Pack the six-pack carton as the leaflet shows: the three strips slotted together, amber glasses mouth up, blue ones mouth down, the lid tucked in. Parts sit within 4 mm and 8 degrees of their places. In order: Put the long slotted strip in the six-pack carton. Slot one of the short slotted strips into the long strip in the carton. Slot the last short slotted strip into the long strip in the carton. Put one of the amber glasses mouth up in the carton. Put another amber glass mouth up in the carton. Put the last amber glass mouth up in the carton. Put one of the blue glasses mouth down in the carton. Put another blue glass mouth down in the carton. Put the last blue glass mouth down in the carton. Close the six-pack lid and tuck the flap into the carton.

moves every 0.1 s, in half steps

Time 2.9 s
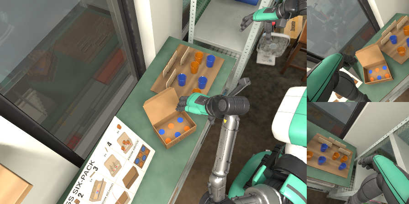C559 R589684438500600500424500565096t515488623i521606624m504606625r487607622l472604602e667693435 L525687354500600501576501435096t515512623i521394624m504394625r487393622l472396602e534697276

hold
Rm500498500
Ri498500500m500481499r500489501l500498501
Ri496500500m500456485r500458494l502476507
Ri495500500m502445462r502437467l506446496
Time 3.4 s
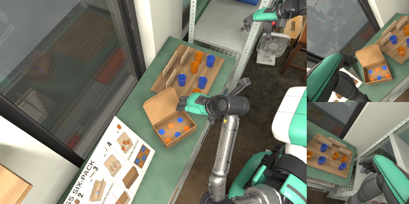C559 R589684438500600500424500565085t515488623i518605624m504571617r487576620l473588608e667693435 L525687354500600501576501435096t515512623i521394624m504394625r487393622l472396602e534697276

Rm502460457r503450448l507439468
Ri498500500m502483470l505462455
Rl501489465
Rm500499494l500500486
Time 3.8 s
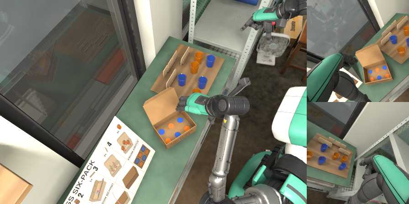C559 R589684438500600500424500565071t515488623i515605624m506544579r490539571l478538564e667693435 L525687354500600501576501435096t515512623i521394624m504394625r487393622l472396602e534697276

Rm500500495r500501495l501500495
Rl501501497 Lm500502500
Rr500500498l501501499 Li498500500m500519499r500511501l500502501
Rr500500499l500501499 Li496500500m500544485r500542494l502524507
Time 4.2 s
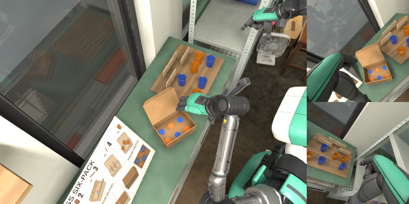C559 R589684438500600500424500565072t515488623i515605624m506544574r490540567l479539561e667693435 L525687354500600501576500435096t515512623i520394624m504407625r487401622l472398603e534697276

Li495500500m501555462r502563467l506554496
Lm502540457r503550448l507561468
Li498500500m502517470l505538455
Lm501504488l501511465
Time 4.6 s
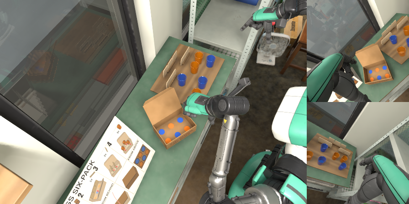C559 R589684438500600500424500565072t515488623i515606624m506544574r490540566l479539560e667693435 L525687354500600501576501435071t515512623i516395624m506456580r490460572l479463570e534697276

Lm500501494l500500486
Lm500500495r500499495l501500495
Ll501499497 B502501500
Lr500500498l501499499 B507505499
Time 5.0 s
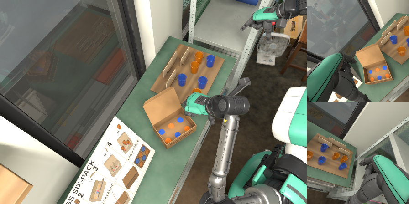C559 R589683438500600500424500565072t515488623i515605624m506544574r490540566l479539560e667693435 L525687354500600501576501435072t515512623i515394624m506456575r490460567l479462561e534697276

Lr500500499l500499499 B513509498
B520514496
R494502500 L494502500 B526518496
B531522495
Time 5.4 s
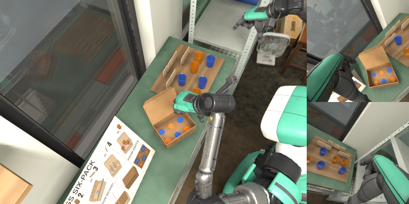C559 R579684440500600500425500566072t515488623i515605624m506544574r490540566l479539560e659693436 L514687357500600501575501434072t515512623i515394624m506456574r490460566l479461560e525697278

B533523495
B535525494
B536525494
B536524494
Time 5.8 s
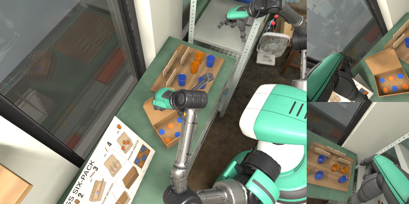C559 R564684442500600500426500567072t515488623i515605624m506544574r490540566l479539560e643693438 L497687361500600501574501433072t515512623i515394624m506456574r490460566l479461560e507697282

B533522495
B529520495
B524517496
B518513497
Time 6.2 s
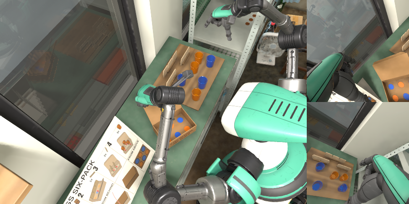C559 R551684445501600500427501568072t515488623i515606624m506544574r490540566l479539560e630693440 L484687364500600501573500432072t515512623i515394624m506456574r490460566l479461560e492697286

B511508498
hold
hold
hold
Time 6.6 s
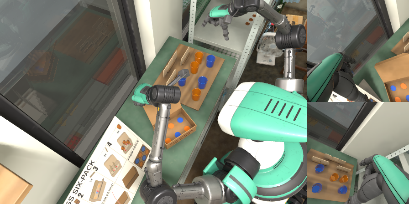C559 R550684446500600500427500569072t515488623i515606624m506544574r490540566l479539560e627693440 L483687365500600501573500431072t515512623i515394624m506456574r490460566l479461560e489697287

hold
hold
hold
hold
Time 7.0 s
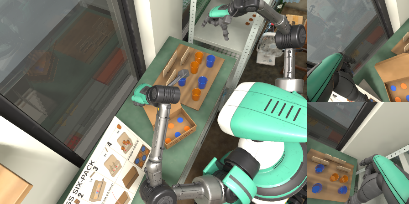C559 R550684446500600500427501569072t515488623i515606624m506544574r490540566l479539560e627693440 L482687365500600501573500431072t515512623i515394624m506456574r490460566l479461560e489697287

R502500499
Re507494502 L500500500e499494492
L500502500e500490487
Re515484499 Le501486485
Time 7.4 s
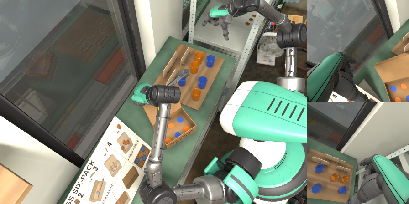C559 R550684446500600500427500569072t515488623i515606624m506544574r490540566l479539560e629692440 L482687365500600501573501431072t515512623i515394624m506456574r490460566l479461560e489696286

Re515488501 Le502488487
R499502503e515484501 Le503484484
Re517482501 Le503480482
Re519480500 L500502500e504478480
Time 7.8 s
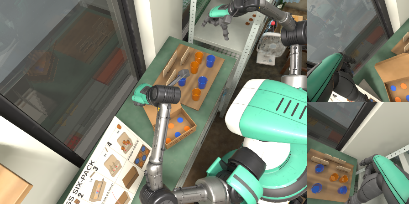C559 R550684446500600500427500569072t515488623i515606624m506544574r490540566l479539560e632689440 L482687365500600501573500432072t515512623i515394624m506456574r490460566l479461560e489693283

Re521478499 Le504478480
Re523474499 Le505476477
R500502500e522472497 L500502500e507472477
Re522470497 Le507470477
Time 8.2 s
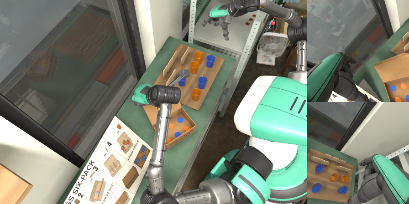C559 R550684446501600500427500569072t515488623i515606624m506544574r490540566l479539560e636683440 L482687365500600501573500432072t515512623i515394624m506456574r490460566l479461560e490687278

R500502500e522470497 Le507470477
Re524466496 L502500499e509466476
Re523466494 Le509466476
Re522466495 Le510466478
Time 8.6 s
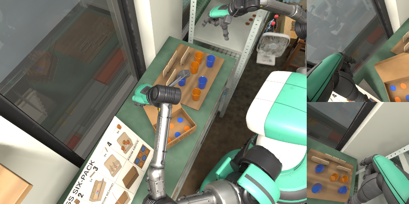C559 R550684446501600500427501569072t515488623i515606624m506544574r490540566l479539560e641677439 L482687365500600500573500432072t515512623i515394624m506456574r490460566l479461560e492680273

Re520468496 Le508466480
Re519466494 Le510464480
Re517468494 L502500499e509468482
Re515470495 Le508472485
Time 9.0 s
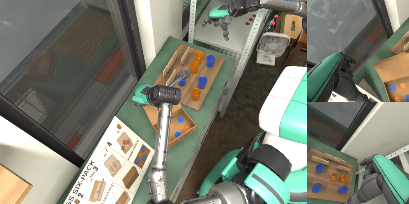C559 R550684446501600500427501568072t515488623i515606624m506544574r490540566l479539560e645670438 L482688365500600500573500432072t515512623i515394624m506456574r490460566l479461560e494673270

Re515468495 Le508470485
Re515468495 Le508466485
Re515464495 Le510464484
Re515462493 L501500497e510462484
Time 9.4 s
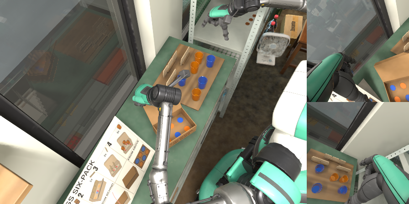C559 R550684446501600500427501568072t515488623i515606624m506544574r490540566l479539560e647663437 L482687365500600501573501432072t515512623i515394624m506456574r490460566l479461560e496667267

R500500500e513464494 Le508464487
Re513466494 Le508464487
Re511468494 Le507466489
Re509470495 L502500499e506468492
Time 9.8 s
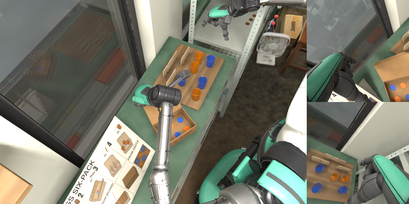C559 R550684446501600500427501568072t515488623i515606624m506544574r490540566l479539560e650656436 L482688365500600500573500432072t515512623i515394624m506456574r490460566l479461560e497659264

Re509468495 L502498499e506468492
R502498499e509468495 Le506468492
Re507470496 Le504468494
R500498500e507468496 Le504466494
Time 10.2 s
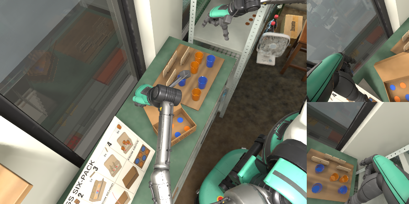C559 R550684446501600500427501569072t515488623i515606624m506544574r490540566l479539560e651649435 L482687365500600501573501432072t515512623i515394624m506456574r490460566l479461560e498653263

Re507466496 Le504466494
Re505466496 Le504466494
Re505470496 L502498499e504470494
R500498500e503476497 Le503474497
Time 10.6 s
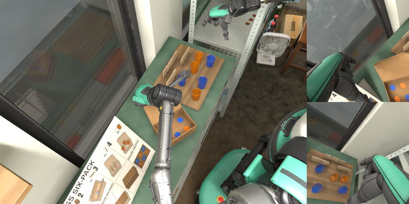C559 R550684446501600500427501569072t515488623i515606624m506544574r490540566l479539560e652642434 L483687365500600501573501432072t515512623i515394624m506456574r490460566l479461560e499646262

Re502482499 Le501482497
hold
Re504484499 Le501484497
R502502499
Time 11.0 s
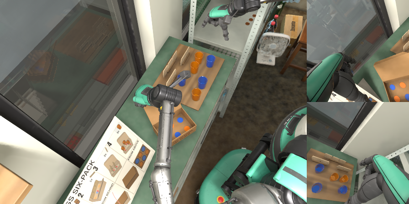C559 R550684446501600499427501568072t515488623i515606624m506544574r490540566l479539560e653640434 L483688365500600500573500432072t515512623i515394624m506456574r490460566l479461560e499643262

Re501486497 L500494500e501486497
Le501492497
L500494500
hold
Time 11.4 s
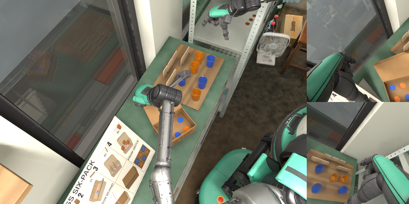C559 R550684446500600500427501569072t515488623i515606624m506544574r490540566l479539560e653638433 L482687365500600501573501432072t515512623i515394624m506456574r490460566l479461560e500640262

hold
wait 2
R498500494497500503500
R490504482488502508500
R478512465473506513500
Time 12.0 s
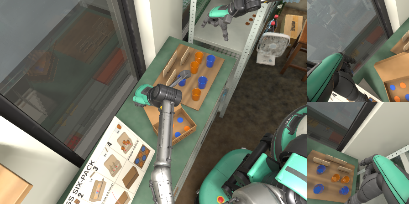C559 R549684444498600496427501569072t515488623i515606624m506544574r490540566l479539560e653638434 L482687365500600501573501432072t515512623i515394624m506456574r490460566l479461560e500641262

R466516448456510521500
R456514430440516528500
R450506418425522533500
R443494411409530537500
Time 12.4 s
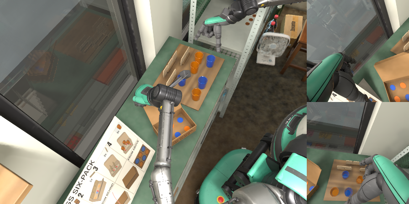C559 R540687429479589460434517573072t515488623i515606624m506544574r490540566l479539560e652643435 L482687365500600501573501432072t515512623i515394624m506456574r490460566l479461560e500641262

R441476416392538538500
R439456430380546538500
R442438458366554534500
R446430495354560530500
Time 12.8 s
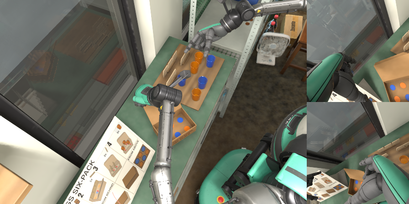C559 R526677413443527423446559560072t515488623i515606624m506544574r490540566l479539560e652652435 L482687365500600501573501432072t515512623i515394624m506456574r490460566l479461560e500641262

R456432540344566524500
R468448582338570520500
R487478620335572517500
R506516645334574515500
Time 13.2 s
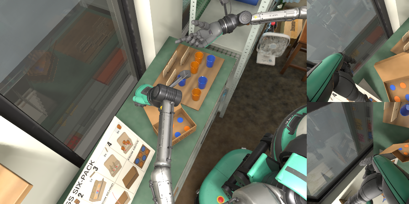C559 R518663429416452476451587497072t515488623i515606624m506544574r490540566l479539560e654662435 L482687365500600501573501432072t515512623i515394624m506456574r490460566l479461560e500641262

R528556659338574514500
R547592655344574514500
R565624639353574513500
R580642613365574511500
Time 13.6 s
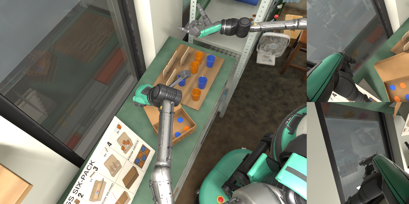C559 R526680464433471568428547449072t515488623i515606624m506544574r490540566l479539560e658674432 L482687365500600501573501432072t515512623i515394624m506456574r490460566l479461560e500641262

R587648585379572509500
R588644557395568507500
R585630533411560504500
R575612515427552503500
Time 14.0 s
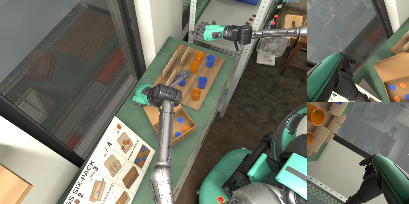C559 R545712478472533590406508468072t515488623i515606624m506544574r490540566l479539560e662679429 L482687365500600501573501432072t515512623i515394624m506456574r490460566l479461560e500641262

R563586505444544502500
R546562498460532501500
R527534498477518499500
R511514496489508499500
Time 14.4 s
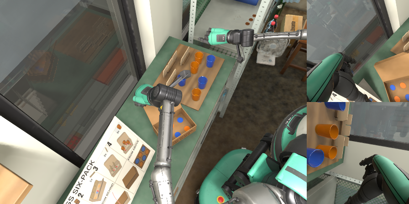C559 R556726478492559580401501489072t515488623i515606624m506544574r490540566l479539560e664681428 L482687365500600501573501432072t515512623i515394624m506456574r490460566l479461560e500641262

R504504499
R500500500
hold
hold
hold
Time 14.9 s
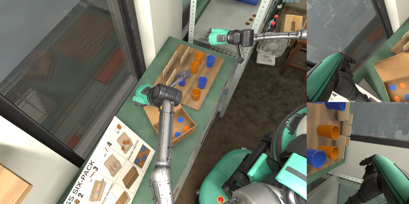C559 R556727478493560579400501491072t515488623i515606624m506544574r490540566l479539560e664681428 L482687365500600501573501432072t515512623i515394624m506456574r490460566l479461560e500641262

R489500497494504502500t500505501i500496501 L497506492500508500500t500495501i500504501
R475502494487508504500t500510502i500490502 L495512485497516499500t500490502i500510502
R461502492479512507500t500511501i500489501 L492520475496524499500t500489501i500511501
R455502492475514508500t500513500i500487500 L488524470496530499500t500487500i500513500
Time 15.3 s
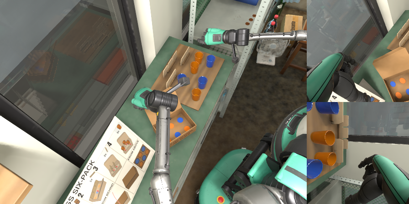C559 R551728477496568573400497497055t515499625i515594626m506544574r490540566l479539560e660683428 L481690361500600498564499423055t515501625i515406626m506456574r490460566l479461560e500642259

R448506490470516510500t500510500i500489500 L488530464496534499500t500490500i500511500
R443506487468518513500t500511500i500488500 L487532462495536497500t500489500i500511500
R443508487466520513500t500512500i500488500 L487534462495538497500t500495500i500505500
R444508489466520513500t500511500i500488500 L488532464495538497500t500496500i500504500
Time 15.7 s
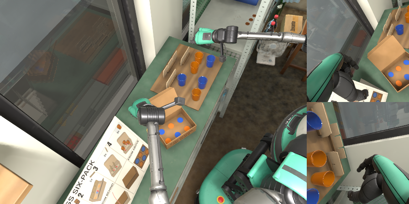C559 R540730474498583556401490512033t515513625i515578625m506544574r490540566l479539560e648687428 L479697354500600495542495409038t515490625i515417625m506456574r490460566l479461560e503647251

R444510489468520511500t500510500i500488500 L488532464495538497500t500501500i499500500
R444510489468518511500t500509500i500495500 L488534464496538499500t500494500i500508500m500500499r500500499l500500499
R444510489468518513500t500509500i500495500 L487534462494540500500t500499500i500501500m500500499r499500500
R444512489466520513500t500502499i500494499l500500499 L487534462494540500500t500495500i500505500
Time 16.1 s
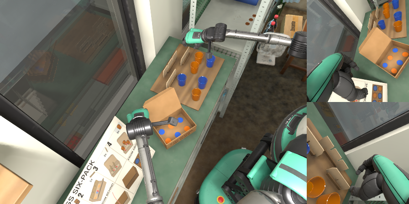C559 R528733471497594535405486528017t515524625i516570626m506543574r490540566l479539560e635690426 L476704346498600491515491402034t515488625i515421625m506456574r490460566l479461559e505650247

R444514489466520513500t501512497i502482496m500500497r500500497l500500498 L490534463493538498500t500501500i500497500m500500501
R446512490468520513500t500502500i500498500m501500500r500500499l500500499 L490536463495538497500i500497500
R446514490468520511500t501512498i501492498m500500499r500500499l500500499 L488536464495538497500t500501500r501500500
R446514490468518511500t499497501i498508502m500500502r500500502l500500501 L488536464493538498500
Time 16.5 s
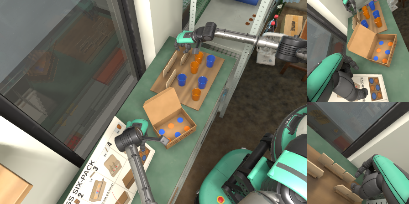C559 R516736468493599512411488545004t516532623i517560624m506543573r490540565l479539558e622690422 L474711339497599488489487401035t515488625i515419625m506456575r490460566l479461559e505652246

R448516490468518513500t499496501 L489534466494538500500e496498506
R451514491470518512500r500500501 L491532467494536500500
R458514493474516511500 L491526473496530499500l500500501
R464512493480514509500 L494524477496526499500
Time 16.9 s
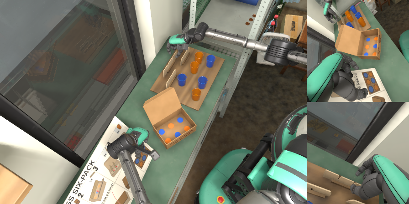C559 R507739466486599495417491556013t515527624i515567626m506544575r490540566l479539559e609688417 L472717333494599485468484407035t515488625i515419625m506456575r490460566l479461559e504652247

R475508496485510507500 L494518483497520499500
R482504496489506504500 L496512489497512499500
R491502499494504502500 L498506494498506501500
hold
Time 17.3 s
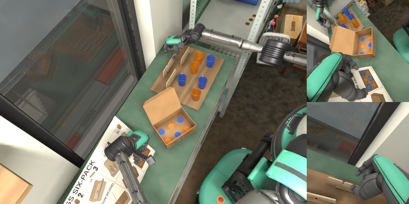C559 R503741465482598487421494561014t515526625i515567626m506544575r490540566l479539559e603685414 L471720330492598484458482411035t515488625i515419625m506456575r490460566l479461560e504653248

hold
L502498499
hold
hold
hold
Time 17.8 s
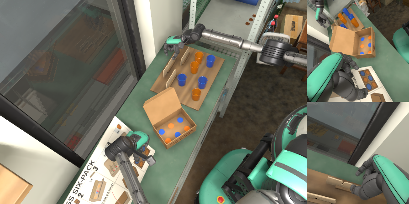C559 R503741465482598487421494561014t515526625i515567626m506544575r490540566l479539559e603685414 L471720330492598484458482411035t515488625i515419625m506456575r490460566l479461560e504653248

Le502514499
Le501522497
Le503528497
hold
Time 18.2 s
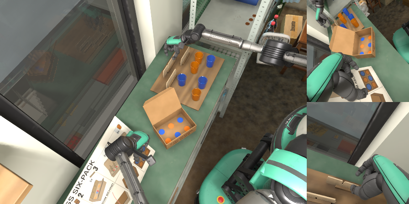C559 R503741465483598487421494561014t515526625i515567626m506544575r490540566l479539559e603686414 L471720330492598484458482411035t515488625i515419625m506456575r490460566l479461560e504657247

Le502522499
Le502524499
Le504532499
hold
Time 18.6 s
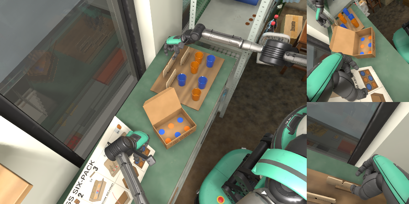C559 R503741465482598487421494561014t515526625i515567626m506544575r490540566l479539559e603686414 L471720330492598484458482411035t515488625i515419625m506456575r490460566l479461560e505661247

R500500500 Le503526501
Le503530503
Le505536503
Le506536504
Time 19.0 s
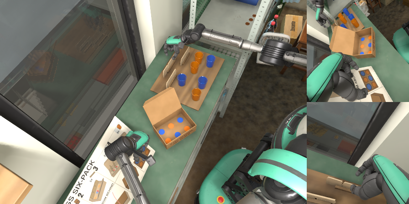C559 R503741465482598487421494561014t515526625i515567626m506544575r490540566l479539559e603685414 L471720330493598484458482411035t515488625i515419625m506456575r490460566l479461560e506667247

L501500502e504536507
Le507540508
Le508546512
Le509552516
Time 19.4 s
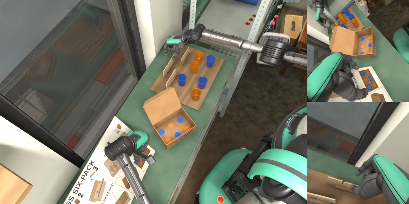C559 R503741465482598487421494561014t515526625i515567626m506544575r490540566l479539559e603685414 L471720330493598484458483411035t515488625i515419625m506456575r490460566l479461560e507675249

L500498500e513558519
Le515562527
Le517564532
Le520566540
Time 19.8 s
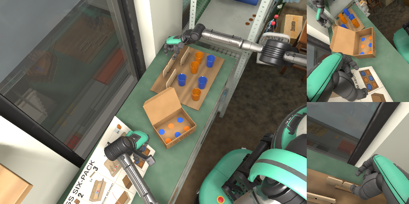C559 R503741465482598487421494561014t515526625i515567626m506544575r490540566l479539559e603685414 L471720330493599484459483411035t515488625i515419625m506456575r490460566l479461560e510688253

Le520558540
hold
hold
hold
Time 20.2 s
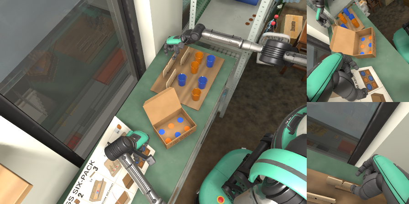C559 R503741465482598487421494561014t515526625i515567626m506544575r490540566l479539559e603685414 L471720330493598484458482411035t515488625i515419625m506456575r490460566l479461560e513695258

R505518503t500504500i500497500
R508538506t500506500i500494500
R508546504t500506500
R503538501t500505500i501494500
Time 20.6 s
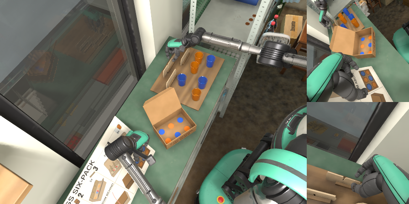C559 R504748465482598487421494561005t515532625i515561626m506544575r490540566l479539559e602686413 L471720330493598484458482411035t515488625i515419625m506456575r490460566l479461560e513695258

R500528500t500505500i501494500
R497520497t500505500i501494500
Rt500505500i501494500
R499504498t500505500i501494500
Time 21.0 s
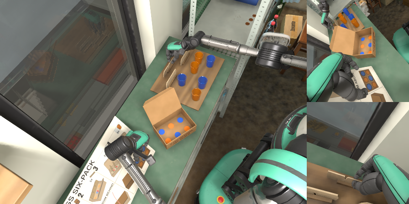C559 R504751465482598487421494561000t515538625i516555626m506544575r490540566l479539559e598685410 L471720330493598484458482411035t515488625i515419625m506456575r490460566l479461560e513695258

Rt500505500
Rt500502499
Rt501506497i501493497m500500499r500500499l500500499
R502498499t501511496i501489496m500500497r500500497l501500497
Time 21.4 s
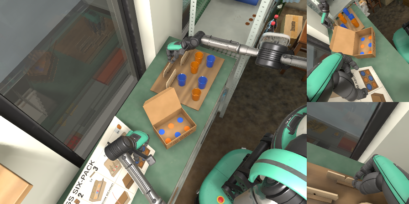C559 R504751465482598487421493561000t515539625i517553626m506544574r490540566l478539559e598685410 L471720330493598484458482411035t515488625i515419625m506456575r490460566l479461560e513695258

R500488500t501512495i502488495
R503476501t501512496m500500497r500500497l501501497
R500454500499500503500i502491496m500500497r500500497l501501497
R502442499m500500497r500500497
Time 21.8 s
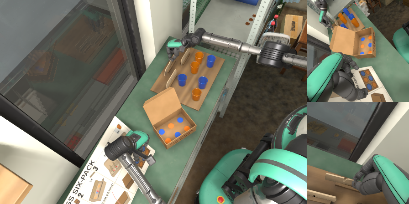C559 R504745465482597487421493561000t515537625i518550625m506544570r490540561l479540555e602686412 L471720330493598484458482411035t515488625i515419625m506456575r490460566l479461560e513695258

R501422496i500493497m500500497r500500497l500500498
R506416487
R521430461500504500500t502513496m500500497r500501497l500500498e561516530
R536456431499508498500e578532527
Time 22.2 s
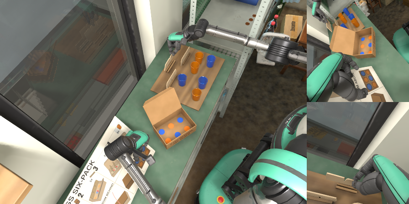C559 R505732462481597488422493562000t515537625i517550625m506544567r491540559l479540553e610688418 L471720330493598484458482411035t515488625i515419625m506456575r490460566l479461560e513695258

R548480410499512498500m500500497l500501498
R552494403498512501500m500500497r499501499
R551500399498512501500
R549502400497512499500m500501499r499501499l500501499
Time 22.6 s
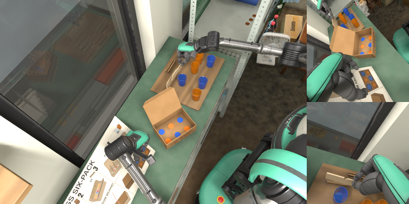C559 R517729440480597490428492569000t515537625i517550625m506544563r490541557l479541551e626696420 L471720330493598484458482411035t515488625i515419625m506456575r490460566l479461560e512695258

R549502400497512499500
R551502399497512499500
R550502397499512498500t502514495r500502499
R546502396499512498500e520522483
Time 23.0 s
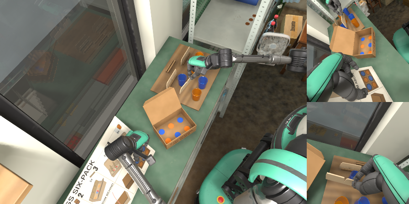C559 R527729420479597492435492575000t515537625i517550625m506545563r490543556l478542551e635703417 L471720330493598484458482411035t515488625i515419625m506456575r490460566l479461560e512695258

R534502394499512498500
R521504392499514496500
R501506388497516497500
R482508388499516498500
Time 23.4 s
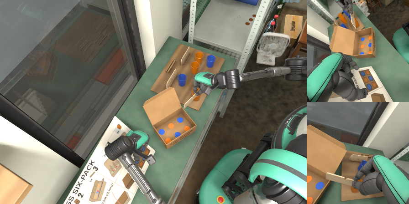C559 R530730398479597493443494582000t515537624i517550625m506545563r490543556l478542550e633708411 L471720330493598484458482411035t515488625i515419625m506456575r490460566l479461560e512695258

R459510396499514498500
R443510405499514498500e410510439
R431508418499514498500e406498440
R424506430500512500500
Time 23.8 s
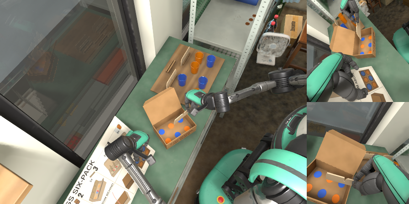C559 R518732380479598495452494587000t515537624i517550625m506545563r490543556l478542550e616711398 L471720330493598484458482411035t515488625i515419625m506456575r490460566l479461560e513695258

R431508443500510500500
R441506454500508500500e436480460
R456504468500506500500e451472485
R468500479501504502500e462470500
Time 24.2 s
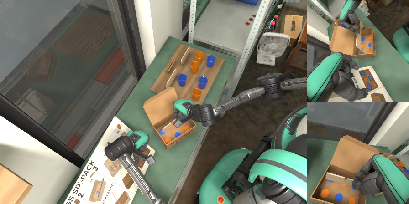C559 R507733371479598496457494590000t515537624i517550625m506545563r490543556l478542550e602707390 L471720330493598484458482411035t515488625i515419625m506456575r490460566l479461560e513695258

R484500489e480480503
hold
hold
hold
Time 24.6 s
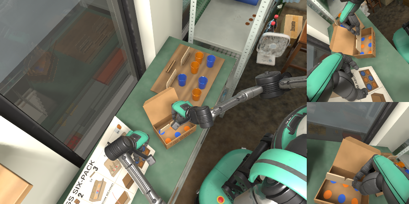C559 R505733370479598496457494590000t515537624i517550625m506545563r490543556l478542550e599705390 L471720330493598484458482411035t515488625i515419625m506456575r490460566l479461560e513695258

R499504504495502497500
R496508508490504495500e494492506
R494510508487504494500e490486509
R494510508489504493500e491486511 L501500502
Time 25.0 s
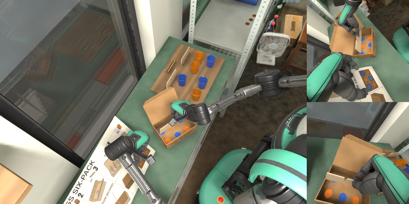C559 R504735371482598490459501591000t515537624i517550625m506545563r490543556l478542550e598703391 L471720330493598484458482411035t515488625i515419625m506456575r490460566l479461560e513695258

R497516505492502494500e496492508 L506504506504500499500
R501522502t503515495i501494497e499494509 L513512515508500497500
R503528501e502492512 L520518523511498494500
R501532502e499490515 L525526532515498493500
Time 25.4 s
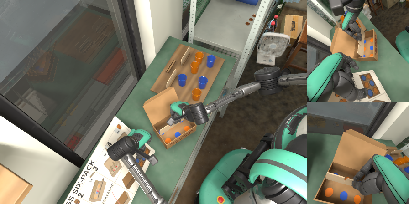C559 R505740372484598488460504591000t515537624i517550625m506545563r490543556l478542550e598702393 L474723334496599489459489410035t515488625i515419625m506456575r490460566l479461560e514697259

R501536502e498490513 L533536542520496491500
R500538500e500496506 L540544550524496490500
R500538500 L545550554528496489500
R500536500 L546558556528496489500
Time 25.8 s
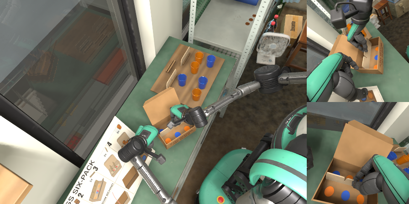C559 R504748372484598488460504591000t515537624i517550625m506545563r490543556l478542550e598701394 L482732345503600507461507408035t515488625i515419625m506456575r490460566l479461560e520704260

R500532500 L542558551528494489500
R502528499 L538556544524496490500
R502522499 L527552531516498492500
R500512500 L515548518509498497500
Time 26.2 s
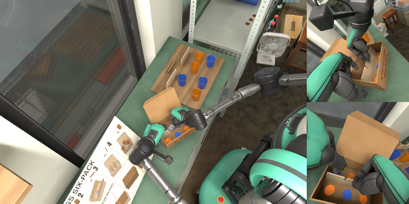C559 R505753372484598488460504591000t515538624i517550625m506545563r490543556l478542550e599703393 L489744354509597521464523410035t515488625i515419625m506456575r490460566l479461560e529712262

R500506500 L506538506
L503528501502500499500
L500514500
R500502500
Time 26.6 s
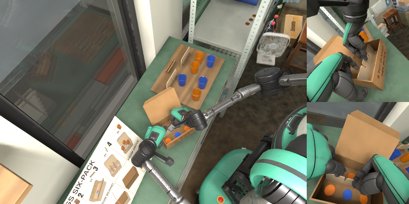C559 R505754372483598488459504591000t515538624i517550625m506545563r490543556l478542550e599703393 L490749354509597522464524410035t515488625i515419625m506456575r490460566l479461560e531714263

hold
hold
L501504502
L501512504501500502500
L500518506
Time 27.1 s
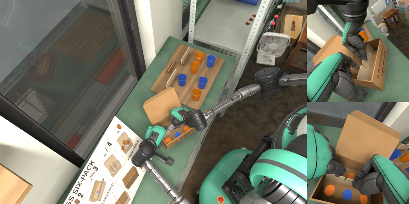C559 R504754372483598488459504591000t515538624i517550625m506545563r490543556l478542550e599703393 L490750355509597522464524410035t515488625i515419625m506456575r490460566l479461560e531714263

L499518504
L501512502
L500506500
hold
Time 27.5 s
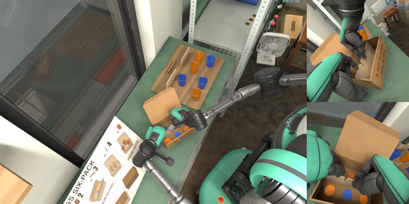C559 R505754372483598488460504591000t515538624i517550625m506545563r490543556l478542550e599703393 L490752355508597523464524410035t515488625i515418625m506456575r490460566l479461560e531714264

hold
hold
Li500501500
L500502500
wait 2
Rt501508498i500497499
Rt500499500i500501500
hold
Rt500498500i500502501
Rt500499500i499503501
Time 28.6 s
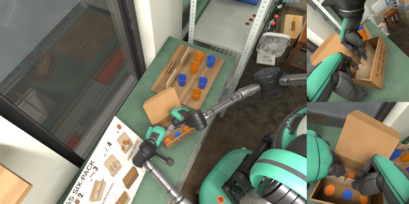C559 R505754372484598488460504591000t515535625i517550625m506545563r490543556l478542550e599703393 L490752355509597523464525410035t515488625i515419625m506456575r490460566l479461560e531714264

Rt500498499i499504501 Li499501500
Rt500493500i498514501m500499504r500498504l501498502
Rt501488500i498520499m500500506l500498505
Rt500490500i498518499m500499504r500498507l500499504
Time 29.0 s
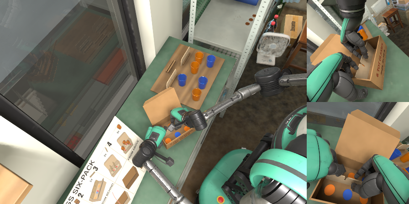C559 R505754372484598488460504591010t515529625i515563626m506544567r490542559l479540553e599703393 L489752355509597523464524410035t515488625i514418625m506456575r490460566l479461560e531714264

Rt500496500i500506499m500498504r500500504l500499506
Rt500501500i500498500m500499504r500500504 Li501502500
Rm500499504r500500502l501500504
R500494500t500502500r500500502
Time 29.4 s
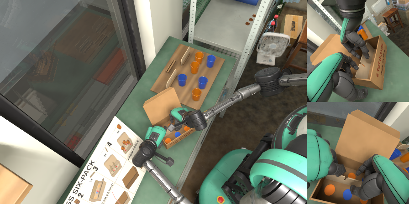C559 R505754372484598488460504591015t515525625i515569626m507542572r490541564l478539559e599703393 L489752355509597523464524410035t515488625i515418625m506456575r490460566l479461560e531714264

R500482500m500501502
R501466502r500499501
R501450502r500499501
R511442513502498499500m500501501e502484527 Li500502500
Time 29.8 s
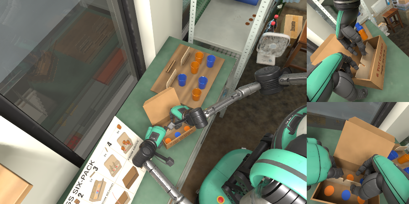C559 R505748372483598488460504591014t515526625i515568626m507543574r490540565l479539560e598702394 L489752355509597523464525410035t515488625i515418625m506456575r490460566l479461560e531714264

R531444530504494499500e522486547
R551460551506488498500e546492563 L502502499
R566478567506484498500e568496570
R571492575508484497500e578494571
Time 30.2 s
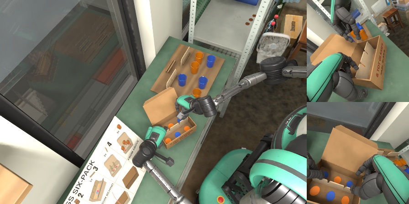C559 R514739381485598491453501588015t515526625i515568626m507544574r490540566l479539560e607700406 L490752355509597523464525410035t515488625i515419625m506456575r490460566l479461560e531714264

R571498580508482497500e583490567
R556500585509480495500e579482560
R534500596509478495500e568474551
R506500601509478497500e545470540
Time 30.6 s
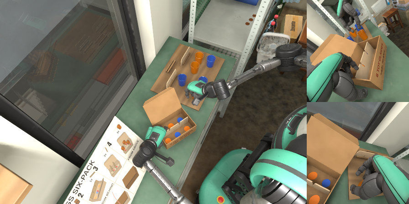C559 R525739399488599495441497581015t515526625i515568626m507544574r490540566l479539560e622696418 L490752355509597523464524410035t515488625i515419625m506456575r490460566l479461560e531714264

R480502599509478497500e522472528
R457502594511478496500e495474516
R443504588509480497500e475476508
R434504581508482499500e464478499
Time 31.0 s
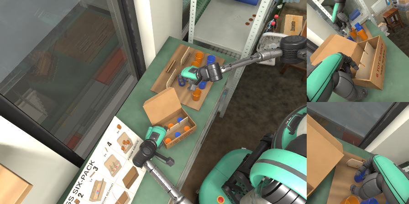C559 R519739418491600500429494570015t515526625i515568626m507544574r490540566l479539560e623691422 L490752355509597523464524410035t515488625i515419625m506456575r490460566l479461560e531715264

R433504573508484499500
R439502563508486499500
R446504552506488500500 L500502500
R456502540504490501500
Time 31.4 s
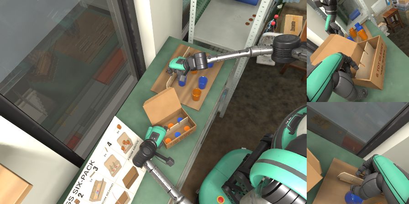C559 R506740432492600504422492562015t515526625i515568626m507544574r490540566l479539560e614687420 L490752355509597523464524410035t515488625i515419625m506456575r490460566l479461560e531714264

R470500529504494501500 Li501502501
R480502517503496501500
hold
hold
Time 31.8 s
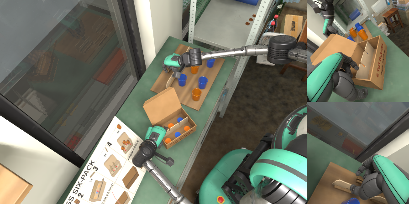C559 R502741436492600505420491559015t515526625i515568626m507544574r490540566l479539560e610686418 L490752355509597523464525410035t515488625i515419626m506456575r490460566l479461560e531714264

L500502500
Li500501500
R500510500t500506500i501494500 Li500501499
R501530497
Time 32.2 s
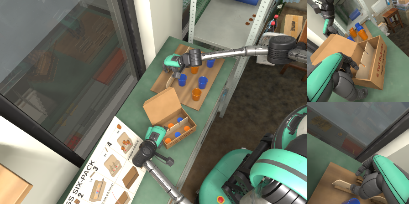C559 R502742436492600505420490559010t515529625i515565626m507544574r490540566l479539560e610686418 L490752355509597523464524410035t515488625i515419626m506456575r490460566l479461560e531714264

R503544495t500505500i501494500
R501548496t500505500i500494500 L500500500
R499538498t500505500i500494500
R497528499t500505500i501494500
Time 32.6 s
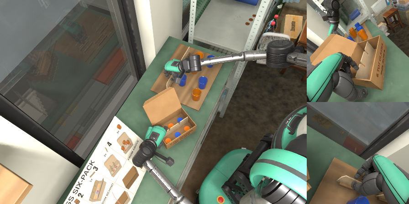C559 R502751436492600505420490559000t515535625i516558626m507544574r490540566l479539560e609690416 L490752355509597523464524410035t515488625i515419625m506456575r490460566l479461560e531714264

R500516500t500505500i501494500
Rt500505500i501494500 L500502500
R500502500t500505500 Li499501500
Rt500503499i500495499
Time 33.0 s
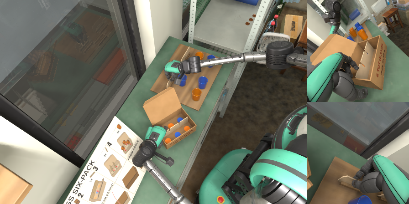C559 R502752436492600505420490559000t515538625i517553626m507544574r490540566l479539560e609690415 L490752355509597523464524410035t515488625i515419625m506456575r490460566l479461560e531714264

Rt501508497i501492497m500500498r500500499l500500499
Rt501512495i502489496m500500497r500500497l500500497 L500500500i500501500
R500494500t501512495i502488495m500500497e498490507
R500482500m500500497r500500497l501500497e501486510 L500502500
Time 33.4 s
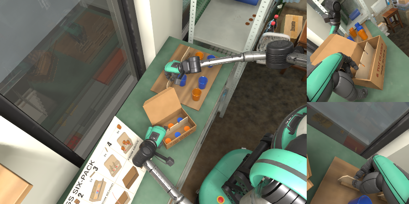C559 R502752436492600505420490559000t515539624i517552626m507544572r490540563l479540557e609690415 L490752355509597523464524410035t515488625i514419625m506456575r490460566l479461560e531714264

R501464502m500500497r500500497l501501498
R500448500m500500497l501501498
R501428497m500500497r500500497l500500498
R504412494499496498500
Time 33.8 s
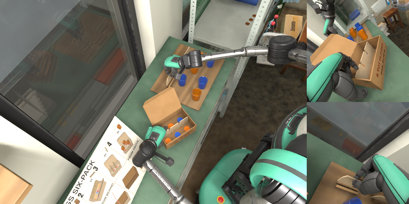C559 R502740435492599506420490559000t515539624i517552625m507544567r490540560l479540554e610686418 L489752355509597523464524410035t515488625i514418625m506456575r490460566l479461560e531714264

R520416479499488498500m500500497r500501497l500500498 Li501502501
R543434452500478500500
R566460432499468498500i502489496m500500497l500501498e571492537
R577476420499462498500e576492534 L502502499i501502500
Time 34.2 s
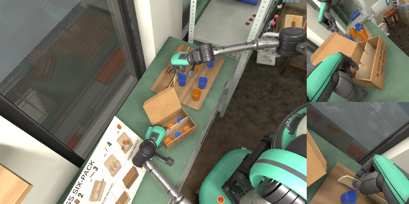C559 R510728427491599505413490548000t515539624i517552625m507544565r490541557l479540552e620683425 L489752355509597523464525410035t515488625i515419626m506456575r490460566l479461560e531714264

R578486417499460498500m500501498r500501499e574494526 L502502499
R575490414497460499500e570494519
R567494415497460499500
R553496413499460498500r499501499l500501499
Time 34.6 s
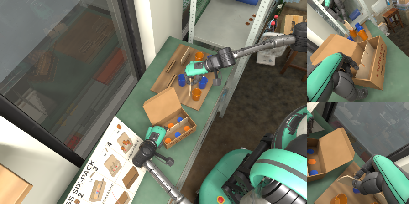C559 R526725408490599502402490519000t515540624i517552626m507545563r490542557l478541552e634682429 L490752355509597523464525410035t515488625i516419626m506456575r490460566l479461560e531714264

R536502412499460498500
R518506414499458498500 L500502500i500501499
R501512415497458499500
R485516416497460499500
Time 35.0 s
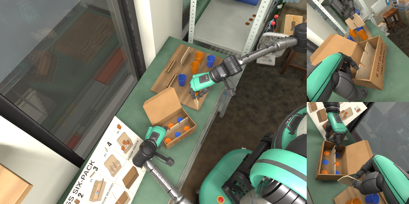C559 R529727390491600499401491490000t515540624i517552626m507545563r490543556l478542551e635683429 L490752355509597523464524410035t515488625i515419625m506456575r490460566l479461560e531714264

R470520417499460498500
R456522420499462498500e430506481 Li499500500
R449522428500466500500e429504477
R448522439498470501500e434506473
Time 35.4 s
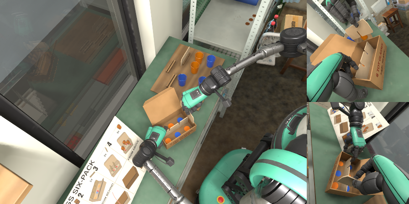C559 R520731375492600497407492465000t515540624i517552626m507545563r490543556l478542551e622684425 L490752355509597523464524410035t515488625i515418625m506456575r490460566l479461560e531715264

R457518453498476501500e448506475
R468514466498484501500
R481508481500492500500 Li501501501
R493502492501496502500 L500502500
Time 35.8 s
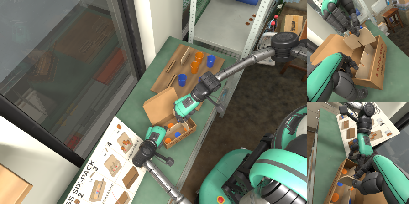C559 R514734368493600496411492456000t515540624i517552626m507545563r490543556l478542551e613685421 L490752355509597523464524410035t515488625i515418625m506456575r490460566l479461560e531715264

Li501502501
hold
Rt503511497r500501500 L502502499
R498500501
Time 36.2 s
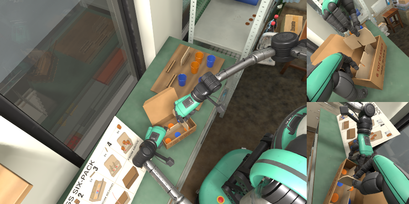C559 R514734368492600496411491455000t515540624i517552626m507545563r490543556l478542551e613685421 L490752355509597523464524410035t515488625i515419626m506456575r490460566l479461560e531715264

L500502500
hold
R499504504500502500500
R496508508 Li500501500
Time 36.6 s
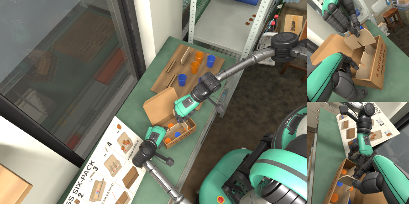C559 R514734369492600496411491456000t516540624i517553626m507545563r490543556l478542551e613686421 L489752355509597523464524410035t515488625i515419626m506456575r490460566l479461560e531715264

R495512510502502499500 Li500501499
R494512508503502501500
R497516505
R499522503
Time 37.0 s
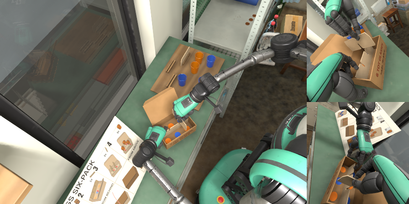C559 R513738370492600497410491457000t516540624i517553626m507545563r490543556l478542551e613686420 L490752355509597523464524410035t515488625i515418625m506456575r490460566l479461560e531715264

R501528502 Li500502500
R500532500
R500538500
R500540500
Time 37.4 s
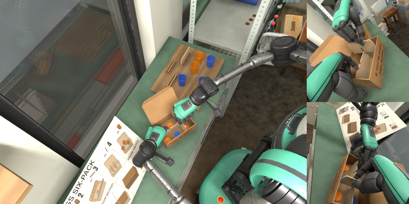C559 R513745370492600497410491457000t516540624i517553626m507545563r490543556l478542551e613689419 L490752355509597523464524410035t515488625i515419625m506456575r490460566l479461560e531715264

R500538500
R500536500
R500536500
R500528500
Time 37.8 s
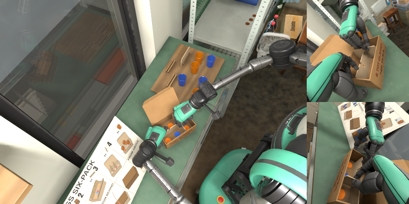C559 R513751370492600497410491457000t516540624i517553626m507545563r490543556l478542551e614692417 L490752355509597523464524410035t515488625i515419625m506456575r490460566l479461560e531715264

R500520500t501511496
R500514500 Li500501501
R500508500
hold
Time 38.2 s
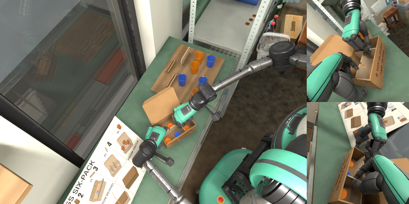C559 R513754371491600497410491457000t515540624i517553626m507545563r490543556l478542551e614693416 L490752355509597523464524410035t515488625i515419626m506456575r490460566l479461560e531715264

hold
Rt501506498i501494498
Rt501500500i501500500
Rt500499500i500501500
Rt500498500i500501500
Rt500498500i499502500
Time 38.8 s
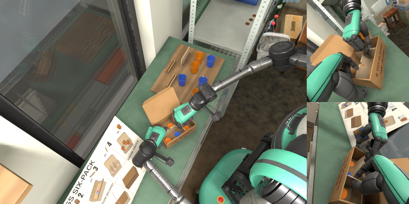C559 R513754370492600497410491457000t515538624i517554626m507545563r490543556l478542551e614693416 L489752355509597523464524410035t515488625i515419626m506456575r490460566l479461560e531715264

Rt500497500i499503500 Li500502500
Rt500492500i498509499m500498503r500498503l500499503 Li500502499
Rt500489500i499512499m500498505r500499503
Rt500492500i499510500m500499508r500498506l501498506
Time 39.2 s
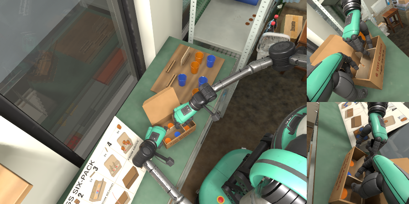C559 R513755370492600497410491457010t515529624i515564625m507543567r490542559l478541553e614693416 L490752355509597523464524410035t515488625i515419625m506456575r490460566l479461560e531715264

Rr500500504l500499503
Rm500499504r500499503l500500503
Rm499500502r500500502l500500502
R500492500m499500502r500500502 L500490500
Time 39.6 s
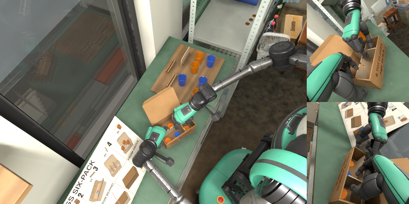C559 R513754370492600497410491457013t515527624i515568626m507542572r490541563l478540557e614693416 L490752355509597523464524410035t515488625i515419625m506456575r490460566l479461560e531715264

R500480500r500500502 L500468500
R501464502m500501502r500500502l501500501 L497444497498500501500i500500501
R503448501e499474515 L490426489492500503500i500499501
R511440515500506500500r500499501 L479420473485502507500i500499500
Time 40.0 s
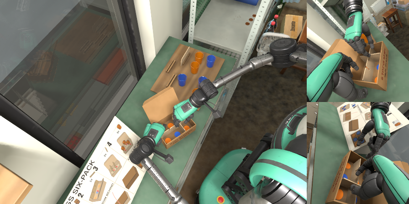C559 R513746371491600497410491457014t515527624i515568626m506543574r490541565l479540559e614691418 L488740353507598519464521409035t515488625i515419626m506456575r490460566l479461560e528712262

R526442540499514498500r500499501l500499501 L463422453476504510500
R545460565497522499500 L455430439468506513500
R554478581498528501500 L449438437466506513500
R558492592500530500500 L453450440470504512500
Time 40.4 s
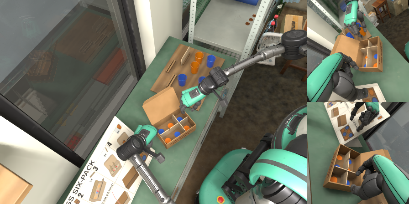C559 R523739384491600498404491472014t515527624i515568626m506544574r490540566l478539560e625687425 L479727341499600499460498409035t515488625i515419625m506456575r490460566l479461560e519703260

R553498596500532500500 L459460446474504511500
R544498601500532500500 L468470456480504509500
R532500603499532498500e554482516 L477478470483502506500
R519500608499534498500e538482513 L485488482491502503500
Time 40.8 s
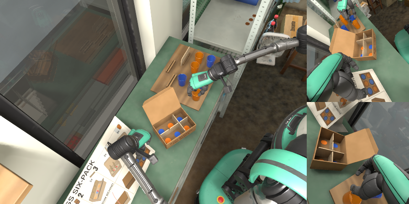C559 R531739405491600500401491495014t515527624i515568626m506544574r490540566l478539560e639685429 L473721332493599485459483411035t515488625i515419625m506456575r490460566l479461560e513696258

R507502611500534500500e523486507
R499502612500532500500 L497498499498500501500
R492502610500532500500
R487504607500532500500
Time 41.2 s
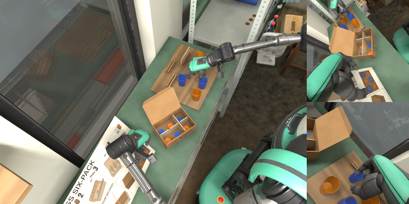C559 R530739428491600501402491518014t515527624i515568626m506544574r490540566l478539560e642683430 L472720331493598484458482411035t515488625i515419625m506456575r490460566l479461560e513695258

R483504607500532500500
R479504608500532500500
R478502606503532501500
R478502604503530501500
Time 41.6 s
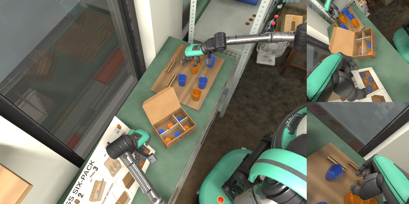C559 R526740450492600503409491540014t515527624i515568626m506544574r490540566l478539560e637683429 L472721331493598484458482411035t515488625i515419625m506456575r490460566l479461560e513695258

R479502602503530501500
R482502592500526500500
R485502577502522499500e456490496
R486500559503518501500
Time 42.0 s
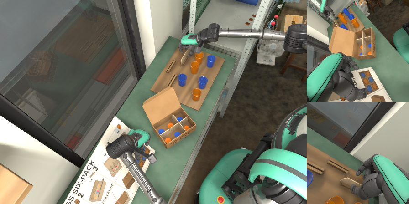C559 R523741468492600504417491555014t515527624i515568626m506544574r490540566l478539560e627682428 L472721331493598484458482411035t515488625i515419625m506456575r490460566l479461560e513695258

R489500544503514501500
R494500527
hold
R499498503500502500500
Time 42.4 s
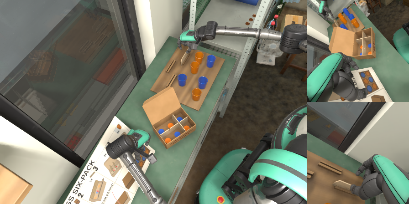C559 R522741473492600505420491559014t515527624i515568626m506544574r490540566l478539560e623682427 L472721331493598484458482411035t515488625i515419625m506456575r490460566l479461560e513695258

hold
hold
R503520497t500505500i500494500
R505538496
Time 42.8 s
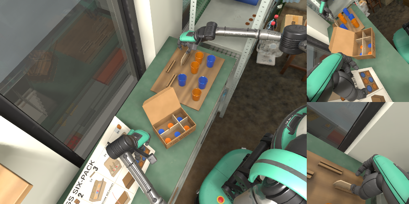C559 R522742473492600505420491559013t515528624i515567626m506544574r490540566l478539560e623682427 L472721331493598484458482411035t515488625i515419625m506456575r490460566l479461560e513695258

R503548497t500505500i500493500
R500542500t500504500i501493500
R499532498t500504500i501493500
R500520500t500504500i501493500
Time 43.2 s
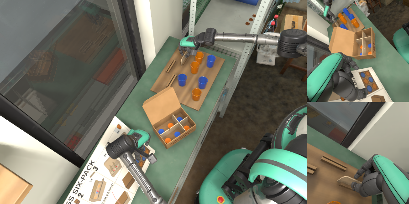C559 R522750473492600505420491559002t515534624i516558626m506544574r490540566l478539560e621685425 L472721331493598484458482411035t515488625i515419625m506456575r490460566l479461560e513695258

R500510500t500505500i501493499
Rt500505500
Rt500505500
Rt500503499i500497499
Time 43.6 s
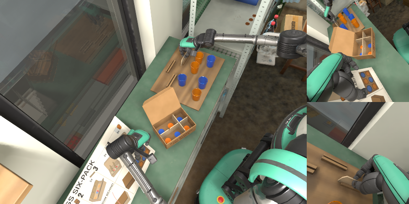C559 R522752473492600505420491559000t515538625i517553626m506544574r490540566l478539560e621686424 L472721331493598484458482411035t515488625i515419625m506456575r490460566l479461560e513695258

Rt501506497i501492497m500500498r500500498l501500498
R500498500t501510496i502487495m500500497r500500497
R500488500m500500497r500500497l501501497
R500474500i502489496m500500497r500500497
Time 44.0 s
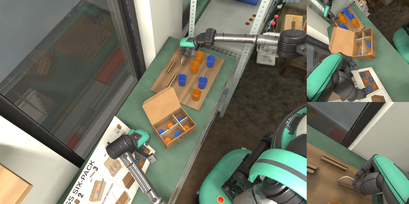C559 R522750473492600505420491559000t515538624i517551625m506544571r490540563l479539557e621685424 L472721331493598484458482411035t515488625i515419625m506456575r490460566l479461560e513695258

R500456500t501511496m500500497r500500497l501500497
R502442499m500500497r500500497l500500498
R503422497m500500497r500500497l500500498
R504412486500498500500m500500497r500501497l500500498e526466521
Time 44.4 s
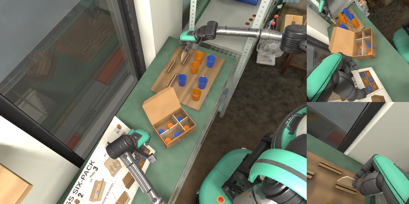C559 R522737472492600505420490559000t515538624i517551625m506544567r490540560l479540554e624682427 L472721331493598484458482411035t515488625i515419625m506456575r490460566l479461560e513695258

R510424454500488500500e540474520
R518448422500480500500m500500497r500501498l500501498e554484518
R526472401500474500500
R527486392499472498500
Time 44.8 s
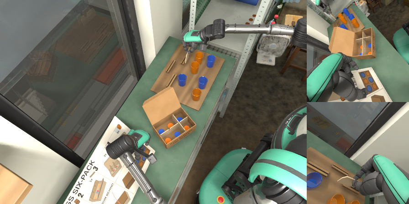C559 R526728456491599505413489547000t515538624i517551625m506544564r490541557l478541552e634678431 L472721331493598484458482411035t515488625i515419625m506456575r490460566l479461560e513695259

R527492390497472499500t502510497m500501498r500501499l500501499
R525492391497472499500
R527494390497472499500
R526492388499470498500r499501499e528496501
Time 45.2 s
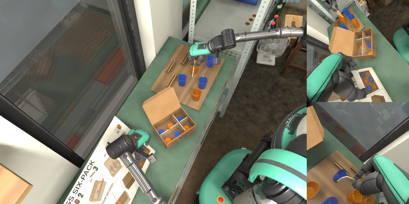C559 R531726437491600503406490532000t515538624i517551625m506545562r490542557l478541551e643679432 L472721331493598484458482411035t515488625i515419625m506456575r490460566l479461560e513695259

R524494389500470500500e520496502
R520494388498470501500e511498501
R511498387497470499500
R501498388497470499500
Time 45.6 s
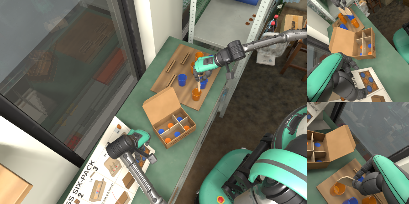C559 R535725411490600501401490509000t515538624i517551625m506545562r490542556l478541551e645679432 L472720331493598484458482411035t515488625i515419625m506456575r490460566l479461560e512695259

R486504389499468498500
R474506391500468500500
R461510395500468500500
R450514401498468501500
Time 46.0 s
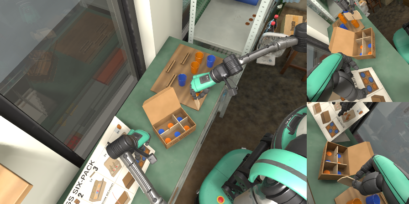C559 R529726389491600499401491487000t515538624i517551625m506545562r490542556l478541551e635683429 L472721331493598484458482411035t515488625i515419625m506456575r490460566l479461560e512695259

R438518409498468501500e414512476
R430520416500470500500
R426520423500472500500
R426520430500474500500
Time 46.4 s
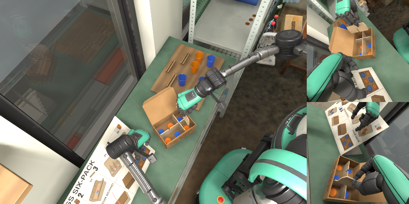C559 R514731372492600497406491466000t515538624i517551625m506545562r490542556l478541551e617685423 L472721331493598484458482411035t515488625i515419625m506456575r490460566l479461560e512695259

R436520441500478500500
R448516452501482502500
R461510465499488503500
R473506475499492503500
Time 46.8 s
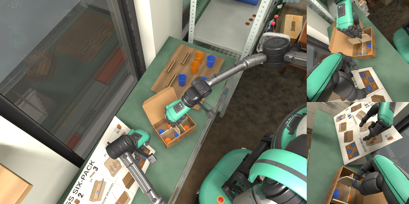C559 R504734363492600496411491455000t515538624i517551625m506545562r490542556l478541551e604686415 L472721331493598484458482411035t515488625i515419625m506456575r490460566l479461560e512695259

R485504488
hold
hold
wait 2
R497502503502500499500
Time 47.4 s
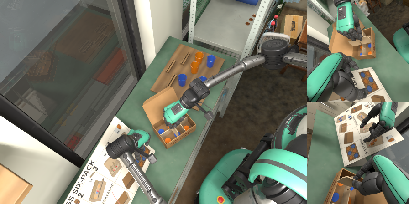C559 R503734362492600495411491455000t515538624i517551625m506545562r490542556l478541551e603686413 L472721331493598484458482411035t515488625i515419625m506456575r490460566l479461560e513695258

R493504504
R489506506502502499500
R490508508504502499500
R494514506
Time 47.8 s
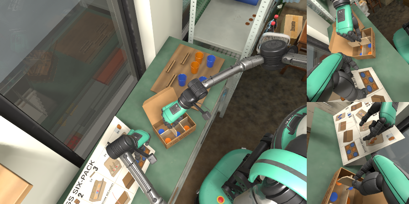C559 R501736363493600497411492455000t515538624i517551625m506545562r490542556l478541551e601686412 L472721331493598484458482411035t515488625i515419625m506456575r490460566l479461560e513695258

R498520501
R501528497
R502534499e501508496
R501536502
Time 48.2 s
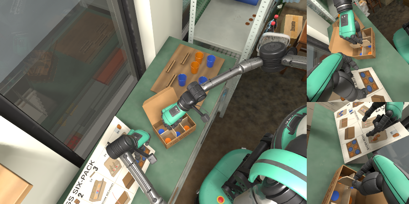C559 R501741363493600498411493455000t515538624i517551625m506545562r490542556l478541551e601688411 L472721331493598484458482411035t515488625i515419625m506456575r490460566l479461560e513695258

R499536503
R500538500
R500538500
R502534499
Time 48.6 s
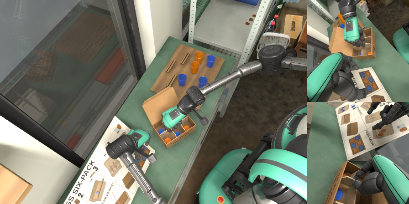C559 R501749363493600498411493455000t515538624i517551625m506545562r490542556l478541551e601691409 L472721331493598484458482411035t515488625i515419625m506456575r490460566l479461560e513695258

R500526500
R500520500
R500514500
hold
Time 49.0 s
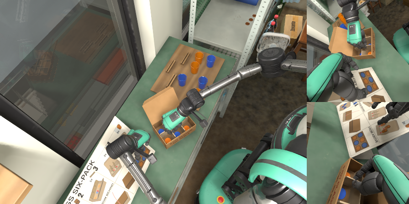C559 R501754363493600498411493455000t515538624i517551625m506545562r490542556l478541551e601692408 L472721331493598484458482411035t515488625i515419625m506456575r490460566l479461560e513695258

R500502500
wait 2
Rt501505498i501495498
Rt500499500i500499500
Ri500501500
Rt500499500i500501500
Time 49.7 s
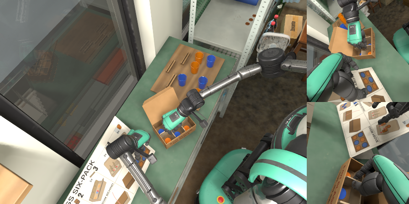C559 R501754363493600498411493455000t515536624i517552626m506545562r490542556l478541551e601692408 L472721331493598484458482411035t515488625i515419625m506456575r490460566l479461560e513695258

Rt500498500i500503500
Rt500498500i499505500
Rt501492500i498517500m500499504r500500503l500499501
Rt501489500i498522498m500499506r500499504l501498505
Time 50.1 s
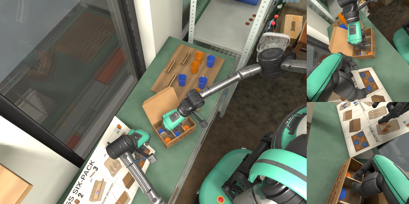C559 R501754363493600498411493455006t515531624i516559626m506544565r490542558l478541552e601692408 L472721331493598484458482411035t515488625i515419625m506456575r490460566l479461560e513695258

Rt500492500i499515498m500500506r501497504l500499504
Rt499498500i499504500m500500504r500499505l500499503
Ri500498501r500500504l500500502
Rt500501500m500500502r500500504
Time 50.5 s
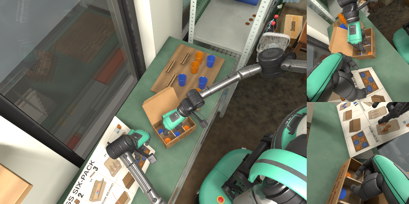C559 R501754363493600498411493455015t515526624i515569625m506544569r490540563l478540556e601693408 L472721331493598484458482411035t515488625i515419625m506456575r490460566l479461560e513695258

R500492500m500500502r500500502l501500502
R500478500m500500502r500500502
R503460501m500500502l500500502
R503444503m500500502l500500502
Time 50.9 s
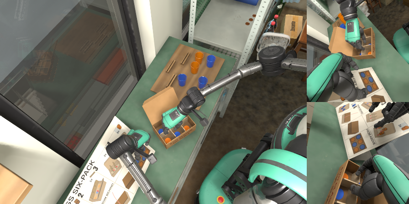C559 R501749363493600498411492455014t515526624i515568625m506544572r490540566l478539558e601691409 L472721331493598484458482411035t515488625i515419625m506456575r490460566l479461560e513695258

R513438521499506496500m500500502
R528444552502514493500m500500502e527470542
R545462578504520492500e544472551
R552478592503522491500
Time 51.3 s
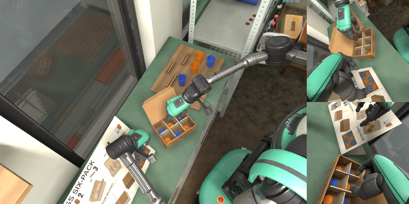C559 R508739375496600500407496465014t515526624i515568625m506543574r490540566l478539560e607686417 L472721331493598484458482411035t515488625i515419625m506456575r490460566l479461560e513695258

R556492599503524489500
R557498601504524488500
R556502599505524490500
R553502596505524490500
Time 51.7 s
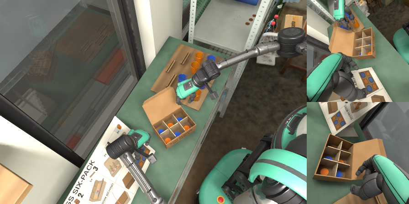C559 R520738395503600503402504481014t515526624i515568625m506543574r490540566l478539560e619684425 L472721331493598484458482411035t515488625i515419625m506456575r490460566l479461560e513695259

R548504587505522490500e548482524
R542504575503518491500e538482519
R534504558502514493500
R525502542503510495500
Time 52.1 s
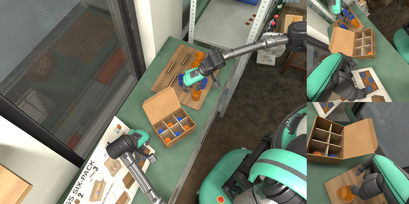C559 R528739410509599504401509494014t515526624i515568625m506543574r490540566l478539560e628681429 L472721331493598484458482411035t515488625i515419625m506456575r490460566l479461560e513695259

R515502525501506497500
R506500511
hold
hold
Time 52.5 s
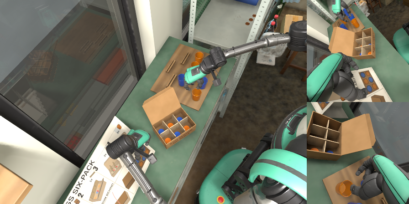C559 R529739412510599504401510495014t515526624i515568625m506543574r490540566l478539560e630680429 L472721331493598484458482411035t515488625i515419625m506456575r490460566l479461560e513695258

R500520500t500505500i500495500
R501538502
R501546504t500505500i500495500
R501540504502500499500t500504500i500495500
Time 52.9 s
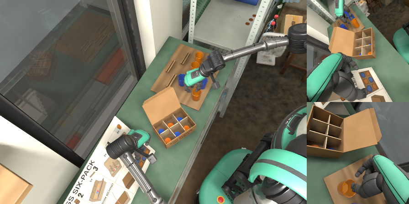C559 R529746412510599504401510495007t515531624i515563626m506544574r490540566l478539560e630683428 L472721331493598484458482411035t515488625i515419625m506456575r490460566l479461560e513695258

R503532501t500504500i500495500
R502522499t500504500i501495500
R502512499t500504500i501495500
Rt500504500i501495500
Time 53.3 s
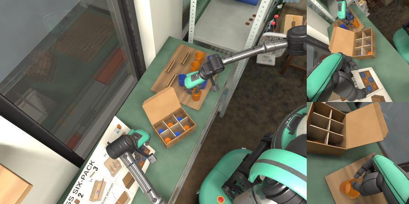C559 R529750412511599505401511495000t515536624i516557626m506544574r490540566l478539560e629685427 L472721331493598484458482411035t515488625i515419625m506456575r490460566l479461560e513695258

Rt500505500i499500500
Rt500505500
Rt500505500
Rt500503499i501495499
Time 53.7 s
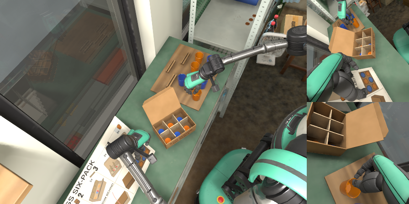C559 R530750412511599505401511495000t515541625i516558626m506544574r490540566l478539560e630685427 L472721331493598484458482411035t515488625i515419625m506456575r490460566l479461560e513695258

Rt501506497i502489497m500500498r500500498l501500499
R500496500t501509496i502486495m500500497r500500497l501500497
R500488500t501511496i502488496m500500497
R500476500m500500497r500500497l501500497
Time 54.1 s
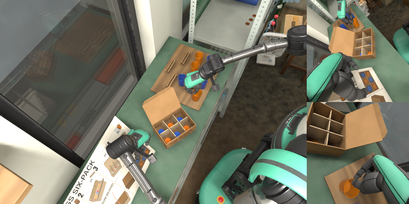C559 R530750412510599505401511495000t515540624i516554625m506544571r490540563l479540557e630684428 L472721331493598484458482411035t515488625i515419625m506456575r490460566l479461560e513695259

R500460500i502490497m500500497r500500497
R500444500t501511496m500500497l500500498
R497426497m500500497r500500497l500500498e498468513
R491418486500502500500e489466510
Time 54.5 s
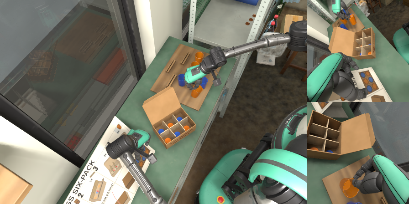C559 R529737412510599505401510495000t515543623i517552625m506544567r490540560l479540554e630680429 L472721331493598484458482411035t515488625i515419625m506456575r490460566l479461560e513695259

R474434460500506500500t501511496i501489496m500500497r500501497l500501498e466478499
R455458433500510500500t501508497i501491496m500500497l500501498e441494486
R442482414499512498500m500500497l500501498e422504473
R437494411500512500500i502490496m500501498r500501499e417508464
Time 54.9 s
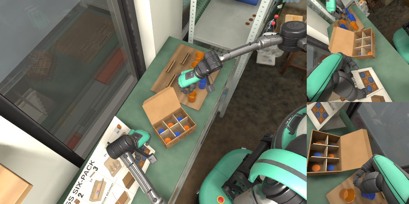C559 R520729398511599504401511503000t514543623i517553625m506544564r490541557l478541552e620678427 L472721331493598484458482411035t515488625i515419625m506456575r490460566l479461560e513695259

R437502411500512500500t502508497l500501499e418508458
R441504410501514502500m500501499r499501499
R441504410501514502500r499501499
R441506410501512502500t501501500i500496499
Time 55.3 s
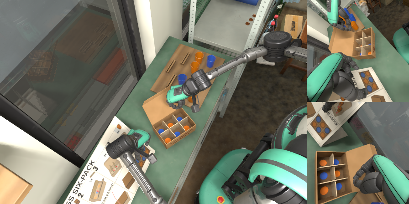C559 R507730380511599503401510512000t514543623i517553625m506545563r490542556l478542551e603680417 L472721331493598484458482411035t515488625i515419625m506456575r490460566l479461560e512695259

R442508414501512502500t501500500i500497499m500499502r500500501l501500501
R446508419501512502500m500499503r500500502l501499502
R454508431501510502500m500499504r500499503l501499503e442488439
R462506443501508502500t501502499e453474452
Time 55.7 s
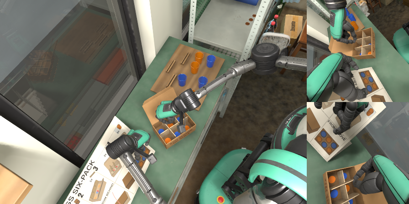C559 R496732365511599502402510519000t514541624i517553625m506544566r490542559l479541553e590680403 L472721331493598484458482411035t515488625i515419625m506456575r490460566l479461560e512695259

R472504459501506502500m500500502r500500502e465476463
R480504471500504500500r500500501
R489502485
hold
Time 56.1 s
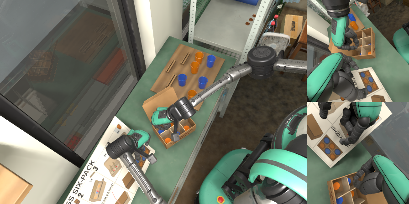C559 R492733359511599502403510522000t514541623i517553625m506544568r490541560l479541554e584677397 L472721331493598484458482411035t515488625i515419625m506456575r490460566l479461560e513695258

hold
hold
hold
R516498516500502500500i500498499l500500501
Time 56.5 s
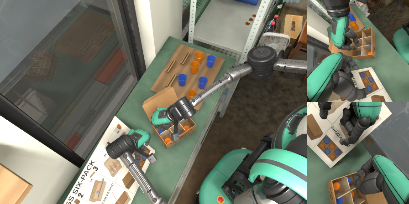C559 R493733359511599502403510522000t514541623i517553625m506544568r490541560l479541554e584677397 L472721331493598484458482411035t515488625i515419625m506456575r490460566l479461560e513695258

R532500532t501498500i500502500m500500502r500500502
R546502550500502500500t501490501i499510501m500500505l501498503
R556502561500502500500t501485501i499514501m500500502r500500502l500499504
R566502571i499512500m500500502r500500502l500499504e564500572
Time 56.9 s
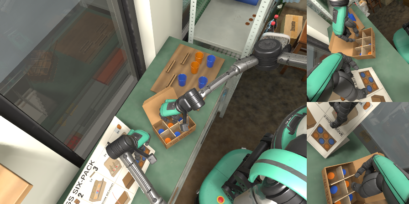C559 R503733370510599502403509524009t515530624i516564626m506544571r490541563l479539558e592679407 L472721331493598484458482411035t515488625i515419625m506456575r490460566l479461560e513695258

R571502575499502498500m500500502r500500502l500500502e572498571
R575502579499504498500m500500503r500500502e576498565
R575502580e583498559
R572506584499504498500r500499501e583494553
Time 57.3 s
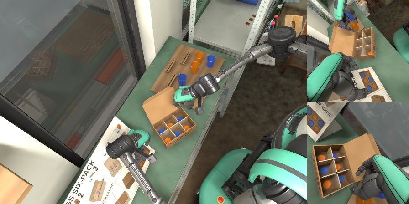C559 R518733386510599502404509526015t515526624i515568625m507544574r490541565l479539559e608678421 L472721331493598484458482411035t515488625i515419625m506456575r490460566l479461560e513695258

R565508588r500499501e580492545
R551514591499504498500e573494535
R533516588499504498500r500500501e556496523
R511518577e534498512
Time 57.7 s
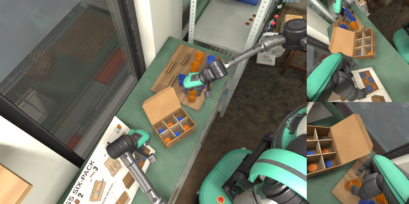C559 R527736402511599501405510528015t515526624i515568625m507544574r490540566l479539559e622677428 L472721331493598484458482411035t515488625i515419625m506456575r490460566l479461560e513695258

R491518562500502500500e509500503
R481516544500502500500
R482512527
R489506512
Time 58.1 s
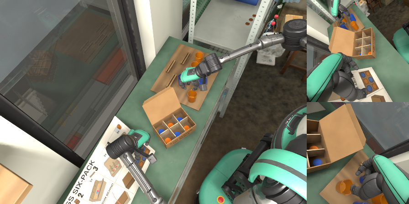C559 R524739412511599501405511529015t515526624i515568625m507544574r490540566l479539559e623677428 L472721331493598484458482411035t515488625i515419625m506456575r490460566l479461560e513695258

hold
hold
hold
R497518499t500505500i500496500
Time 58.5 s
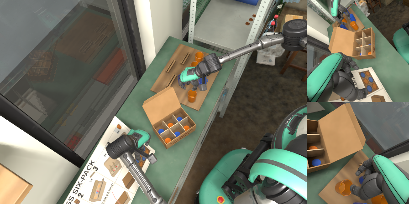C559 R524740412511599501405510529015t515526624i515568625m507544574r490540566l479539559e622678428 L472721331493598484458482411035t515488625i515419625m506456575r490460566l479461560e513695259

R496538499
R496548499500502500500t500505500i500496500
R500542500t500504500i500495500
R502532499t500504500
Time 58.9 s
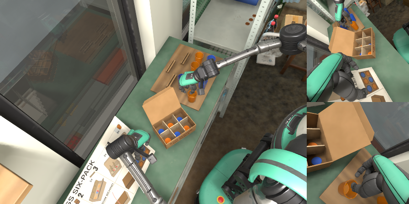C559 R523749412511599501405511530006t515532624i516562626m507544574r490540566l479539559e621681427 L472721331493598484458482411035t515488625i515419625m506456575r490460566l479461560e513695258

R502522499t499504500i500495500
R500510500t500504500i501495500
R502504499t500504500i501495500
Rt500504500i501495500
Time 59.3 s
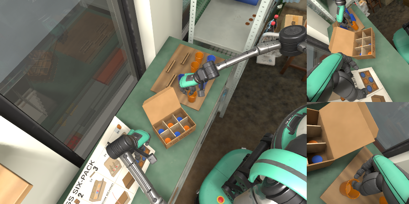C559 R523751412511599501405510530000t515537624i516556626m507544574r490540566l479539559e621683426 L472721331493598484458482411035t515488625i515419625m506456575r490460566l479461560e513695259

Rt500504500i500494500
Rt500504500
Rt500502499
Rt501506497i501493497m500500499r500500499l500500499
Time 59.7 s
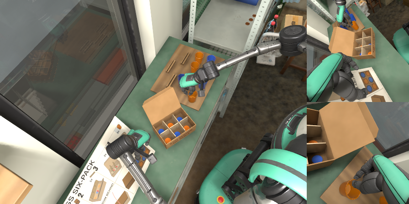C559 R523751412511599501405510530000t515538625i516554626m507544574r490540566l479539559e621683426 L472721331493598484458482411035t515488625i515419625m506456575r490460566l479461560e513695259

Rt501511496i502489495m500500497r500500497l501500497
Rt501512496i502489496
Ri502490496m500500497r500500497l501501497
Rt501509497i502491497m500500497r500500497l501500498
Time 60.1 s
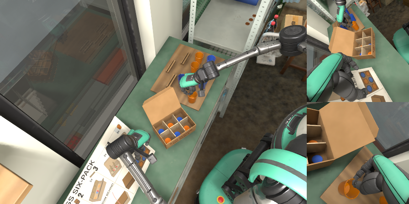C559 R523751412511599501405510530000t515540624i517553626m507544570r490540562l479540556e622683426 L472721331493598484458482411035t515488625i515419625m506456575r490460566l479461560e513695259

Rt500506498i501493497m500500497l500500498
R500500500t500505498i500495498m500500497r500500497l500500498
R500502500t500504499m500500497
Rt500503499i500496499r500501499l500501499
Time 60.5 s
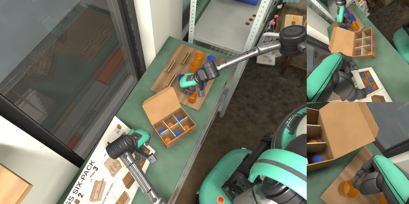C559 R523751412511599501405510530000t515539624i516553625m507544566r490540559l479540553e621683426 L472721331493598484458482411035t515488625i515419625m506456575r490460566l479461560e513695259

Ri500497499m500500501l500501500
Rt500503499r500501501l500500501
Rt500502499m500500502r500500502l500500502
Ri500497499m500500502
Rt501504499i501496499r500500502l500500502
Rt501509497i501492497r499500500l501500500
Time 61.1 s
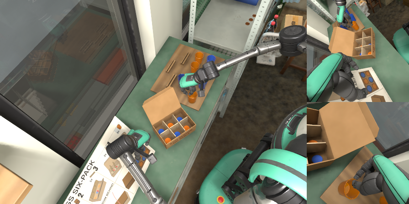C559 R523751412511599501405510530000t515539624i516553626m507544569r490541562l478540556e621683426 L472721331493598484458482411035t515488625i515419625m506456575r490460566l479461560e513695259

Rt501511497i502489496m500500497r500501498l500500498
R500490500
R500478500m500500497r500501497l500501498
R500460500m500500497r500501497l501501498
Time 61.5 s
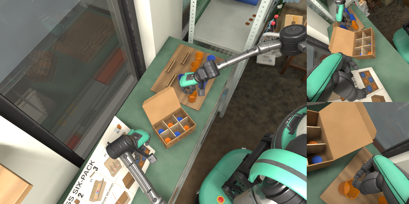C559 R523748412511599501405510530000t515540624i517553625m507544566r490542559l478541553e622682426 L472721331493598484458482411035t515488625i515419625m506456575r490460566l479461560e513695259

R500446500e502474512
R499428498m500501498r500501498l500501498e500466513
R495420491e495466510
R478428465500498500500e474474498
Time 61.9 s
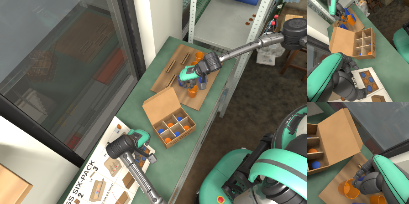C559 R523736412511599501405510530000t515540624i517553625m507545564r490543557l478542551e622676429 L472720331493598484458482411035t515488625i515419625m506456575r490460566l479461560e513695259

R462450437500496500500e449484485
R450474418500496500500
R447492410499496498500
R444500409500496500500
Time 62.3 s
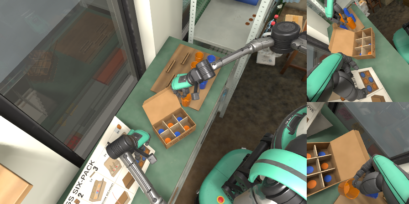C559 R512730394511599501404510527000t515540624i517553625m507545563r490543556l478542551e610675424 L472721331493598484458482411035t515488625i515419625m506456575r490460566l479461560e513695258

R444502409502496499500
R446506408503496501500e429502446
R446508408e432500440
R448508414501496502500e439502438
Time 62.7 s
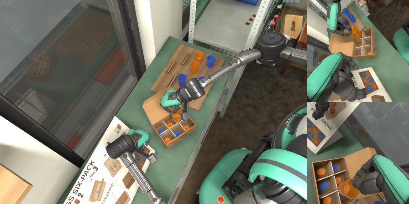C559 R502731378511599502404510525000t515540624i517553625m507545563r490543556l478542551e595676412 L472721331493598484458482411035t515488625i515419625m506456575r490460566l479461560e512695259

R452508419e445502436
R460508429
R466506442501498502500
R475504458
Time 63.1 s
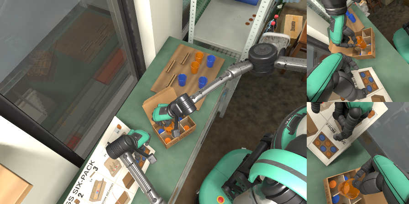C559 R493733362511599503403510523000t515540624i517553625m507545563r490543556l478542551e585676400 L472721331493598484458482411035t515488625i515419625m506456575r490460566l479461560e513695259

R484502472
R493500485500498500500
R498500494
hold
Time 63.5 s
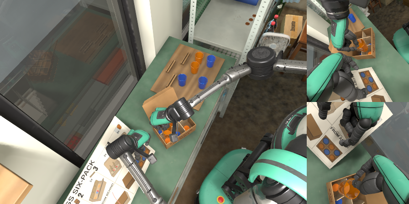C559 R491733359511599503403510522000t515540624i517553625m507545563r490543556l478542551e583676396 L472721331493598484458482411035t515488625i515419625m506456575r490460566l479461560e513695259

hold
R500502500500498500500
R499504498500494500500
R499506498500490500500
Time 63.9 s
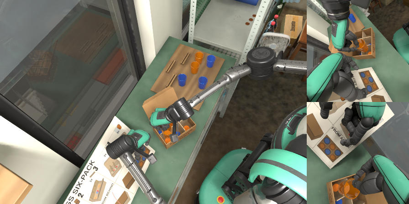C559 R491734359511599504402510519000t515540624i517553625m507545563r490543556l478542551e583677396 L472721331493598484458482411035t515488625i515419625m506456575r490460566l479461560e513695259

R500508500500490500500
R500516500
R500526500
R499534498
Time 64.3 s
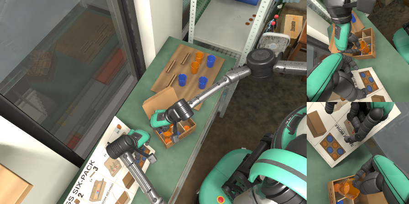C559 R491738359511599504402510516000t515540624i517553625m507545563r490543556l478542551e584678395 L472721331493598484458482411035t515488625i515419625m506456575r490460566l479461560e513695259

R500540500
R500544500
R500544500
R502542499
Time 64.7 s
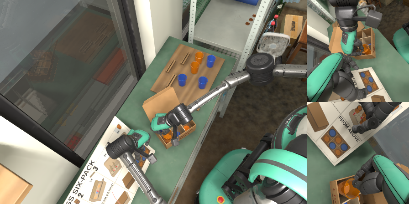C559 R491747359511599504402510516000t515540624i517553625m507545563r490543556l478542551e584682393 L472721331493598484458482411035t515488625i515419625m506456575r490460566l479461560e513695259

R502536499e499508490
R500526500
R500516500500500500500
hold
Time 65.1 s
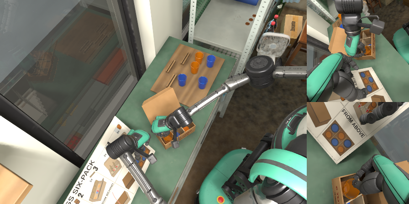C559 R491752359511599504402510516000t515540624i517553625m507545563r490543556l478542551e584684391 L472721331493598484458482411035t515488625i515419625m506456575r490460566l479461560e513695258

R500502500t502511496m500500499
hold
hold
R497494499
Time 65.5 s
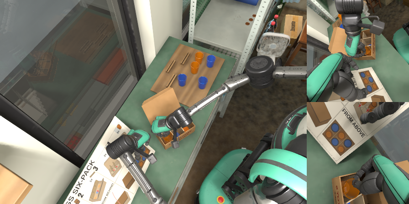C559 R491753359511599504402510516000t515540624i517553625m507545563r490543556l478542551e584684391 L472721331493598484458482411035t515488625i515419625m506456575r490460566l479461560e513695258

R495492497500502500500
R495496497
R497500497
hold
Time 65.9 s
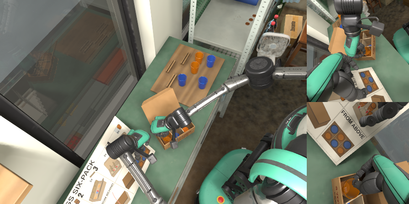C559 R490752359511599504402510517000t515540624i517553625m507545563r490543556l478542551e583684390 L472721331493598484458482411035t515488625i515419625m506456575r490460566l479461560e513695258

hold
R500500500
hold
hold
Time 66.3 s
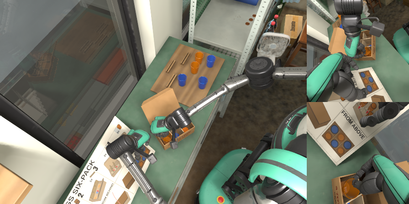C559 R490752358511599504402510517000t515540624i517553625m507545563r490543556l478542551e583684390 L472721331493598484458482411035t515488625i515419625m506456575r490460566l479461560e513695258

R497500499501500502500
R496500495501498502500
R496500495
R499500498500498500500
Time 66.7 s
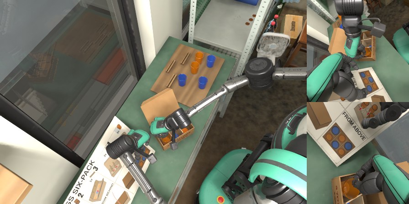C559 R489752358510599504402509516000t515540624i517553625m507545563r490543556l478542551e583684389 L472721331493598484458482411035t515488625i515419625m506456575r490460566l479461560e513695258

R500500500
hold
hold
R497500499500502500500
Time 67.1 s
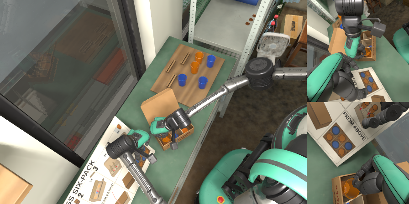C559 R489752358510599504402509515000t515540624i517553625m507545563r490543556l478542551e583684389 L472721331493598484458482411035t515488625i515419625m506456575r490460566l479461560e513695258

R497500499500504500500
R497500497499506498500
R497498497497506499500
hold
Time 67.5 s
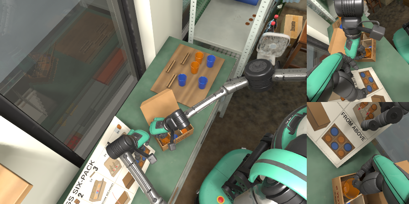C559 R488752357511599503402510519000t515540624i517553625m507545563r490543556l478542551e582684387 L472721331493598484458482411035t515488625i515419625m506456575r490460566l479461560e513695258

hold
hold
hold
R497500497502498499500
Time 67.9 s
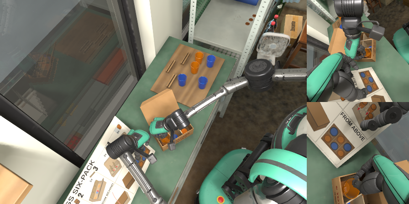C559 R488752357511599503402510519000t515540624i517553625m507545563r490543556l478542551e582684387 L472721331493598484458482411035t515488625i515419625m506456575r490460566l479461560e513695258

R494500494502496499500
R494500494502496499500
hold
hold
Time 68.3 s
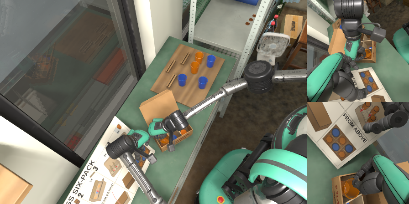C559 R487753357511599504402510517000t515540624i517553625m507545563r490543556l478542551e582683386 L472721331493598484458482411035t515488625i515419625m506456575r490460566l479461560e513695258

hold
hold
hold
hold
hold
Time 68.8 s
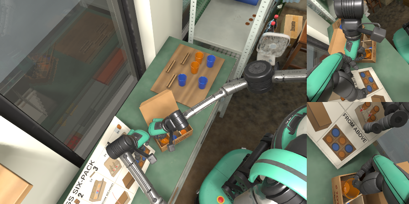C559 R487753357511599504402510517000t515540624i517553625m507545563r490543556l478542551e582683386 L472721331493598484458482411035t515488625i515419625m506456575r490460566l479461560e513695258

R502496499497500505500
R502494499495500510500t501510496
R502494499493500511500
R502496499492500509500
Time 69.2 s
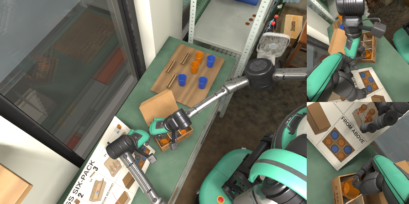C559 R487752356506600501402505517000t515540624i517553625m507545563r490543556l478542551e583684389 L472721331493598484458482411035t515488625i515419625m506456575r490460566l479461560e513695258

R502498499496500506500
hold
hold
R497500499
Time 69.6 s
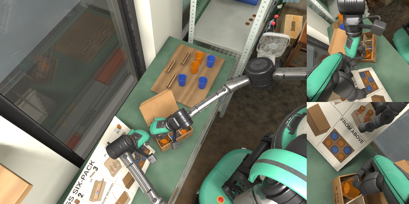C559 R487752356503600499401503517000t515540624i517553625m507545563r490543556l478542551e584685390 L472721331493598484458482411035t515488625i515419625m506456575r490460566l479461560e513695258

R497500497
hold
hold
hold
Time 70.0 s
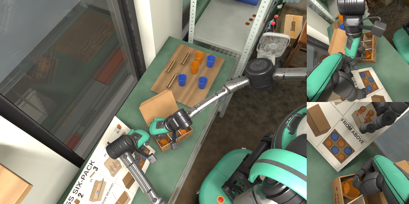C559 R487752356503600499401503517000t515540624i517553625m507545563r490543556l478542551e584685390 L472721331493598484458482411035t515488625i515419625m506456575r490460566l479461560e513695258

Rt500505498i501495498
Rt500499500i500499500
Ri500501500
Rt500499500i500502500
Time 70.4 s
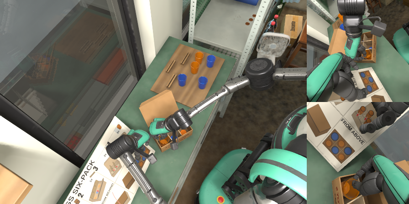C559 R487752356503600499401503517000t515538624i517554626m507545563r490543556l478542551e584685390 L472721331493598484458482411035t515488625i515419625m506456575r490460566l479461560e513695258

Rt500499500i500502500
hold
Ri499502500
hold
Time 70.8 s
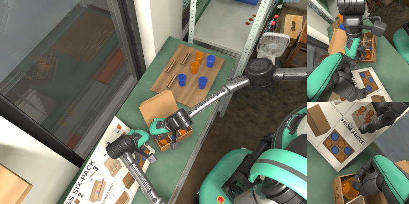C559 R487752356503600499401503517000t515537624i517555625m507545563r490543556l478542551e584685390 L472721331493598484458482411035t515488625i515419625m506456575r490460566l479461560e513695258

R500496500
R500488500t500501500i500502500
R500474500
R500460500
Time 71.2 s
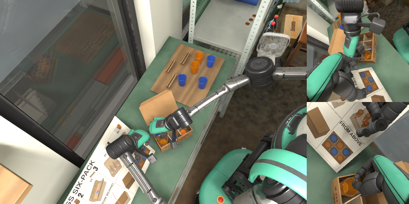C559 R487748356503600500401503517000t515538624i516557625m507545563r490543556l478542551e584684391 L472721331493598484458482411035t515488625i515419625m506456575r490460566l479461560e513695258

R500460500t500499500i500501500m500500502r500498504l500500502
Rm500499507r500499504l500498505
Rm500499505r500499503l501497505
Rm500499507r500497504l501498505
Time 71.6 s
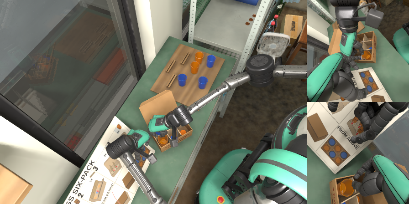C559 R487744356503600499401503517000t515537624i516557625m507544568r490541560l479540556e584683392 L472721331493598484458482411035t515488625i515419625m506456575r490460566l479461560e513695258

Rt500499500m500500505r500498504l500500503
R504502499501496502500t500501500m499500505r500500505l500500503
R511510496501488502500t500504499i500497499m500500501r500501501l500500501e507500515
R517518494501482504500t500501500i500499500m500500502r500500502l501499501
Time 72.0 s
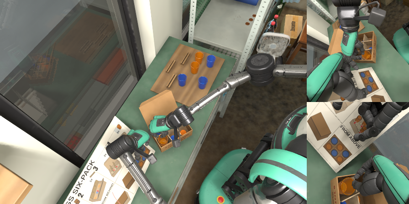C559 R488745356503600500401503513000t515538624i516557625m506544573r490540565l478539559e585683393 L472721331493598484458482411035t515488625i515419625m506456575r490460566l479461560e513695258

R519522494499478504500t500501500i500499500m500500501r500500501
R517524494499480504500t500502500i500498500m500500498r500500499l500500499
R513524496501488502500t500500501i500500501m499500500r500500501l500500501
R506522498500494500500t500501500i500499500r499500500l500501500
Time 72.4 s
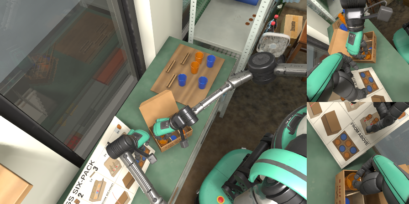C559 R491751354500600501400500500000t515539624i516556626m506544573r490540566l479539559e587685396 L472721331493598484458482411035t515488625i515419625m506456575r490460566l479461560e513695258

R502516499t500503499i500497499m500500499r500501498l500500499
R500510500t500499500i499500500m500500501r500500501l501500500
Ri500501501r500500501l500500501
Rl500500501
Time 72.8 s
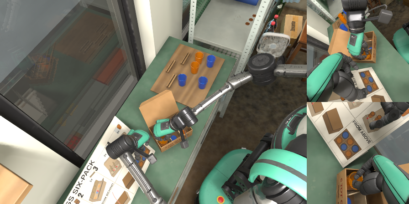C559 R491753355500600500400500500000t515538624i516556626m506544574r490540566l479539560e588686396 L472721331493598484458482411035t515488625i515419625m506456575r490460566l479461560e513695258

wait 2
Rt500495500i499505499
Rt500494500
Ri499505500
hold
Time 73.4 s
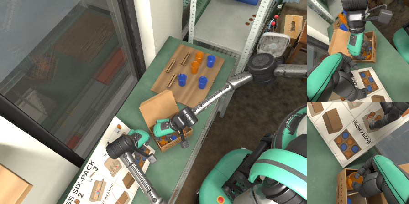C559 R491753355500600500400500500001t515535624i516558625m506544575r490540566l479539560e588686396 L472721331493598484458482411035t515488625i515419625m506456575r490460566l479461560e513695258

Rt500497501i499504501
Rt500496501i499505501
hold
Rt500495501i499506501
hold
Rt500494501i499507501
R500496500
R501496497t500493502i499508502
R500496494
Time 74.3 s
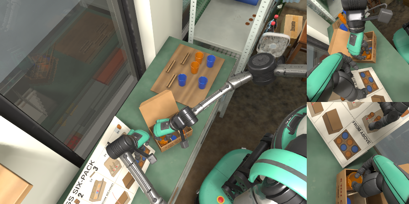C559 R491752354500600500400500500001t515535624i516559625m506544575r490540566l479539560e588686396 L472721331493598484458482411035t515488625i515419625m506456575r490460566l479461560e513695258

Rt500492502i499508502
R499500496
Rt499491502i498509502
Rt499490502
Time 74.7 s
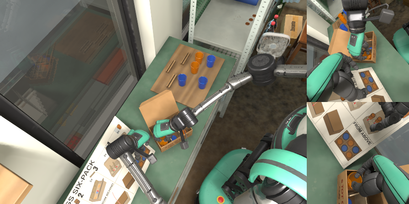C559 R491752353500600500400500500001t516535624i516559625m506544575r490540566l479539560e587686395 L472721331493598484458482411035t515488625i515419625m506456575r490460566l479461560e513695258

hold
Ri498510501
Rt499489501
Ri498511501
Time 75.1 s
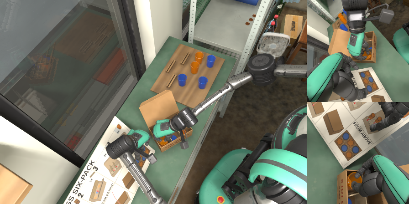C559 R491752354500600500400500500002t515534624i516559624m506544575r490540566l479539560e587686395 L472721331493598484458482411035t515488625i515419625m506456575r490460566l479461560e513695258

R499498503t499489501i498512502
Rt499488502
R499500503t499498501i499504501m500500499
R500502500t500501500i500501500m500500497r500500498l500500498
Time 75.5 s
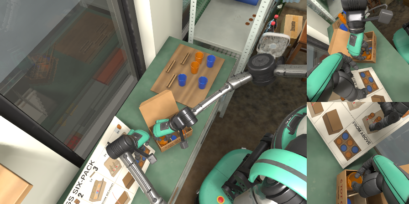C559 R491752354500600500400500500002t515535624i516559624m506544574r490540566l479539560e587686395 L472721331493598484458482411035t515488625i515419625m506456575r490460566l479461560e513695258

Ri500499500r500500497
Rt500502500m500500497r500500497l501500497
Rm500500497r500500497
Rt499497501i499503501m500500502r500500502l500500502
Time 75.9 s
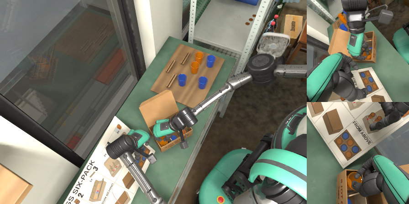C559 R491752354500600500400500500000t515536624i516557624m506544570r490540562l479539557e587686395 L472721331493598484458482411035t515488625i515419625m506456575r490460566l479461560e513695258

R500494500t500499500r500500504
R500486500t500503499i500499500m500499502r500500502l500500501
R500472500m500500498r500501498l500500498
R500458500m500500497r500500497
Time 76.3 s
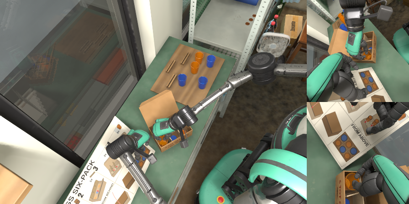C559 R491749354500600500400500500000t515538623i516557625m506544572r490540564l478539558e587685396 L472721331493598484458482411035t515488625i515419625m506456575r490460566l479461560e513695258

R502460499t500501500m500500497r500500497l501501498
R502476499t500498501i500501501m500500503r500500503l501500502
Rt500500501i500499500m500500502r500500501l500500501
Rt500497501i500502501m500500502r500500502l500500502
Rm500500502r500500502l500500502
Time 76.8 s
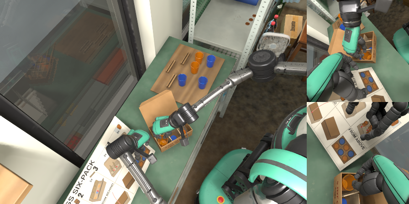C559 R491744354500600500400500500000t515537624i516557625m506544573r490540564l479539558e587683398 L472721331493598484458482411035t515488625i515419625m506456575r490460566l479461560e513695258

R503490503t500492500i499507500r500500502l500500501 L494498494
R507474508501498502500t500490500i499509500m500500501e502482518 L482494483
R522468522503496501500 L475494477
R542478543504492499500 L479500480
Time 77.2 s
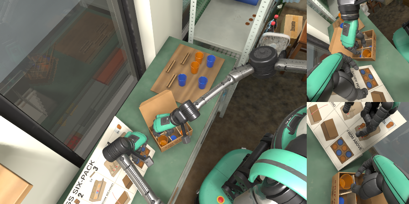C559 R493740356499600501400499498012t515528624i515566625m506544575r490540566l478539559e588681401 L469720329493598484458482411035t515488625i515419625m506456575r490460566l479461560e512694258

R561490562506488498500 L487504485
R571494575506486500500 L494504494
R577496580506484500500e576486576
R580498581506484498500e578480571
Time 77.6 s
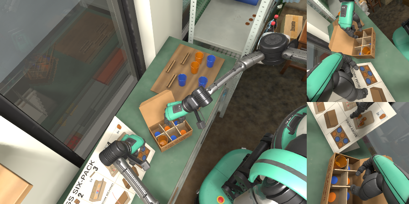C559 R506739370499600505401499489014t515526624i515567625m506544574r490540566l478539559e601679416 L467721327493598484458482411035t515488625i515419625m506456575r490460566l479461560e512693257

R576498582508484497500e580478562
R573498585508484497500e583478555
R566496590508482499500e580476545 L500498500
R559498594508482499500e578474537
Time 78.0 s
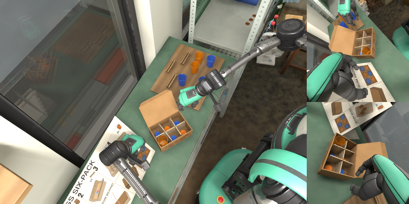C559 R521738387498599511402501478014t515526624i515567625m506544574r490540566l478539559e618675428 L467721327493598484458482411035t515488625i515419625m506456575r490460566l479461560e512693257

R550500599508484497500e569472530
R542502602508484497500
R533502605508484497500
R523500608506484500500
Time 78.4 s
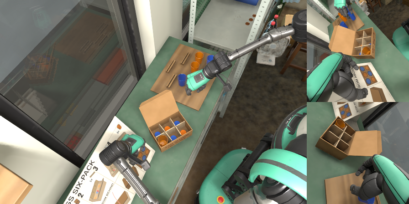C559 R530738408497599516406503467014t515526624i515567625m506544574r490540566l478539559e631670433 L467721327493598484458482411035t515488625i515419625m506456575r490460566l479461560e512693257

R515502609506484500500
R507502611508484499500
R502502607508484499500
R499502604508484499500
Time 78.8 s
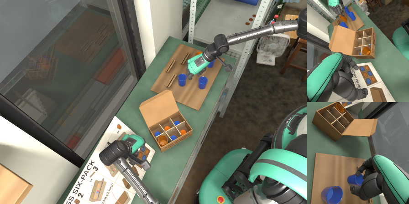C559 R532739431495598520410505457014t515526624i515567625m506544574r490540566l478539559e635669434 L467721327493598484458482411035t515488625i515419625m506456575r490460566l479461560e512693257

R499502593506486500500
R499502578506488500500
R499502561504492501500
R500502544504494501500
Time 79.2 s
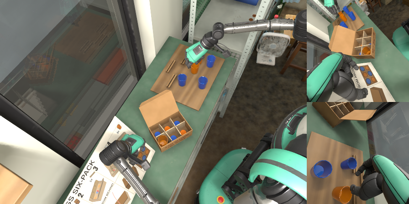C559 R531739446494597523414506450014t515526624i515567625m506544574r490540566l478539559e632671433 L467721327493598484458482411035t515488625i515419625m506456575r490460566l479461560e512693257

R501502527
R499500511502498499500e494494500
hold
R500498500
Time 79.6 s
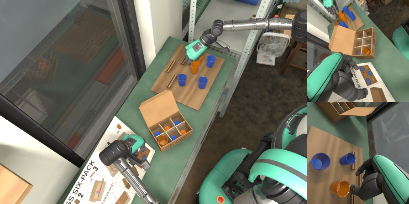C559 R531739451493597524415507448014t515526624i515567625m506544574r490540566l478539559e631670433 L467721327493598484458482411035t515488625i515419625m506456575r490460566l479461560e512693257

hold
hold
R504520499t500503500i500497500
R508542497t500505500i500495500
R506552500i500495500
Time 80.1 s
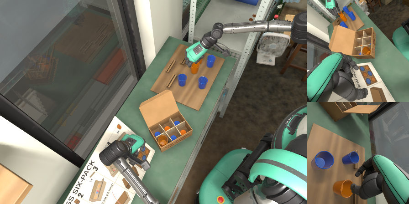C559 R532745451493597525415507448009t515529624i515564626m506544574r490540566l478539559e631672432 L467721327493598484458482411035t515488625i515419625m506456575r490460566l479461560e512693257

R503544503t499504500i500494500
R501534502t500504500i501494500
R499522503t500504500i501494500
R499510503t500504500i501494500
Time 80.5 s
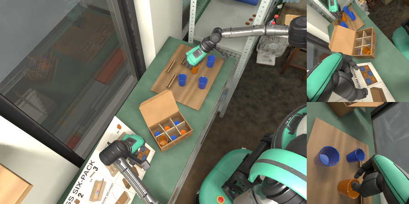C559 R532751452493597524415507448001t515534624i516557626m506544574r490540566l478539559e629676431 L467721327493598484458482411035t515488625i515419625m506456575r490460566l479461560e512693257

Rt500504500i500494500
Rt500504500i501494499
Rt500504500i500496499
Rt500502499i500496499
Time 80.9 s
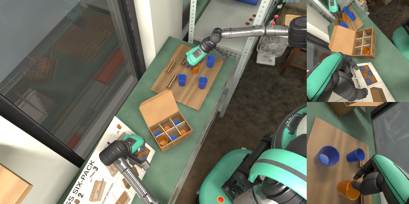C559 R532751452493597525415507448000t515537625i516553626m506544574r490540566l478539559e629676431 L467721327493598484458482411035t515488625i515419625m506456575r490460566l479461560e512693257

Rt501506498i501493498m500500498r500500499l501500499
Rt501510496i502488495m500500497r500500497l501500497
Rt501511496i502488495m500500497
R500488500t501512496m500500497r500500497
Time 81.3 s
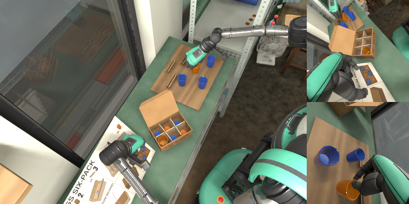C559 R532751452493597525415507448000t515537624i517551625m506544572r490540564l479539557e629676431 L467721327493598484458482411035t515488625i515419625m506456575r490460566l479461560e512693257

R500474500i502489496m500500497r500500497l500500498
R500456500m500500497r500500497l500500498
R502440499m500500497r500500497l500501498e512470511
R502422493498498501500m500500497r500500497l500501498e517460513
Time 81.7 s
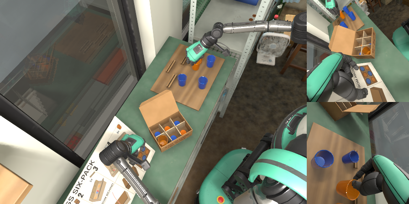C559 R532743452493597525415507448000t515538624i517551625m506544568r490540560l479540554e631673432 L467721327493598484458482411035t515488625i515419625m506456575r490460566l479461560e512693257

R503414482498496501500
R504434448500490500500m500500497r500501498l500501498
R508458415500484500500
R510484391499480498500
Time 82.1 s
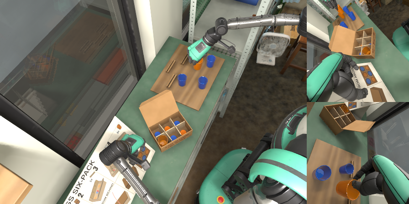C559 R533729439490597524419507441000t515538624i517551625m506544564r491541558l478541552e636666434 L467721327493598484458482411035t515488625i515419625m506456575r490460566l479461560e512693257

R510494389499480498500m500501498r499501499l500501499
R509500387500478500500e503494501
R507500388500478500500
R503500387500478500500t502511497r500501499
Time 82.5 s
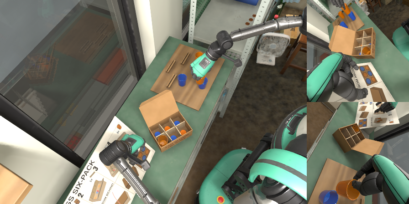C559 R535729416487597523429507430000t515538624i517551625m506545563r490541557l478542551e637665435 L467721327493598484458482411035t515488625i515419625m506456575r490460566l479461560e512693257

R494500386497478499500
R482502390497476499500
R469504392500474500500e439506487
R456504399500474500500e424506481
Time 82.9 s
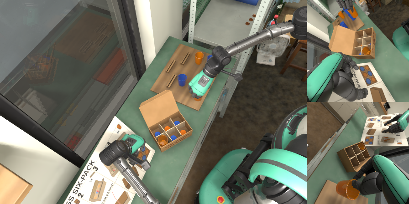C559 R530730394484597520443507418000t515538624i517551626m506545562r490542556l478542551e628667433 L467721327493598484458482411035t515488625i515419625m506456575r490460566l479461560e512693257

R443504405500476500500e415508471
R429506414498476501500e407514461
R420506423498476501500
R415508433500478500500
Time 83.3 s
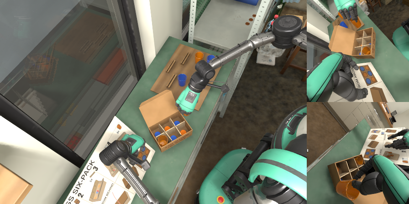C559 R515732377482597516457507410000t515538624i517551626m506545562r490542556l478542551e609669425 L467721327493598484458482411035t515488625i515419625m506456575r490460566l479461560e512693257

R415506442501480502500
R425504453501484502500
R439504463501486502500
R453502473501490502500
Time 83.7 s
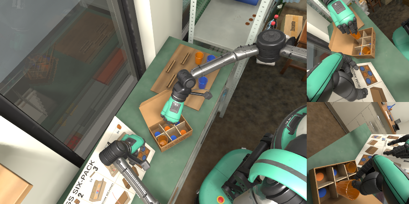C559 R500733367480597514468507406000t515538624i517551626m506545562r490542556l478542551e594672412 L467721327493598484458482411035t515488625i515419625m506456575r490460566l479461560e512693257

R468502481501494502500
R482500491
hold
hold
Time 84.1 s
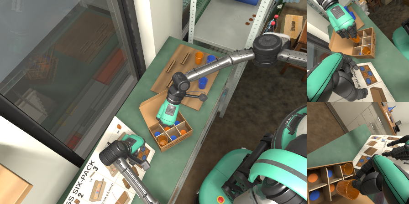C559 R497733365479597514469507405000t515538624i517551626m506545562r490542556l478542551e590673407 L467721327493598484458482411035t515488625i515419625m506456575r490460566l479461560e512693257

hold
hold
R497502505496498501500
R495504510494496502500
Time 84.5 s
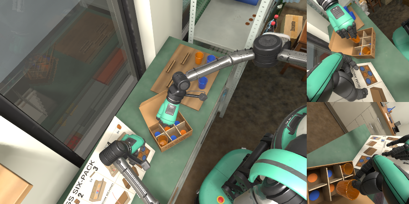C559 R497733366478597512470505405000t515538624i517551626m506545562r490542556l478542551e590674407 L467721327493598484458482411035t515488625i515419625m506456575r490460566l479461560e512693257

R496506514494496502500
R496508512494498502500
R497518509496498501500e499506496
R499530503
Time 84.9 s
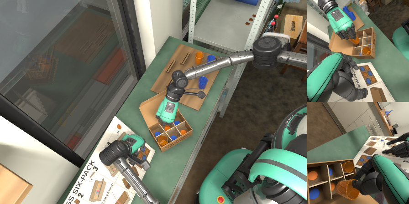C559 R496736368477597509472502404000t515538624i517551626m506545562r490542556l478542551e590676406 L467721327493598484458482411035t515488625i515419625m506456575r490460566l479461560e512693257

R500540500
R500548500t502512496i502489496r500501499
R500548500
R500544500
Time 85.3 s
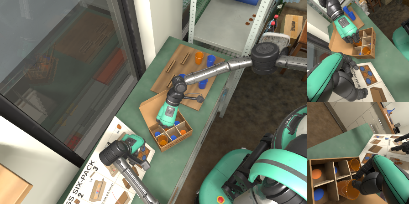C559 R496746368477597509472502404000t516538624i517552626m506545562r490543556l478542551e590680404 L467721327493598484458482411035t515488625i515419625m506456575r490460566l479461560e512693257

R502532499
R502522499
R500510500
hold
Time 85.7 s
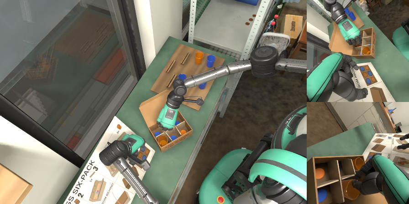C559 R496750368477597509472502404000t516538624i517552626m506545562r490543556l478542551e589683402 L467721327493598484458482411035t515488625i515419625m506456575r490460566l479461560e512693257

R500498500
hold
hold
R500504500498502501500
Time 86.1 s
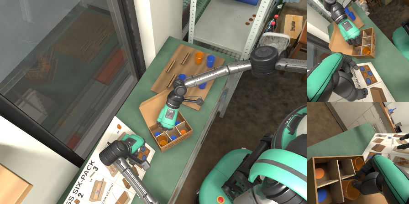C559 R496750368477597509472502404000t516538624i517552626m506545562r490543556l478542551e589683402 L467721327493598484458482411035t515488625i515419625m506456575r490460566l479461560e512693257

R501510502
R501510502499502503500
R500508500
hold
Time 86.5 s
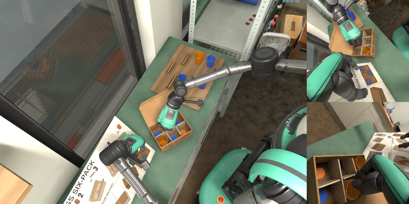C559 R496752368476597508471501404000t516538624i517552626m506545562r490543556l478542551e590684402 L467721327493598484458482411035t515488625i515419625m506456575r490460566l479461560e512693257

hold
hold
hold
R501498504t501506498i500494498
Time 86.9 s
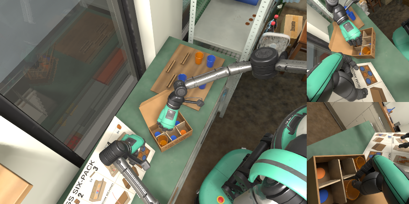C559 R496752368476597508471501404000t516538624i517552626m506545562r490543556l478542551e590684401 L467721327493598484458482411035t515488625i515419625m506456575r490460566l479461560e512693257

R502496506t500499500i500499500
R502488506i500501500
R501480502t500499500i500501500
R500466500t500498500i500502500
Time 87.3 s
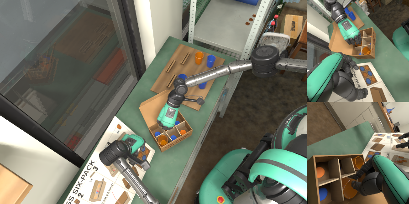C559 R496750369476597508471501404000t516536625i517554626m506545562r490543556l478542551e591683403 L467721327493598484458482411035t515488625i515419625m506456575r490460566l479461560e512693257

R502456499e499474517
R502466499t500499500i500502500m500500501r500500501
Rt500501500i500503500m500500502r500499502l500500503
R500500500t500502500i499502500m500499507r500498506l501498505
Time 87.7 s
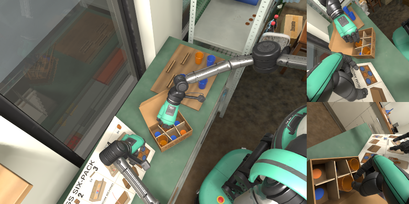C559 R496744369476597508471501404000t515535625i517556626m506545564r490542557l478542553e591680405 L467721327493598484458482411035t515488625i515419625m506456575r490460566l479461560e512693257

Rm500499505r500499504l501497506
R500502500m500499507r500499506
R501510504m500500505r500499505l500500502
R503520508m500500505l500500502
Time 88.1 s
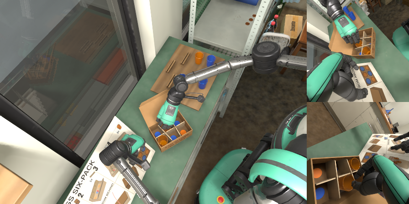C559 R496745369476597508471501404000t516537625i516557626m506543572r490540564l479539558e591680405 L467721327493598484458482411035t515488625i515419625m506456575r490460566l479461560e512693257

R503528508
R501532504r500500501
R501528502499500498500
R500520500
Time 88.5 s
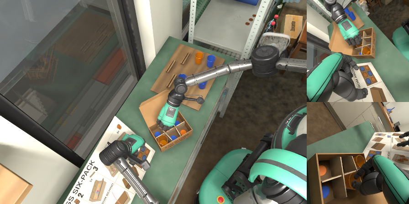C559 R496751371477597508471501404000t516537625i516557626m506544574r490540566l479539559e591683403 L467721327493598484458482411035t515488625i515419625m506456575r490460566l479461560e512693257

R502512499
hold
hold
R500500500
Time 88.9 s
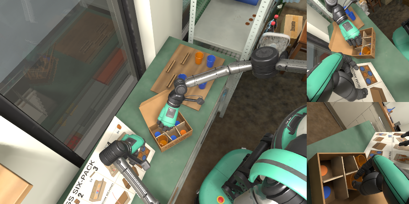C559 R496753370477597508471501404000t515537624i516556626m506544574r490540566l479539559e590684402 L467721327493598484458482411035t515488625i515419625m506456575r490460566l479461560e512693257

Rt499497500i499503499
R500498500t499493500i499507499
R500496500t499492500i499508499
Rt500492500i499509500
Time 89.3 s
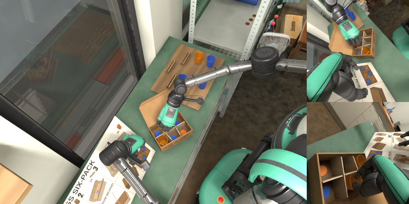C559 R496752370477597508471501404000t515535623i516558623m506544574r490540566l479539559e590684402 L467721327493598484458482411035t515488625i515419625m506456575r490460566l479461560e512693257

Rt500492501i499509502
Rt500495501i499509502
Rt500500501i499504502m500500498r500500498l500500499
R500498500t500501501i499503501m500500497r500500497l500500498
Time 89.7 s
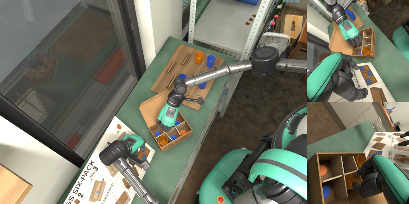C559 R496752370477597508471501404000t515536623i516559623m506544574r490540566l478539559e590684402 L467721327493598484458482411035t515488625i515419625m506456575r490460566l479461560e512693257

R502496499m500500497l501500497
Ri500501500m500500497r500500497
R500496500m500500497r500501498l500501498
hold
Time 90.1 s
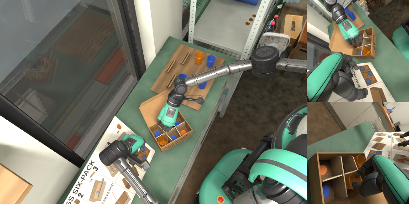C559 R496752370477597508471501404000t515537624i516560624m506544570r490540562l479540556e591683402 L467721327493598484458482411035t515488625i515419625m506456575r490460566l479461560e512693257

Rm500500498r500501499
Rt500495501i499502502m500500502r500500502l500500502
Rl500500503
R502502499l500500502
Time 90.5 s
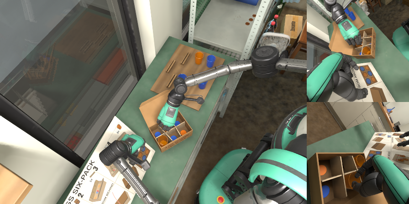C559 R496752370477597508471501404001t515535624i516560625m506544571r490541563l478540557e591683402 L467721327493598484458482411035t515488625i515419625m506456575r490460566l479461560e512693257

R504506499t500495501m500500502r500500502l500500502
Rt500495501i499503501m500500502
Rt500494501i499504501m500500502r500500502
Ri499505501m500500502l501499501
Rt501493501i499506500
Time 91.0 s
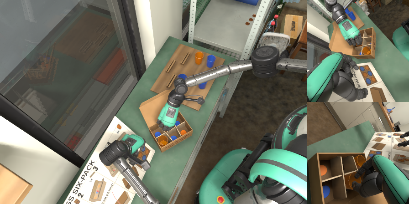C559 R497752370477597508471501404001t514535624i516559625m507544573r490541565l478540559e591683403 L467721327493598484458482411035t515488625i515419625m506456575r490460566l479461560e512693257

Rt501492501
Ri499507501
Rt501489502i498511502
Rt501488502i498512502
Rt501487502i498513502
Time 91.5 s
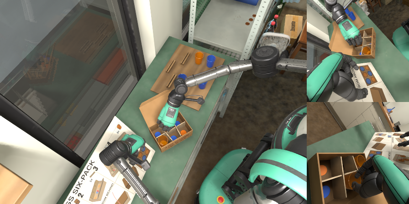C559 R497752370477597508471501404002t515534623i516559624m507544574r490541566l479539560e591683403 L467721327493598484458482411035t515488625i515419625m506456575r490460566l479461560e512693257

Rt501486502i498514502
Rt501485502i498515502
Ri498516503
Rt502484503i498517503
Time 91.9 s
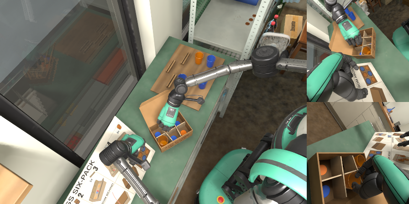C559 R497752371477597508471501404003t515534623i516560624m507544574r490541566l479539560e591683403 L467721327493598484458482411035t515488625i515419625m506456575r490460566l479461560e512693257

Rt502483503i498518503
Rt502482503i497518502
Rt502481504i497519503
R502502499t502480504i497520503
R502500499i497521503
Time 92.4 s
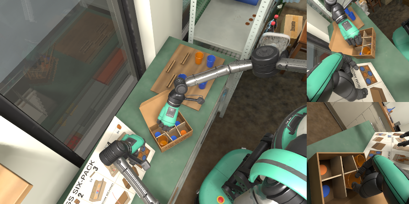C559 R497752371477597508471501404003t515534624i516560624m507544574r490541566l479539560e591683403 L467721327493598484458482411035t515488625i515419625m506456575r490460566l479461560e512693257

R503500503t503478503i497522503
R504502505t503478502i497523502
R503504508t503477502i497523502
R503504508t503476502i497523502
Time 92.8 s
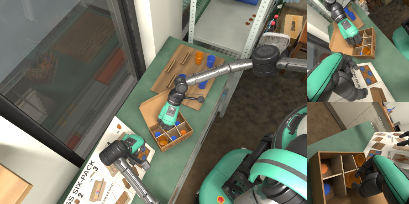C559 R497751372477597508471501404004t515533624i516562625m507544574r490541566l479539560e591683403 L467721327493598484458482411035t515488625i515419625m506456575r490460566l479461560e512693257

Ri497523501
Rt502475502i496523501
Rt502475502i496523501
Rt502474502i496524502
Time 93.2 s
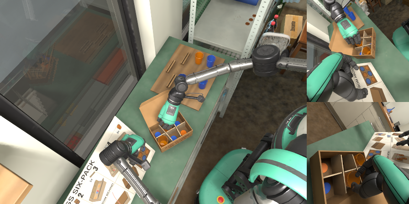C559 R497751372477597508471501404006t516532623i515563624m507544574r490541566l479539560e591683404 L467721327493598484458482411035t515488625i515419625m506456575r490460566l479461560e512693257

Rt500493501i499507501
R499506498t500503500i500498500m500500498r500500498l500500498
R498506494t500508498i501492498m500500497r500500497
R499504492m500500497l501500497
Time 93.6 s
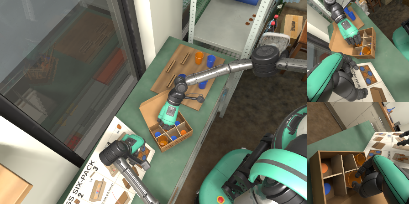C559 R497752372477597508471501404000t515538622i516558624m507544572r491541563l479539558e591683403 L467721327493598484458482411035t515488625i515419625m506456575r490460566l479461560e512693257

R499496492t500494501i500504501m500500502r499500502l500500501
R501486496i499507502m500500502r499500502
R499476498
R498470501500506500500m500500501r500500501l500500501
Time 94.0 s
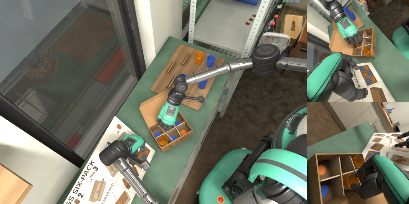C559 R497748371477597508471501404008t515530624i515563625m507544574r490541565l479539559e591683404 L467721327493598484458482411035t515488625i515419625m506456575r490460566l479461560e512693257

R498472501500514500500e505480522
R498482501503522501500
R497494499503530501500
R496500501502536499500
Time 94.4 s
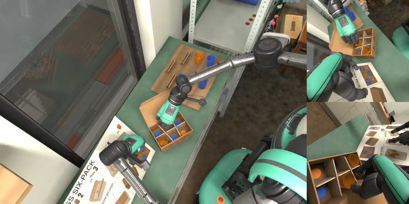C559 R496746371478597513454502411009t515530624i515564625m507544574r490540566l478539560e592679408 L467721327493598484458482411035t515488625i515419625m506456575r490460566l479461560e512694257

R496500499502538499500
R496500499503538501500
R496502499503538501500
R494502500502538499500e492476501
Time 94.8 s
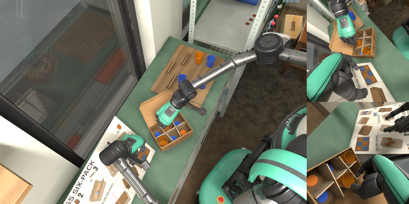C559 R495746371483596520432503427009t515530624i515564625m507544574r490540566l478539560e593676410 L467721327493598484458482411035t515488625i515419625m506456575r490460566l479461560e512693257

R496500499502538499500
R494500500503538501500
R496502499503540501500
R496500499502540499500
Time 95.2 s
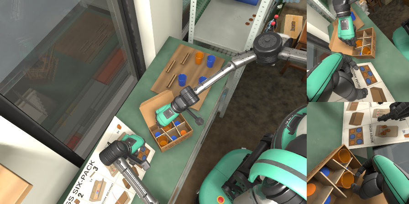C559 R494746372489596525415504448009t515530624i515564625m507544574r490540566l478539560e591673409 L467721327493598484458482411035t515488625i515419625m506456575r490460566l479461560e512693257

R494500500502540499500
R494500500502538499500
R493500498504538501500
R494500500504538501500
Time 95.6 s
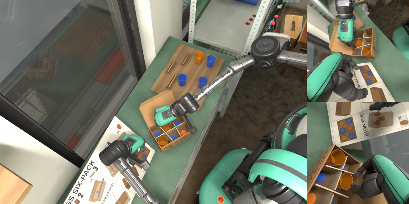C559 R493746372497596529404505473009t515530624i515564625m507544574r490540566l478539560e588674405 L467721327493598484458482411035t515488625i515419625m506456575r490460566l479461560e512693257

R494500500503540501500e489524474
R496500501502540499500e492534469
R496502499502538499500e492536465
R494502502504538501500e489530461
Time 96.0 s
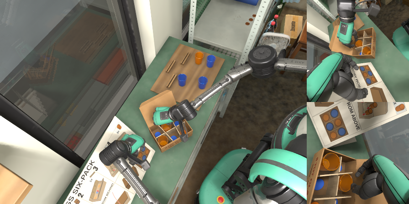C559 R492746372505595530400506500009t515530624i515564625m507544574r490540566l478539560e587679399 L467721327493598484458482411035t515488625i515419625m506456575r490460566l479461560e512693257

R496502499504538501500e488528458
R496500499504538499500
R496500499502536499500
R496502501502532499500
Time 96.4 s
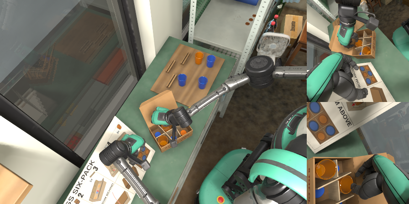C559 R492747372514595529404506526009t515530624i515564625m507544574r490540566l478539560e584683391 L467721327493598484458482411035t515488625i515419625m506456575r490460566l479461560e512693257

R496502501503526501500
R496500501503520501500
R498500501502514499500
hold
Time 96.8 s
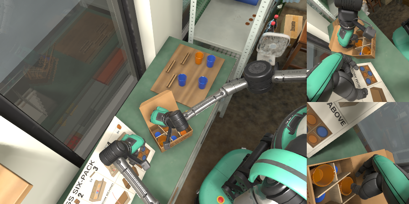C559 R491747372518594528408506539009t515530624i515564625m507544574r490540566l478539560e581683385 L467721327493598484458482411035t515488625i515419625m506456575r490460566l479461560e512693257

hold
hold
R500500500501500508500t500504500i500496500
R499502498501500515500
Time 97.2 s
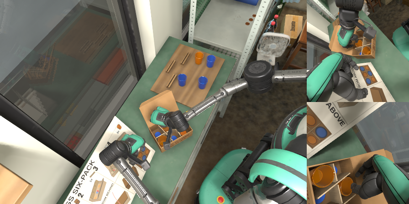C559 R491747372514595529408502539006t515531624i515562625m507544574r490540566l478539560e581683385 L467721327493598484458482411035t515488625i515419625m506456575r490460566l479461560e512693257

R501504497501498521500i501495500
R501504496499496523500t500503500
R501504497499496522500t500501500i500499500
R501504497499498517500t500503500i500496499m500500499l500500499
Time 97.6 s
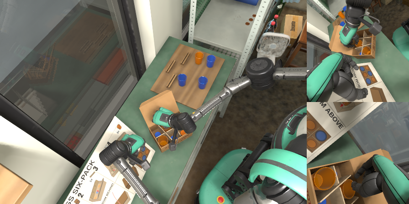C559 R490748372500596528408489537002t515534624i516558625m507544574r490540566l478539560e585686391 L467721327493598484458482411035t515488625i515419625m506456575r490460566l479461560e512693257

R500510500499500511500t499500500i500499500m499500500l501500500e515522506
R500516500t500501500i500498500e511524494
R500518500t500505499i501495499m500500499r500500499l500500499
R500514500t500501500i500499500m500499500r500499500l500500501
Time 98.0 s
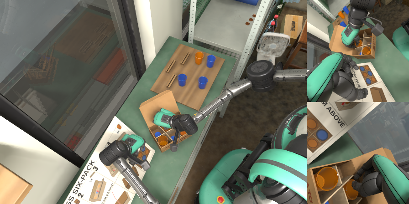C559 R490751372497596528408486537000t515537624i517554625m506544574r490540565l479539559e587690391 L467721327493598484458482411035t515488625i515419625m506456575r490460566l479461560e512693257

R500512500i500502501r500500501l500500501
R500506500i499504501m500500501r500500501l500500501
R502502499
hold
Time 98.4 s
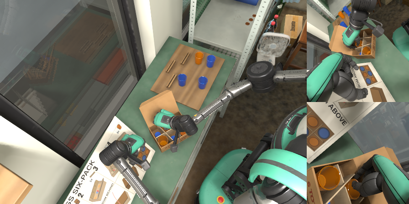C559 R490752372497596528408486537000t515536624i516557626m506544575r490540566l478539560e587690390 L467721327493598484458482411035t515488625i515419625m506456575r490460566l479461560e512693257

R500500500
hold
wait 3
R502502499
R502504499
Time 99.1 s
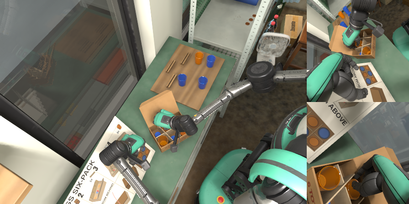C559 R490753372497596528408486537000t515536624i516557626m506544575r490540566l478539560e587690390 L467721327493598484458482411035t515488625i515419625m506456575r490460566l479461560e512693257

hold
hold
hold
R500500500t500504500i501495500
R498500501
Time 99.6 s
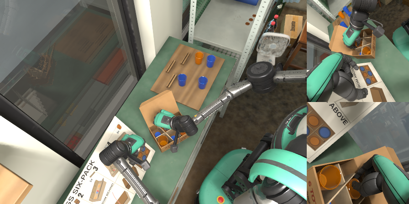C559 R490753371497596528408486537000t515537624i516557626m506544575r490540566l478539560e587691390 L467721327493598484458482411035t515488625i515419625m506456575r490460566l479461560e512693257

Ri501494499
R500498500500498500500t500500499i500497499
R500496500500494494500t501505498i501494498m500500498r500500499l501500499
R499496503501490485500t501510497i501491497m500500497r500500497l501500497
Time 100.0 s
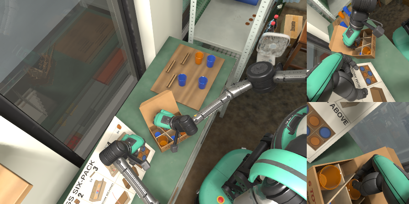C559 R490753372498596528407487536000t515538624i516553626m506544574r490540566l478539560e587690390 L467721327493598484458482411035t515488625i515419625m506456575r490460566l479461560e512693257

R499494503500488481500t501512497i502489496m500500497
R501494502500486481500m500500497r500500497l501500497
R501496502500486481500i502489496m500500497r500500497l501500497
R501498502501488483500t501510496m500500497r500500497
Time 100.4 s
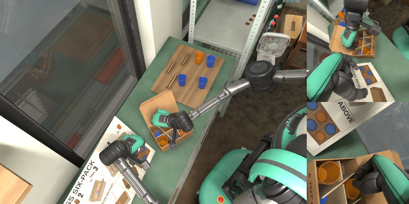C559 R491752372508595529404500527000t515540624i517553626m506544570r490540562l479539556e585688389 L467721327493598484458482411035t515488625i515419625m506456575r490460566l479461560e512693257

Rm500500497r500500497l500500498
Rm500500497r500500497l500500498
hold
R500498500500500500500m500500497r500501498l500501498
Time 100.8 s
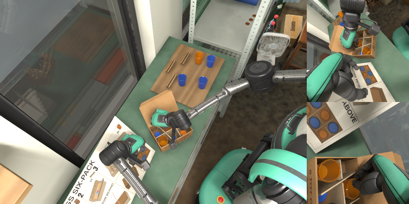C559 R491752372511595529403504524000t515539624i517552626m506544567r490540559l479539553e584687388 L467721327493598484458482411035t515488625i515419625m506456575r490460566l479461560e512693257

R500498500500498500500
R503498501498492501500
R504498501497484503500m500501498r500501499l500501499
R505500503497480505500
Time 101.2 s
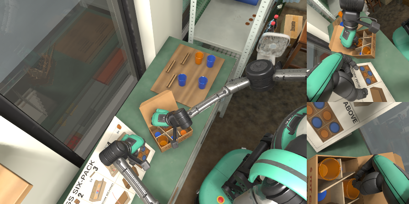C559 R491752372510595529402504521000t515539624i517552626m506544564r490541558l479540552e586687391 L467721327493598484458482411035t515488625i515419625m506456575r490460566l479461560e512693257

R504500501497482505500
R503504501r499501499l500501499
R500506500498496501500
hold
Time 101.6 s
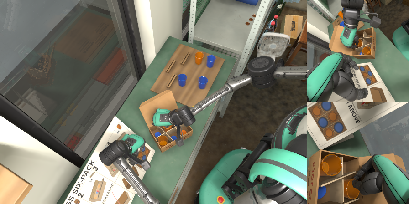C559 R491753373504596528401501511000t515539624i517552625m506545563r490542556l478542551e588688394 L467721327493598484458482411035t515488625i515419625m506456575r490460566l479461560e512693257

R500502500
hold
hold
Rt500508497i501492497r500501500
Rt500503499i500497499
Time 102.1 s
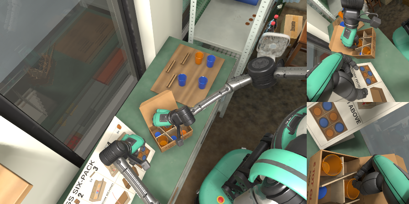C559 R491753373504596528401501510000t515539624i517552625m506545563r490542556l478542551e588688394 L467721327493598484458482411035t515488625i515419625m506456575r490460566l479461560e512693257

Rt500499500i500501500r500499500
Rt500499500i500501500r500499500
Rt500498500i500502500
Rt500498500i500502500
Ri500503500
Rm500500501r500500501l500500501
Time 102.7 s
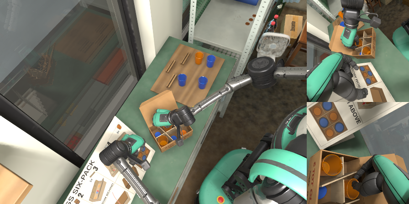C559 R491753373504596528401501510000t515536624i516555626m506545563r490542556l478542551e588688394 L467721327493598484458482411035t515488625i515419625m506456575r490460566l479461560e512693257

Ri499503500m500498504r500500503l500498504
Rm500499503r500499503l500499503
Rm500499507r500499506l501498505
Rm500500505r500499505l500500503
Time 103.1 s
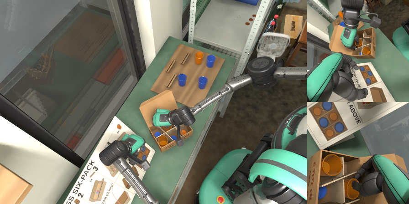C559 R491753373504596528401501510000t515536624i516558626m506543567r490541560l478540555e588688394 L467721327493598484458482411035t515488625i515419625m506456575r490460566l479461560e512693257

Rm500500503r500500504l500500503
R500498500m500500502r500500502l500500502
R500490500m500500502r500500502
R500480500m500500502r500500502l501500501
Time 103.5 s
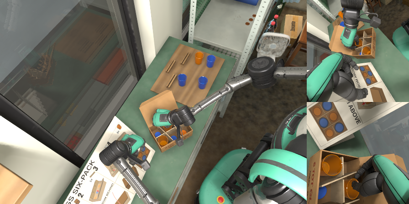C559 R491753372504596528401501510000t515536624i516558626m506543572r490540565l478540558e588688394 L467721327493598484458482411035t515488625i515419625m506456575r490460566l479461560e512693257

R500464500m500500502l501500501
R502454499m500500502e497478516
R502466499l500499501
hold
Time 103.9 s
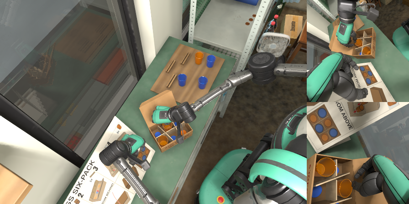C559 R491745373504596528401501510000t515536624i516558626m506543574r490540566l479540559e587685397 L467721327493598484458482411035t515488625i515419625m506456575r490460566l479461560e512693257

hold
R500500500
R500496500t500496500i500503500
R505478503t500491501i499508500
R516462510500498500500t500491500i499508500
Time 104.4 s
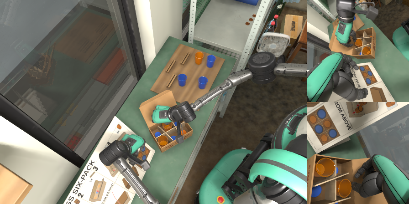C559 R491744373504596528401501510005t515532624i516561625m506543574r490540566l478539559e588685397 L467721327493598484458482411035t515488625i515419625m506456575r490460566l479461560e512693257

R542466524497494499500t500494500
R568482541495492497500i500503500
R589492553494490496500e576500584
R597496558494488496500e589496584
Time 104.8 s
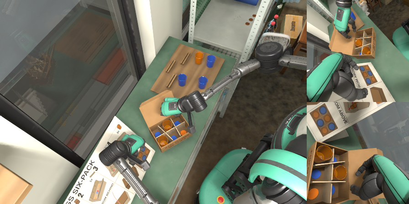C559 R503739379504597526400502505014t515526624i515567625m506543574r490540566l478539559e598684410 L467721327493598484458482411035t515488625i515419625m506456575r490460566l479461560e512693257

R599496564494486496500e598492579
R595498570492486494500e603488569
R585498579492486494500e602482559
R574500589492486494500e599476549
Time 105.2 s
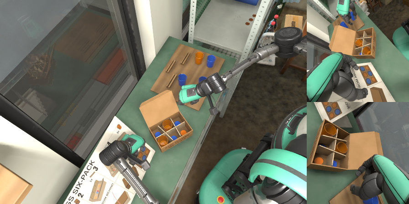C559 R522738393504598522400505495014t515526624i515567626m506543574r490540566l478539559e619682425 L467721327493598484458482411035t515488625i515419625m506456575r490460566l479461560e512693257

R561500600492486494500
R549500608492486494500
R535500613492486494500
R526502616492486496500
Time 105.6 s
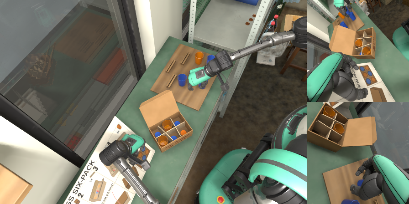C559 R533738414505598517401508485014t515526624i515567626m506543574r490540566l478539559e634677431 L467721327493598484458482411035t515488625i515419625m506456575r490460566l479461560e512693257

R518502616492488496500
R511502616492488496500
R509502615492488496500
R509502615495486497500
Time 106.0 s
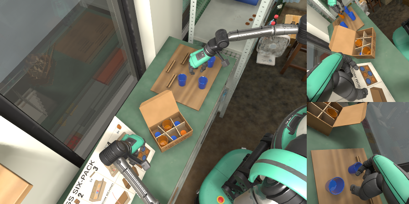C559 R536739438506599512403509476014t515526624i515567626m506543574r490540566l478539559e637675432 L467721327493598484458482411035t515488625i515419625m506456575r490460566l479461560e512693257

R510504613495486497500
R508504607494488496500
R507502592495490497500
R504500577497492499500
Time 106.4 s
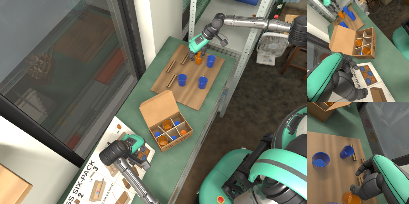C559 R537739459508599508406510467014t515526624i515567626m506543574r490540566l478539559e629676431 L467721327493598484458482411035t515488625i515419625m506456575r490460566l479461560e512693257

R504502558499494498500
R502500539499496498500
R503500522
hold
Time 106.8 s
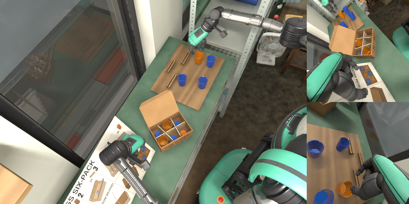C559 R538740468508599507407510464014t515526624i515567626m506543574r490540566l478539559e621675429 L467721327493598484458482411035t515488625i515419625m506456575r490460566l479461560e512693257

hold
hold
R500518500500498500500t500505500i500495500
R498538501
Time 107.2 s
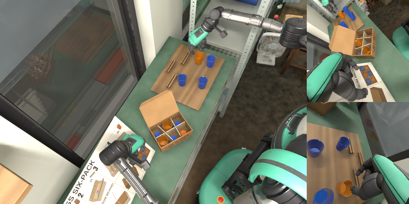C559 R538741469508599507407510464013t515527624i515566626m506543574r490540566l478539559e621676428 L467721327493598484458482411035t515488625i515419625m506456575r490460566l479461560e512693257

R498548501t500505500i500494500
R498542501t500504500i500494500
R502532499t500504500i501494500
R503520501t500504500i501494500
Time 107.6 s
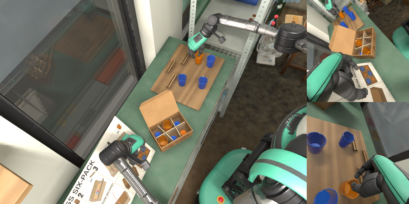C559 R538749469508599507408510463004t515533624i516560626m506543574r490540566l478539559e617679426 L467721327493598484458482411035t515488625i515419625m506456575r490460566l479461560e512693257

R503510501t500504500i501494500
Rt500504500i501494500
Rt500504500
Rt500501500
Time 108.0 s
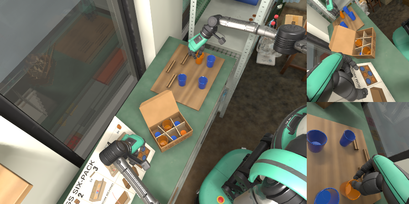C559 R538751469508599507408510463000t515537625i517554626m506543574r490540566l478539559e616679425 L467721327493598484458482411035t515488625i515419625m506456575r490460566l479461560e512693257

Rt500504499i500494498m500500499r500500499
Rt501508497i502489496m500500497r500500497l501501498
Rt501512496i502488495
R500498500m500500497r500500497l501501497
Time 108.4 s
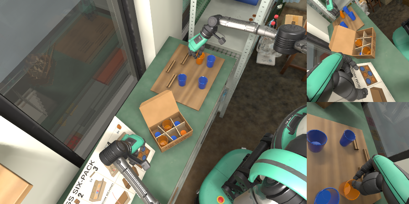C559 R538751469508599507408510463000t515538624i517551625m506543572r490540564l479540558e616679425 L467721327493598484458482411035t515488625i515419625m506456575r490460566l479461560e512693257

R500488500t501510497i501491497m500500497r500500497
R500476500t500507498i500494498m500500497l500500498e509484510
R500458500t500505498i500495498m500500497r500500497l500500498
R500442500m500500497r500501498l500500498
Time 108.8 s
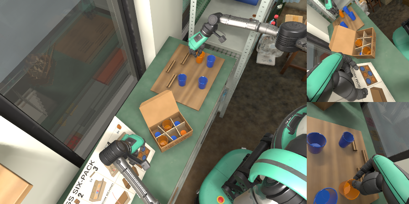C559 R538747469508599508408510463000t515538624i517552626m506544568r490540561l479540555e618677427 L467721327493598484458482411035t515488625i515419625m506456575r490460566l479461560e512693257

R498426494m500501498
R497416486500498500500
R489430455500492500500
R483454423500486500500
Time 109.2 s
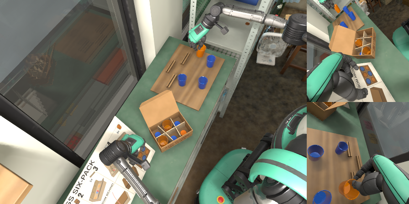C559 R538733467508599508408510462000t515537624i517552625m506544566r490541559l479540554e624672431 L467721327493598484458482411035t515488625i515419625m506456575r490460566l479461560e512693257

R477480400499484498500t501507498i501493498e520494508
R475494394497482499500t501508498i501492498m500500499r500501499l500501499e509496503
R475500392497482499500t501509497i502491497m500500498r500501498
R475498392498482501500t501510497i502490497l500501498
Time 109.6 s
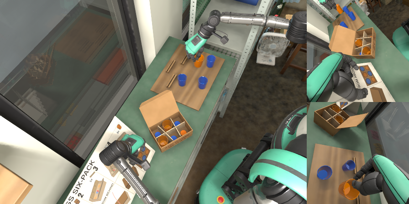C559 R533729447507599509413511452000t515538624i517552626m506544566r490542559l478541553e627671432 L467721327493598484458482411035t515488625i515419625m506456575r490460566l479461560e512693257

R477500392500482500500t501509497i502492497m500500498r500501498
R477502392500482500500t500505498i500495498m500500499
R475502392498482501500m500500501r500500501l501500501
R475504392498482501500m500500502e472504490
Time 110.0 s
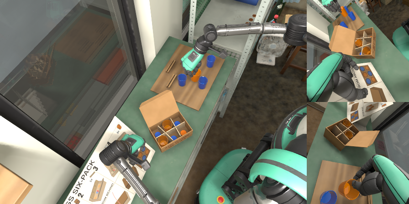C559 R528730425506599510420511441000t515537624i517552626m506544564r490543557l478541552e624673430 L467721327493598484458482411035t515488625i515419625m506456575r490460566l479461560e512693257

R475504394500482500500t501506499i501495499m500500502l500499502
R475504394500482500500
R477504392498482501500
R477506392498482501500
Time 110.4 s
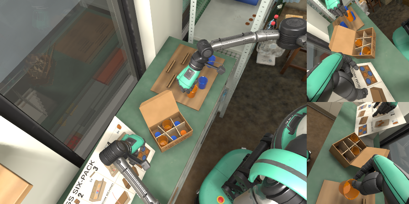C559 R522731400505599510429510430000t515538625i517552626m506544566r490542558l478540554e616675427 L467721327493598484458482411035t515488625i515419625m506456575r490460566l479461560e512693257

R477506392500482500500
R475506394500484500500e448502471
R477506398500484500500e449500468
R479506404500484500500t501506498i501494498m500500501r500499501l501500500e451502466
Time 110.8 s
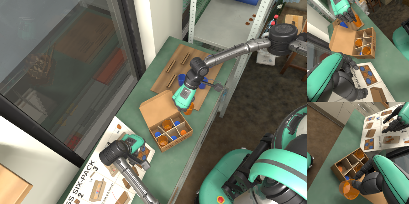C559 R517732379504599510438511422000t515538625i517552626m506544566r490542558l478540554e606676421 L467721327493598484458482411035t515488625i515419625m506456575r490460566l479461560e512693257

R483506417500486500500
R486504433501488502500i500495498
R488502451499492503500
R492502465498494501500
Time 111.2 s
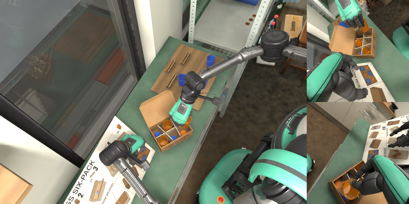C559 R514733364503599511445510417000t516538624i516552626m506544567r490541559l479540554e599677415 L467721327493598484458482411035t515488625i515419625m506456575r490460566l479461560e512693257

R496500480
hold
hold
hold
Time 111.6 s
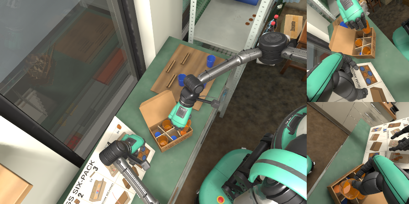C559 R513734362503599510446510416000t516538624i516552626m506544567r490541559l479540554e597677413 L467721327493598484458482411035t515488625i515419625m506456575r490460566l479461560e512693257

hold
R497504499503492497500
R495508497506484492500
R492510494507480489500
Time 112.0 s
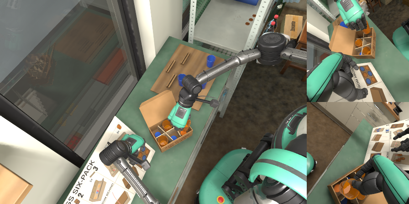C559 R513735362504599512451513414000t516538624i516552626m506544567r490541559l479540554e595677411 L467721327493598484458482411035t515488625i515419625m506456575r490460566l479461560e512693257

R491512497506482492500
R493520498504488494500
R497530499
R499534496
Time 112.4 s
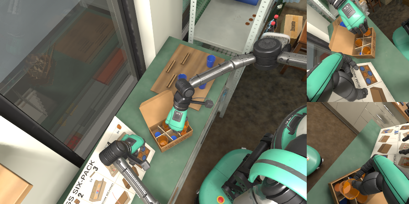C559 R511739361508598516459517410000t516538624i516552626m506544567r490541559l479540554e591678407 L467721327493598484458482411035t515488625i515419625m506456575r490460566l479461560e512693257

R497534497
R497528497
R497524499
R500520500
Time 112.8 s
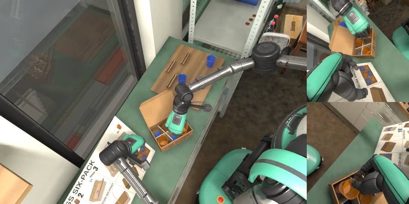C559 R511745361508598516459518410000t516538624i516552626m506544567r490541559l479540554e591681404 L467721327493598484458482411035t515488625i515419625m506456575r490460566l479461560e512693257

R503518501
R506516504
R509514508
R509512508
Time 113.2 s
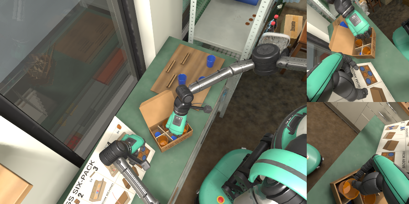C559 R512749361508598516459518410000t516538624i516552626m506544567r490541559l479540554e592682404 L467721327493598484458482411035t515488625i515419625m506456575r490460566l479461560e512693257

R508508506t500506498e505498509
R505504503
hold
hold
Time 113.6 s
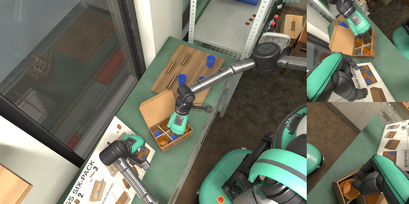C559 R513750362508598516459517410000t515538624i516552626m506544567r490541559l479540554e592682406 L467721327493598484458482411035t515488625i515419625m506456575r490460566l479461560e512693257

R500506500
R500512500501500502500
R495510497
R490504495
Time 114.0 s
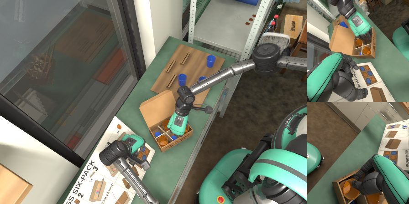C559 R512752362507598516459517410000t515538624i516552626m506544567r490541559l479540554e592683405 L467721327493598484458482411035t515488625i515419625m506456575r490460566l479461560e512693257

hold
R499500498
R505500503
R508502506
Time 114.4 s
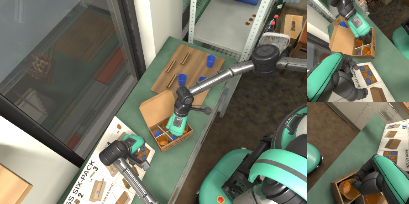C559 R512752362507598516459517410000t515538624i516552626m506544567r490541559l479540554e592683404 L467721327493598484458482411035t515488625i515419625m506456575r490460566l479461560e512693257

R508504504
R503504501
hold
hold
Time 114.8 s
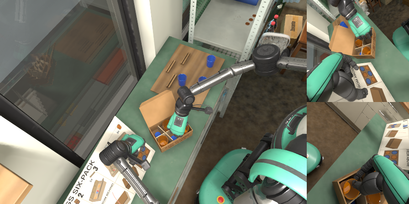C559 R512753362507598516459517410000t515538624i516552626m506544567r490541559l479540554e592684405 L467721327493598484458482411035t515488625i515419625m506456575r490460566l479461560e512693257

hold
R502500499
Rt500504499i501496499
Rt500501500i500499500
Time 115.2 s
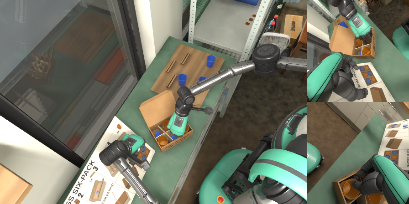C559 R513753362507598516459517410000t515538624i516553626m506544567r490541559l479540554e592684405 L467721327493598484458482411035t515488625i515419625m506456575r490460566l479461560e512693257

Rt500499500i500501500
Rt500499500
Rt500498500i500502500
Rt500498500i499507501
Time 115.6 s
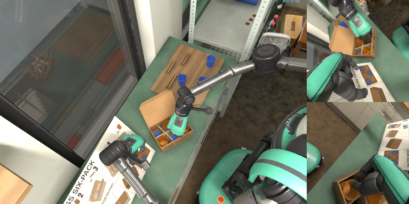C559 R513753362507598516459517410000t515535625i517551625m506544567r490541559l479540554e592684405 L467721327493598484458482411035t515488625i515419625m506456575r490460566l479461560e512693257

Ri499508501
Ri499509500
Rt501501499i499508500m500499503r500500502l500500502
Rt500502500i499504499m500499504l500499502
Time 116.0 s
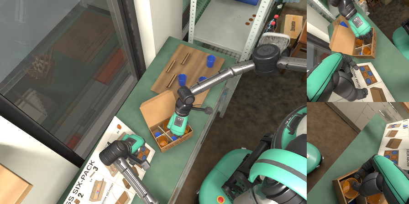C559 R513753362507598516459517410001t515535624i516558626m506544569r490541560l479540555e592684405 L467721327493598484458482411035t515488625i515419625m506456575r490460566l479461560e512693257

Rm500500502l500499502
Rt500501500m500500502r500500502
Ri500501500m500500501l500500501
Rr500499501
Rr500499501
R500498500
R500490500
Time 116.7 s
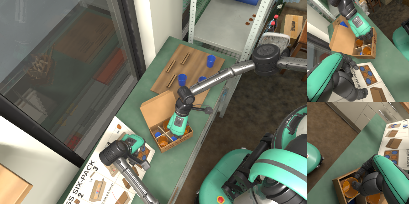C559 R513753362507598516459517410000t515536624i516558625m507544571r491540563l478540557e592684405 L467721327493598484458482411035t515488625i515419625m506456575r490460566l479461560e512693257

R499480498
R500464500m500500501l501500501
R500456500i500499500m500500502r500500502
R501466502l500500502
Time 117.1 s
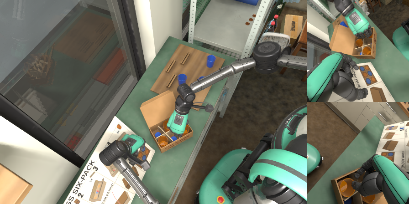C559 R512747362507598516459517410000t515536624i516559625m507544572r491540564l479539557e592681406 L467721327493598484458482411035t515488625i515419625m506456575r490460566l479461560e512693257

Rm500500502
Rr499500501
hold
R499500498t500502500i500498500r500500501l501500501
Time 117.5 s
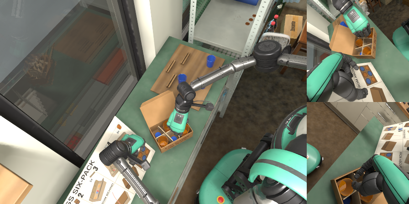C559 R513745362507598516459517410000t515536624i516558625m507544574r490540565l478540559e593681407 L467721327493598484458482411035t515488625i515419625m506456575r490460566l479461560e512693257

R494500496495506504500t500504500i501496500
R487500492489514506500t500504500i501495500
R482500489486520509500t500504500i501495500
R479502488484522509500t500504500i500496500
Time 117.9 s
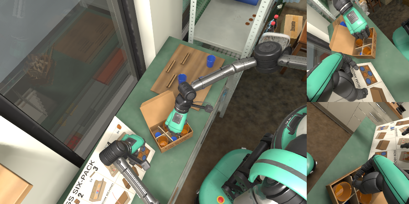C559 R510745360504600508450509414000t515540624i517553626m507544574r490540566l479539560e594683407 L467721327493598484458482411035t515488625i515419625m506456575r490460566l479461560e512693257

R477504487482524510500t500503499i500496499r500500499e511514503
R477510489482522510500t500509497i501490497m500500498r500500497l500500498
R485520492488516508500i501491497m500500497l500500497
R492532496493508504500t501505499i501495499m500500497r500500497
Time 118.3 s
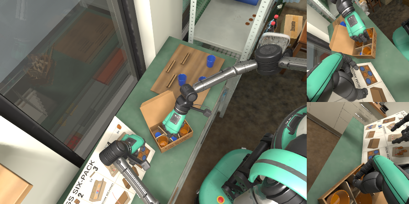C559 R506747358499600498439498421000t515541624i517551626m507544572r490540564l479540558e596686407 L467721327493598484458482411035t515488625i515419625m506456575r490460566l479461560e512693257

R497530499t501505499m500500497r500500497l500500498
R499520498i501496499m500500497r500501498l500500498
R494510496l500501498
R487504492r499501499
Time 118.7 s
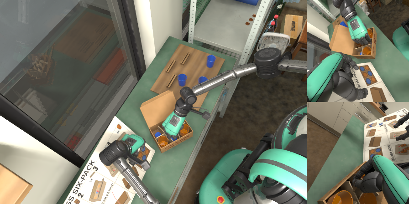C559 R504752357498600497438497421000t515541625i517552626m507544568r490541561l479540555e596689405 L467721327493598484458482411035t515488625i515419625m506456575r490460566l479461560e512693257

R484500490
R489498493
R494498496t500504498i500496498
R500498500
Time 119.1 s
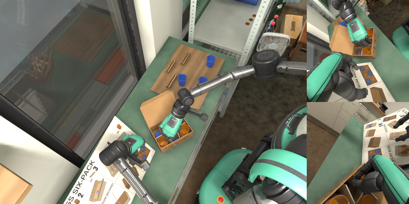C559 R502752356498600497438497421000t515540625i517551626m507544568r490541561l478541555e593688402 L467721327493598484458482411035t515488625i515419625m506456575r490460566l479461560e512693257

R511500507i500497499l501499501
R521500512t500503499i500501500m500500502r500500502l501499502
R523500513t500504499m500500503r500499503l500499503
R521498512t500505499m500500503
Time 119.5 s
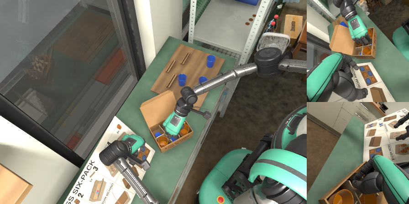C559 R505752358498600497438497421000t514539625i517550625m507544570r490541562l479540557e596689405 L467721327493598484458482411035t515488625i515419625m506456575r490460566l479461560e512693257

R515498506t500504499r500500502l500500501
R508500504m500500502l501500501
Rt500503499i500502500
R500500500r500500501
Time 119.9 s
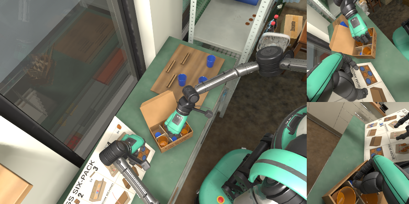C559 R507752359498600497438497421000t514539625i517550625m507544573r490541564l479539558e598689407 L467721327493598484458482411035t515488625i515419625m506456575r490460566l479461560e512693257

R492500494
R487500492i500501500
R489498493
hold
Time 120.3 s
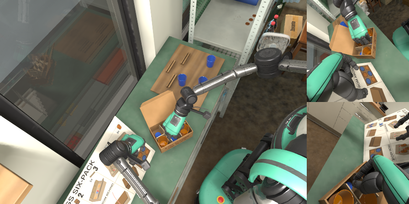C559 R505752357498600497438497421000t514539625i517550625m507544573r490540565l479539559e596689405 L467721327493598484458482411035t515488625i515419625m506456575r490460566l479461560e512693257

hold
R500500500
hold
hold
hold
hold
hold
Ri500502500
hold
hold
hold
hold
hold
hold
hold
hold
hold
hold
hold
hold
hold
hold
hold
Ri500502500
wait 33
Rt500503498
hold
hold
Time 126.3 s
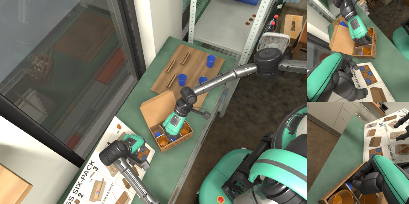C559 R505752357498600497438497421000t514539624i517550625m507544573r490540565l479539559e596689405 L467721327493598484458482411035t515488625i515419625m506456575r490460566l479461560e512693257

Rt501505498i501499499m500500499r500500499l500500499
Rm500500497r500500497l500500498
R495500497500502500500
R487500492m500500497r500501498l500501498
R481500487i500501500r500501498
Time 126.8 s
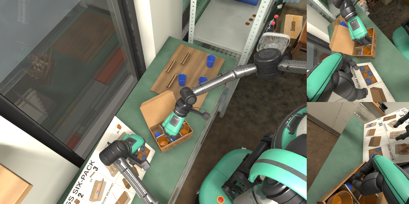C559 R504752357498600497438497422000t515539624i518549625m507544570r490541562l478540556e595689404 L467721327493598484458482411035t515488625i515419625m506456575r490460566l479461560e512693257

R481500487t500505499
R487500492m500500499l501500499
hold
R500494500t500505498
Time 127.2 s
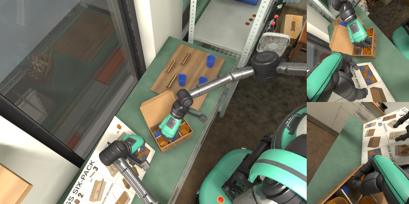C559 R501752355498600497438497422000t515539624i518549625m507544568r490541561l479540555e593689401 L467721327493598484458482411035t515488625i515419625m506456575r490460566l479461560e512693257

R503484503i500502500e502488512
R511476509498500501500i500502500m500500501
R518470517497496503500i500501500
R530476528491492505500m499500500
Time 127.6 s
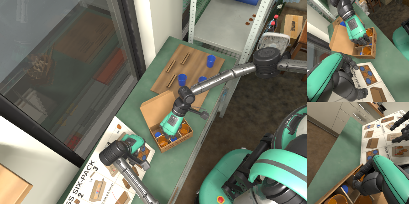C559 R503749356498600496438496422000t514539624i518550625m507544569r490541561l479540555e595687405 L467721327493598484458482411035t515488625i515419625m506456575r490460566l479461560e512693257

R539486540486488509500m500500499
R545496548484486509500
R546496550482486510500i500501500
R543498547484486509500t500504499
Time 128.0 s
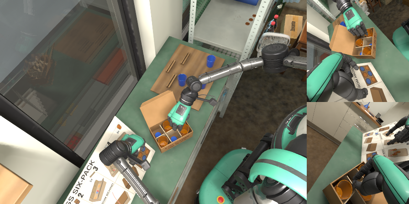C559 R511746365491599485446483417000t514539624i518550625m507544568r490541561l479540555e606691412 L467721327493598484458482411035t515488625i515419625m506456575r490460566l479461560e512693257

R537502541486486509500
R526506527489490506500i500502500
R516512516i500502500e512506504
R506512506498498501500t500504498i500502500e503500501
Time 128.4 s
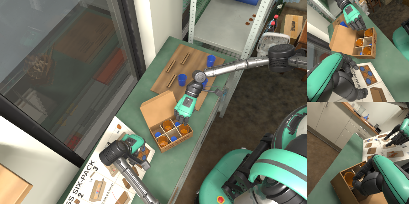C559 R517747371488597477453474416000t514539624i518550625m507544568r490541561l479540555e612694415 L467721327493598484458482411035t515488625i515419625m506456575r490460566l479461560e512693257

Ri500502500
Ri500502500
Ri500502500
Ri500502500
R500502500i500502500
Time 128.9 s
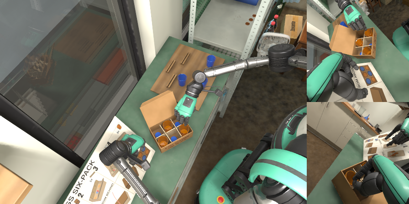C559 R517748371488597477453474415000t514539623i519550625m507544568r490541561l479540555e612694415 L467721327493598484458482411035t515488625i515419625m506456575r490460566l479461560e512693257

R500508500i500502500
R500510500i500502500
R499508498i500502500
R501504497i500502500
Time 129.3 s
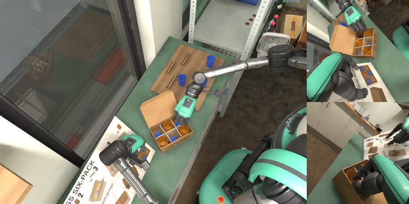C559 R517750371488597477453474415000t514539623i519550625m507544568r490541561l479540555e612695414 L467721327493598484458482411035t515488625i515419625m506456575r490460566l479461560e512693257

R502504499i500502500
Ri500502500
Ri500502500
Ri500502500
R500502500i500502500
Rt500505499i500499499
Rt500503499i500502499m500500499r500500499l500500499
Ri500502500
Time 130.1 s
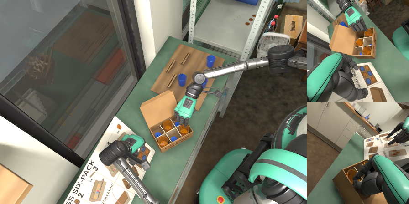C559 R517750371488597477453474415000t514540623i519551626m507544568r490541560l479540555e612695414 L467721327493598484458482411035t515488625i515419625m506456575r490460566l479461560e512693257

Rm500501500
Rm500500501
R500496500499500503500t501500500r500500501l500500501
R499492498497500505500t500496501i499503501m500499503r500500502l501499502
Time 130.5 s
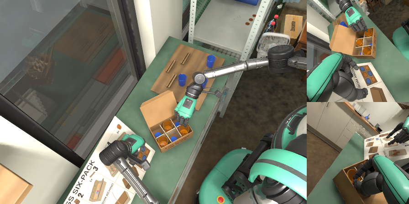C559 R517750371487597477454474415000t514541622i519553626m507544568r490541560l478540554e612695414 L467721327493598484458482411035t515488625i515419625m506456575r490460566l479461560e512693257

Rt500492501i499508501m500500505r500499505l501498503
R499498498t500492501i498508500m500500506r500499505l501498503
R500504500t501496501i499504500r500499503l500500502
R500506500i499501500r500500502l500500501
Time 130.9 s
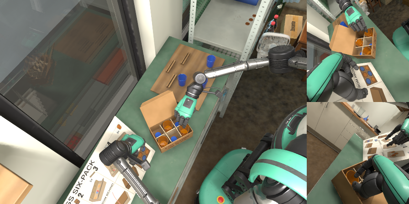C559 R517749371486596476454472416001t514536623i517561626m507543574r490540565l479538558e613696414 L467721327493598484458482411035t515488625i515419625m506456575r490460566l479461560e512693257

Rt501499502i499499500l500501501
hold
Ri500498500
Rt502498502l500500501
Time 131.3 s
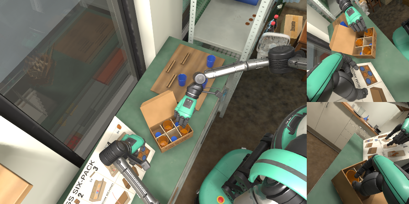C559 R517750371486596476454472416000t514537624i516560626m507543575r490540566l479539559e613696414 L467721327493598484458482411035t515488625i515419625m506456575r490460566l479461560e512693257

hold
Ri500499499
hold
hold
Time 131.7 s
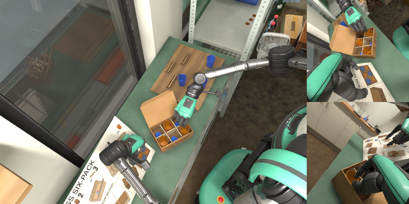C559 R517750371486596476454472416000t515537625i516558625m507543575r490540566l479539560e613696414 L467721327493598484458482411035t515488625i515419625m506456575r490460566l479461560e512693257

hold
Rt502497500
hold
hold
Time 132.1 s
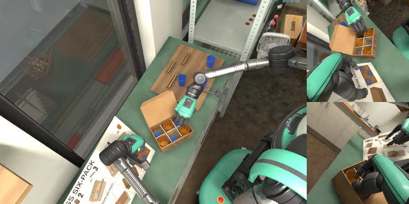C559 R517750371486596476454472416000t515537625i516558625m507543575r490540566l479539560e613696414 L467721327493598484458482411035t515488625i515419625m506456575r490460566l479461560e512693257

R501502497
R501502496
Rt502497500
R501502496
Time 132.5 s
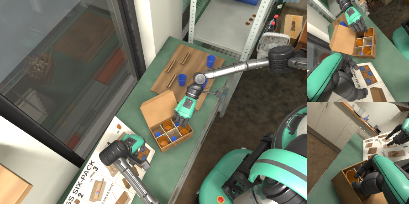C559 R517750370486596476454472416000t515536624i516558625m507543575r490540566l479539560e613696414 L467721327493598484458482411035t515488625i515419625m506456575r490460566l479461560e512693257

R499502496
R499500496
hold
R501502497t501499501
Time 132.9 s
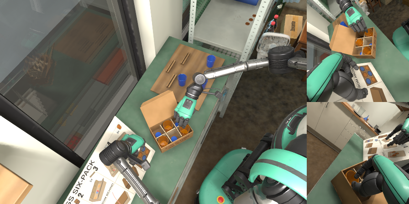C559 R517750370486596476454472416000t516535624i516558625m507543575r490540566l479539560e612696413 L467721327493598484458482411035t515488625i515419625m506456575r490460566l479461560e512693257

hold
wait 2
R499502498t501500500
R499502496
R499498496
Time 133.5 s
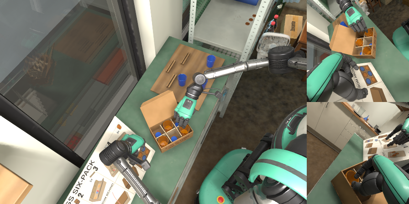C559 R517750370486596477454473416000t516536624i516558625m507543575r490540566l479539560e612696413 L467721327493598484458482411035t515488625i515419625m506456575r490460566l479461560e512693257

R499490498
R497482499500502500500t500500501
R494478494502504499500t499500500
R480484479509508495500
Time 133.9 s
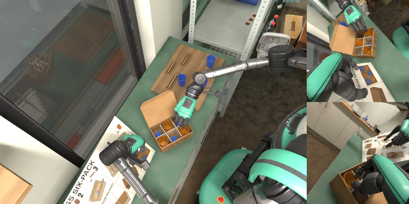C559 R516748369486596477453473416000t516535625i516558625m507543575r490540566l479539560e612695414 L467721327493598484458482411035t515488625i515419625m506456575r490460566l479461560e512693257

R467492463518514490500t499501499
R457496453521518487500
R454500450521520487500
R461512460518518490500
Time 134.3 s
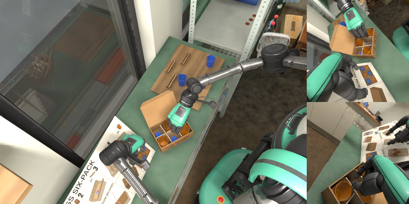C559 R508747361492599491442488420000t515536624i516558625m507543575r490540566l479539560e602690410 L467721327493598484458482411035t515488625i515419625m506456575r490460566l479461560e512693257

R472524471513512494500
R485528486507506496500
R494522494
R492512496
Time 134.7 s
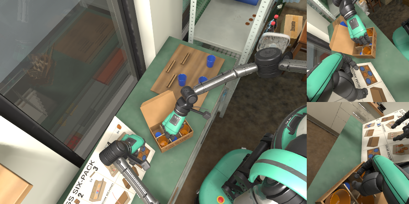C559 R504751357496600497437495422000t515536624i516558625m507543575r490540566l479539560e597689405 L467721327493598484458482411035t515488625i515419625m506456575r490460566l479461560e512693257

R487504494
R487498492
R492498494e491494497
Re496494501
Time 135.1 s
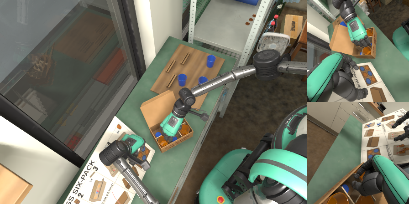C559 R502752356496600497437495422000t515536624i516558625m507543575r490540566l479539560e595689403 L467721327493598484458482411035t515488625i515419625m506456575r490460566l479461560e512693257

hold
R505490503
R510484505
R510486505
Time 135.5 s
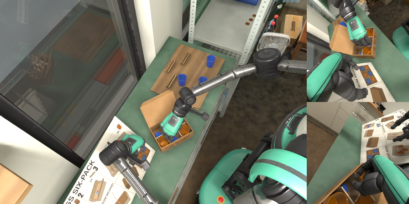C559 R503750357496600497437495422000t515536624i516558625m507543575r490540566l479539560e595688405 L467721327493598484458482411035t515488625i515419625m506456575r490460566l479461560e512693257

R505494503
hold
hold
R500476500t500493500i499506500
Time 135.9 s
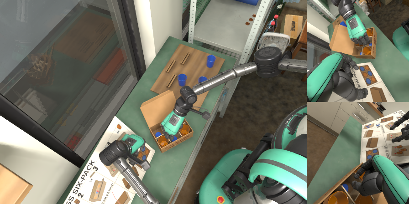C559 R503750357496600497437495422000t515536624i516558625m507543575r490540566l479539560e596688405 L467721327493598484458482411035t515488625i515419625m506456575r490460566l479461560e512693257

R504454505t500488500i499512500
R519446525500504500500t500483500i499516500
R537456547500508500500t500482500i499518500
R555472570499510498500t500484500i500516500e561482564
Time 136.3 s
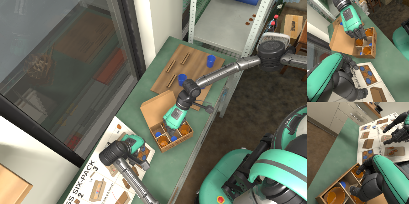C559 R507740362495600498435495424024t515520624i515574625m507544575r490540566l479539560e600685412 L467721327493598484458482411035t515488625i515419625m506456575r490460566l479461560e512693257

R568486583499512498500i500510500
R570496591501514497500
R569498593501514497500
R558498599501514496500
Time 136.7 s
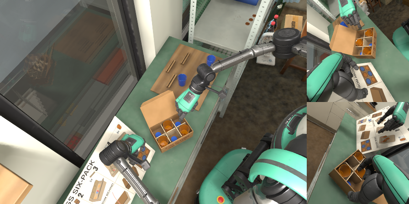C559 R519738377496600499429496430039t515510624i515584625m507544575r490540566l479539560e617683424 L467721327493598484458482411035t515488625i515419625m506456575r490460566l479461560e512694257

R547500604501514496500
R528500609501514496500e547484520
R514504611501514496500e530484513
R496502615501516497500
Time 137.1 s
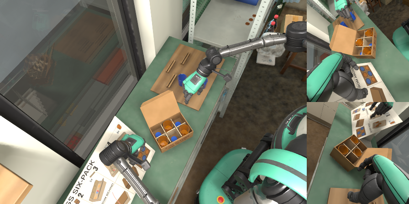C559 R527738401498600499421498438039t515509624i515584625m507544575r490540566l479539560e627680429 L467720327493598484458482411035t515488625i515419625m506456575r490460566l479461560e512693257

R485504613501516497500
R475504607499514498500
R468504599501512497500
R468504587502512499500
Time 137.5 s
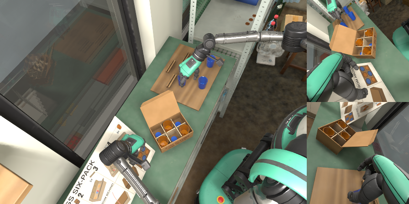C559 R523740424500600499415499447039t515509624i515584625m507544575r490540566l479539560e623680428 L467721327493598484458482411035t515488625i515419625m506456575r490460566l479461560e512693257

R473504570502510499500
R480504553502506499500
R485502537502504499500
R492500520
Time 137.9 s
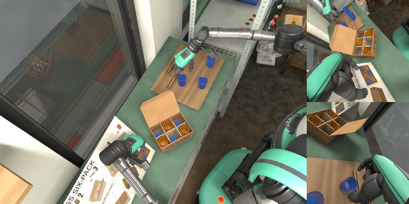C559 R518740436500600500413500451039t515509624i515584625m507544575r490540566l479539560e615679425 L467721327493598484458482411035t515488625i515419625m506456575r490460566l479461560e512693257

hold
hold
hold
R500518500t500504500i500497500 L506494506506500494500
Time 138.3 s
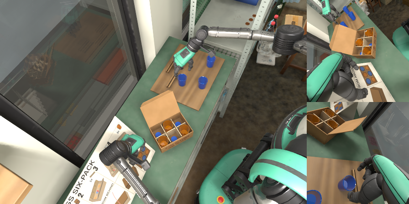C559 R518740436500600500413500451039t515509624i515584625m507544575r490540566l479539560e615679425 L467721327493598484458482411035t515488625i515419625m506456575r490460566l479461560e512693257

R500536500t500507500i500495500 L511490515513498487500
R500546500500502500500i500495500e493512492 L516486524517496482500
R500540500t500504500i500495500 L520484529520496479500
R500530500t500503500i500495500 L525482532523496475500
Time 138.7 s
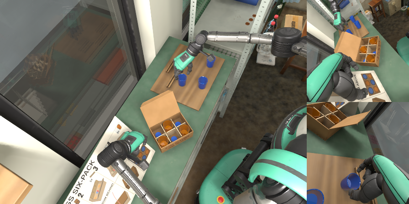C559 R518748437500600500412500452030t515516624i515579625m507544575r490540566l479539560e613682423 L471718331504600495459497409035t515488625i515419625m506456575r490460566l479461560e513696260

R499522498t500503500i500495500 L526482534527494472500
Rt500503500i500499500 L527482535526494470500
Rt501500500i500499500 L527480537528494470500
Rt501506499i501494499m500500498r500500499l500500499 L527480537528494470500
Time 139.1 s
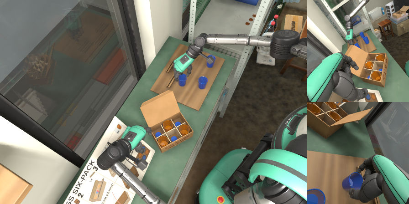C559 R518751436500600500412500452027t515517624i515576625m507544575r490540566l479539560e613683422 L477714339524596514464522409035t515488625i515419625m506456575r490460566l479461560e515700263

Rt501511498i501488498m500500497r500500497l501500497 L529482537526494470500
R503488501t501514498i502485498m500500497 L529484537527494472500
R502474499m500500497r500500497l501501497 L529486537527494472500
R500454500t500514498m500500497r500500497l501500497 L527486537528494470500
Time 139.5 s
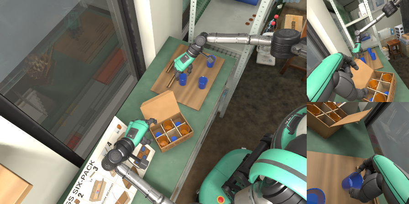C559 R518750437500600500412500452025t515519624i516574625m507544572r490540564l479539557e614682423 L482711347540587531473543414035t515488625i515419625m506456575r490460566l479461560e519706268

R499438498i501486497m500500497r500500497l500500498 L529486537528496470500
R499416498497500503500m500500497r500500497l500500498 L530486539528496470500
R502408493492500507500 L530488539527494472500
R506418485483502512500t502515497m500500497r500501497l500501498e532482519 L530488539527494472500
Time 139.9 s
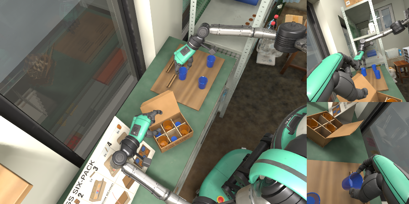C559 R518734436498600498412497452025t514518624i515574625m507544567r491540560l479540554e617677427 L489707356556566550489565425035t515488625i515419625m506456575r490460566l479461560e525713273

R509438476475504519500e541498516 L532488538526494470500
R510456473468504523500m500500497l500501498 L532488540528494470500
R510468473466504524500r499501498 L532490540528494470500
R508474472466504524500 L532490540529494472500
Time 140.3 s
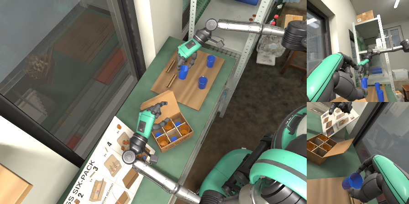C559 R519723430483596479413475457025t515519624i515574625m507544564r490541557l479541552e626679429 L496704365565542563507579439035t515488625i515419625m506456575r490460566l479461560e534719280

R507474470468504523500m500501499r499501499l500501499 L532490540527494472500
R510474472468504525500 L532490538527494472500e545518529
R509474470468504525500m500501499r500502499 L531490536525496473500e538514519
R509476470466504524500 L528494533522496476500e528510510
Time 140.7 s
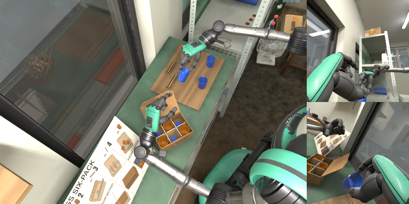C559 R520717423466585459418452468025t515519624i515574625m507545563r490542556l478542551e633686427 L502701373569517571525586455035t515488625i515419625m506456575r490460566l479461560e543723286

R508478468466504524500 L522496528518496479500e520508504
R509478470468504523500 L517496520514498485500e513504502
R508478468468504525500 L513496513510498491500e509504501
R508478468468504525500 L506498506e504502501
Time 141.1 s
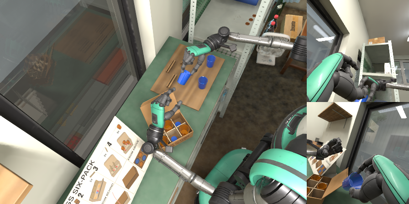C559 R521713417454569445426436481026t515519624i515574625m507545563r490543556l478542551e639695423 L506699378569502573535586464035t515488625i515419625m506456575r490460566l479461560e546724286

R508480466468502525500 Le503500501
R508480466468502523500e508554455 L500498500502500499500
R505482465466504524500e504564442
R507482464466504524500e498570429
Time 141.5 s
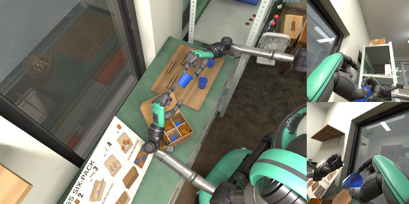C559 R522707409441543432440420502026t515519624i515574625m507545563r490543556l478542551e641706414 L506699378568500573537587466035t515488625i515419625m506456575r490460566l479461560e547724287

R507480464468504525500e493568420
R507480464470504525500e487560418
R505484465470504523500e486550420
R505486471473502520500e486536433
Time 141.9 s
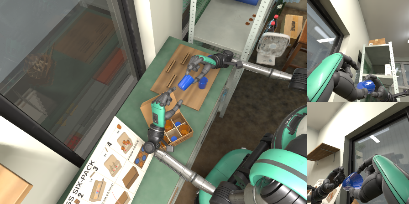C559 R523702401433517427454414522026t515519624i515574625m507545563r490543556l478542551e639718398 L506699378568500573537587466035t515488625i515419625m506456575r490460566l479461560e547724287

R504488475478502516500e487528441
R503490482483502512500e486520452
R502494487488502508500e487514462
R502496493494500506500
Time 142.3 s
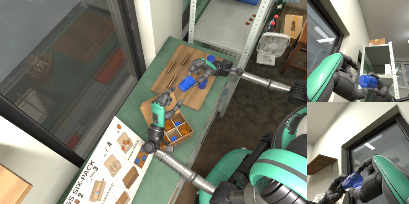C559 R524699397432502427462414533026t515519624i515574625m507545563r490543556l478542551e637722388 L506699378568500573536587466035t515488625i515419625m506456575r490460566l479461560e547724287

hold
hold
L509502514501502497500t500497500i500503500e493498498
L517504526503504495500t500495500i500505500e488496502
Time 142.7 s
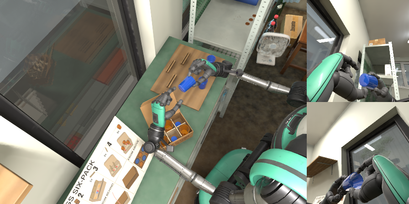C559 R524699397432500427464413534026t515519624i515574625m507545563r490543556l478542551e637723387 L506699378568500573537587466035t515488625i515419625m506456575r490460566l479461560e546724287

L518502530504504494500i500505500e492498509
L518500523t500496500i500505500e502500512
L516500518t500496500i500505500
L513498513t500496500i500505500
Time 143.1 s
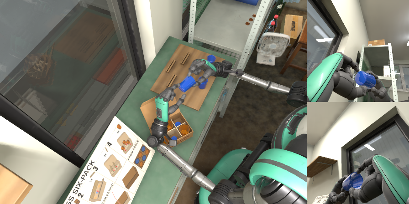C559 R524699397432500427464413534026t515519624i515574625m507545563r490543556l478542551e637723387 L510700384570496571538586467026t515482625i515425625m506456575r490460566l479461560e546723288

Lt500495500i500505500
Lt500495500i500499500
Lt499495500
L500500500500502500500t499495500
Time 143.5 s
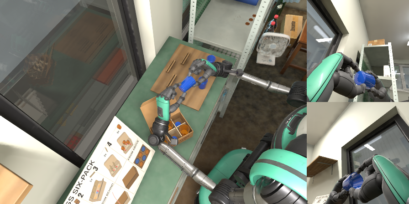C559 R524699397432500427463413534026t515519624i515574625m507545563r490543556l478542551e637723387 L511699385570496571538586467020t515476625i515426625m506456575r490460566l479461560e546724289

Lt500494500
Lt500497499i500505499m500500499l500500499
Lt501492497i501511498m500500497r500500498l500500498
Lt501487496i502516497r500500497l501500497
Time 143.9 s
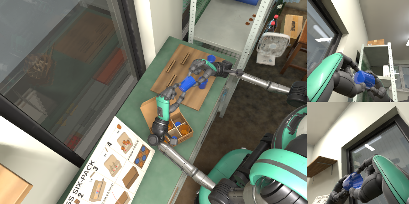C559 R524699397432500427464413534026t515519624i515574625m507545563r490543556l478542551e637723387 L511700385571496571538586467018t515474625i515426625m506456574r490460566l478461560e546723289

Rt502511498i501490498 Lm500500497
Rt500504500i500496500 Lm500500497r500500497l501499497
Rt500499500i500501500 L502500499m500500497r500500497
Rt500499500i500501500 Lt501486496m500500497l500500498
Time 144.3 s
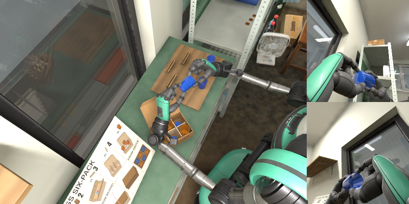C559 R524699397432500427464413534027t515517624i515575626m507545563r490543556l478542551e637723387 L511700385571496571538586467017t515474624i515428625m506456569r491460562l479460556e546723289

Rt500499500i500502500 Lm500500497r499500497l500500498
Rt500498500i500503500
Rt500495500i500506500m500500502r500499501l500499501 Lt501487497m500500497r500499497l500499498
Rt501492500i500508500m500499506r500499502
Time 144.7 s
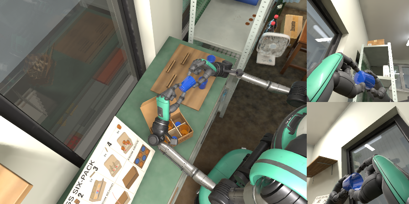C559 R524699397432500427464413534032t514514624i515578626m507545563r490543556l478541551e637723387 L511700385571496571538586467016t515473624i515428625m506456566r490460559l479460553e546723289

Rt501495500m500498507r500498506l501498505
Rm500499507r500499504l501499504 Lm500499498r500499498l500499498
Rm500500505r500497504 L497498499
R509500508m500500504r500498503l501499503 L491500492
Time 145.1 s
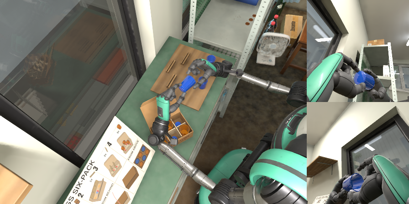C559 R524699397432500427464413534040t515509624i515584626m507543572r490540561l479540555e637723387 L511700385571496571538586467017t515474624i515428625m506455563r490458556l478459551e546723289

R519500519501500497500r500499503 L486502484499500503500r499498499
R530504532504500494500r500500502l500499503 L486506484492500507500e482496477
R534510539510502491500r500500502 L492510488487500513500e475494468
R530518539515502482500r500501501 L497514491481500519500
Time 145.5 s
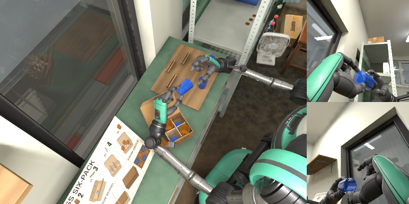C559 R529700403431505427461414531040t515509624i515584626m507543574r490539564l479538559e641722391 L509701382571503571534586463017t515474624i515428625m506455563r490457555l478459551e543723285

R521522533522502476500r500501501l500501501 L500518494477500525500
R515526527525502473500r500501501 L503520495475500525500
R512528523527504472500 L503522495473500526500
R512528523526504470500 L504522494471500528500
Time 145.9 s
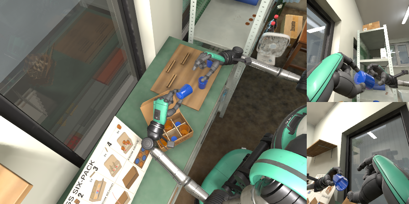C559 R533707409433529431446418518040t515509624i515584626m507543574r490540566l478539559e649718399 L509706381568527568519583448017t515474624i515428625m506455563r490457555l478459551e538720278

R513526525526504470500 L504522494471500528500
R512528523526504470500e533460550 L503522495473498528500
R510530524528504470500 L503522497473498528500
R510530524528504470500 L503522497471500528500
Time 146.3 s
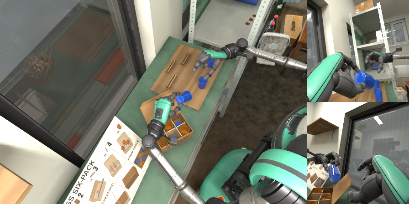C559 R535713414439551440432427507040t515509624i515584626m507543574r490540566l478539560e655710409 L509711380561550562506575434017t515474624i515428625m506455563r490457555l478459551e532717272

R509530522526504470500 L505522496471500528500
R511530520526504470500 L505522496471500528500
R511532520526502470500 L505522496473500528500
R509530520528502470500 L503522497473500528500
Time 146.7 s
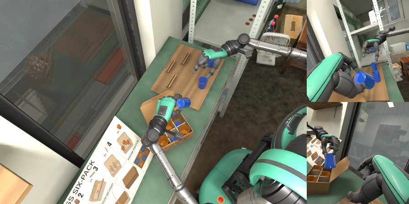C559 R538721419453575454416445496040t515509624i515584626m507543574r490540566l478539560e658702416 L510718379547575548491557419017t515474624i515428625m506455563r490457555l478459551e526712268

R507532521528504470500 L504524499471500528500
R509532520529504472500 L506526498471500527500
R508534518527504472500 L506524498471500527500
R508534518526504470500 L506524498473500528500
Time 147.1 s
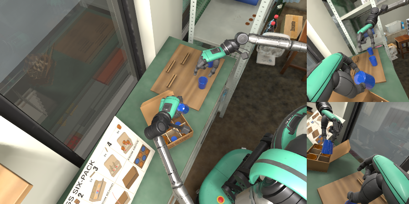C559 R540729424469591472407465489040t515509624i515584626m507543574r490540566l478539560e657696422 L510724378531590530482537409017t515474624i515428625m506455563r490457555l478459551e521707267

R506534519526504470500 L506524498473500528500t502486496
R508532518526502470500 L506524500473500528500
R508532516525502473500 L506522500473500526500
R505528515522502476500 L504520501478498522500
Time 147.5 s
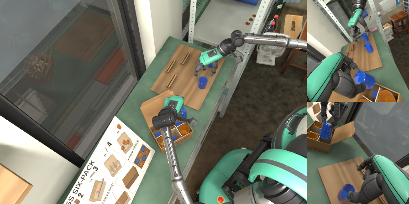C559 R542735428486598487402484487040t515509624i515584626m507543574r490540566l478539560e653692424 L510729377514598514477517404017t516474624i515428625m506455563r490457555l478459551e517704270

R504524511518502479500 L504516499483498518500
R503516508514502485500 L504512499486500515500
R504510505510502491500 L502508499490500509500
L502504499496500506500
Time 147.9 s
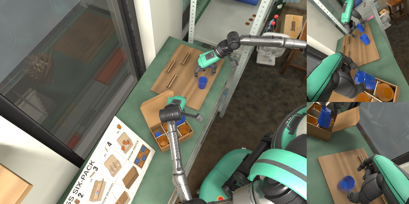C559 R544740431499600499401499488040t515509624i515584626m507543574r490540566l478539560e650692425 L511733377502600502477502403017t516474624i515428625m506455563r490457555l478459551e515703272

R500502500504500499500
R499500498502500499500
hold
R500498500 L498500501
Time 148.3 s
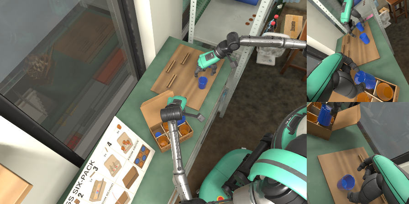C559 R544740431500600501401500488040t515509624i515584626m507543574r490540566l478539560e650692425 L511733377501600501477501403017t516474624i515428625m506455563r490457555l478459551e515703272

L494500502503500501500
L490500501
L487502500505500503500
L487504500505500503500
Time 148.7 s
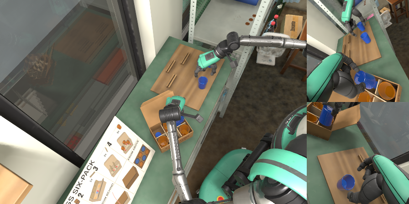C559 R544740431500600501401500488040t515509624i515584626m507543574r490540566l478539560e650692425 L509733377500600503477503403017t516474624i515428625m506455563r490457555l478459551e515703272

L494512500
L498520501
L502528499
L500534500
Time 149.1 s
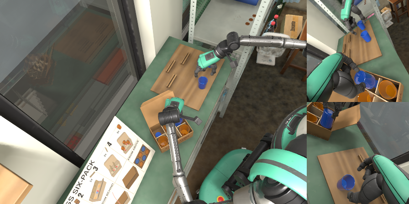C559 R544740431500600501401500488040t515509624i515584626m507543574r490540566l478539560e650692425 L508737377499600504477504403017t516474624i515428625m506455563r490457555l478459551e516704271

L500536500
L500536500
L502536499
L502536499
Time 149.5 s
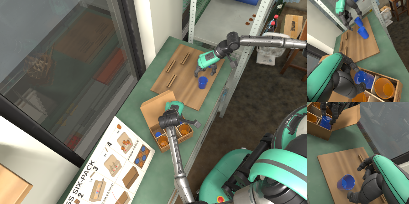C559 R544740431500600501401500488040t515509624i515584626m507543574r490540566l478539560e650692425 L508745377499600504477504403017t516474624i515428625m506455563r490457555l478459551e518706271

L500532500
L499528498
L499520498
L500514500
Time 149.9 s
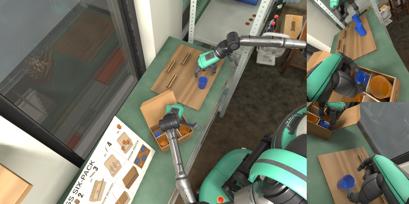C559 R544740431500600501401500488040t515509624i515584626m507543574r490540566l478539560e650692425 L508750377499600504477504403017t516474624i515428625m506455563r490457555l478459551e519707271

hold
hold
hold
Lt500493499i500507499
Lt500501500i500501500
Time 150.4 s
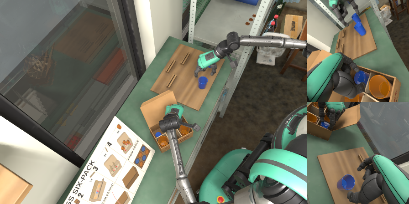C559 R544740431500600501401500488040t515509624i515584626m507543574r490540566l478539560e650692425 L508751377499600504477504403017t516474624i515428625m506455563r490457555l478459551e520707271

Li500499500
Lt500501500i500498500
Lt500501500i500498500
Lt500502500
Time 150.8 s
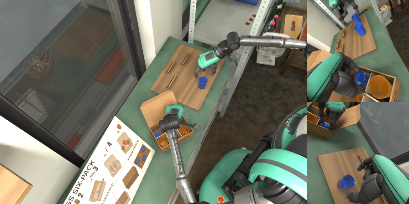C559 R544740431500600501401500488040t515509624i515584626m507543574r490540566l478539560e650692425 L508751377499600504477504403020t516476624i515425625m506455563r490457555l478459551e520707271

hold
Lt500503500i500501500m500501503r500501502l500501501
L500496500t500503500m500501506r500503503l501503503
L500486500t500503500r500503503
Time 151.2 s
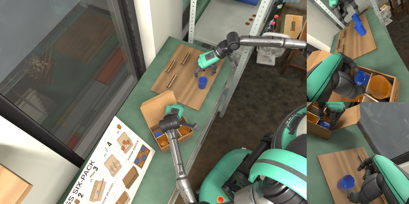C559 R544740431500600501401500488040t515509624i515584626m507543574r490540566l478539560e650692425 L508751377499600504477504403022t515478624i515426625m506456566r490458557l478460552e519707271

L499472498t500503500r500501503l500500502
L499460498l500500501
L500464500m500500503r500500502l501500502
L502480499m500500504r500500502l501500502
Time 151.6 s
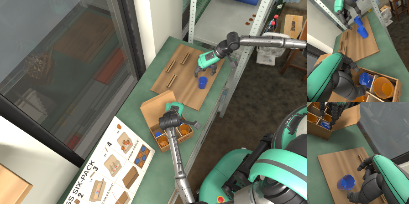C559 R544740431500600501401500488040t515509624i515584626m507543574r490540566l478539560e650692425 L508745377499600504477504403024t515481624i515426625m506456570r490459560l478461554e518706271

L500494500m500500504r500500502l501500502
L500498500r500500502l500500502
Lr500500502
Lm500500501r500500502l500500502
R500502500t500503500i500498500 L500496500t500503500i500497500r500500502
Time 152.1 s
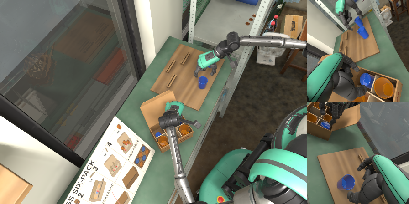C559 R544740431500600501401500488040t515509624i515584626m507543574r490540566l478539560e650692425 L508744377499600504477504403024t515481624i515426625m506456574r490459564l478461557e518706271

R501520497t500505500i500496500 L500480500503500497500t500507500i500493500r500500502l501500502
R500538494498498501500i500496500 L500462500506500494500r500500502
R500544494t500504500i500495500 L497458499513500487500
R499540498t500503500i500495500 L495464497519500481500
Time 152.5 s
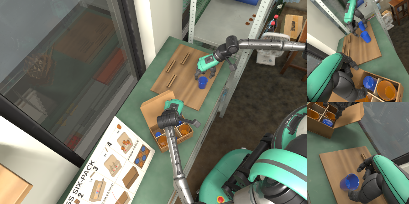C559 R544745431500600500401500488033t516513624i515580626m507543574r490540566l478539560e649694424 L508739377502600507477508403034t515487624i515420625m506456574r490459566l479461559e517705269

R500532500t500503500i500495500 L494468496525500475500
R502522499t500504500i500495500 L494466496529500472500
R501510497t500504500i500499500 L495464497529500472500
Rt499500500i500501500 L495466497529502472500
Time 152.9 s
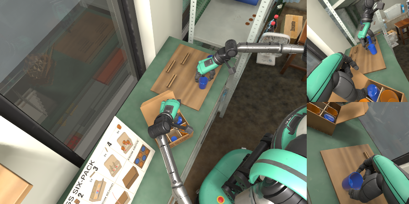C559 R544751431500600500401500487027t515517624i515575626m507543574r490540566l478539560e649695423 L507731377521594527481532407035t515487624i515419625m506456574r490459566l479461559e520706265

Rt500504500i500494499 L496468499529502472500
R500498500t500509499i501488498m500500497r500500497l501500498 L495468497529500472500
R500488500t501514498i502484497 L495468497527500472500
R500474500i502486497m500500497r500500497l501500497 L495468497527500472500
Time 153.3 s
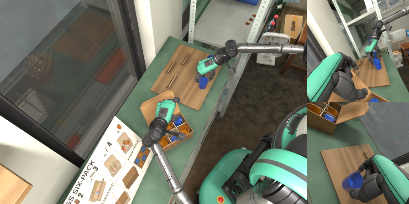C559 R544751430500600500401500487025t515518624i515573625m507543572r490540564l479539558e649695423 L507723377539580545488553416035t515487624i515419625m506456574r490459566l479461559e524710264

R500454500t501516497i501486497m500500497r500500497 L496468499529500472500
R500438500m500500497r500500497l501500498 L497468499529500472500
R500418500498500501500m500500497r500500497l500500498e504470518 L497470499529502472500
R497408497494500506500t501515497m500500497r500500497l500500498e506468517 L497468499529502472500
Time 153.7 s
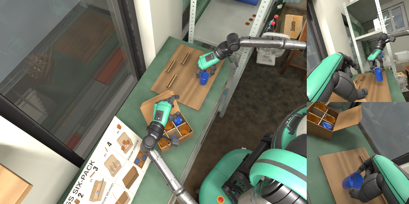C559 R544739430499600499401499488025t515518624i515573625m507543568r490540561l479539555e650692425 L507716378553561559500570428035t515487624i515419625m506456574r490459566l479461559e530714267

R494416487486498515500 L498468501529500472500
R491436480478496524500m500500497r500501497l500501498 L498470501529500472500
R488456477473496528500 L498470501529502472500
R489466478472498530500 L498468501527502472500
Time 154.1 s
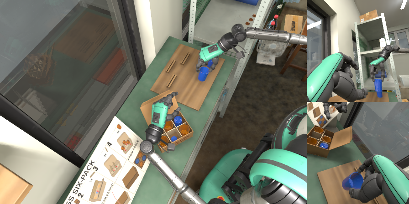C559 R541725426485598487402483487025t515518624i515573625m507543565r490541557l479540553e654689426 L507709378563536569515581444035t515487624i515419625m506456574r490459566l479461559e535719273

R488472477472498530500m500501498r499501499l500501498 L499470503527500472500
R488474477472496530500 L498472501525500475500e523514524
R487474475472496530500 L498476501522500478500e518510523
R487476475474496530500m500501499r500502499 L498478501519500481500e516508522
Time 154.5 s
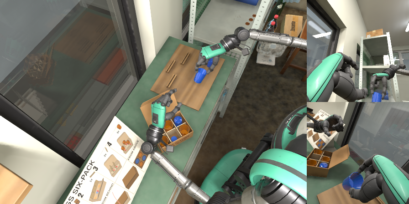C559 R538720421468590470407464489025t515518624i515573625m507544563r490541556l478541551e657694423 L506703378567514573528586457035t515487624i515419625m506456574r490459566l479461559e540721278

R485476475474496530500 L501484502514500485500e515506518
R485476475472498530500 L501490502510500491500e510506511
R485476475472498530500 L500494500506500494500
R487478473472496530500 L500498500
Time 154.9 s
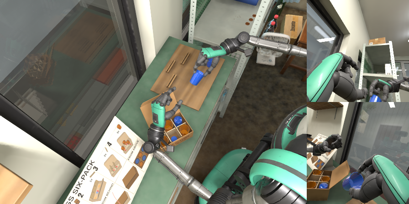C559 R534713415450572452419441498026t515518624i515573625m507545562r490543556l478541551e656702417 L506699378568500573537587466035t515487624i515419625m506456574r490459566l479461559e542723281

R484478472474496530500
R484480472474496530500
R484480472474496530500
R484480472472496530500
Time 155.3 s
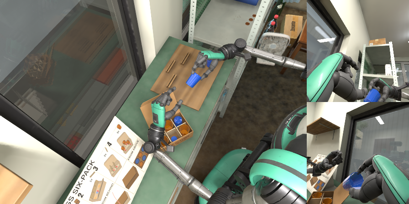C559 R531708409438549439433426508026t515518624i515573625m507545562r490543556l478541551e652712407 L506699378568500573537586466035t515487624i515419625m506456574r490459566l479461559e542723281

R484480470472498530500
R484480470472498530500
R484482470473496528500e462528449
R482482472475496527500e460522454
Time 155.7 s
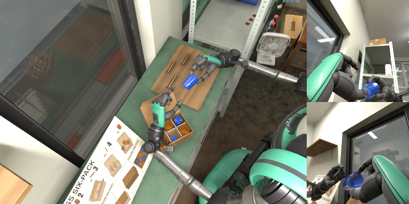C559 R527703402432523430449417522026t515518624i515573625m507545562r490543556l478541551e644720396 L506699378568500573537586466035t515487624i515419625m506456574r490459566l479461559e542723281

R484484476478498524500
R487488479482498521500
R490490482488498515500
R494492487490498509500
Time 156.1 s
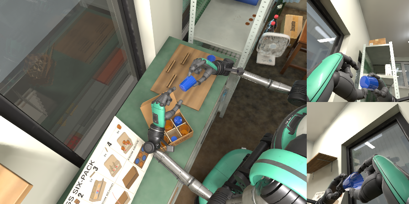C559 R524700398431504427461414532026t515518624i515573625m507545562r490543556l478541551e637723388 L506699378568500573537586466035t515487624i515419625m506456574r490459566l479461559e542723281

hold
hold
hold
R500500500 L508500512502504499500t500494500i500505500
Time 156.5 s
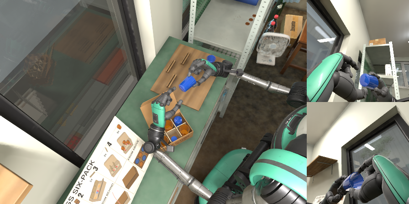C559 R524699397432501427463414534026t515518624i515573625m507545562r490543556l478541551e637723387 L506699378568500573537586466035t515487624i515419625m506456574r490459566l479461559e542723281

L516500524504506499500
L523500530t500494500i500505500
L521500527502502499500t500496500i500505500
L517498520t500497500i500505500
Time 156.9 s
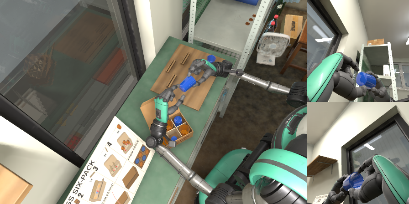C559 R524699397432501427463414534026t515518624i515573625m507545562r490543556l478541551e636723387 L510699384570498571537587467025t515481624i515425625m506456574r490459566l479461559e543723285

L513498513t500497500i500505500
Lt500497500i500505500
Lt500496500i500501500
Rt500515497 Lt500496500
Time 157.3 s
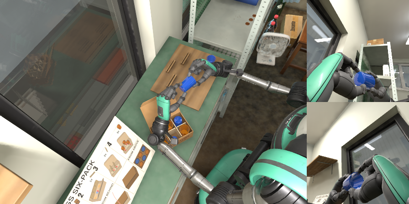C559 R524699397432501427463414534026t515518624i515573625m507545562r490543556l478541551e637723387 L512699385570497571537587467020t515478624i515429626m506456574r490459566l479461559e544723286

Lt500496500
Lt500498500i501506499
Lt500494499i501511498m500500497r500500497l500499498
Lt500492498i501513497l501500497
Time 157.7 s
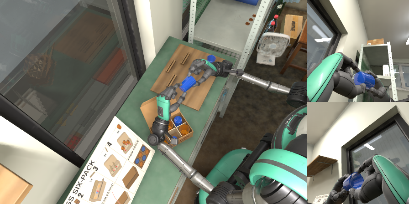C559 R524699397432501427463414534026t514518624i515573625m507545562r490543556l478541551e637723387 L512699385570498571537587467018t515476625i515429625m506456574r490459566l479461559e544723286

Lt501490498m500500497r500500497l501500497
Lt501489498i501512498m500500497r500500497l501500497
Lm500500497r500500497
Lt501489497m500500497r500500497l500500498
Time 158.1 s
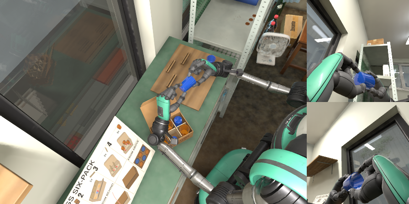C559 R524699397432501427463414534026t513518624i515573625m507545562r490543556l478541551e637723387 L512699385570498571537587467017t515476624i515430626m506456569r490460561l479461555e544723286

Li501513497m500500497r500500497l500500498
Lt501489497m500500497l500500498
Lt501491498i502511497
Lt500497499i501504499m500500501r500500501l500500501
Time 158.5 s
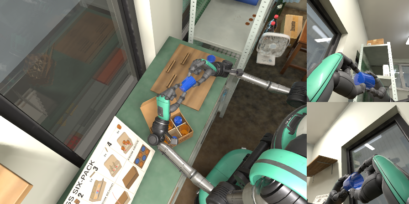C559 R524699397432501427463414534026t513518624i514573625m507545562r490543556l478541551e637723387 L511699385570497571537587467017t515475624i514431626m507456566r490460559l479461553e544723286

Lt500501500i500499500m500500502
Lt500501500i500499500
Lt500502500i500498500
Lt500502500i500498500
Rt502515498 Lt500505500i500495500m500500501r500500501
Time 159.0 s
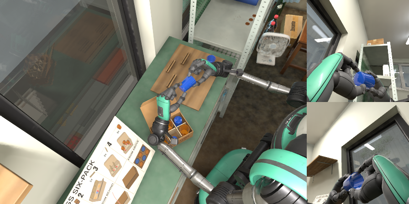C559 R524699397432501427463414534026t513518624i514573625m507545562r490543556l478541551e637723387 L512699385570498571537587467021t515478624i515427626m507456567r490460560l479461554e544723286

Lm500500504r500500502l500500502
Li500498500m500500505r500500504
Lm500500504r500500504
Lm500500503l500500502
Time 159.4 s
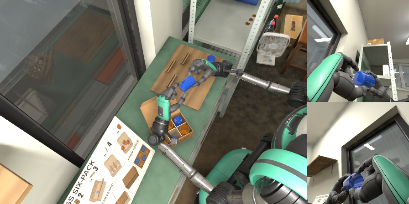C559 R524699397432501427463414534026t514518624i514573625m507545562r490543556l478541551e636723387 L512699385570498571537587467027t515482624i515424626m507456572r490460563l478461556e544723286

Lr500500502
hold
Ll501500502
hold
Lr500500501
L501500502499502498500l500500501
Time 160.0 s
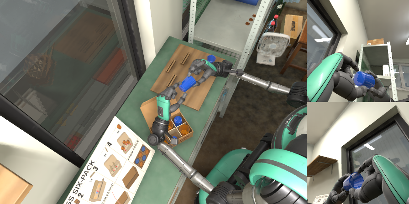C559 R524699397432501427463414534026t514518624i514573625m507545562r490543556l478541551e636723387 L512699385570498571537587467027t515482624i515424626m507457574r490460566l479461559e544723286

Rt503516497 L502502506
hold
hold
hold
Lt500496501i500506500
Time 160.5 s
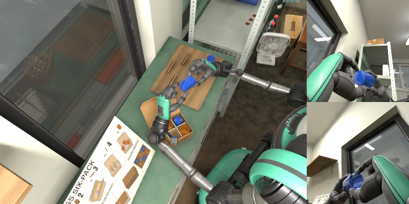C559 R524699397432501427463414534026t515518624i514573625m507545562r490543556l478541551e636723387 L512699386571497570537586466027t515482624i515424626m507457574r490460566l479461560e544723287

hold
Rt500515497 Lt500495500i500506500
Lt500495500i500501500
Lt500494500
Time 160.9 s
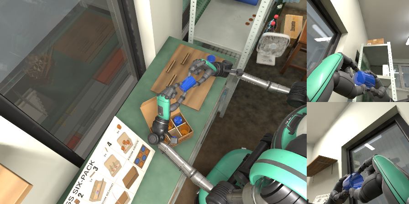C559 R524699397432501427463414534026t515518624i514573625m507545562r490543556l478541551e637723387 L512699386571497571537586466021t515478625i515427626m507457574r490460566l479461560e544723287

Lt500496499i501507499r500500499
Lt501492498i502514497m500500498r500500497l500500498
Lt501487496i502519495m500500497l501500497
Li502517496m500500497r500500497
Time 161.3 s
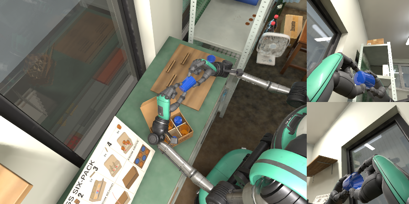C559 R524699397432501427463414534026t514518624i514573625m507545562r490543556l478541551e637723387 L512699386571497571537586466019t515477624i515429625m507456572r491460564l479461558e544723287

Lt502485496m500500497r500500497l501499497
Lm500500497
Lt502486497m500500497r500500497l500500498
Lm500500497r500500497l500500498
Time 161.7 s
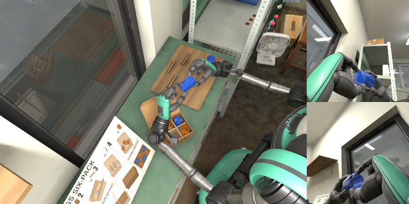C559 R524699397432501427463414534026t514518624i514573625m507545562r490543556l478541551e637723387 L512699386571497571537587466018t515476624i515429625m507456568r491460561l479460555e544723287

hold
Lm500500497r499499497l500499498
hold
hold
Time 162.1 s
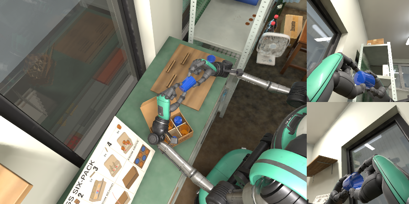C559 R524699397432501427463414534026t514518624i514573625m507545562r490543556l478541551e637723387 L512699386571497571537587466018t515476624i515429625m507456565r490459557l479459552e544723287

Rt501508499i501492499 Lm500499498r500499499l500499499
Rt500501500i500499500
Rt500499500i500501500
Rt500499500i500502500 Lr500499499
Rt500499500i500502500
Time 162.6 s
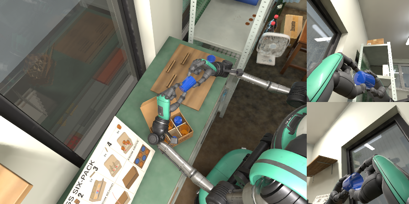C559 R524699397432501427463414534030t514515624i514575625m507545562r490543556l478541551e637723387 L512699386571497571537586466019t515476624i515430625m507455563r490458556l478458551e544723287

Rt500498500i500503500
Rt500493500i500508500m500499504r500499502l500499502
Rt501492500i501508500m500499506r500498506l500498505
Rt501496500m500500506r500499504
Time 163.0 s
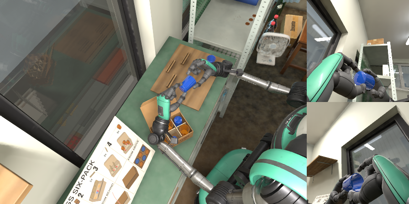C559 R524699397432501427463414534040t515508624i515582625m507544567r490541560l478540554e636723387 L512700386571497570537586466019t516477624i515430625m507455563r490458556l478458551e544723287

Ri500503500m500500506r500497504
Rt500501500m500500506r500498504l501500502
Rt500501500i500501500 L500500500502500499500
R503500503l501500502 L497500497
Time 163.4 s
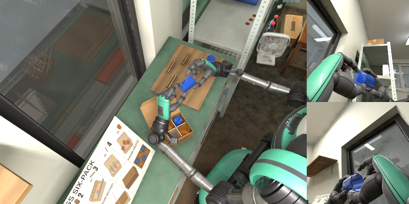C559 R524699397432501427463414534040t515509624i515584625m507544573r490539564l479539557e636723387 L512700386571497570537587467019t516477624i515430625m507455563r490458556l478458551e544723287

R513500513r500500502l500500502 L490500489500500500500
R523502526r500501502 L484502482495500504500
R533504537503504495500l500500502 L484506478490500509500
R536508545504506488500 L489510478484502516500
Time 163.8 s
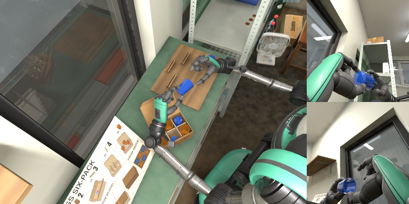C559 R528700402431502428462414534040t515509624i515584625m507544574r490540566l478539559e639723388 L509700383571501571535587464019t516477624i515430625m507455563r490458556l478458551e542722285

R533514548508510479500e553488533 L493516479480502521500
R528520546510514472500m500499501e559482537 L496518480477500525500
R524522547511516469500 L495520478473500528500
R523522545511516469500 L495520478471502528500e465478451
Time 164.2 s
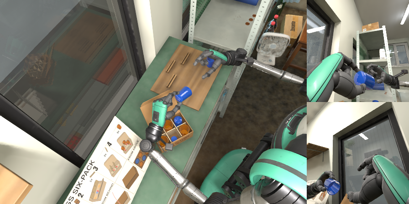C559 R534704412427519435450420532040t515509624i515584625m507543574r490540566l478539560e651719395 L508705379569524568520584450019t516477624i515430625m507455563r490458556l478458551e536720277

R521522546512516466500 L494522477471502528500e463476453
R521524546512516466500 L495520478473500528500e468474456
R521524546512516466500 L496520480473500528500e472474461
R521524546510516467500 L497522480471502528500
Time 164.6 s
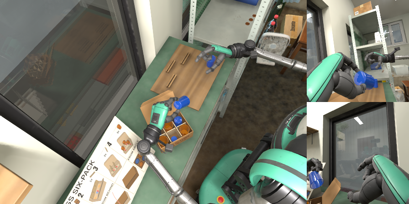C559 R538710422427542446436431533040t515509624i515584625m507543575r490540566l478539560e661712404 L506710374562550560504575434019t516477624i515430625m507455563r490458556l478458551e530714268

R521524544512516466500 L497522480471502528500
R519524544513516468500 L496522480472500530500
R519526544512516466500 L496522482473500528500
R518526542512516466500 L496524482473502528500
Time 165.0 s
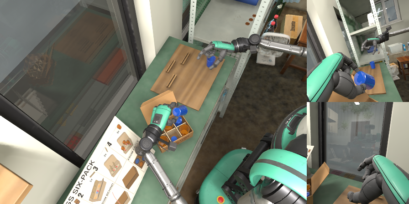C559 R543717432435564459424446536040t515509624i515584625m507543575r490540566l478539560e669701414 L505717369548575546489557419019t516477624i515430625m507455563r490458556l478458551e525709261

R518524542512516466500 L496524482471502528500
R516526543512516466500 L498524482471502528500
R517526545512516466500 L498524482471500528500
R519528544512516466500e497444530 L499524484474500530500
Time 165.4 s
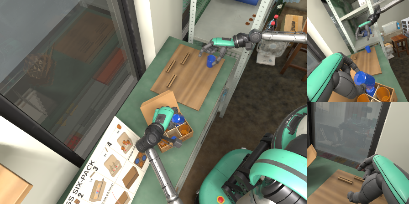C559 R547723442448581472417461541040t515509624i515584625m507543575r490540566l478539560e672686423 L504723365531591529479536409019t516477624i515430625m507455563r490458556l478458551e520703257

R518528542512516466500e494464521 L499526484474500530500
R516528543512516466500 L499526485473502528500
R516530543512518466500 L499526485473502526500
R515528546512518466500 L499522485475502525500
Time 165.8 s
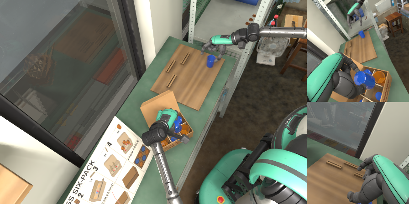C559 R551730451466593484416477548040t515509624i515584625m507543575r490540566l478539560e669682426 L503729361513599510473514405019t516477624i515430625m507455563r490458556l478458551e516698256

R516530543512516466500 L500520487478500522500
R516530541512516466500 L499514492485500518500
R515530539513516468500 L500512494489500512500
R513526538511514471500 L501506496492500509500
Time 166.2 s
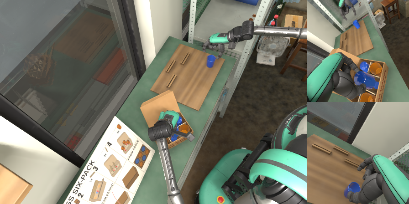C559 R555736460487599495418492557040t515509624i515584625m507543575r490540566l478539560e664684427 L503732359502600500472500404019t516477624i515430625m507455563r490458556l478458551e514696257

R511524532509512476500
R508516525508510480500
R508512516506506485500 L500500500
R504508511503504491500
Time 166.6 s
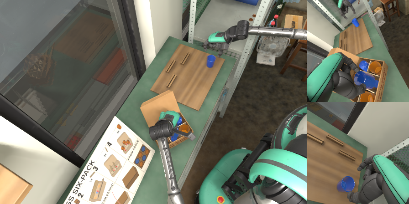C559 R557740466499600500421499561040t515509624i515584625m507543575r490540566l478539560e659685428 L503733359501600498472499404019t516477624i515430625m507455563r490458556l478458551e514696257

hold
R500500500
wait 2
L500502500500502500500
L500506500
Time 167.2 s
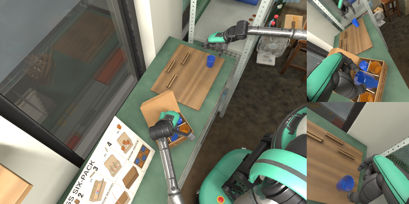C559 R557740466500600500421500562040t515509624i515584625m507543575r490540566l478539560e658685428 L503733359501600499472499404019t516477624i515430625m507455563r490458556l478458551e514696257

L502508499500504500500
L502508499
L500512500
L500520500
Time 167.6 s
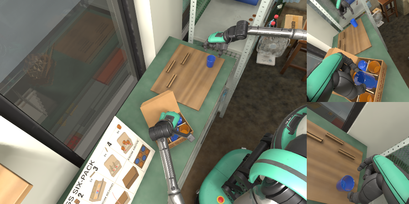C559 R557740466500600500421500562040t515509624i515584625m507543575r490540566l478539560e658685428 L503735359501600499470499405019t516477624i515430625m507455563r490458556l478458551e514697257

L500528500
L500534500
L500536500
L502538499
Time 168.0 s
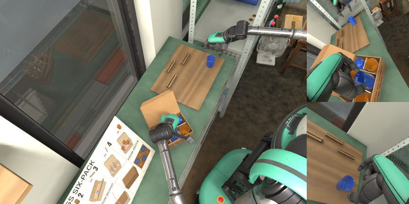C559 R557740466500600500421500562040t515509624i515584625m507543575r490540566l478539560e658685428 L503742359501600498470499405019t516477624i515430625m507455563r490458556l478458551e516699257

L500536500
L500536500
L499532498
L501528497
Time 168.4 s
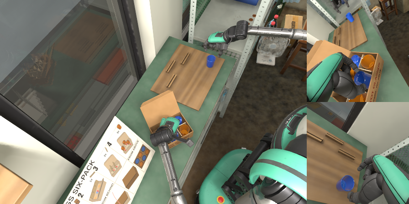C559 R557740466500600500421500562040t515509624i515584625m507543575r490540566l478539560e658685428 L503749359501600498470499405019t516477624i515430625m507455563r490458556l478458551e517701258

L502518499
L500512500
L500506500
L500502500
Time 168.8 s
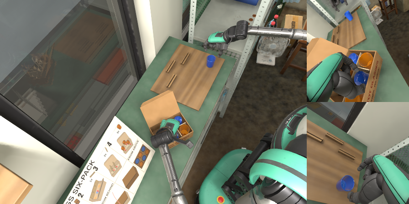C559 R557740466500600500421500562040t515509624i515584625m507543575r490540566l478539560e658685428 L503752359501600499470499405019t516477624i515430625m507455563r490458556l478458551e518702258

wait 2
Lt500493499i501508499
Lt499500500i500501500
Lt500501500i500499500
Lt500502500i500499500
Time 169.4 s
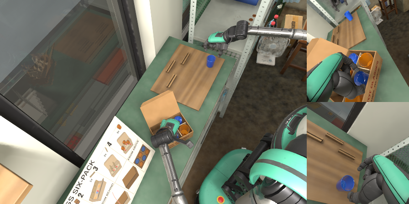C559 R557740466500600500421500562040t515509624i515584625m507543575r490540566l478539560e658685428 L503752359501600498470499405021t515478625i515429626m507455563r490458556l478458551e518702258

Lt500502500i500498500
hold
Lt501503500
hold
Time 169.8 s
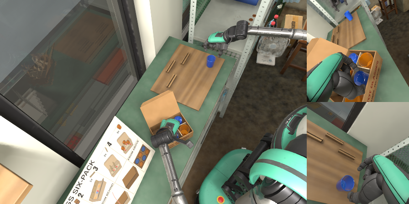C559 R557740466500600500421500562040t515509624i515584625m507543575r490540566l478539560e658685428 L503752359501600498470499405022t515478624i515426626m507455563r490458556l478458551e518702258

L500496500
L500488500t501504500
L500474500
L500458500
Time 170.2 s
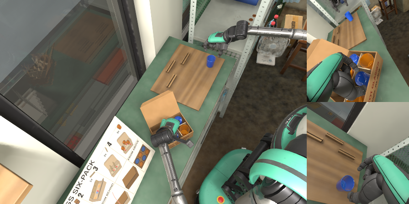C559 R557740466500600500421500562040t515509624i515584625m507543575r490540566l478539560e658685428 L503750359501600498470499405025t515481624i515426626m507455563r490458556l478458551e518701258

L500460500m500500501r500500501
Lt500499500m500501505r500502503l500502504
Lm500500506r500502506l500501503
L500500500t499498500m500500506l501503504
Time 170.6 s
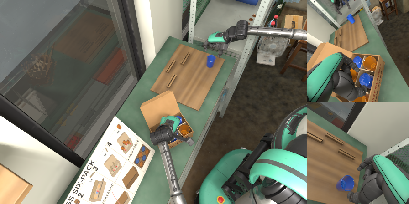C559 R557740466500600500421500562040t515509624i515584625m507543575r490540566l478539560e658685428 L503745359500600498470499405025t516481624i515426626m507456567r490460559l478460554e517700257

Lm500500506l501502503
R499510498t500505500i500495500 L500486500502500499500t499505500i500494499r500500502l501501503
R501530496 L500466500503500497500t500507500i500492499m500500503r500500502
R500544494i500495500 L499454503510500491500i500494500r500500502
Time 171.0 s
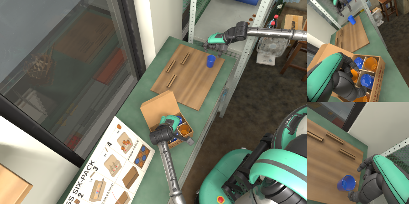C559 R557741466500600500421500562036t515511624i515582625m507543575r490540566l478539560e657686427 L503743359501600499470500405028t515483624i515423625m507456573r490460563l479462557e516699257

R501546496t500504500i500495500 L498456507517500482500r500500502l500500501
R499536498i500495500 L499464509522498476500r500500502l500500501
R499528498t500504500i500495500 L499466511525498473500t500501500l500500501
R500516500t500504500i500499500 L500466513529498472500
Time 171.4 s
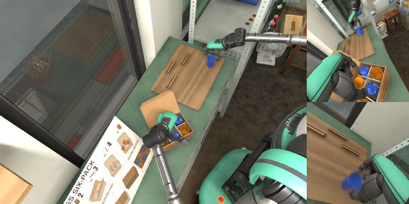C559 R557750465500600500421500562028t515516624i515576625m507543575r490540566l478539560e656689426 L503733361516598514472518406035t515487624i515419625m507456574r490460566l479461559e517699256

Rt500502500i500498500 L500466513530498471500
Rt501507499i501493499m500500498r500500498l500500499 L500466513529498472500
Rt501512498i502487498m500500497r500500497l501500497 L500466513529498472500
R500494500t501513498i502486497m500500497r500500497 L498466513529498472500
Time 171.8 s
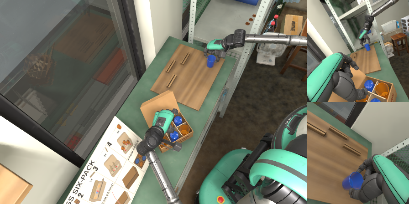C559 R557751465500600500421500562026t515518624i516574625m507543573r490540564l479539558e656689426 L504726365534588534479542412035t515488624i515419625m507456574r490460566l479461559e521703256

R500484500t500514498i501485497m500500497r500500497l501501497 L500468513528498470500
R500466500m500500497r500500497 L501468515528498470500
R500448500m500500497r500500497l500500498 L503470514528498470500
R500430500t501515498m500500497r500500497l500500498 L501468515529498472500
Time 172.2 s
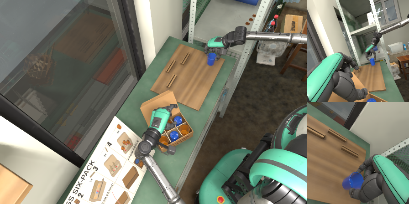C559 R557745465500600500421500562025t515518624i515573625m507543569r490540561l479540555e657687427 L504719368551570550492562422035t515488624i515419625m507456574r490460566l479461559e526709260

R498414494499498503500 L501468516529498472500
R493412485497494509500m500500497r500501497l500501498e518470509 L503468516529498472500
R488424470492490521500e527472506 L503470516529498472500
R484444459489486529500m500500497l500501498 L503470516529498472500
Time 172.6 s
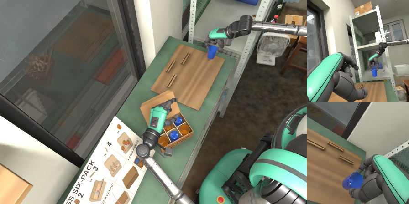C559 R556731463495600499420497560025t515518624i515573625m507543566r490541558l479541553e661682428 L505712371561550562505576435035t515488624i515419625m507456574r490460566l479461559e531715266

R482462451487484532500m500501498r499501499 L504470518528498470500
R480472452488484534500 L504470518529498472500e527518535
R480476452488484534500 L502472518527498472500e527516535
R480476454488484534500m500501499r500501499 L503474516525498475500e526516534
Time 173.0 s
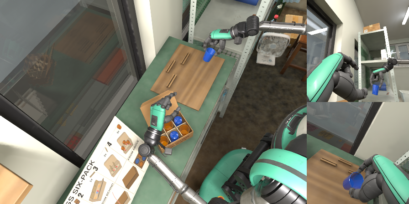C559 R551722452471595488416481551026t515518625i515573625m507544564r490542557l478541552e668680427 L506704376568520571524585453035t515488624i515419625m507456574r490460566l479461559e536719274

R480478452488482534500 L503478514522498478500
R480478452489482535500 L504482511517498482500
R480476452487484536500 L503486509513498487500
R480480452486484534500 L502492506506500494500
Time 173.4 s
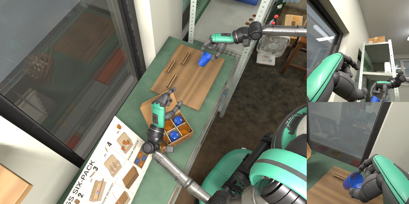C559 R546717441452584476417465542026t515518625i515573625m507545563r490542556l478541551e671681425 L506700378568502573536586465035t515488624i515419625m507456574r490460566l479461559e541722279

R478480453488484534500 L501496502503500497500
R477480451488484534500
R477480451488484534500
R477482451488484534500
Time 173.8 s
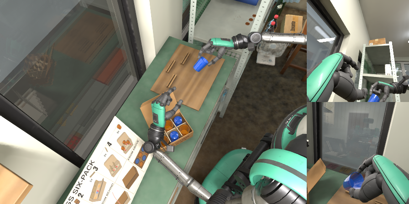C559 R541712431437569463422449537026t515518625i515573625m507545563r490542556l478541551e671689421 L506699378568500573537586466035t515488624i515419625m507456574r490460566l479461559e541722280

R477482451488484534500
R475482451488484534500
R475482451488484534500
R475482451489482535500
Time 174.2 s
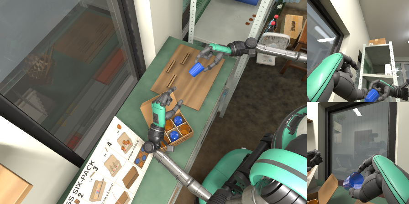C559 R535708420429549450432435534026t515518625i515573625m507545563r490542556l478541551e664707410 L506699378568500573537586466035t515488624i515419625m507456574r490460566l479461559e541722280

R475484449489482535500
R474484447488484534500
R474484447488484534500e443540449
R475482449488484534500
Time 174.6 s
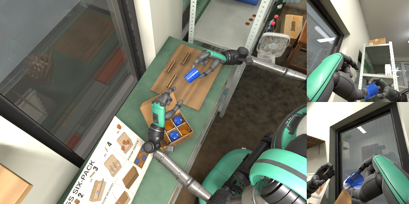C559 R531704411426530440443424532026t515518625i515573625m507545563r490542556l478541551e652718397 L506699378568500573537586466035t515488624i515419625m507456574r490460566l479461559e541722280

R474484452489484531500
R475486458490486528500
R479488463491488524500
R486490471494490519500
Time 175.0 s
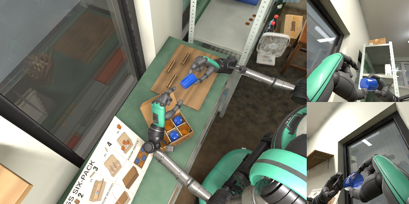C559 R525700400429507430459415533026t515518625i515573625m507545563r490542556l478541551e641722389 L506699378568500573537586466035t515488624i515419625m507456574r490460566l479461559e541722280

R491492478496492514500
R494494487497496509500
hold
R499500498
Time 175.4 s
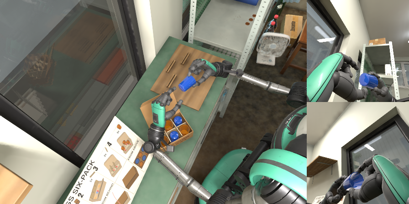C559 R524699397431500427464413534026t515518625i515573625m507545563r490542556l478541551e636723387 L506699378568500573537586466035t515488624i515419625m507456574r490460566l479461559e541722280

hold
R500500500
L506498504497494503500t500495500i500505500
L516494516492482509500
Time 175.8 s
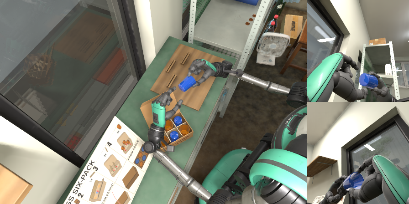C559 R524699397431500427464413534026t515518625i515573625m507545563r490542556l478541551e636723387 L507699379567501574537586466034t515487624i515420626m507456574r490460566l479461559e542722279

L523492524490478509500t500495500i500505500
L525494525494482506500t500496500i500505500
L520498523497490503500t500497500i500505500
L514500516t500497500i500506500
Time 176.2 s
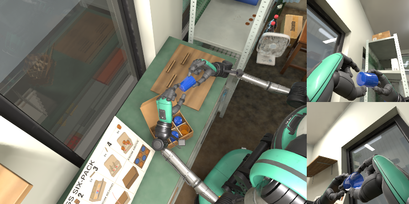C559 R524699397431500427464413534026t515518625i515573625m507545563r490542556l478541551e636723387 L511699384558508581537587466024t515481624i515427626m507456574r490460566l479461559e546724277

L508500510t500496500i500506500
Lt500496500i500501500
Rt502515497r500501499 Lt500496500
Lt500496500
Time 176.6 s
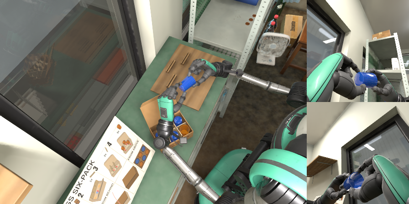C559 R524699397431500427464413534026t515518625i515573625m507545563r490542556l478541551e636723387 L511699385557508582537587466020t515478624i515429626m507456574r490460566l479461559e547724278

Lt500501500i500503499
Lt500496499i501508498r500500499l500499500
Lt500492498i501512497m500500497r500500497l500499498
Lt500490498l501500497
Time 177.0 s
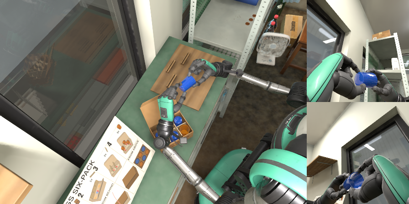C559 R524699397431500427464413534026t515518624i515573625m507545563r490543556l478541551e636723387 L512699385557508582537587466018t515477624i515431625m507456573r490460565l479461558e547724278

Li501511498m500500497r500500497l501499497
Lt501490498m500500497r500500497l501499498
Lm500500497r500500497l500500498
Lt501495499i501505499m500500499r500500499l500500499
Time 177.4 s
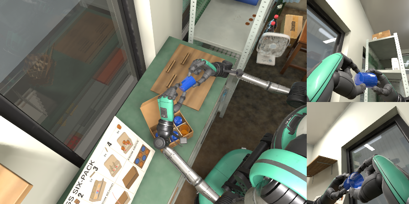C559 R524699397431500427464413534026t515518624i515573625m507545563r490543556l478541551e636723387 L512699385557508582537587466018t515476624i515431625m507456569r490460561l479460555e547724278

Lt499500500i500500499m500500502r500500502l500501501
Lt500501500i500499500r500500502
Lt500502500i500499500
Lt500502500i500498500
Lt500503500i500498500
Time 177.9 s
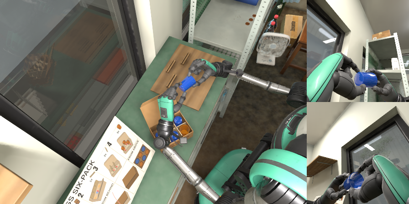C559 R524699397431500427464413534026t515518624i515573625m507545563r490543556l478541551e636723387 L512699385557508582537587466021t515478624i515428625m507456571r491460562l479461556e547724278

Lt500503500i500497500
Li500498500
Lm500500501r500500501l500500501
Lt500501500i500499500m500500502r500500502l500500502
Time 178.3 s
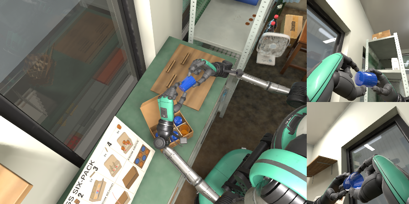C559 R524699397431500427464413534026t515518624i515573625m507545563r490543556l478541551e636723387 L512699385557508582537587466025t515481624i515425625m507456571r491460563l479461557e547724278

Lt500501500m499500503
Lr500500502l500500502
hold
Lr499500502
Ll500500501
L501500504498502501500
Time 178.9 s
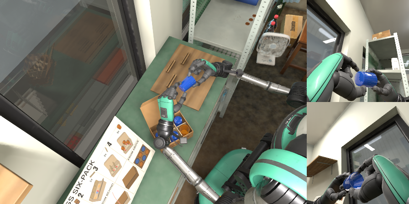C559 R524699397431500427464413534026t515518624i515573625m507545563r490543556l478541551e636723387 L512699385557508582537587466026t515482624i515425625m506456574r490460566l479461559e547724278

L501500508499504503500
L501500508501504502500
hold
L501500502500502500500
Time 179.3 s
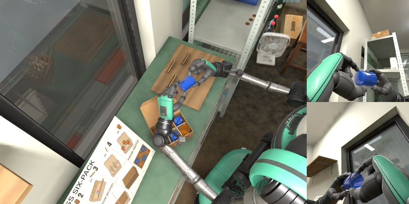C559 R524699397431500427464413534026t515518624i515573625m507545563r490543556l478541551e636723387 L512699387559509580535587465026t515482624i515425625m506456574r490460566l478461560e546724279

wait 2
Lt500496500i500504500
hold
Lt500496500i500504500
Lt500501500i500499500
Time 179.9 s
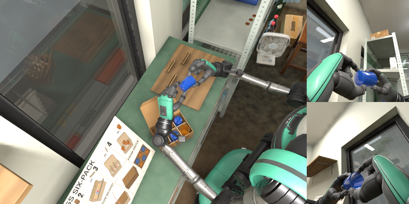C559 R524699397431500427464413534026t515518624i515573625m507545563r490543556l478541551e636723387 L512699387560509580535587465022t515479624i515427625m506456574r490460566l478461560e545724280

Lt501496499i501505499r500499499l501500499
Lt501490498i501510498m500500497r500500497l501500497
Lt501486497i501514497
Lm500500497r500500497l501500497
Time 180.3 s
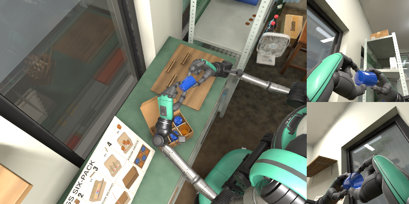C559 R524699397431500427464413534026t516518624i515573625m507545563r490543556l478541551e636723387 L512699387560509580535587465020t515477624i515429625m506456571r490460564l479461557e545724280

Rt500515497 Lt501487498m500500497r500500497l501500497
Li502513498m500500497r500500497
Lm500500497r500500497l500500498
Lt501487497m500500497r500499497l500500498
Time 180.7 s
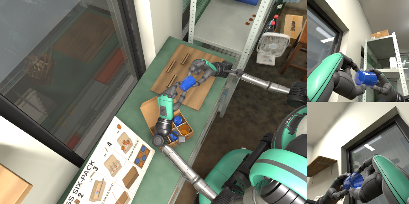C559 R524699397431500427464413534026t515518624i515573625m507545563r490543556l478541551e636723387 L512699387560509580535587465020t515477624i515429625m506456568r490461560l479461554e545724280

hold
Li501513497m500500497r500499498l500499498
hold
hold
Rt500507499i501493499 Lm500499498r500499499l500499499
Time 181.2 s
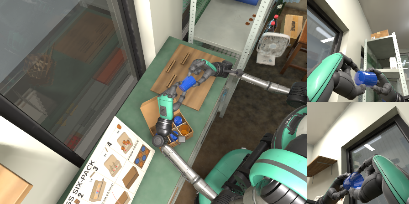C559 R524699397431500427464413534026t515518624i515573625m507545563r490543556l478541551e636723387 L512699387560509580535587465020t515477624i515429625m506456564r490460558l479460552e545724280

Rt499500500i500499500
Rt500499500i500501500
Rt500499500i500502500 Lr500499499l500499500
Rt500499500i500502500
Rt500498500i500503500
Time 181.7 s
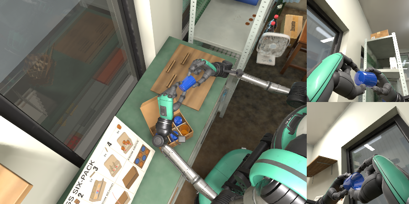C559 R524699397431500427464413534030t515516624i515576625m507545563r490543556l478541551e636723387 L512699387560509580535587465020t515477624i515429625m506455562r490458556l478458551e545724280

Rt500492500i500509500m500499504r500498504l500499502
Rt500491500i500511500m500499506l501498505
Rm500500506r500498507
Rm500500506l500499502
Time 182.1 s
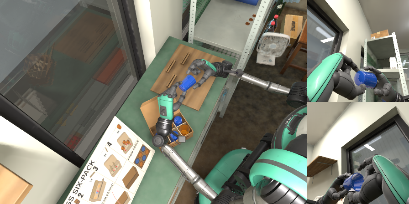C559 R524699397431500427464413534041t514508624i515585625m507544567r490541559l479540555e636723387 L512699387560509580535587465020t515477624i515429625m506455562r490458556l478458551e545724280

Rm500499505r500500504l500500502
Rm500499504r500500502
R506500504r500500502l501499502 L496498495
R513500515r500500502l500500502 L491498486
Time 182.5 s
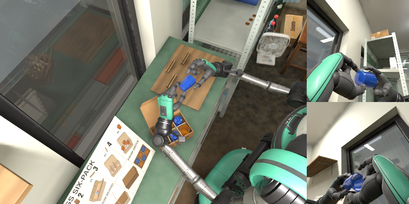C559 R524699397431500427464413534044t515506624i515587625m507543573r490540564l478539557e637723387 L512699387560509580535587465020t515477624i515429625m506455562r490458556l478458551e545724280

R526500527501500497500l500500502 L485500480495500504500
R538500538506500492500e535490530 L482506478490500509500
R541498541512502485500e549484541 L481510481484498516500
R538498538518504479500 L482516483480498521500
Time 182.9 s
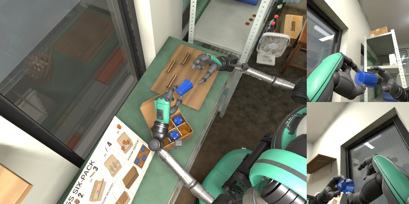C559 R531699404431507428459414531044t515506624i515587625m507543574r490541566l478539559e643721392 L508700382558517579530586459020t515477624i515429625m506455562r490458556l478458551e542722275

R532498534521504474500 L480520484475498525500e457476459
R532498532524504471500 L479520482473500526500
R529498530525504468500 L479520480473500528500
R529498530525506468500 L479520482473500528500
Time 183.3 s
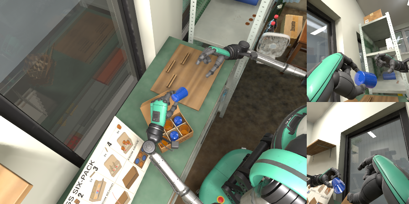C559 R537700411433532433443420518044t515506624i515587625m507543574r490541566l478539559e655715403 L504705379552542574515581444020t515477624i515429625m506455562r490458556l478458551e534717268

R529498530525506468500 L480522484471498528500
R529500530526506470500 L480522484471498528500
R529500530526504470500e544434551 L481524481471498528500
R528502529524504471500e539432548 L482524483471500528500
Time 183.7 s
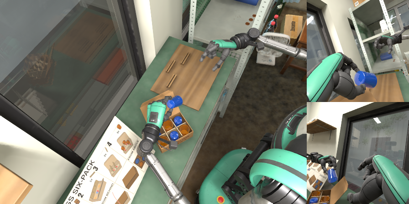C559 R542701417439555443429430509044t515506624i515587625m507543574r490541566l478539559e664703413 L500710375543562566502572430020t515477624i515429625m506455562r490458556l478458551e526710261

R527502529523506469500 L480524484473500528500
R526504527525506468500 L482524485473498528500
R527502529525506468500 L482524485471498528500
R528504527525504468500 L484524484471498528500
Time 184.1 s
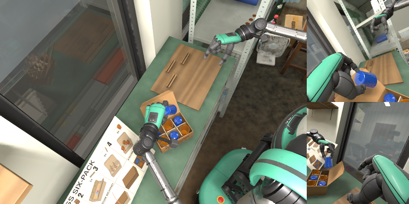C559 R548703423451576456416446501044t515506624i515587625m507543574r490541566l478539559e670690421 L495716372528581552490556418020t515477624i515429625m506455562r490458556l478458551e520703257

R526506527525504468500 L484526484471500528500
R526506527526504470500 L483526487473500528500
R526506527526504470500 L483526487473498528500
R526508527525506468500 L483528487473498528500
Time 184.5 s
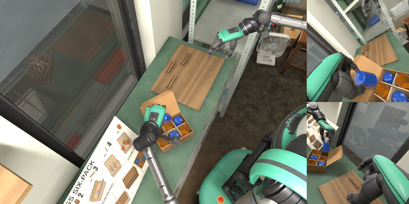C559 R555705431471592475405468495044t515506624i515587625m507543574r490541566l478539559e672681425 L491723367508595532481533407020t515477624i515429625m506455562r490458556l478458551e516698256

R523508526525506468500 L485528486473500528500
R523508524524504471500 L485528486473500528500
R520508523521504474500 L487524487475498525500
R520508521520504477500 L489520491480498521500
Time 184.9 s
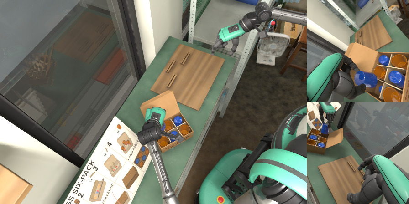C559 R561707437490599491401489496044t515506624i515587625m507543574r490541566l478539559e670677427 L487730364489599513477511403020t515477624i515429625m506455562r490458556l478458551e513695257

R516504516515502482500 L492514494484500516500
R509502510510502486500 L494512494489500510500
R506502506508502491500 L496506495492500509500
hold
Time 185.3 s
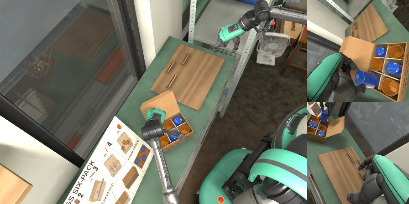C559 R563708440500600500400500497044t515506624i515587625m507543574r490541566l478539559e668676428 L485732362480598504477500403020t515477624i515429625m506455562r490458556l478458551e512694258

hold
hold
hold
L499504504501504496500
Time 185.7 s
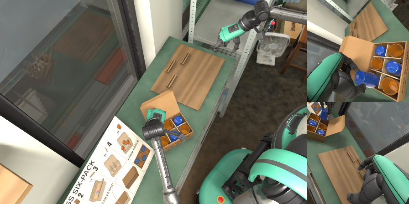C559 R564708440500600501400500497044t515506624i515587625m507543574r490541566l478539559e668676428 L485732362479598504477499403020t515477624i515429625m506455562r490458556l478458551e512694258

L497508509502508493500
L496508512501510491500
L497510509500508494500
L498514507501504496500
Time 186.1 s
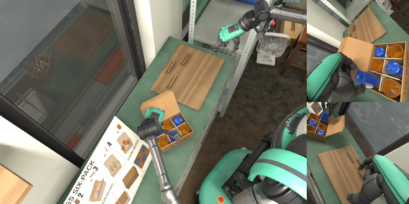C559 R564708440500600501400500497044t515506624i515587625m507543574r490541566l478539559e668676428 L484734365485599506471501404020t515477624i515429625m506455562r490458556l478458551e512695262

L501522502
L500528500
L502532499
L500536500
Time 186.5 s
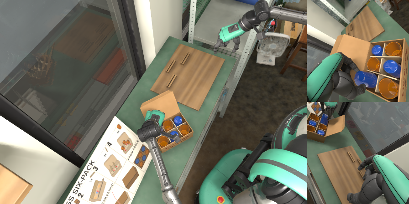C559 R564708440500600501400500497044t515506624i515587625m507543574r490541566l478539559e668676428 L485740365486599506471502404020t515477624i515429625m506455562r490458556l478458551e513697262

L500536500
L500536500
L502536499
L500532500
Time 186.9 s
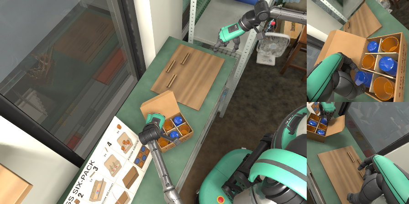C559 R564708440500600501400500497044t515506624i515587625m507543574r490541566l478539559e668676428 L485748365486599506471502404020t515477624i515429625m506455562r490458556l478458551e514699263

L499528498
L500520500
L502512499
L500506500
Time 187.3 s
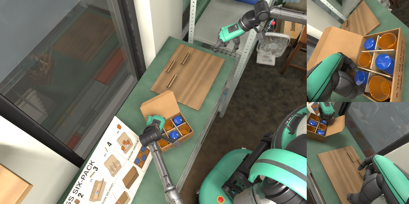C559 R564708440500600501400500497044t515506624i515587625m507543574r490541566l478539559e668676428 L484752365486599506471502404020t515477624i515429625m506455562r490458556l478458551e515701263

hold
L500500500
hold
Lt501491498i502510498r500499500
Lt500497499i500503499
Lt500501500i500499500r500501500
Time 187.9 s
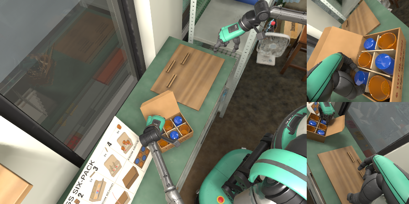C559 R564708440500600501400500497044t515506624i515587625m507543574r490541566l478539559e668676428 L484752365486599506471502404020t515477624i515429625m506455562r490457556l478458551e515701263

Lt500501500i500499500r500501500
Lt500502500i500498500
Li500498500
L500498500t500502500
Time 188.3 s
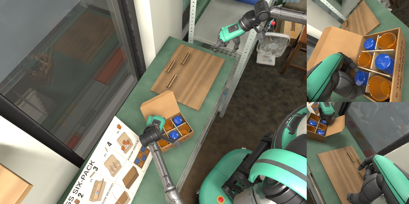C559 R564708440500600501400500497044t515506624i515587625m507543574r490541566l478539559e668676428 L484752365486599506471502404022t515478624i515427625m506455562r490458556l478458551e515701263

L500492500t500502500i500498500
L500480500t500502500
L500466500t500502500
L500458500i500501500
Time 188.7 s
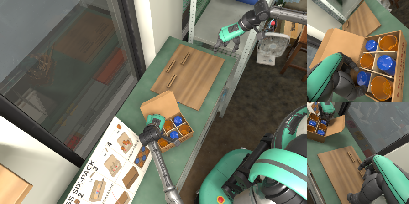C559 R564708440500600501400500497044t515506624i515587625m507543574r490541566l478539559e668676428 L484749365486599506471502404025t515480624i515425625m506455562r490458556l478458551e515700263

L500470500m500501503r500501502l500501502
L500486500i500501500m500502507r500501504l501502503
Li500499500m500501508l501502506
Li500499500m500501507r500501506l500500504
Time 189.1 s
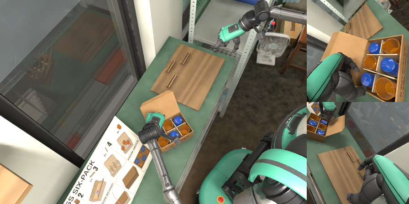C559 R564708440500600501400500497044t515506624i515587625m507543574r490541566l478539559e668676428 L484745365486599506471502404025t515481624i515426625m506457569r490459560l479460555e514699262

R497500497t500503500i500496500 L499498498t500503500i500496500m500500505l500500503
R481500487500506500500t500508500i500491500 L499480498t500509500i500491500r500500504l500500502
R460502475500514500500t500512500i500487500 L496460493t500512500i500488500
R442504464500524500500t500511500i500489500 L485446480499494496500r500500502l500500501
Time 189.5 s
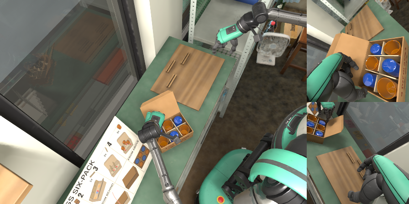C559 R560709437500600500400500501033t515513624i515579625m507543574r490541566l478539559e665678429 L484741364485599506471502404037t515489624i515417625m506457573r491460565l478460558e513697262

R427504457500530500500t500508500i500495500 L473444463498488494500m500500501l500500501e486466471
R415504448500534500500t500502500i500498500 L464438449497484492500
R407504442500536500500t500502500i500499500 L459432440497480491500l501501501
R404506439502538499500t501501500i501496500 L457432434496480489500
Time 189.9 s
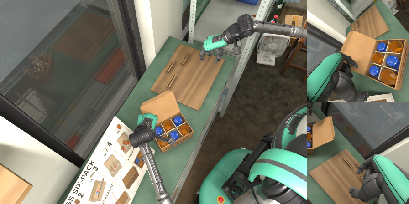C559 R544710428501600500403501524023t515520624i515573625m507543574r490541566l478539559e648685429 L478728355490599503482502402044t515494624i515413625m506457574r491460566l478461559e511690255

R402508440502538499500t501506499i501491499m500500498r500500498l501500498 L457434434497480491500
R404508439503538501500t500502500i500499500m499500500r500499500l501500500 L458438436497480491500
R405510441503538501500t500499500i499503500r500500501 L459444440497482491500
R405512441500538500500t500498501m500500502r500500501l500500501 L464452449497484492500
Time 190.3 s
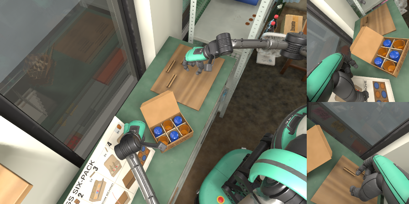C559 R524712416500600500413500549019t515523624i515570625m506543573r490540566l479539559e624689423 L470715341496600501496501400044t515494624i515413625m506457574r491460566l479461560e510680246

R405512441500538500500t500499500 L471460457498488494500
R405514441502538499500e389488438 L479472467499492496500
R406514440503538501500e393480430 L486480477499494496500
R410514444503536501500e400476421 L494490487
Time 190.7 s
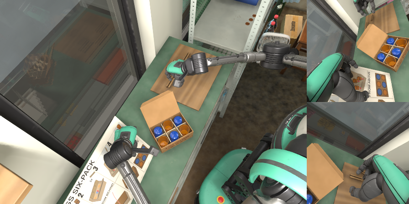C559 R507714405501600500427501568021t515522624i515572625m507543575r490540566l479539559e600687411 L465709335499600500502500400044t515494624i515413625m506457574r491460566l479461560e511675243

R415516446500534500500e408464419
R425514453500530500500e420448430
R439512461503526501500e436442439
R455508473503520501500e454450450
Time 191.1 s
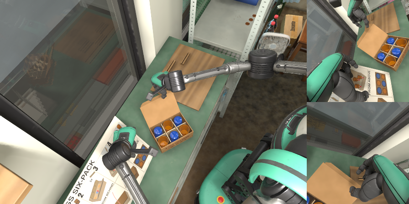C559 R488717394501600500446500584021t515522624i515572625m507543575r490540566l479539559e584678396 L465709334500600500503500400044t515494624i515413625m506457574r491460566l479461560e510675243

R469504483501514502500e468462462
R485502492
hold
hold
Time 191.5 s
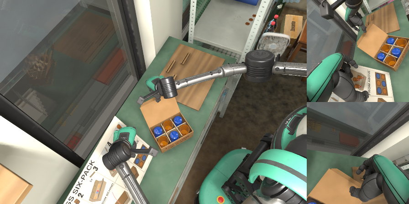C559 R484718391500600500452500588021t515522624i515572625m507543575r490540566l479539559e579673390 L465709334500600500503500400044t515494624i515413625m506457574r491460566l479461560e510675243

hold
hold
R503516501e501498504
R505532503e504500507
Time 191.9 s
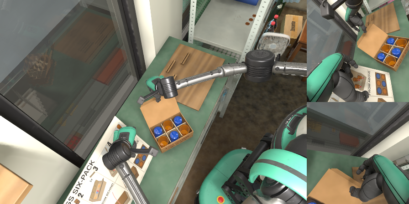C559 R484719392500600500452500587021t515522624i515572625m507543575r490540566l479539559e580673391 L465709334500600500503500400044t515494624i515413625m506457574r491460566l479461560e510675243

R511540496e506502511
R518536484e507504515
R527514461e506492519
R536492444500502500500e504488520 L500498500
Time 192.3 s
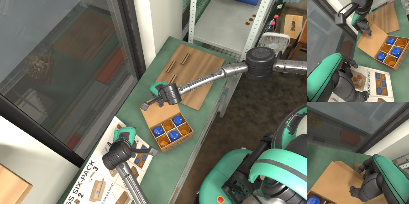C559 R488726388500600501452499588021t515522624i515572625m507543575r490540566l479539559e581673394 L465709334500600500503500400044t515494624i515413625m506457574r491460566l479461560e511675243

R538482430e504492511
R540486430e501502504
R539490428497500497500e501506496
R539500428494500496500e499508492
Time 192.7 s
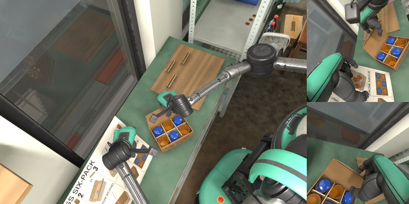C559 R496723374500600500452500588021t515522624i515572625m507543575r490540566l479539559e582673395 L465708334500600500503500400044t515494624i515413625m506457574r491460566l479461560e510675243

R536514431490500495500e497502491
R534530438489500493500e497504491
R527540449489500493500e499512490
R523546461492500494500
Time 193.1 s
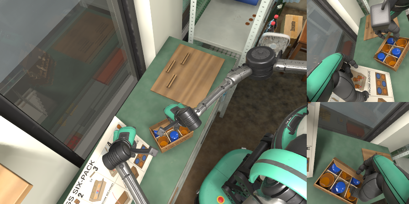C559 R503728361504600494453507588021t515522624i515572625m507543575r490540566l479539559e581674393 L465709334500600500503500400044t515494624i515413625m506457574r491460566l479461560e510675243

R516544472494500496500
R510538480
R506528487e506524492
R504518494
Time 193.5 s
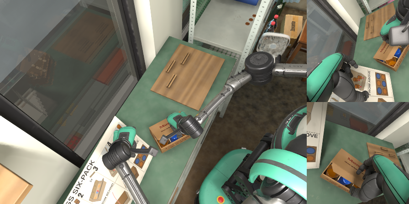C559 R505736357506599491453510588021t515522624i515572625m507543575r490540566l479539559e582679391 L465709334500600500503500400044t515494624i515413625m506457574r491460566l479461560e510675243

R503508497
hold
hold
R500500500
R501500502497498499500
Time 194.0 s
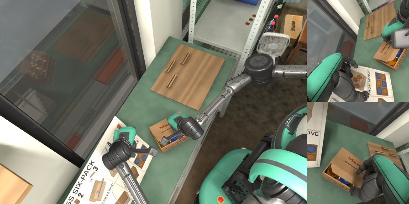C559 R506738356505599491453510588021t515522624i515572625m507543575r490540566l479539559e582680391 L465708334500600500503500400044t515494624i515413625m506457574r491460566l479461560e510675243

R497500505491498497500
R494498508488500496500
R494498508496500499500
R497496503508500506500
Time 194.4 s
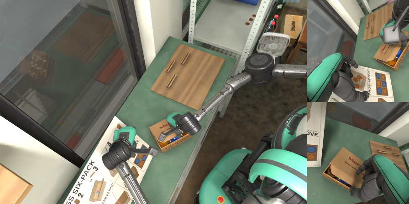C559 R505737357507599486452516587021t515522624i515572625m507543575r490540566l479539559e582680392 L465709334500600500503500400044t515494624i515413625m506457574r491460566l479461560e510675243

R500496500516500510500
R500498500518500511500
R499504503516500510500
R497506505513500506500
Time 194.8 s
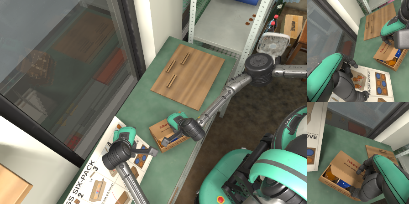C559 R504737358501600497452503588021t515521624i515572625m507543575r490540566l479539559e582680391 L465708334500600500503500400044t515494624i515413625m506457574r491460566l479461560e510675243

R497508505508500504500
R497508505507500502500
R499510504505500503500e504516494
R499508503505500503500e508520493
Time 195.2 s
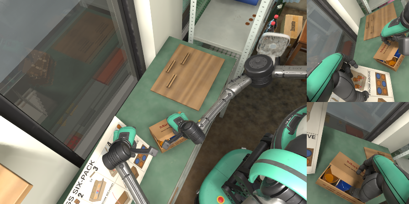C559 R504739359499600502452498587021t515521624i515572625m507543575r490540566l479539559e582681390 L465709334500600500503500400044t515494624i515413625m506457574r491460566l479461560e510675243

hold
hold
hold
hold
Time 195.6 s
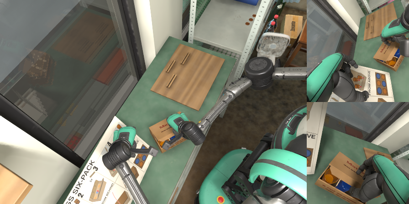C559 R504740359498600504452496587021t515521624i515572625m507543575r490540566l479539559e582683389 L465709334500600500503500400044t515494624i515413625m506457574r491460566l479461560e510675243

R504512494513500508500e504520486
R507522489526502515500e508538472
R507526489521500512500e510540472
R503522495508500504500e510528484
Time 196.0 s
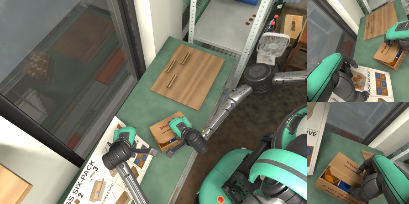C559 R504743358491598515453482586021t515521624i515572625m507543575r490540566l479539559e584688385 L465709334500600500503500400044t515494624i515413625m506457574r491460566l479461560e510675243

R500516500e508518491
R501514502e508516493
R501510502e508516493
R501510502501500502500e506514494
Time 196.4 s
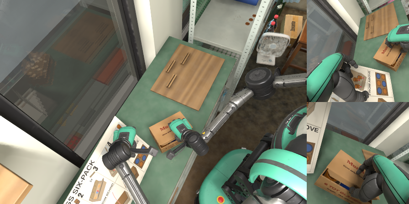C559 R504746358492598515452482586023t515520624i515572625m507543575r490540566l479539559e585692383 L465708334500600500503500400044t515494624i515413625m506457574r491460566l479461560e510675243

R500510500t500502500e504512494
R501508502498500501500i501500501
R501506502495500497500t500503500
R499504503490500495500
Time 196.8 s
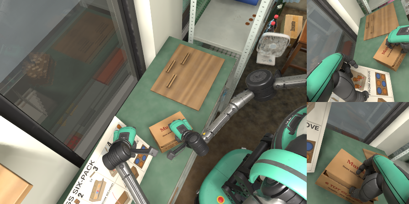C559 R505748358491599514453483586023t515520625i515572626m507543575r490540566l479539559e586693383 L465709334500600500503500400044t515494624i515413625m506457574r491460566l479461560e510675243

R499504503487500492500
R499502503485500492500t500504500e495490510
R500502500487500494500i499500500
R500500500492500494500t500502500
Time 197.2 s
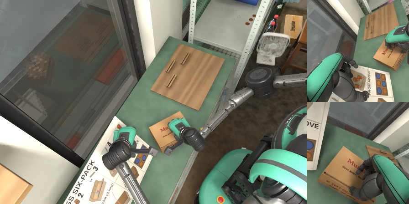C559 R504748358496600506452493587021t515522625i516572626m507543575r490540566l479539559e586692385 L465709334500600500503500400044t515494624i515413625m506457574r491460566l479461560e510675243

R502500499492500496500t500499500
R502500499492500496500
R500502500492500496500
R500502500494500496500i500499499
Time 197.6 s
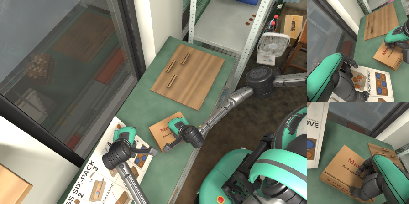C559 R505748358499600500452499588021t515522625i515573626m507543575r490540566l479539559e586692385 L465708334500600500503500400044t515494624i515413625m506457574r491460566l479461560e510675243

hold
R500504500497500499500
hold
R501502497
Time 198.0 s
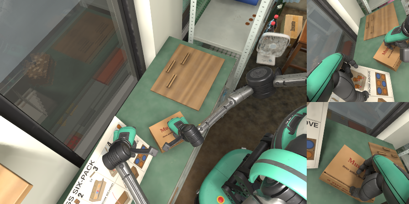C559 R505749358500600499452501588021t515522625i515573625m507543575r490540566l479539559e586692385 L465708334500600500503500400044t515494624i515413625m506457574r491460566l479461560e510675243

R501500497t500496500i501502500
R501488497t500491500i501508500
R503472497500496500500t500488500i501513500
R509452495503490501500i500510500
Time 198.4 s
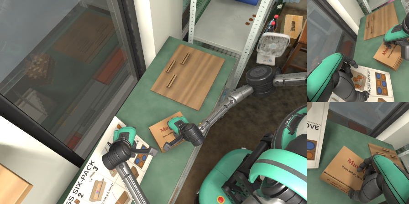C559 R505745357500600499450501587036t515512625i516583625m506543575r490540566l479539559e586692386 L465709334500600500503500400044t515494624i515413625m506457574r491460566l479461560e510675243

R518442492505482503500i499504500
R527442487506474506500
R532448483507468508500e513484546
R536454482509466508500i500499500
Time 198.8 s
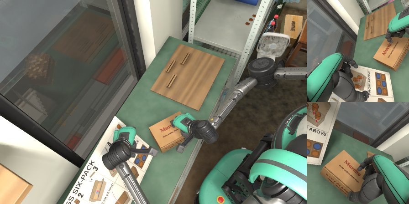C559 R510734355495600503435495576040t515509625i515585625m506543575r490540566l479539559e588689394 L465709334500600500503500400044t515494624i515413625m506457574r491460566l479461560e510675243

R536456482509464508500
R537460479509464508500
R536464482508466506500
R530468484508470506500
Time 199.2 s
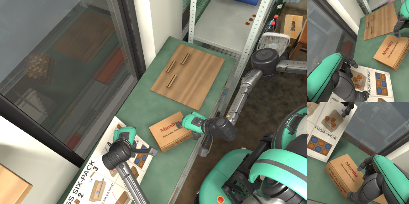C559 R518725351488599507419486557040t515509625i515584625m506543575r490540566l479539559e592686402 L465709334500600500503500400044t515494624i515413625m506457574r491460566l479461560e510675243

R525472487506476504500
R518480490503482503500
R513486494503488501500
R506492498503494501500
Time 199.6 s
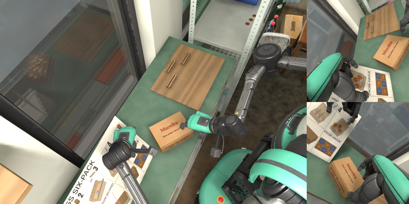C559 R521722349485599509413483547040t515509625i515584625m506543575r490540566l479539559e594684406 L465709334500600500503500400044t515494624i515413625m506457574r491460566l479461560e510675243

hold
R500500500
hold
hold
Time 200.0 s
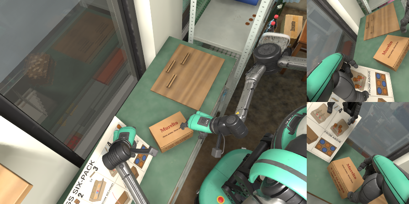C559 R521721349485598509413482546040t515509625i515584625m506543575r490540566l479539559e594684406 L465709334500600500503500400044t515494624i515413625m506457574r491460566l479461560e510675243

hold
hold
hold
hold
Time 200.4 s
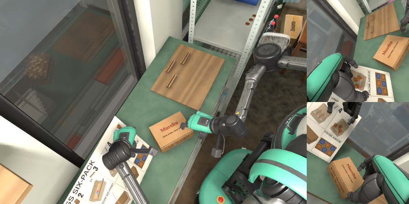C559 R521721349485598509413483546040t515509625i515584625m506543575r490540566l479539559e594684406 L465709334500600500503500400044t515494624i515413625m506457574r491460566l479461560e510675243

done
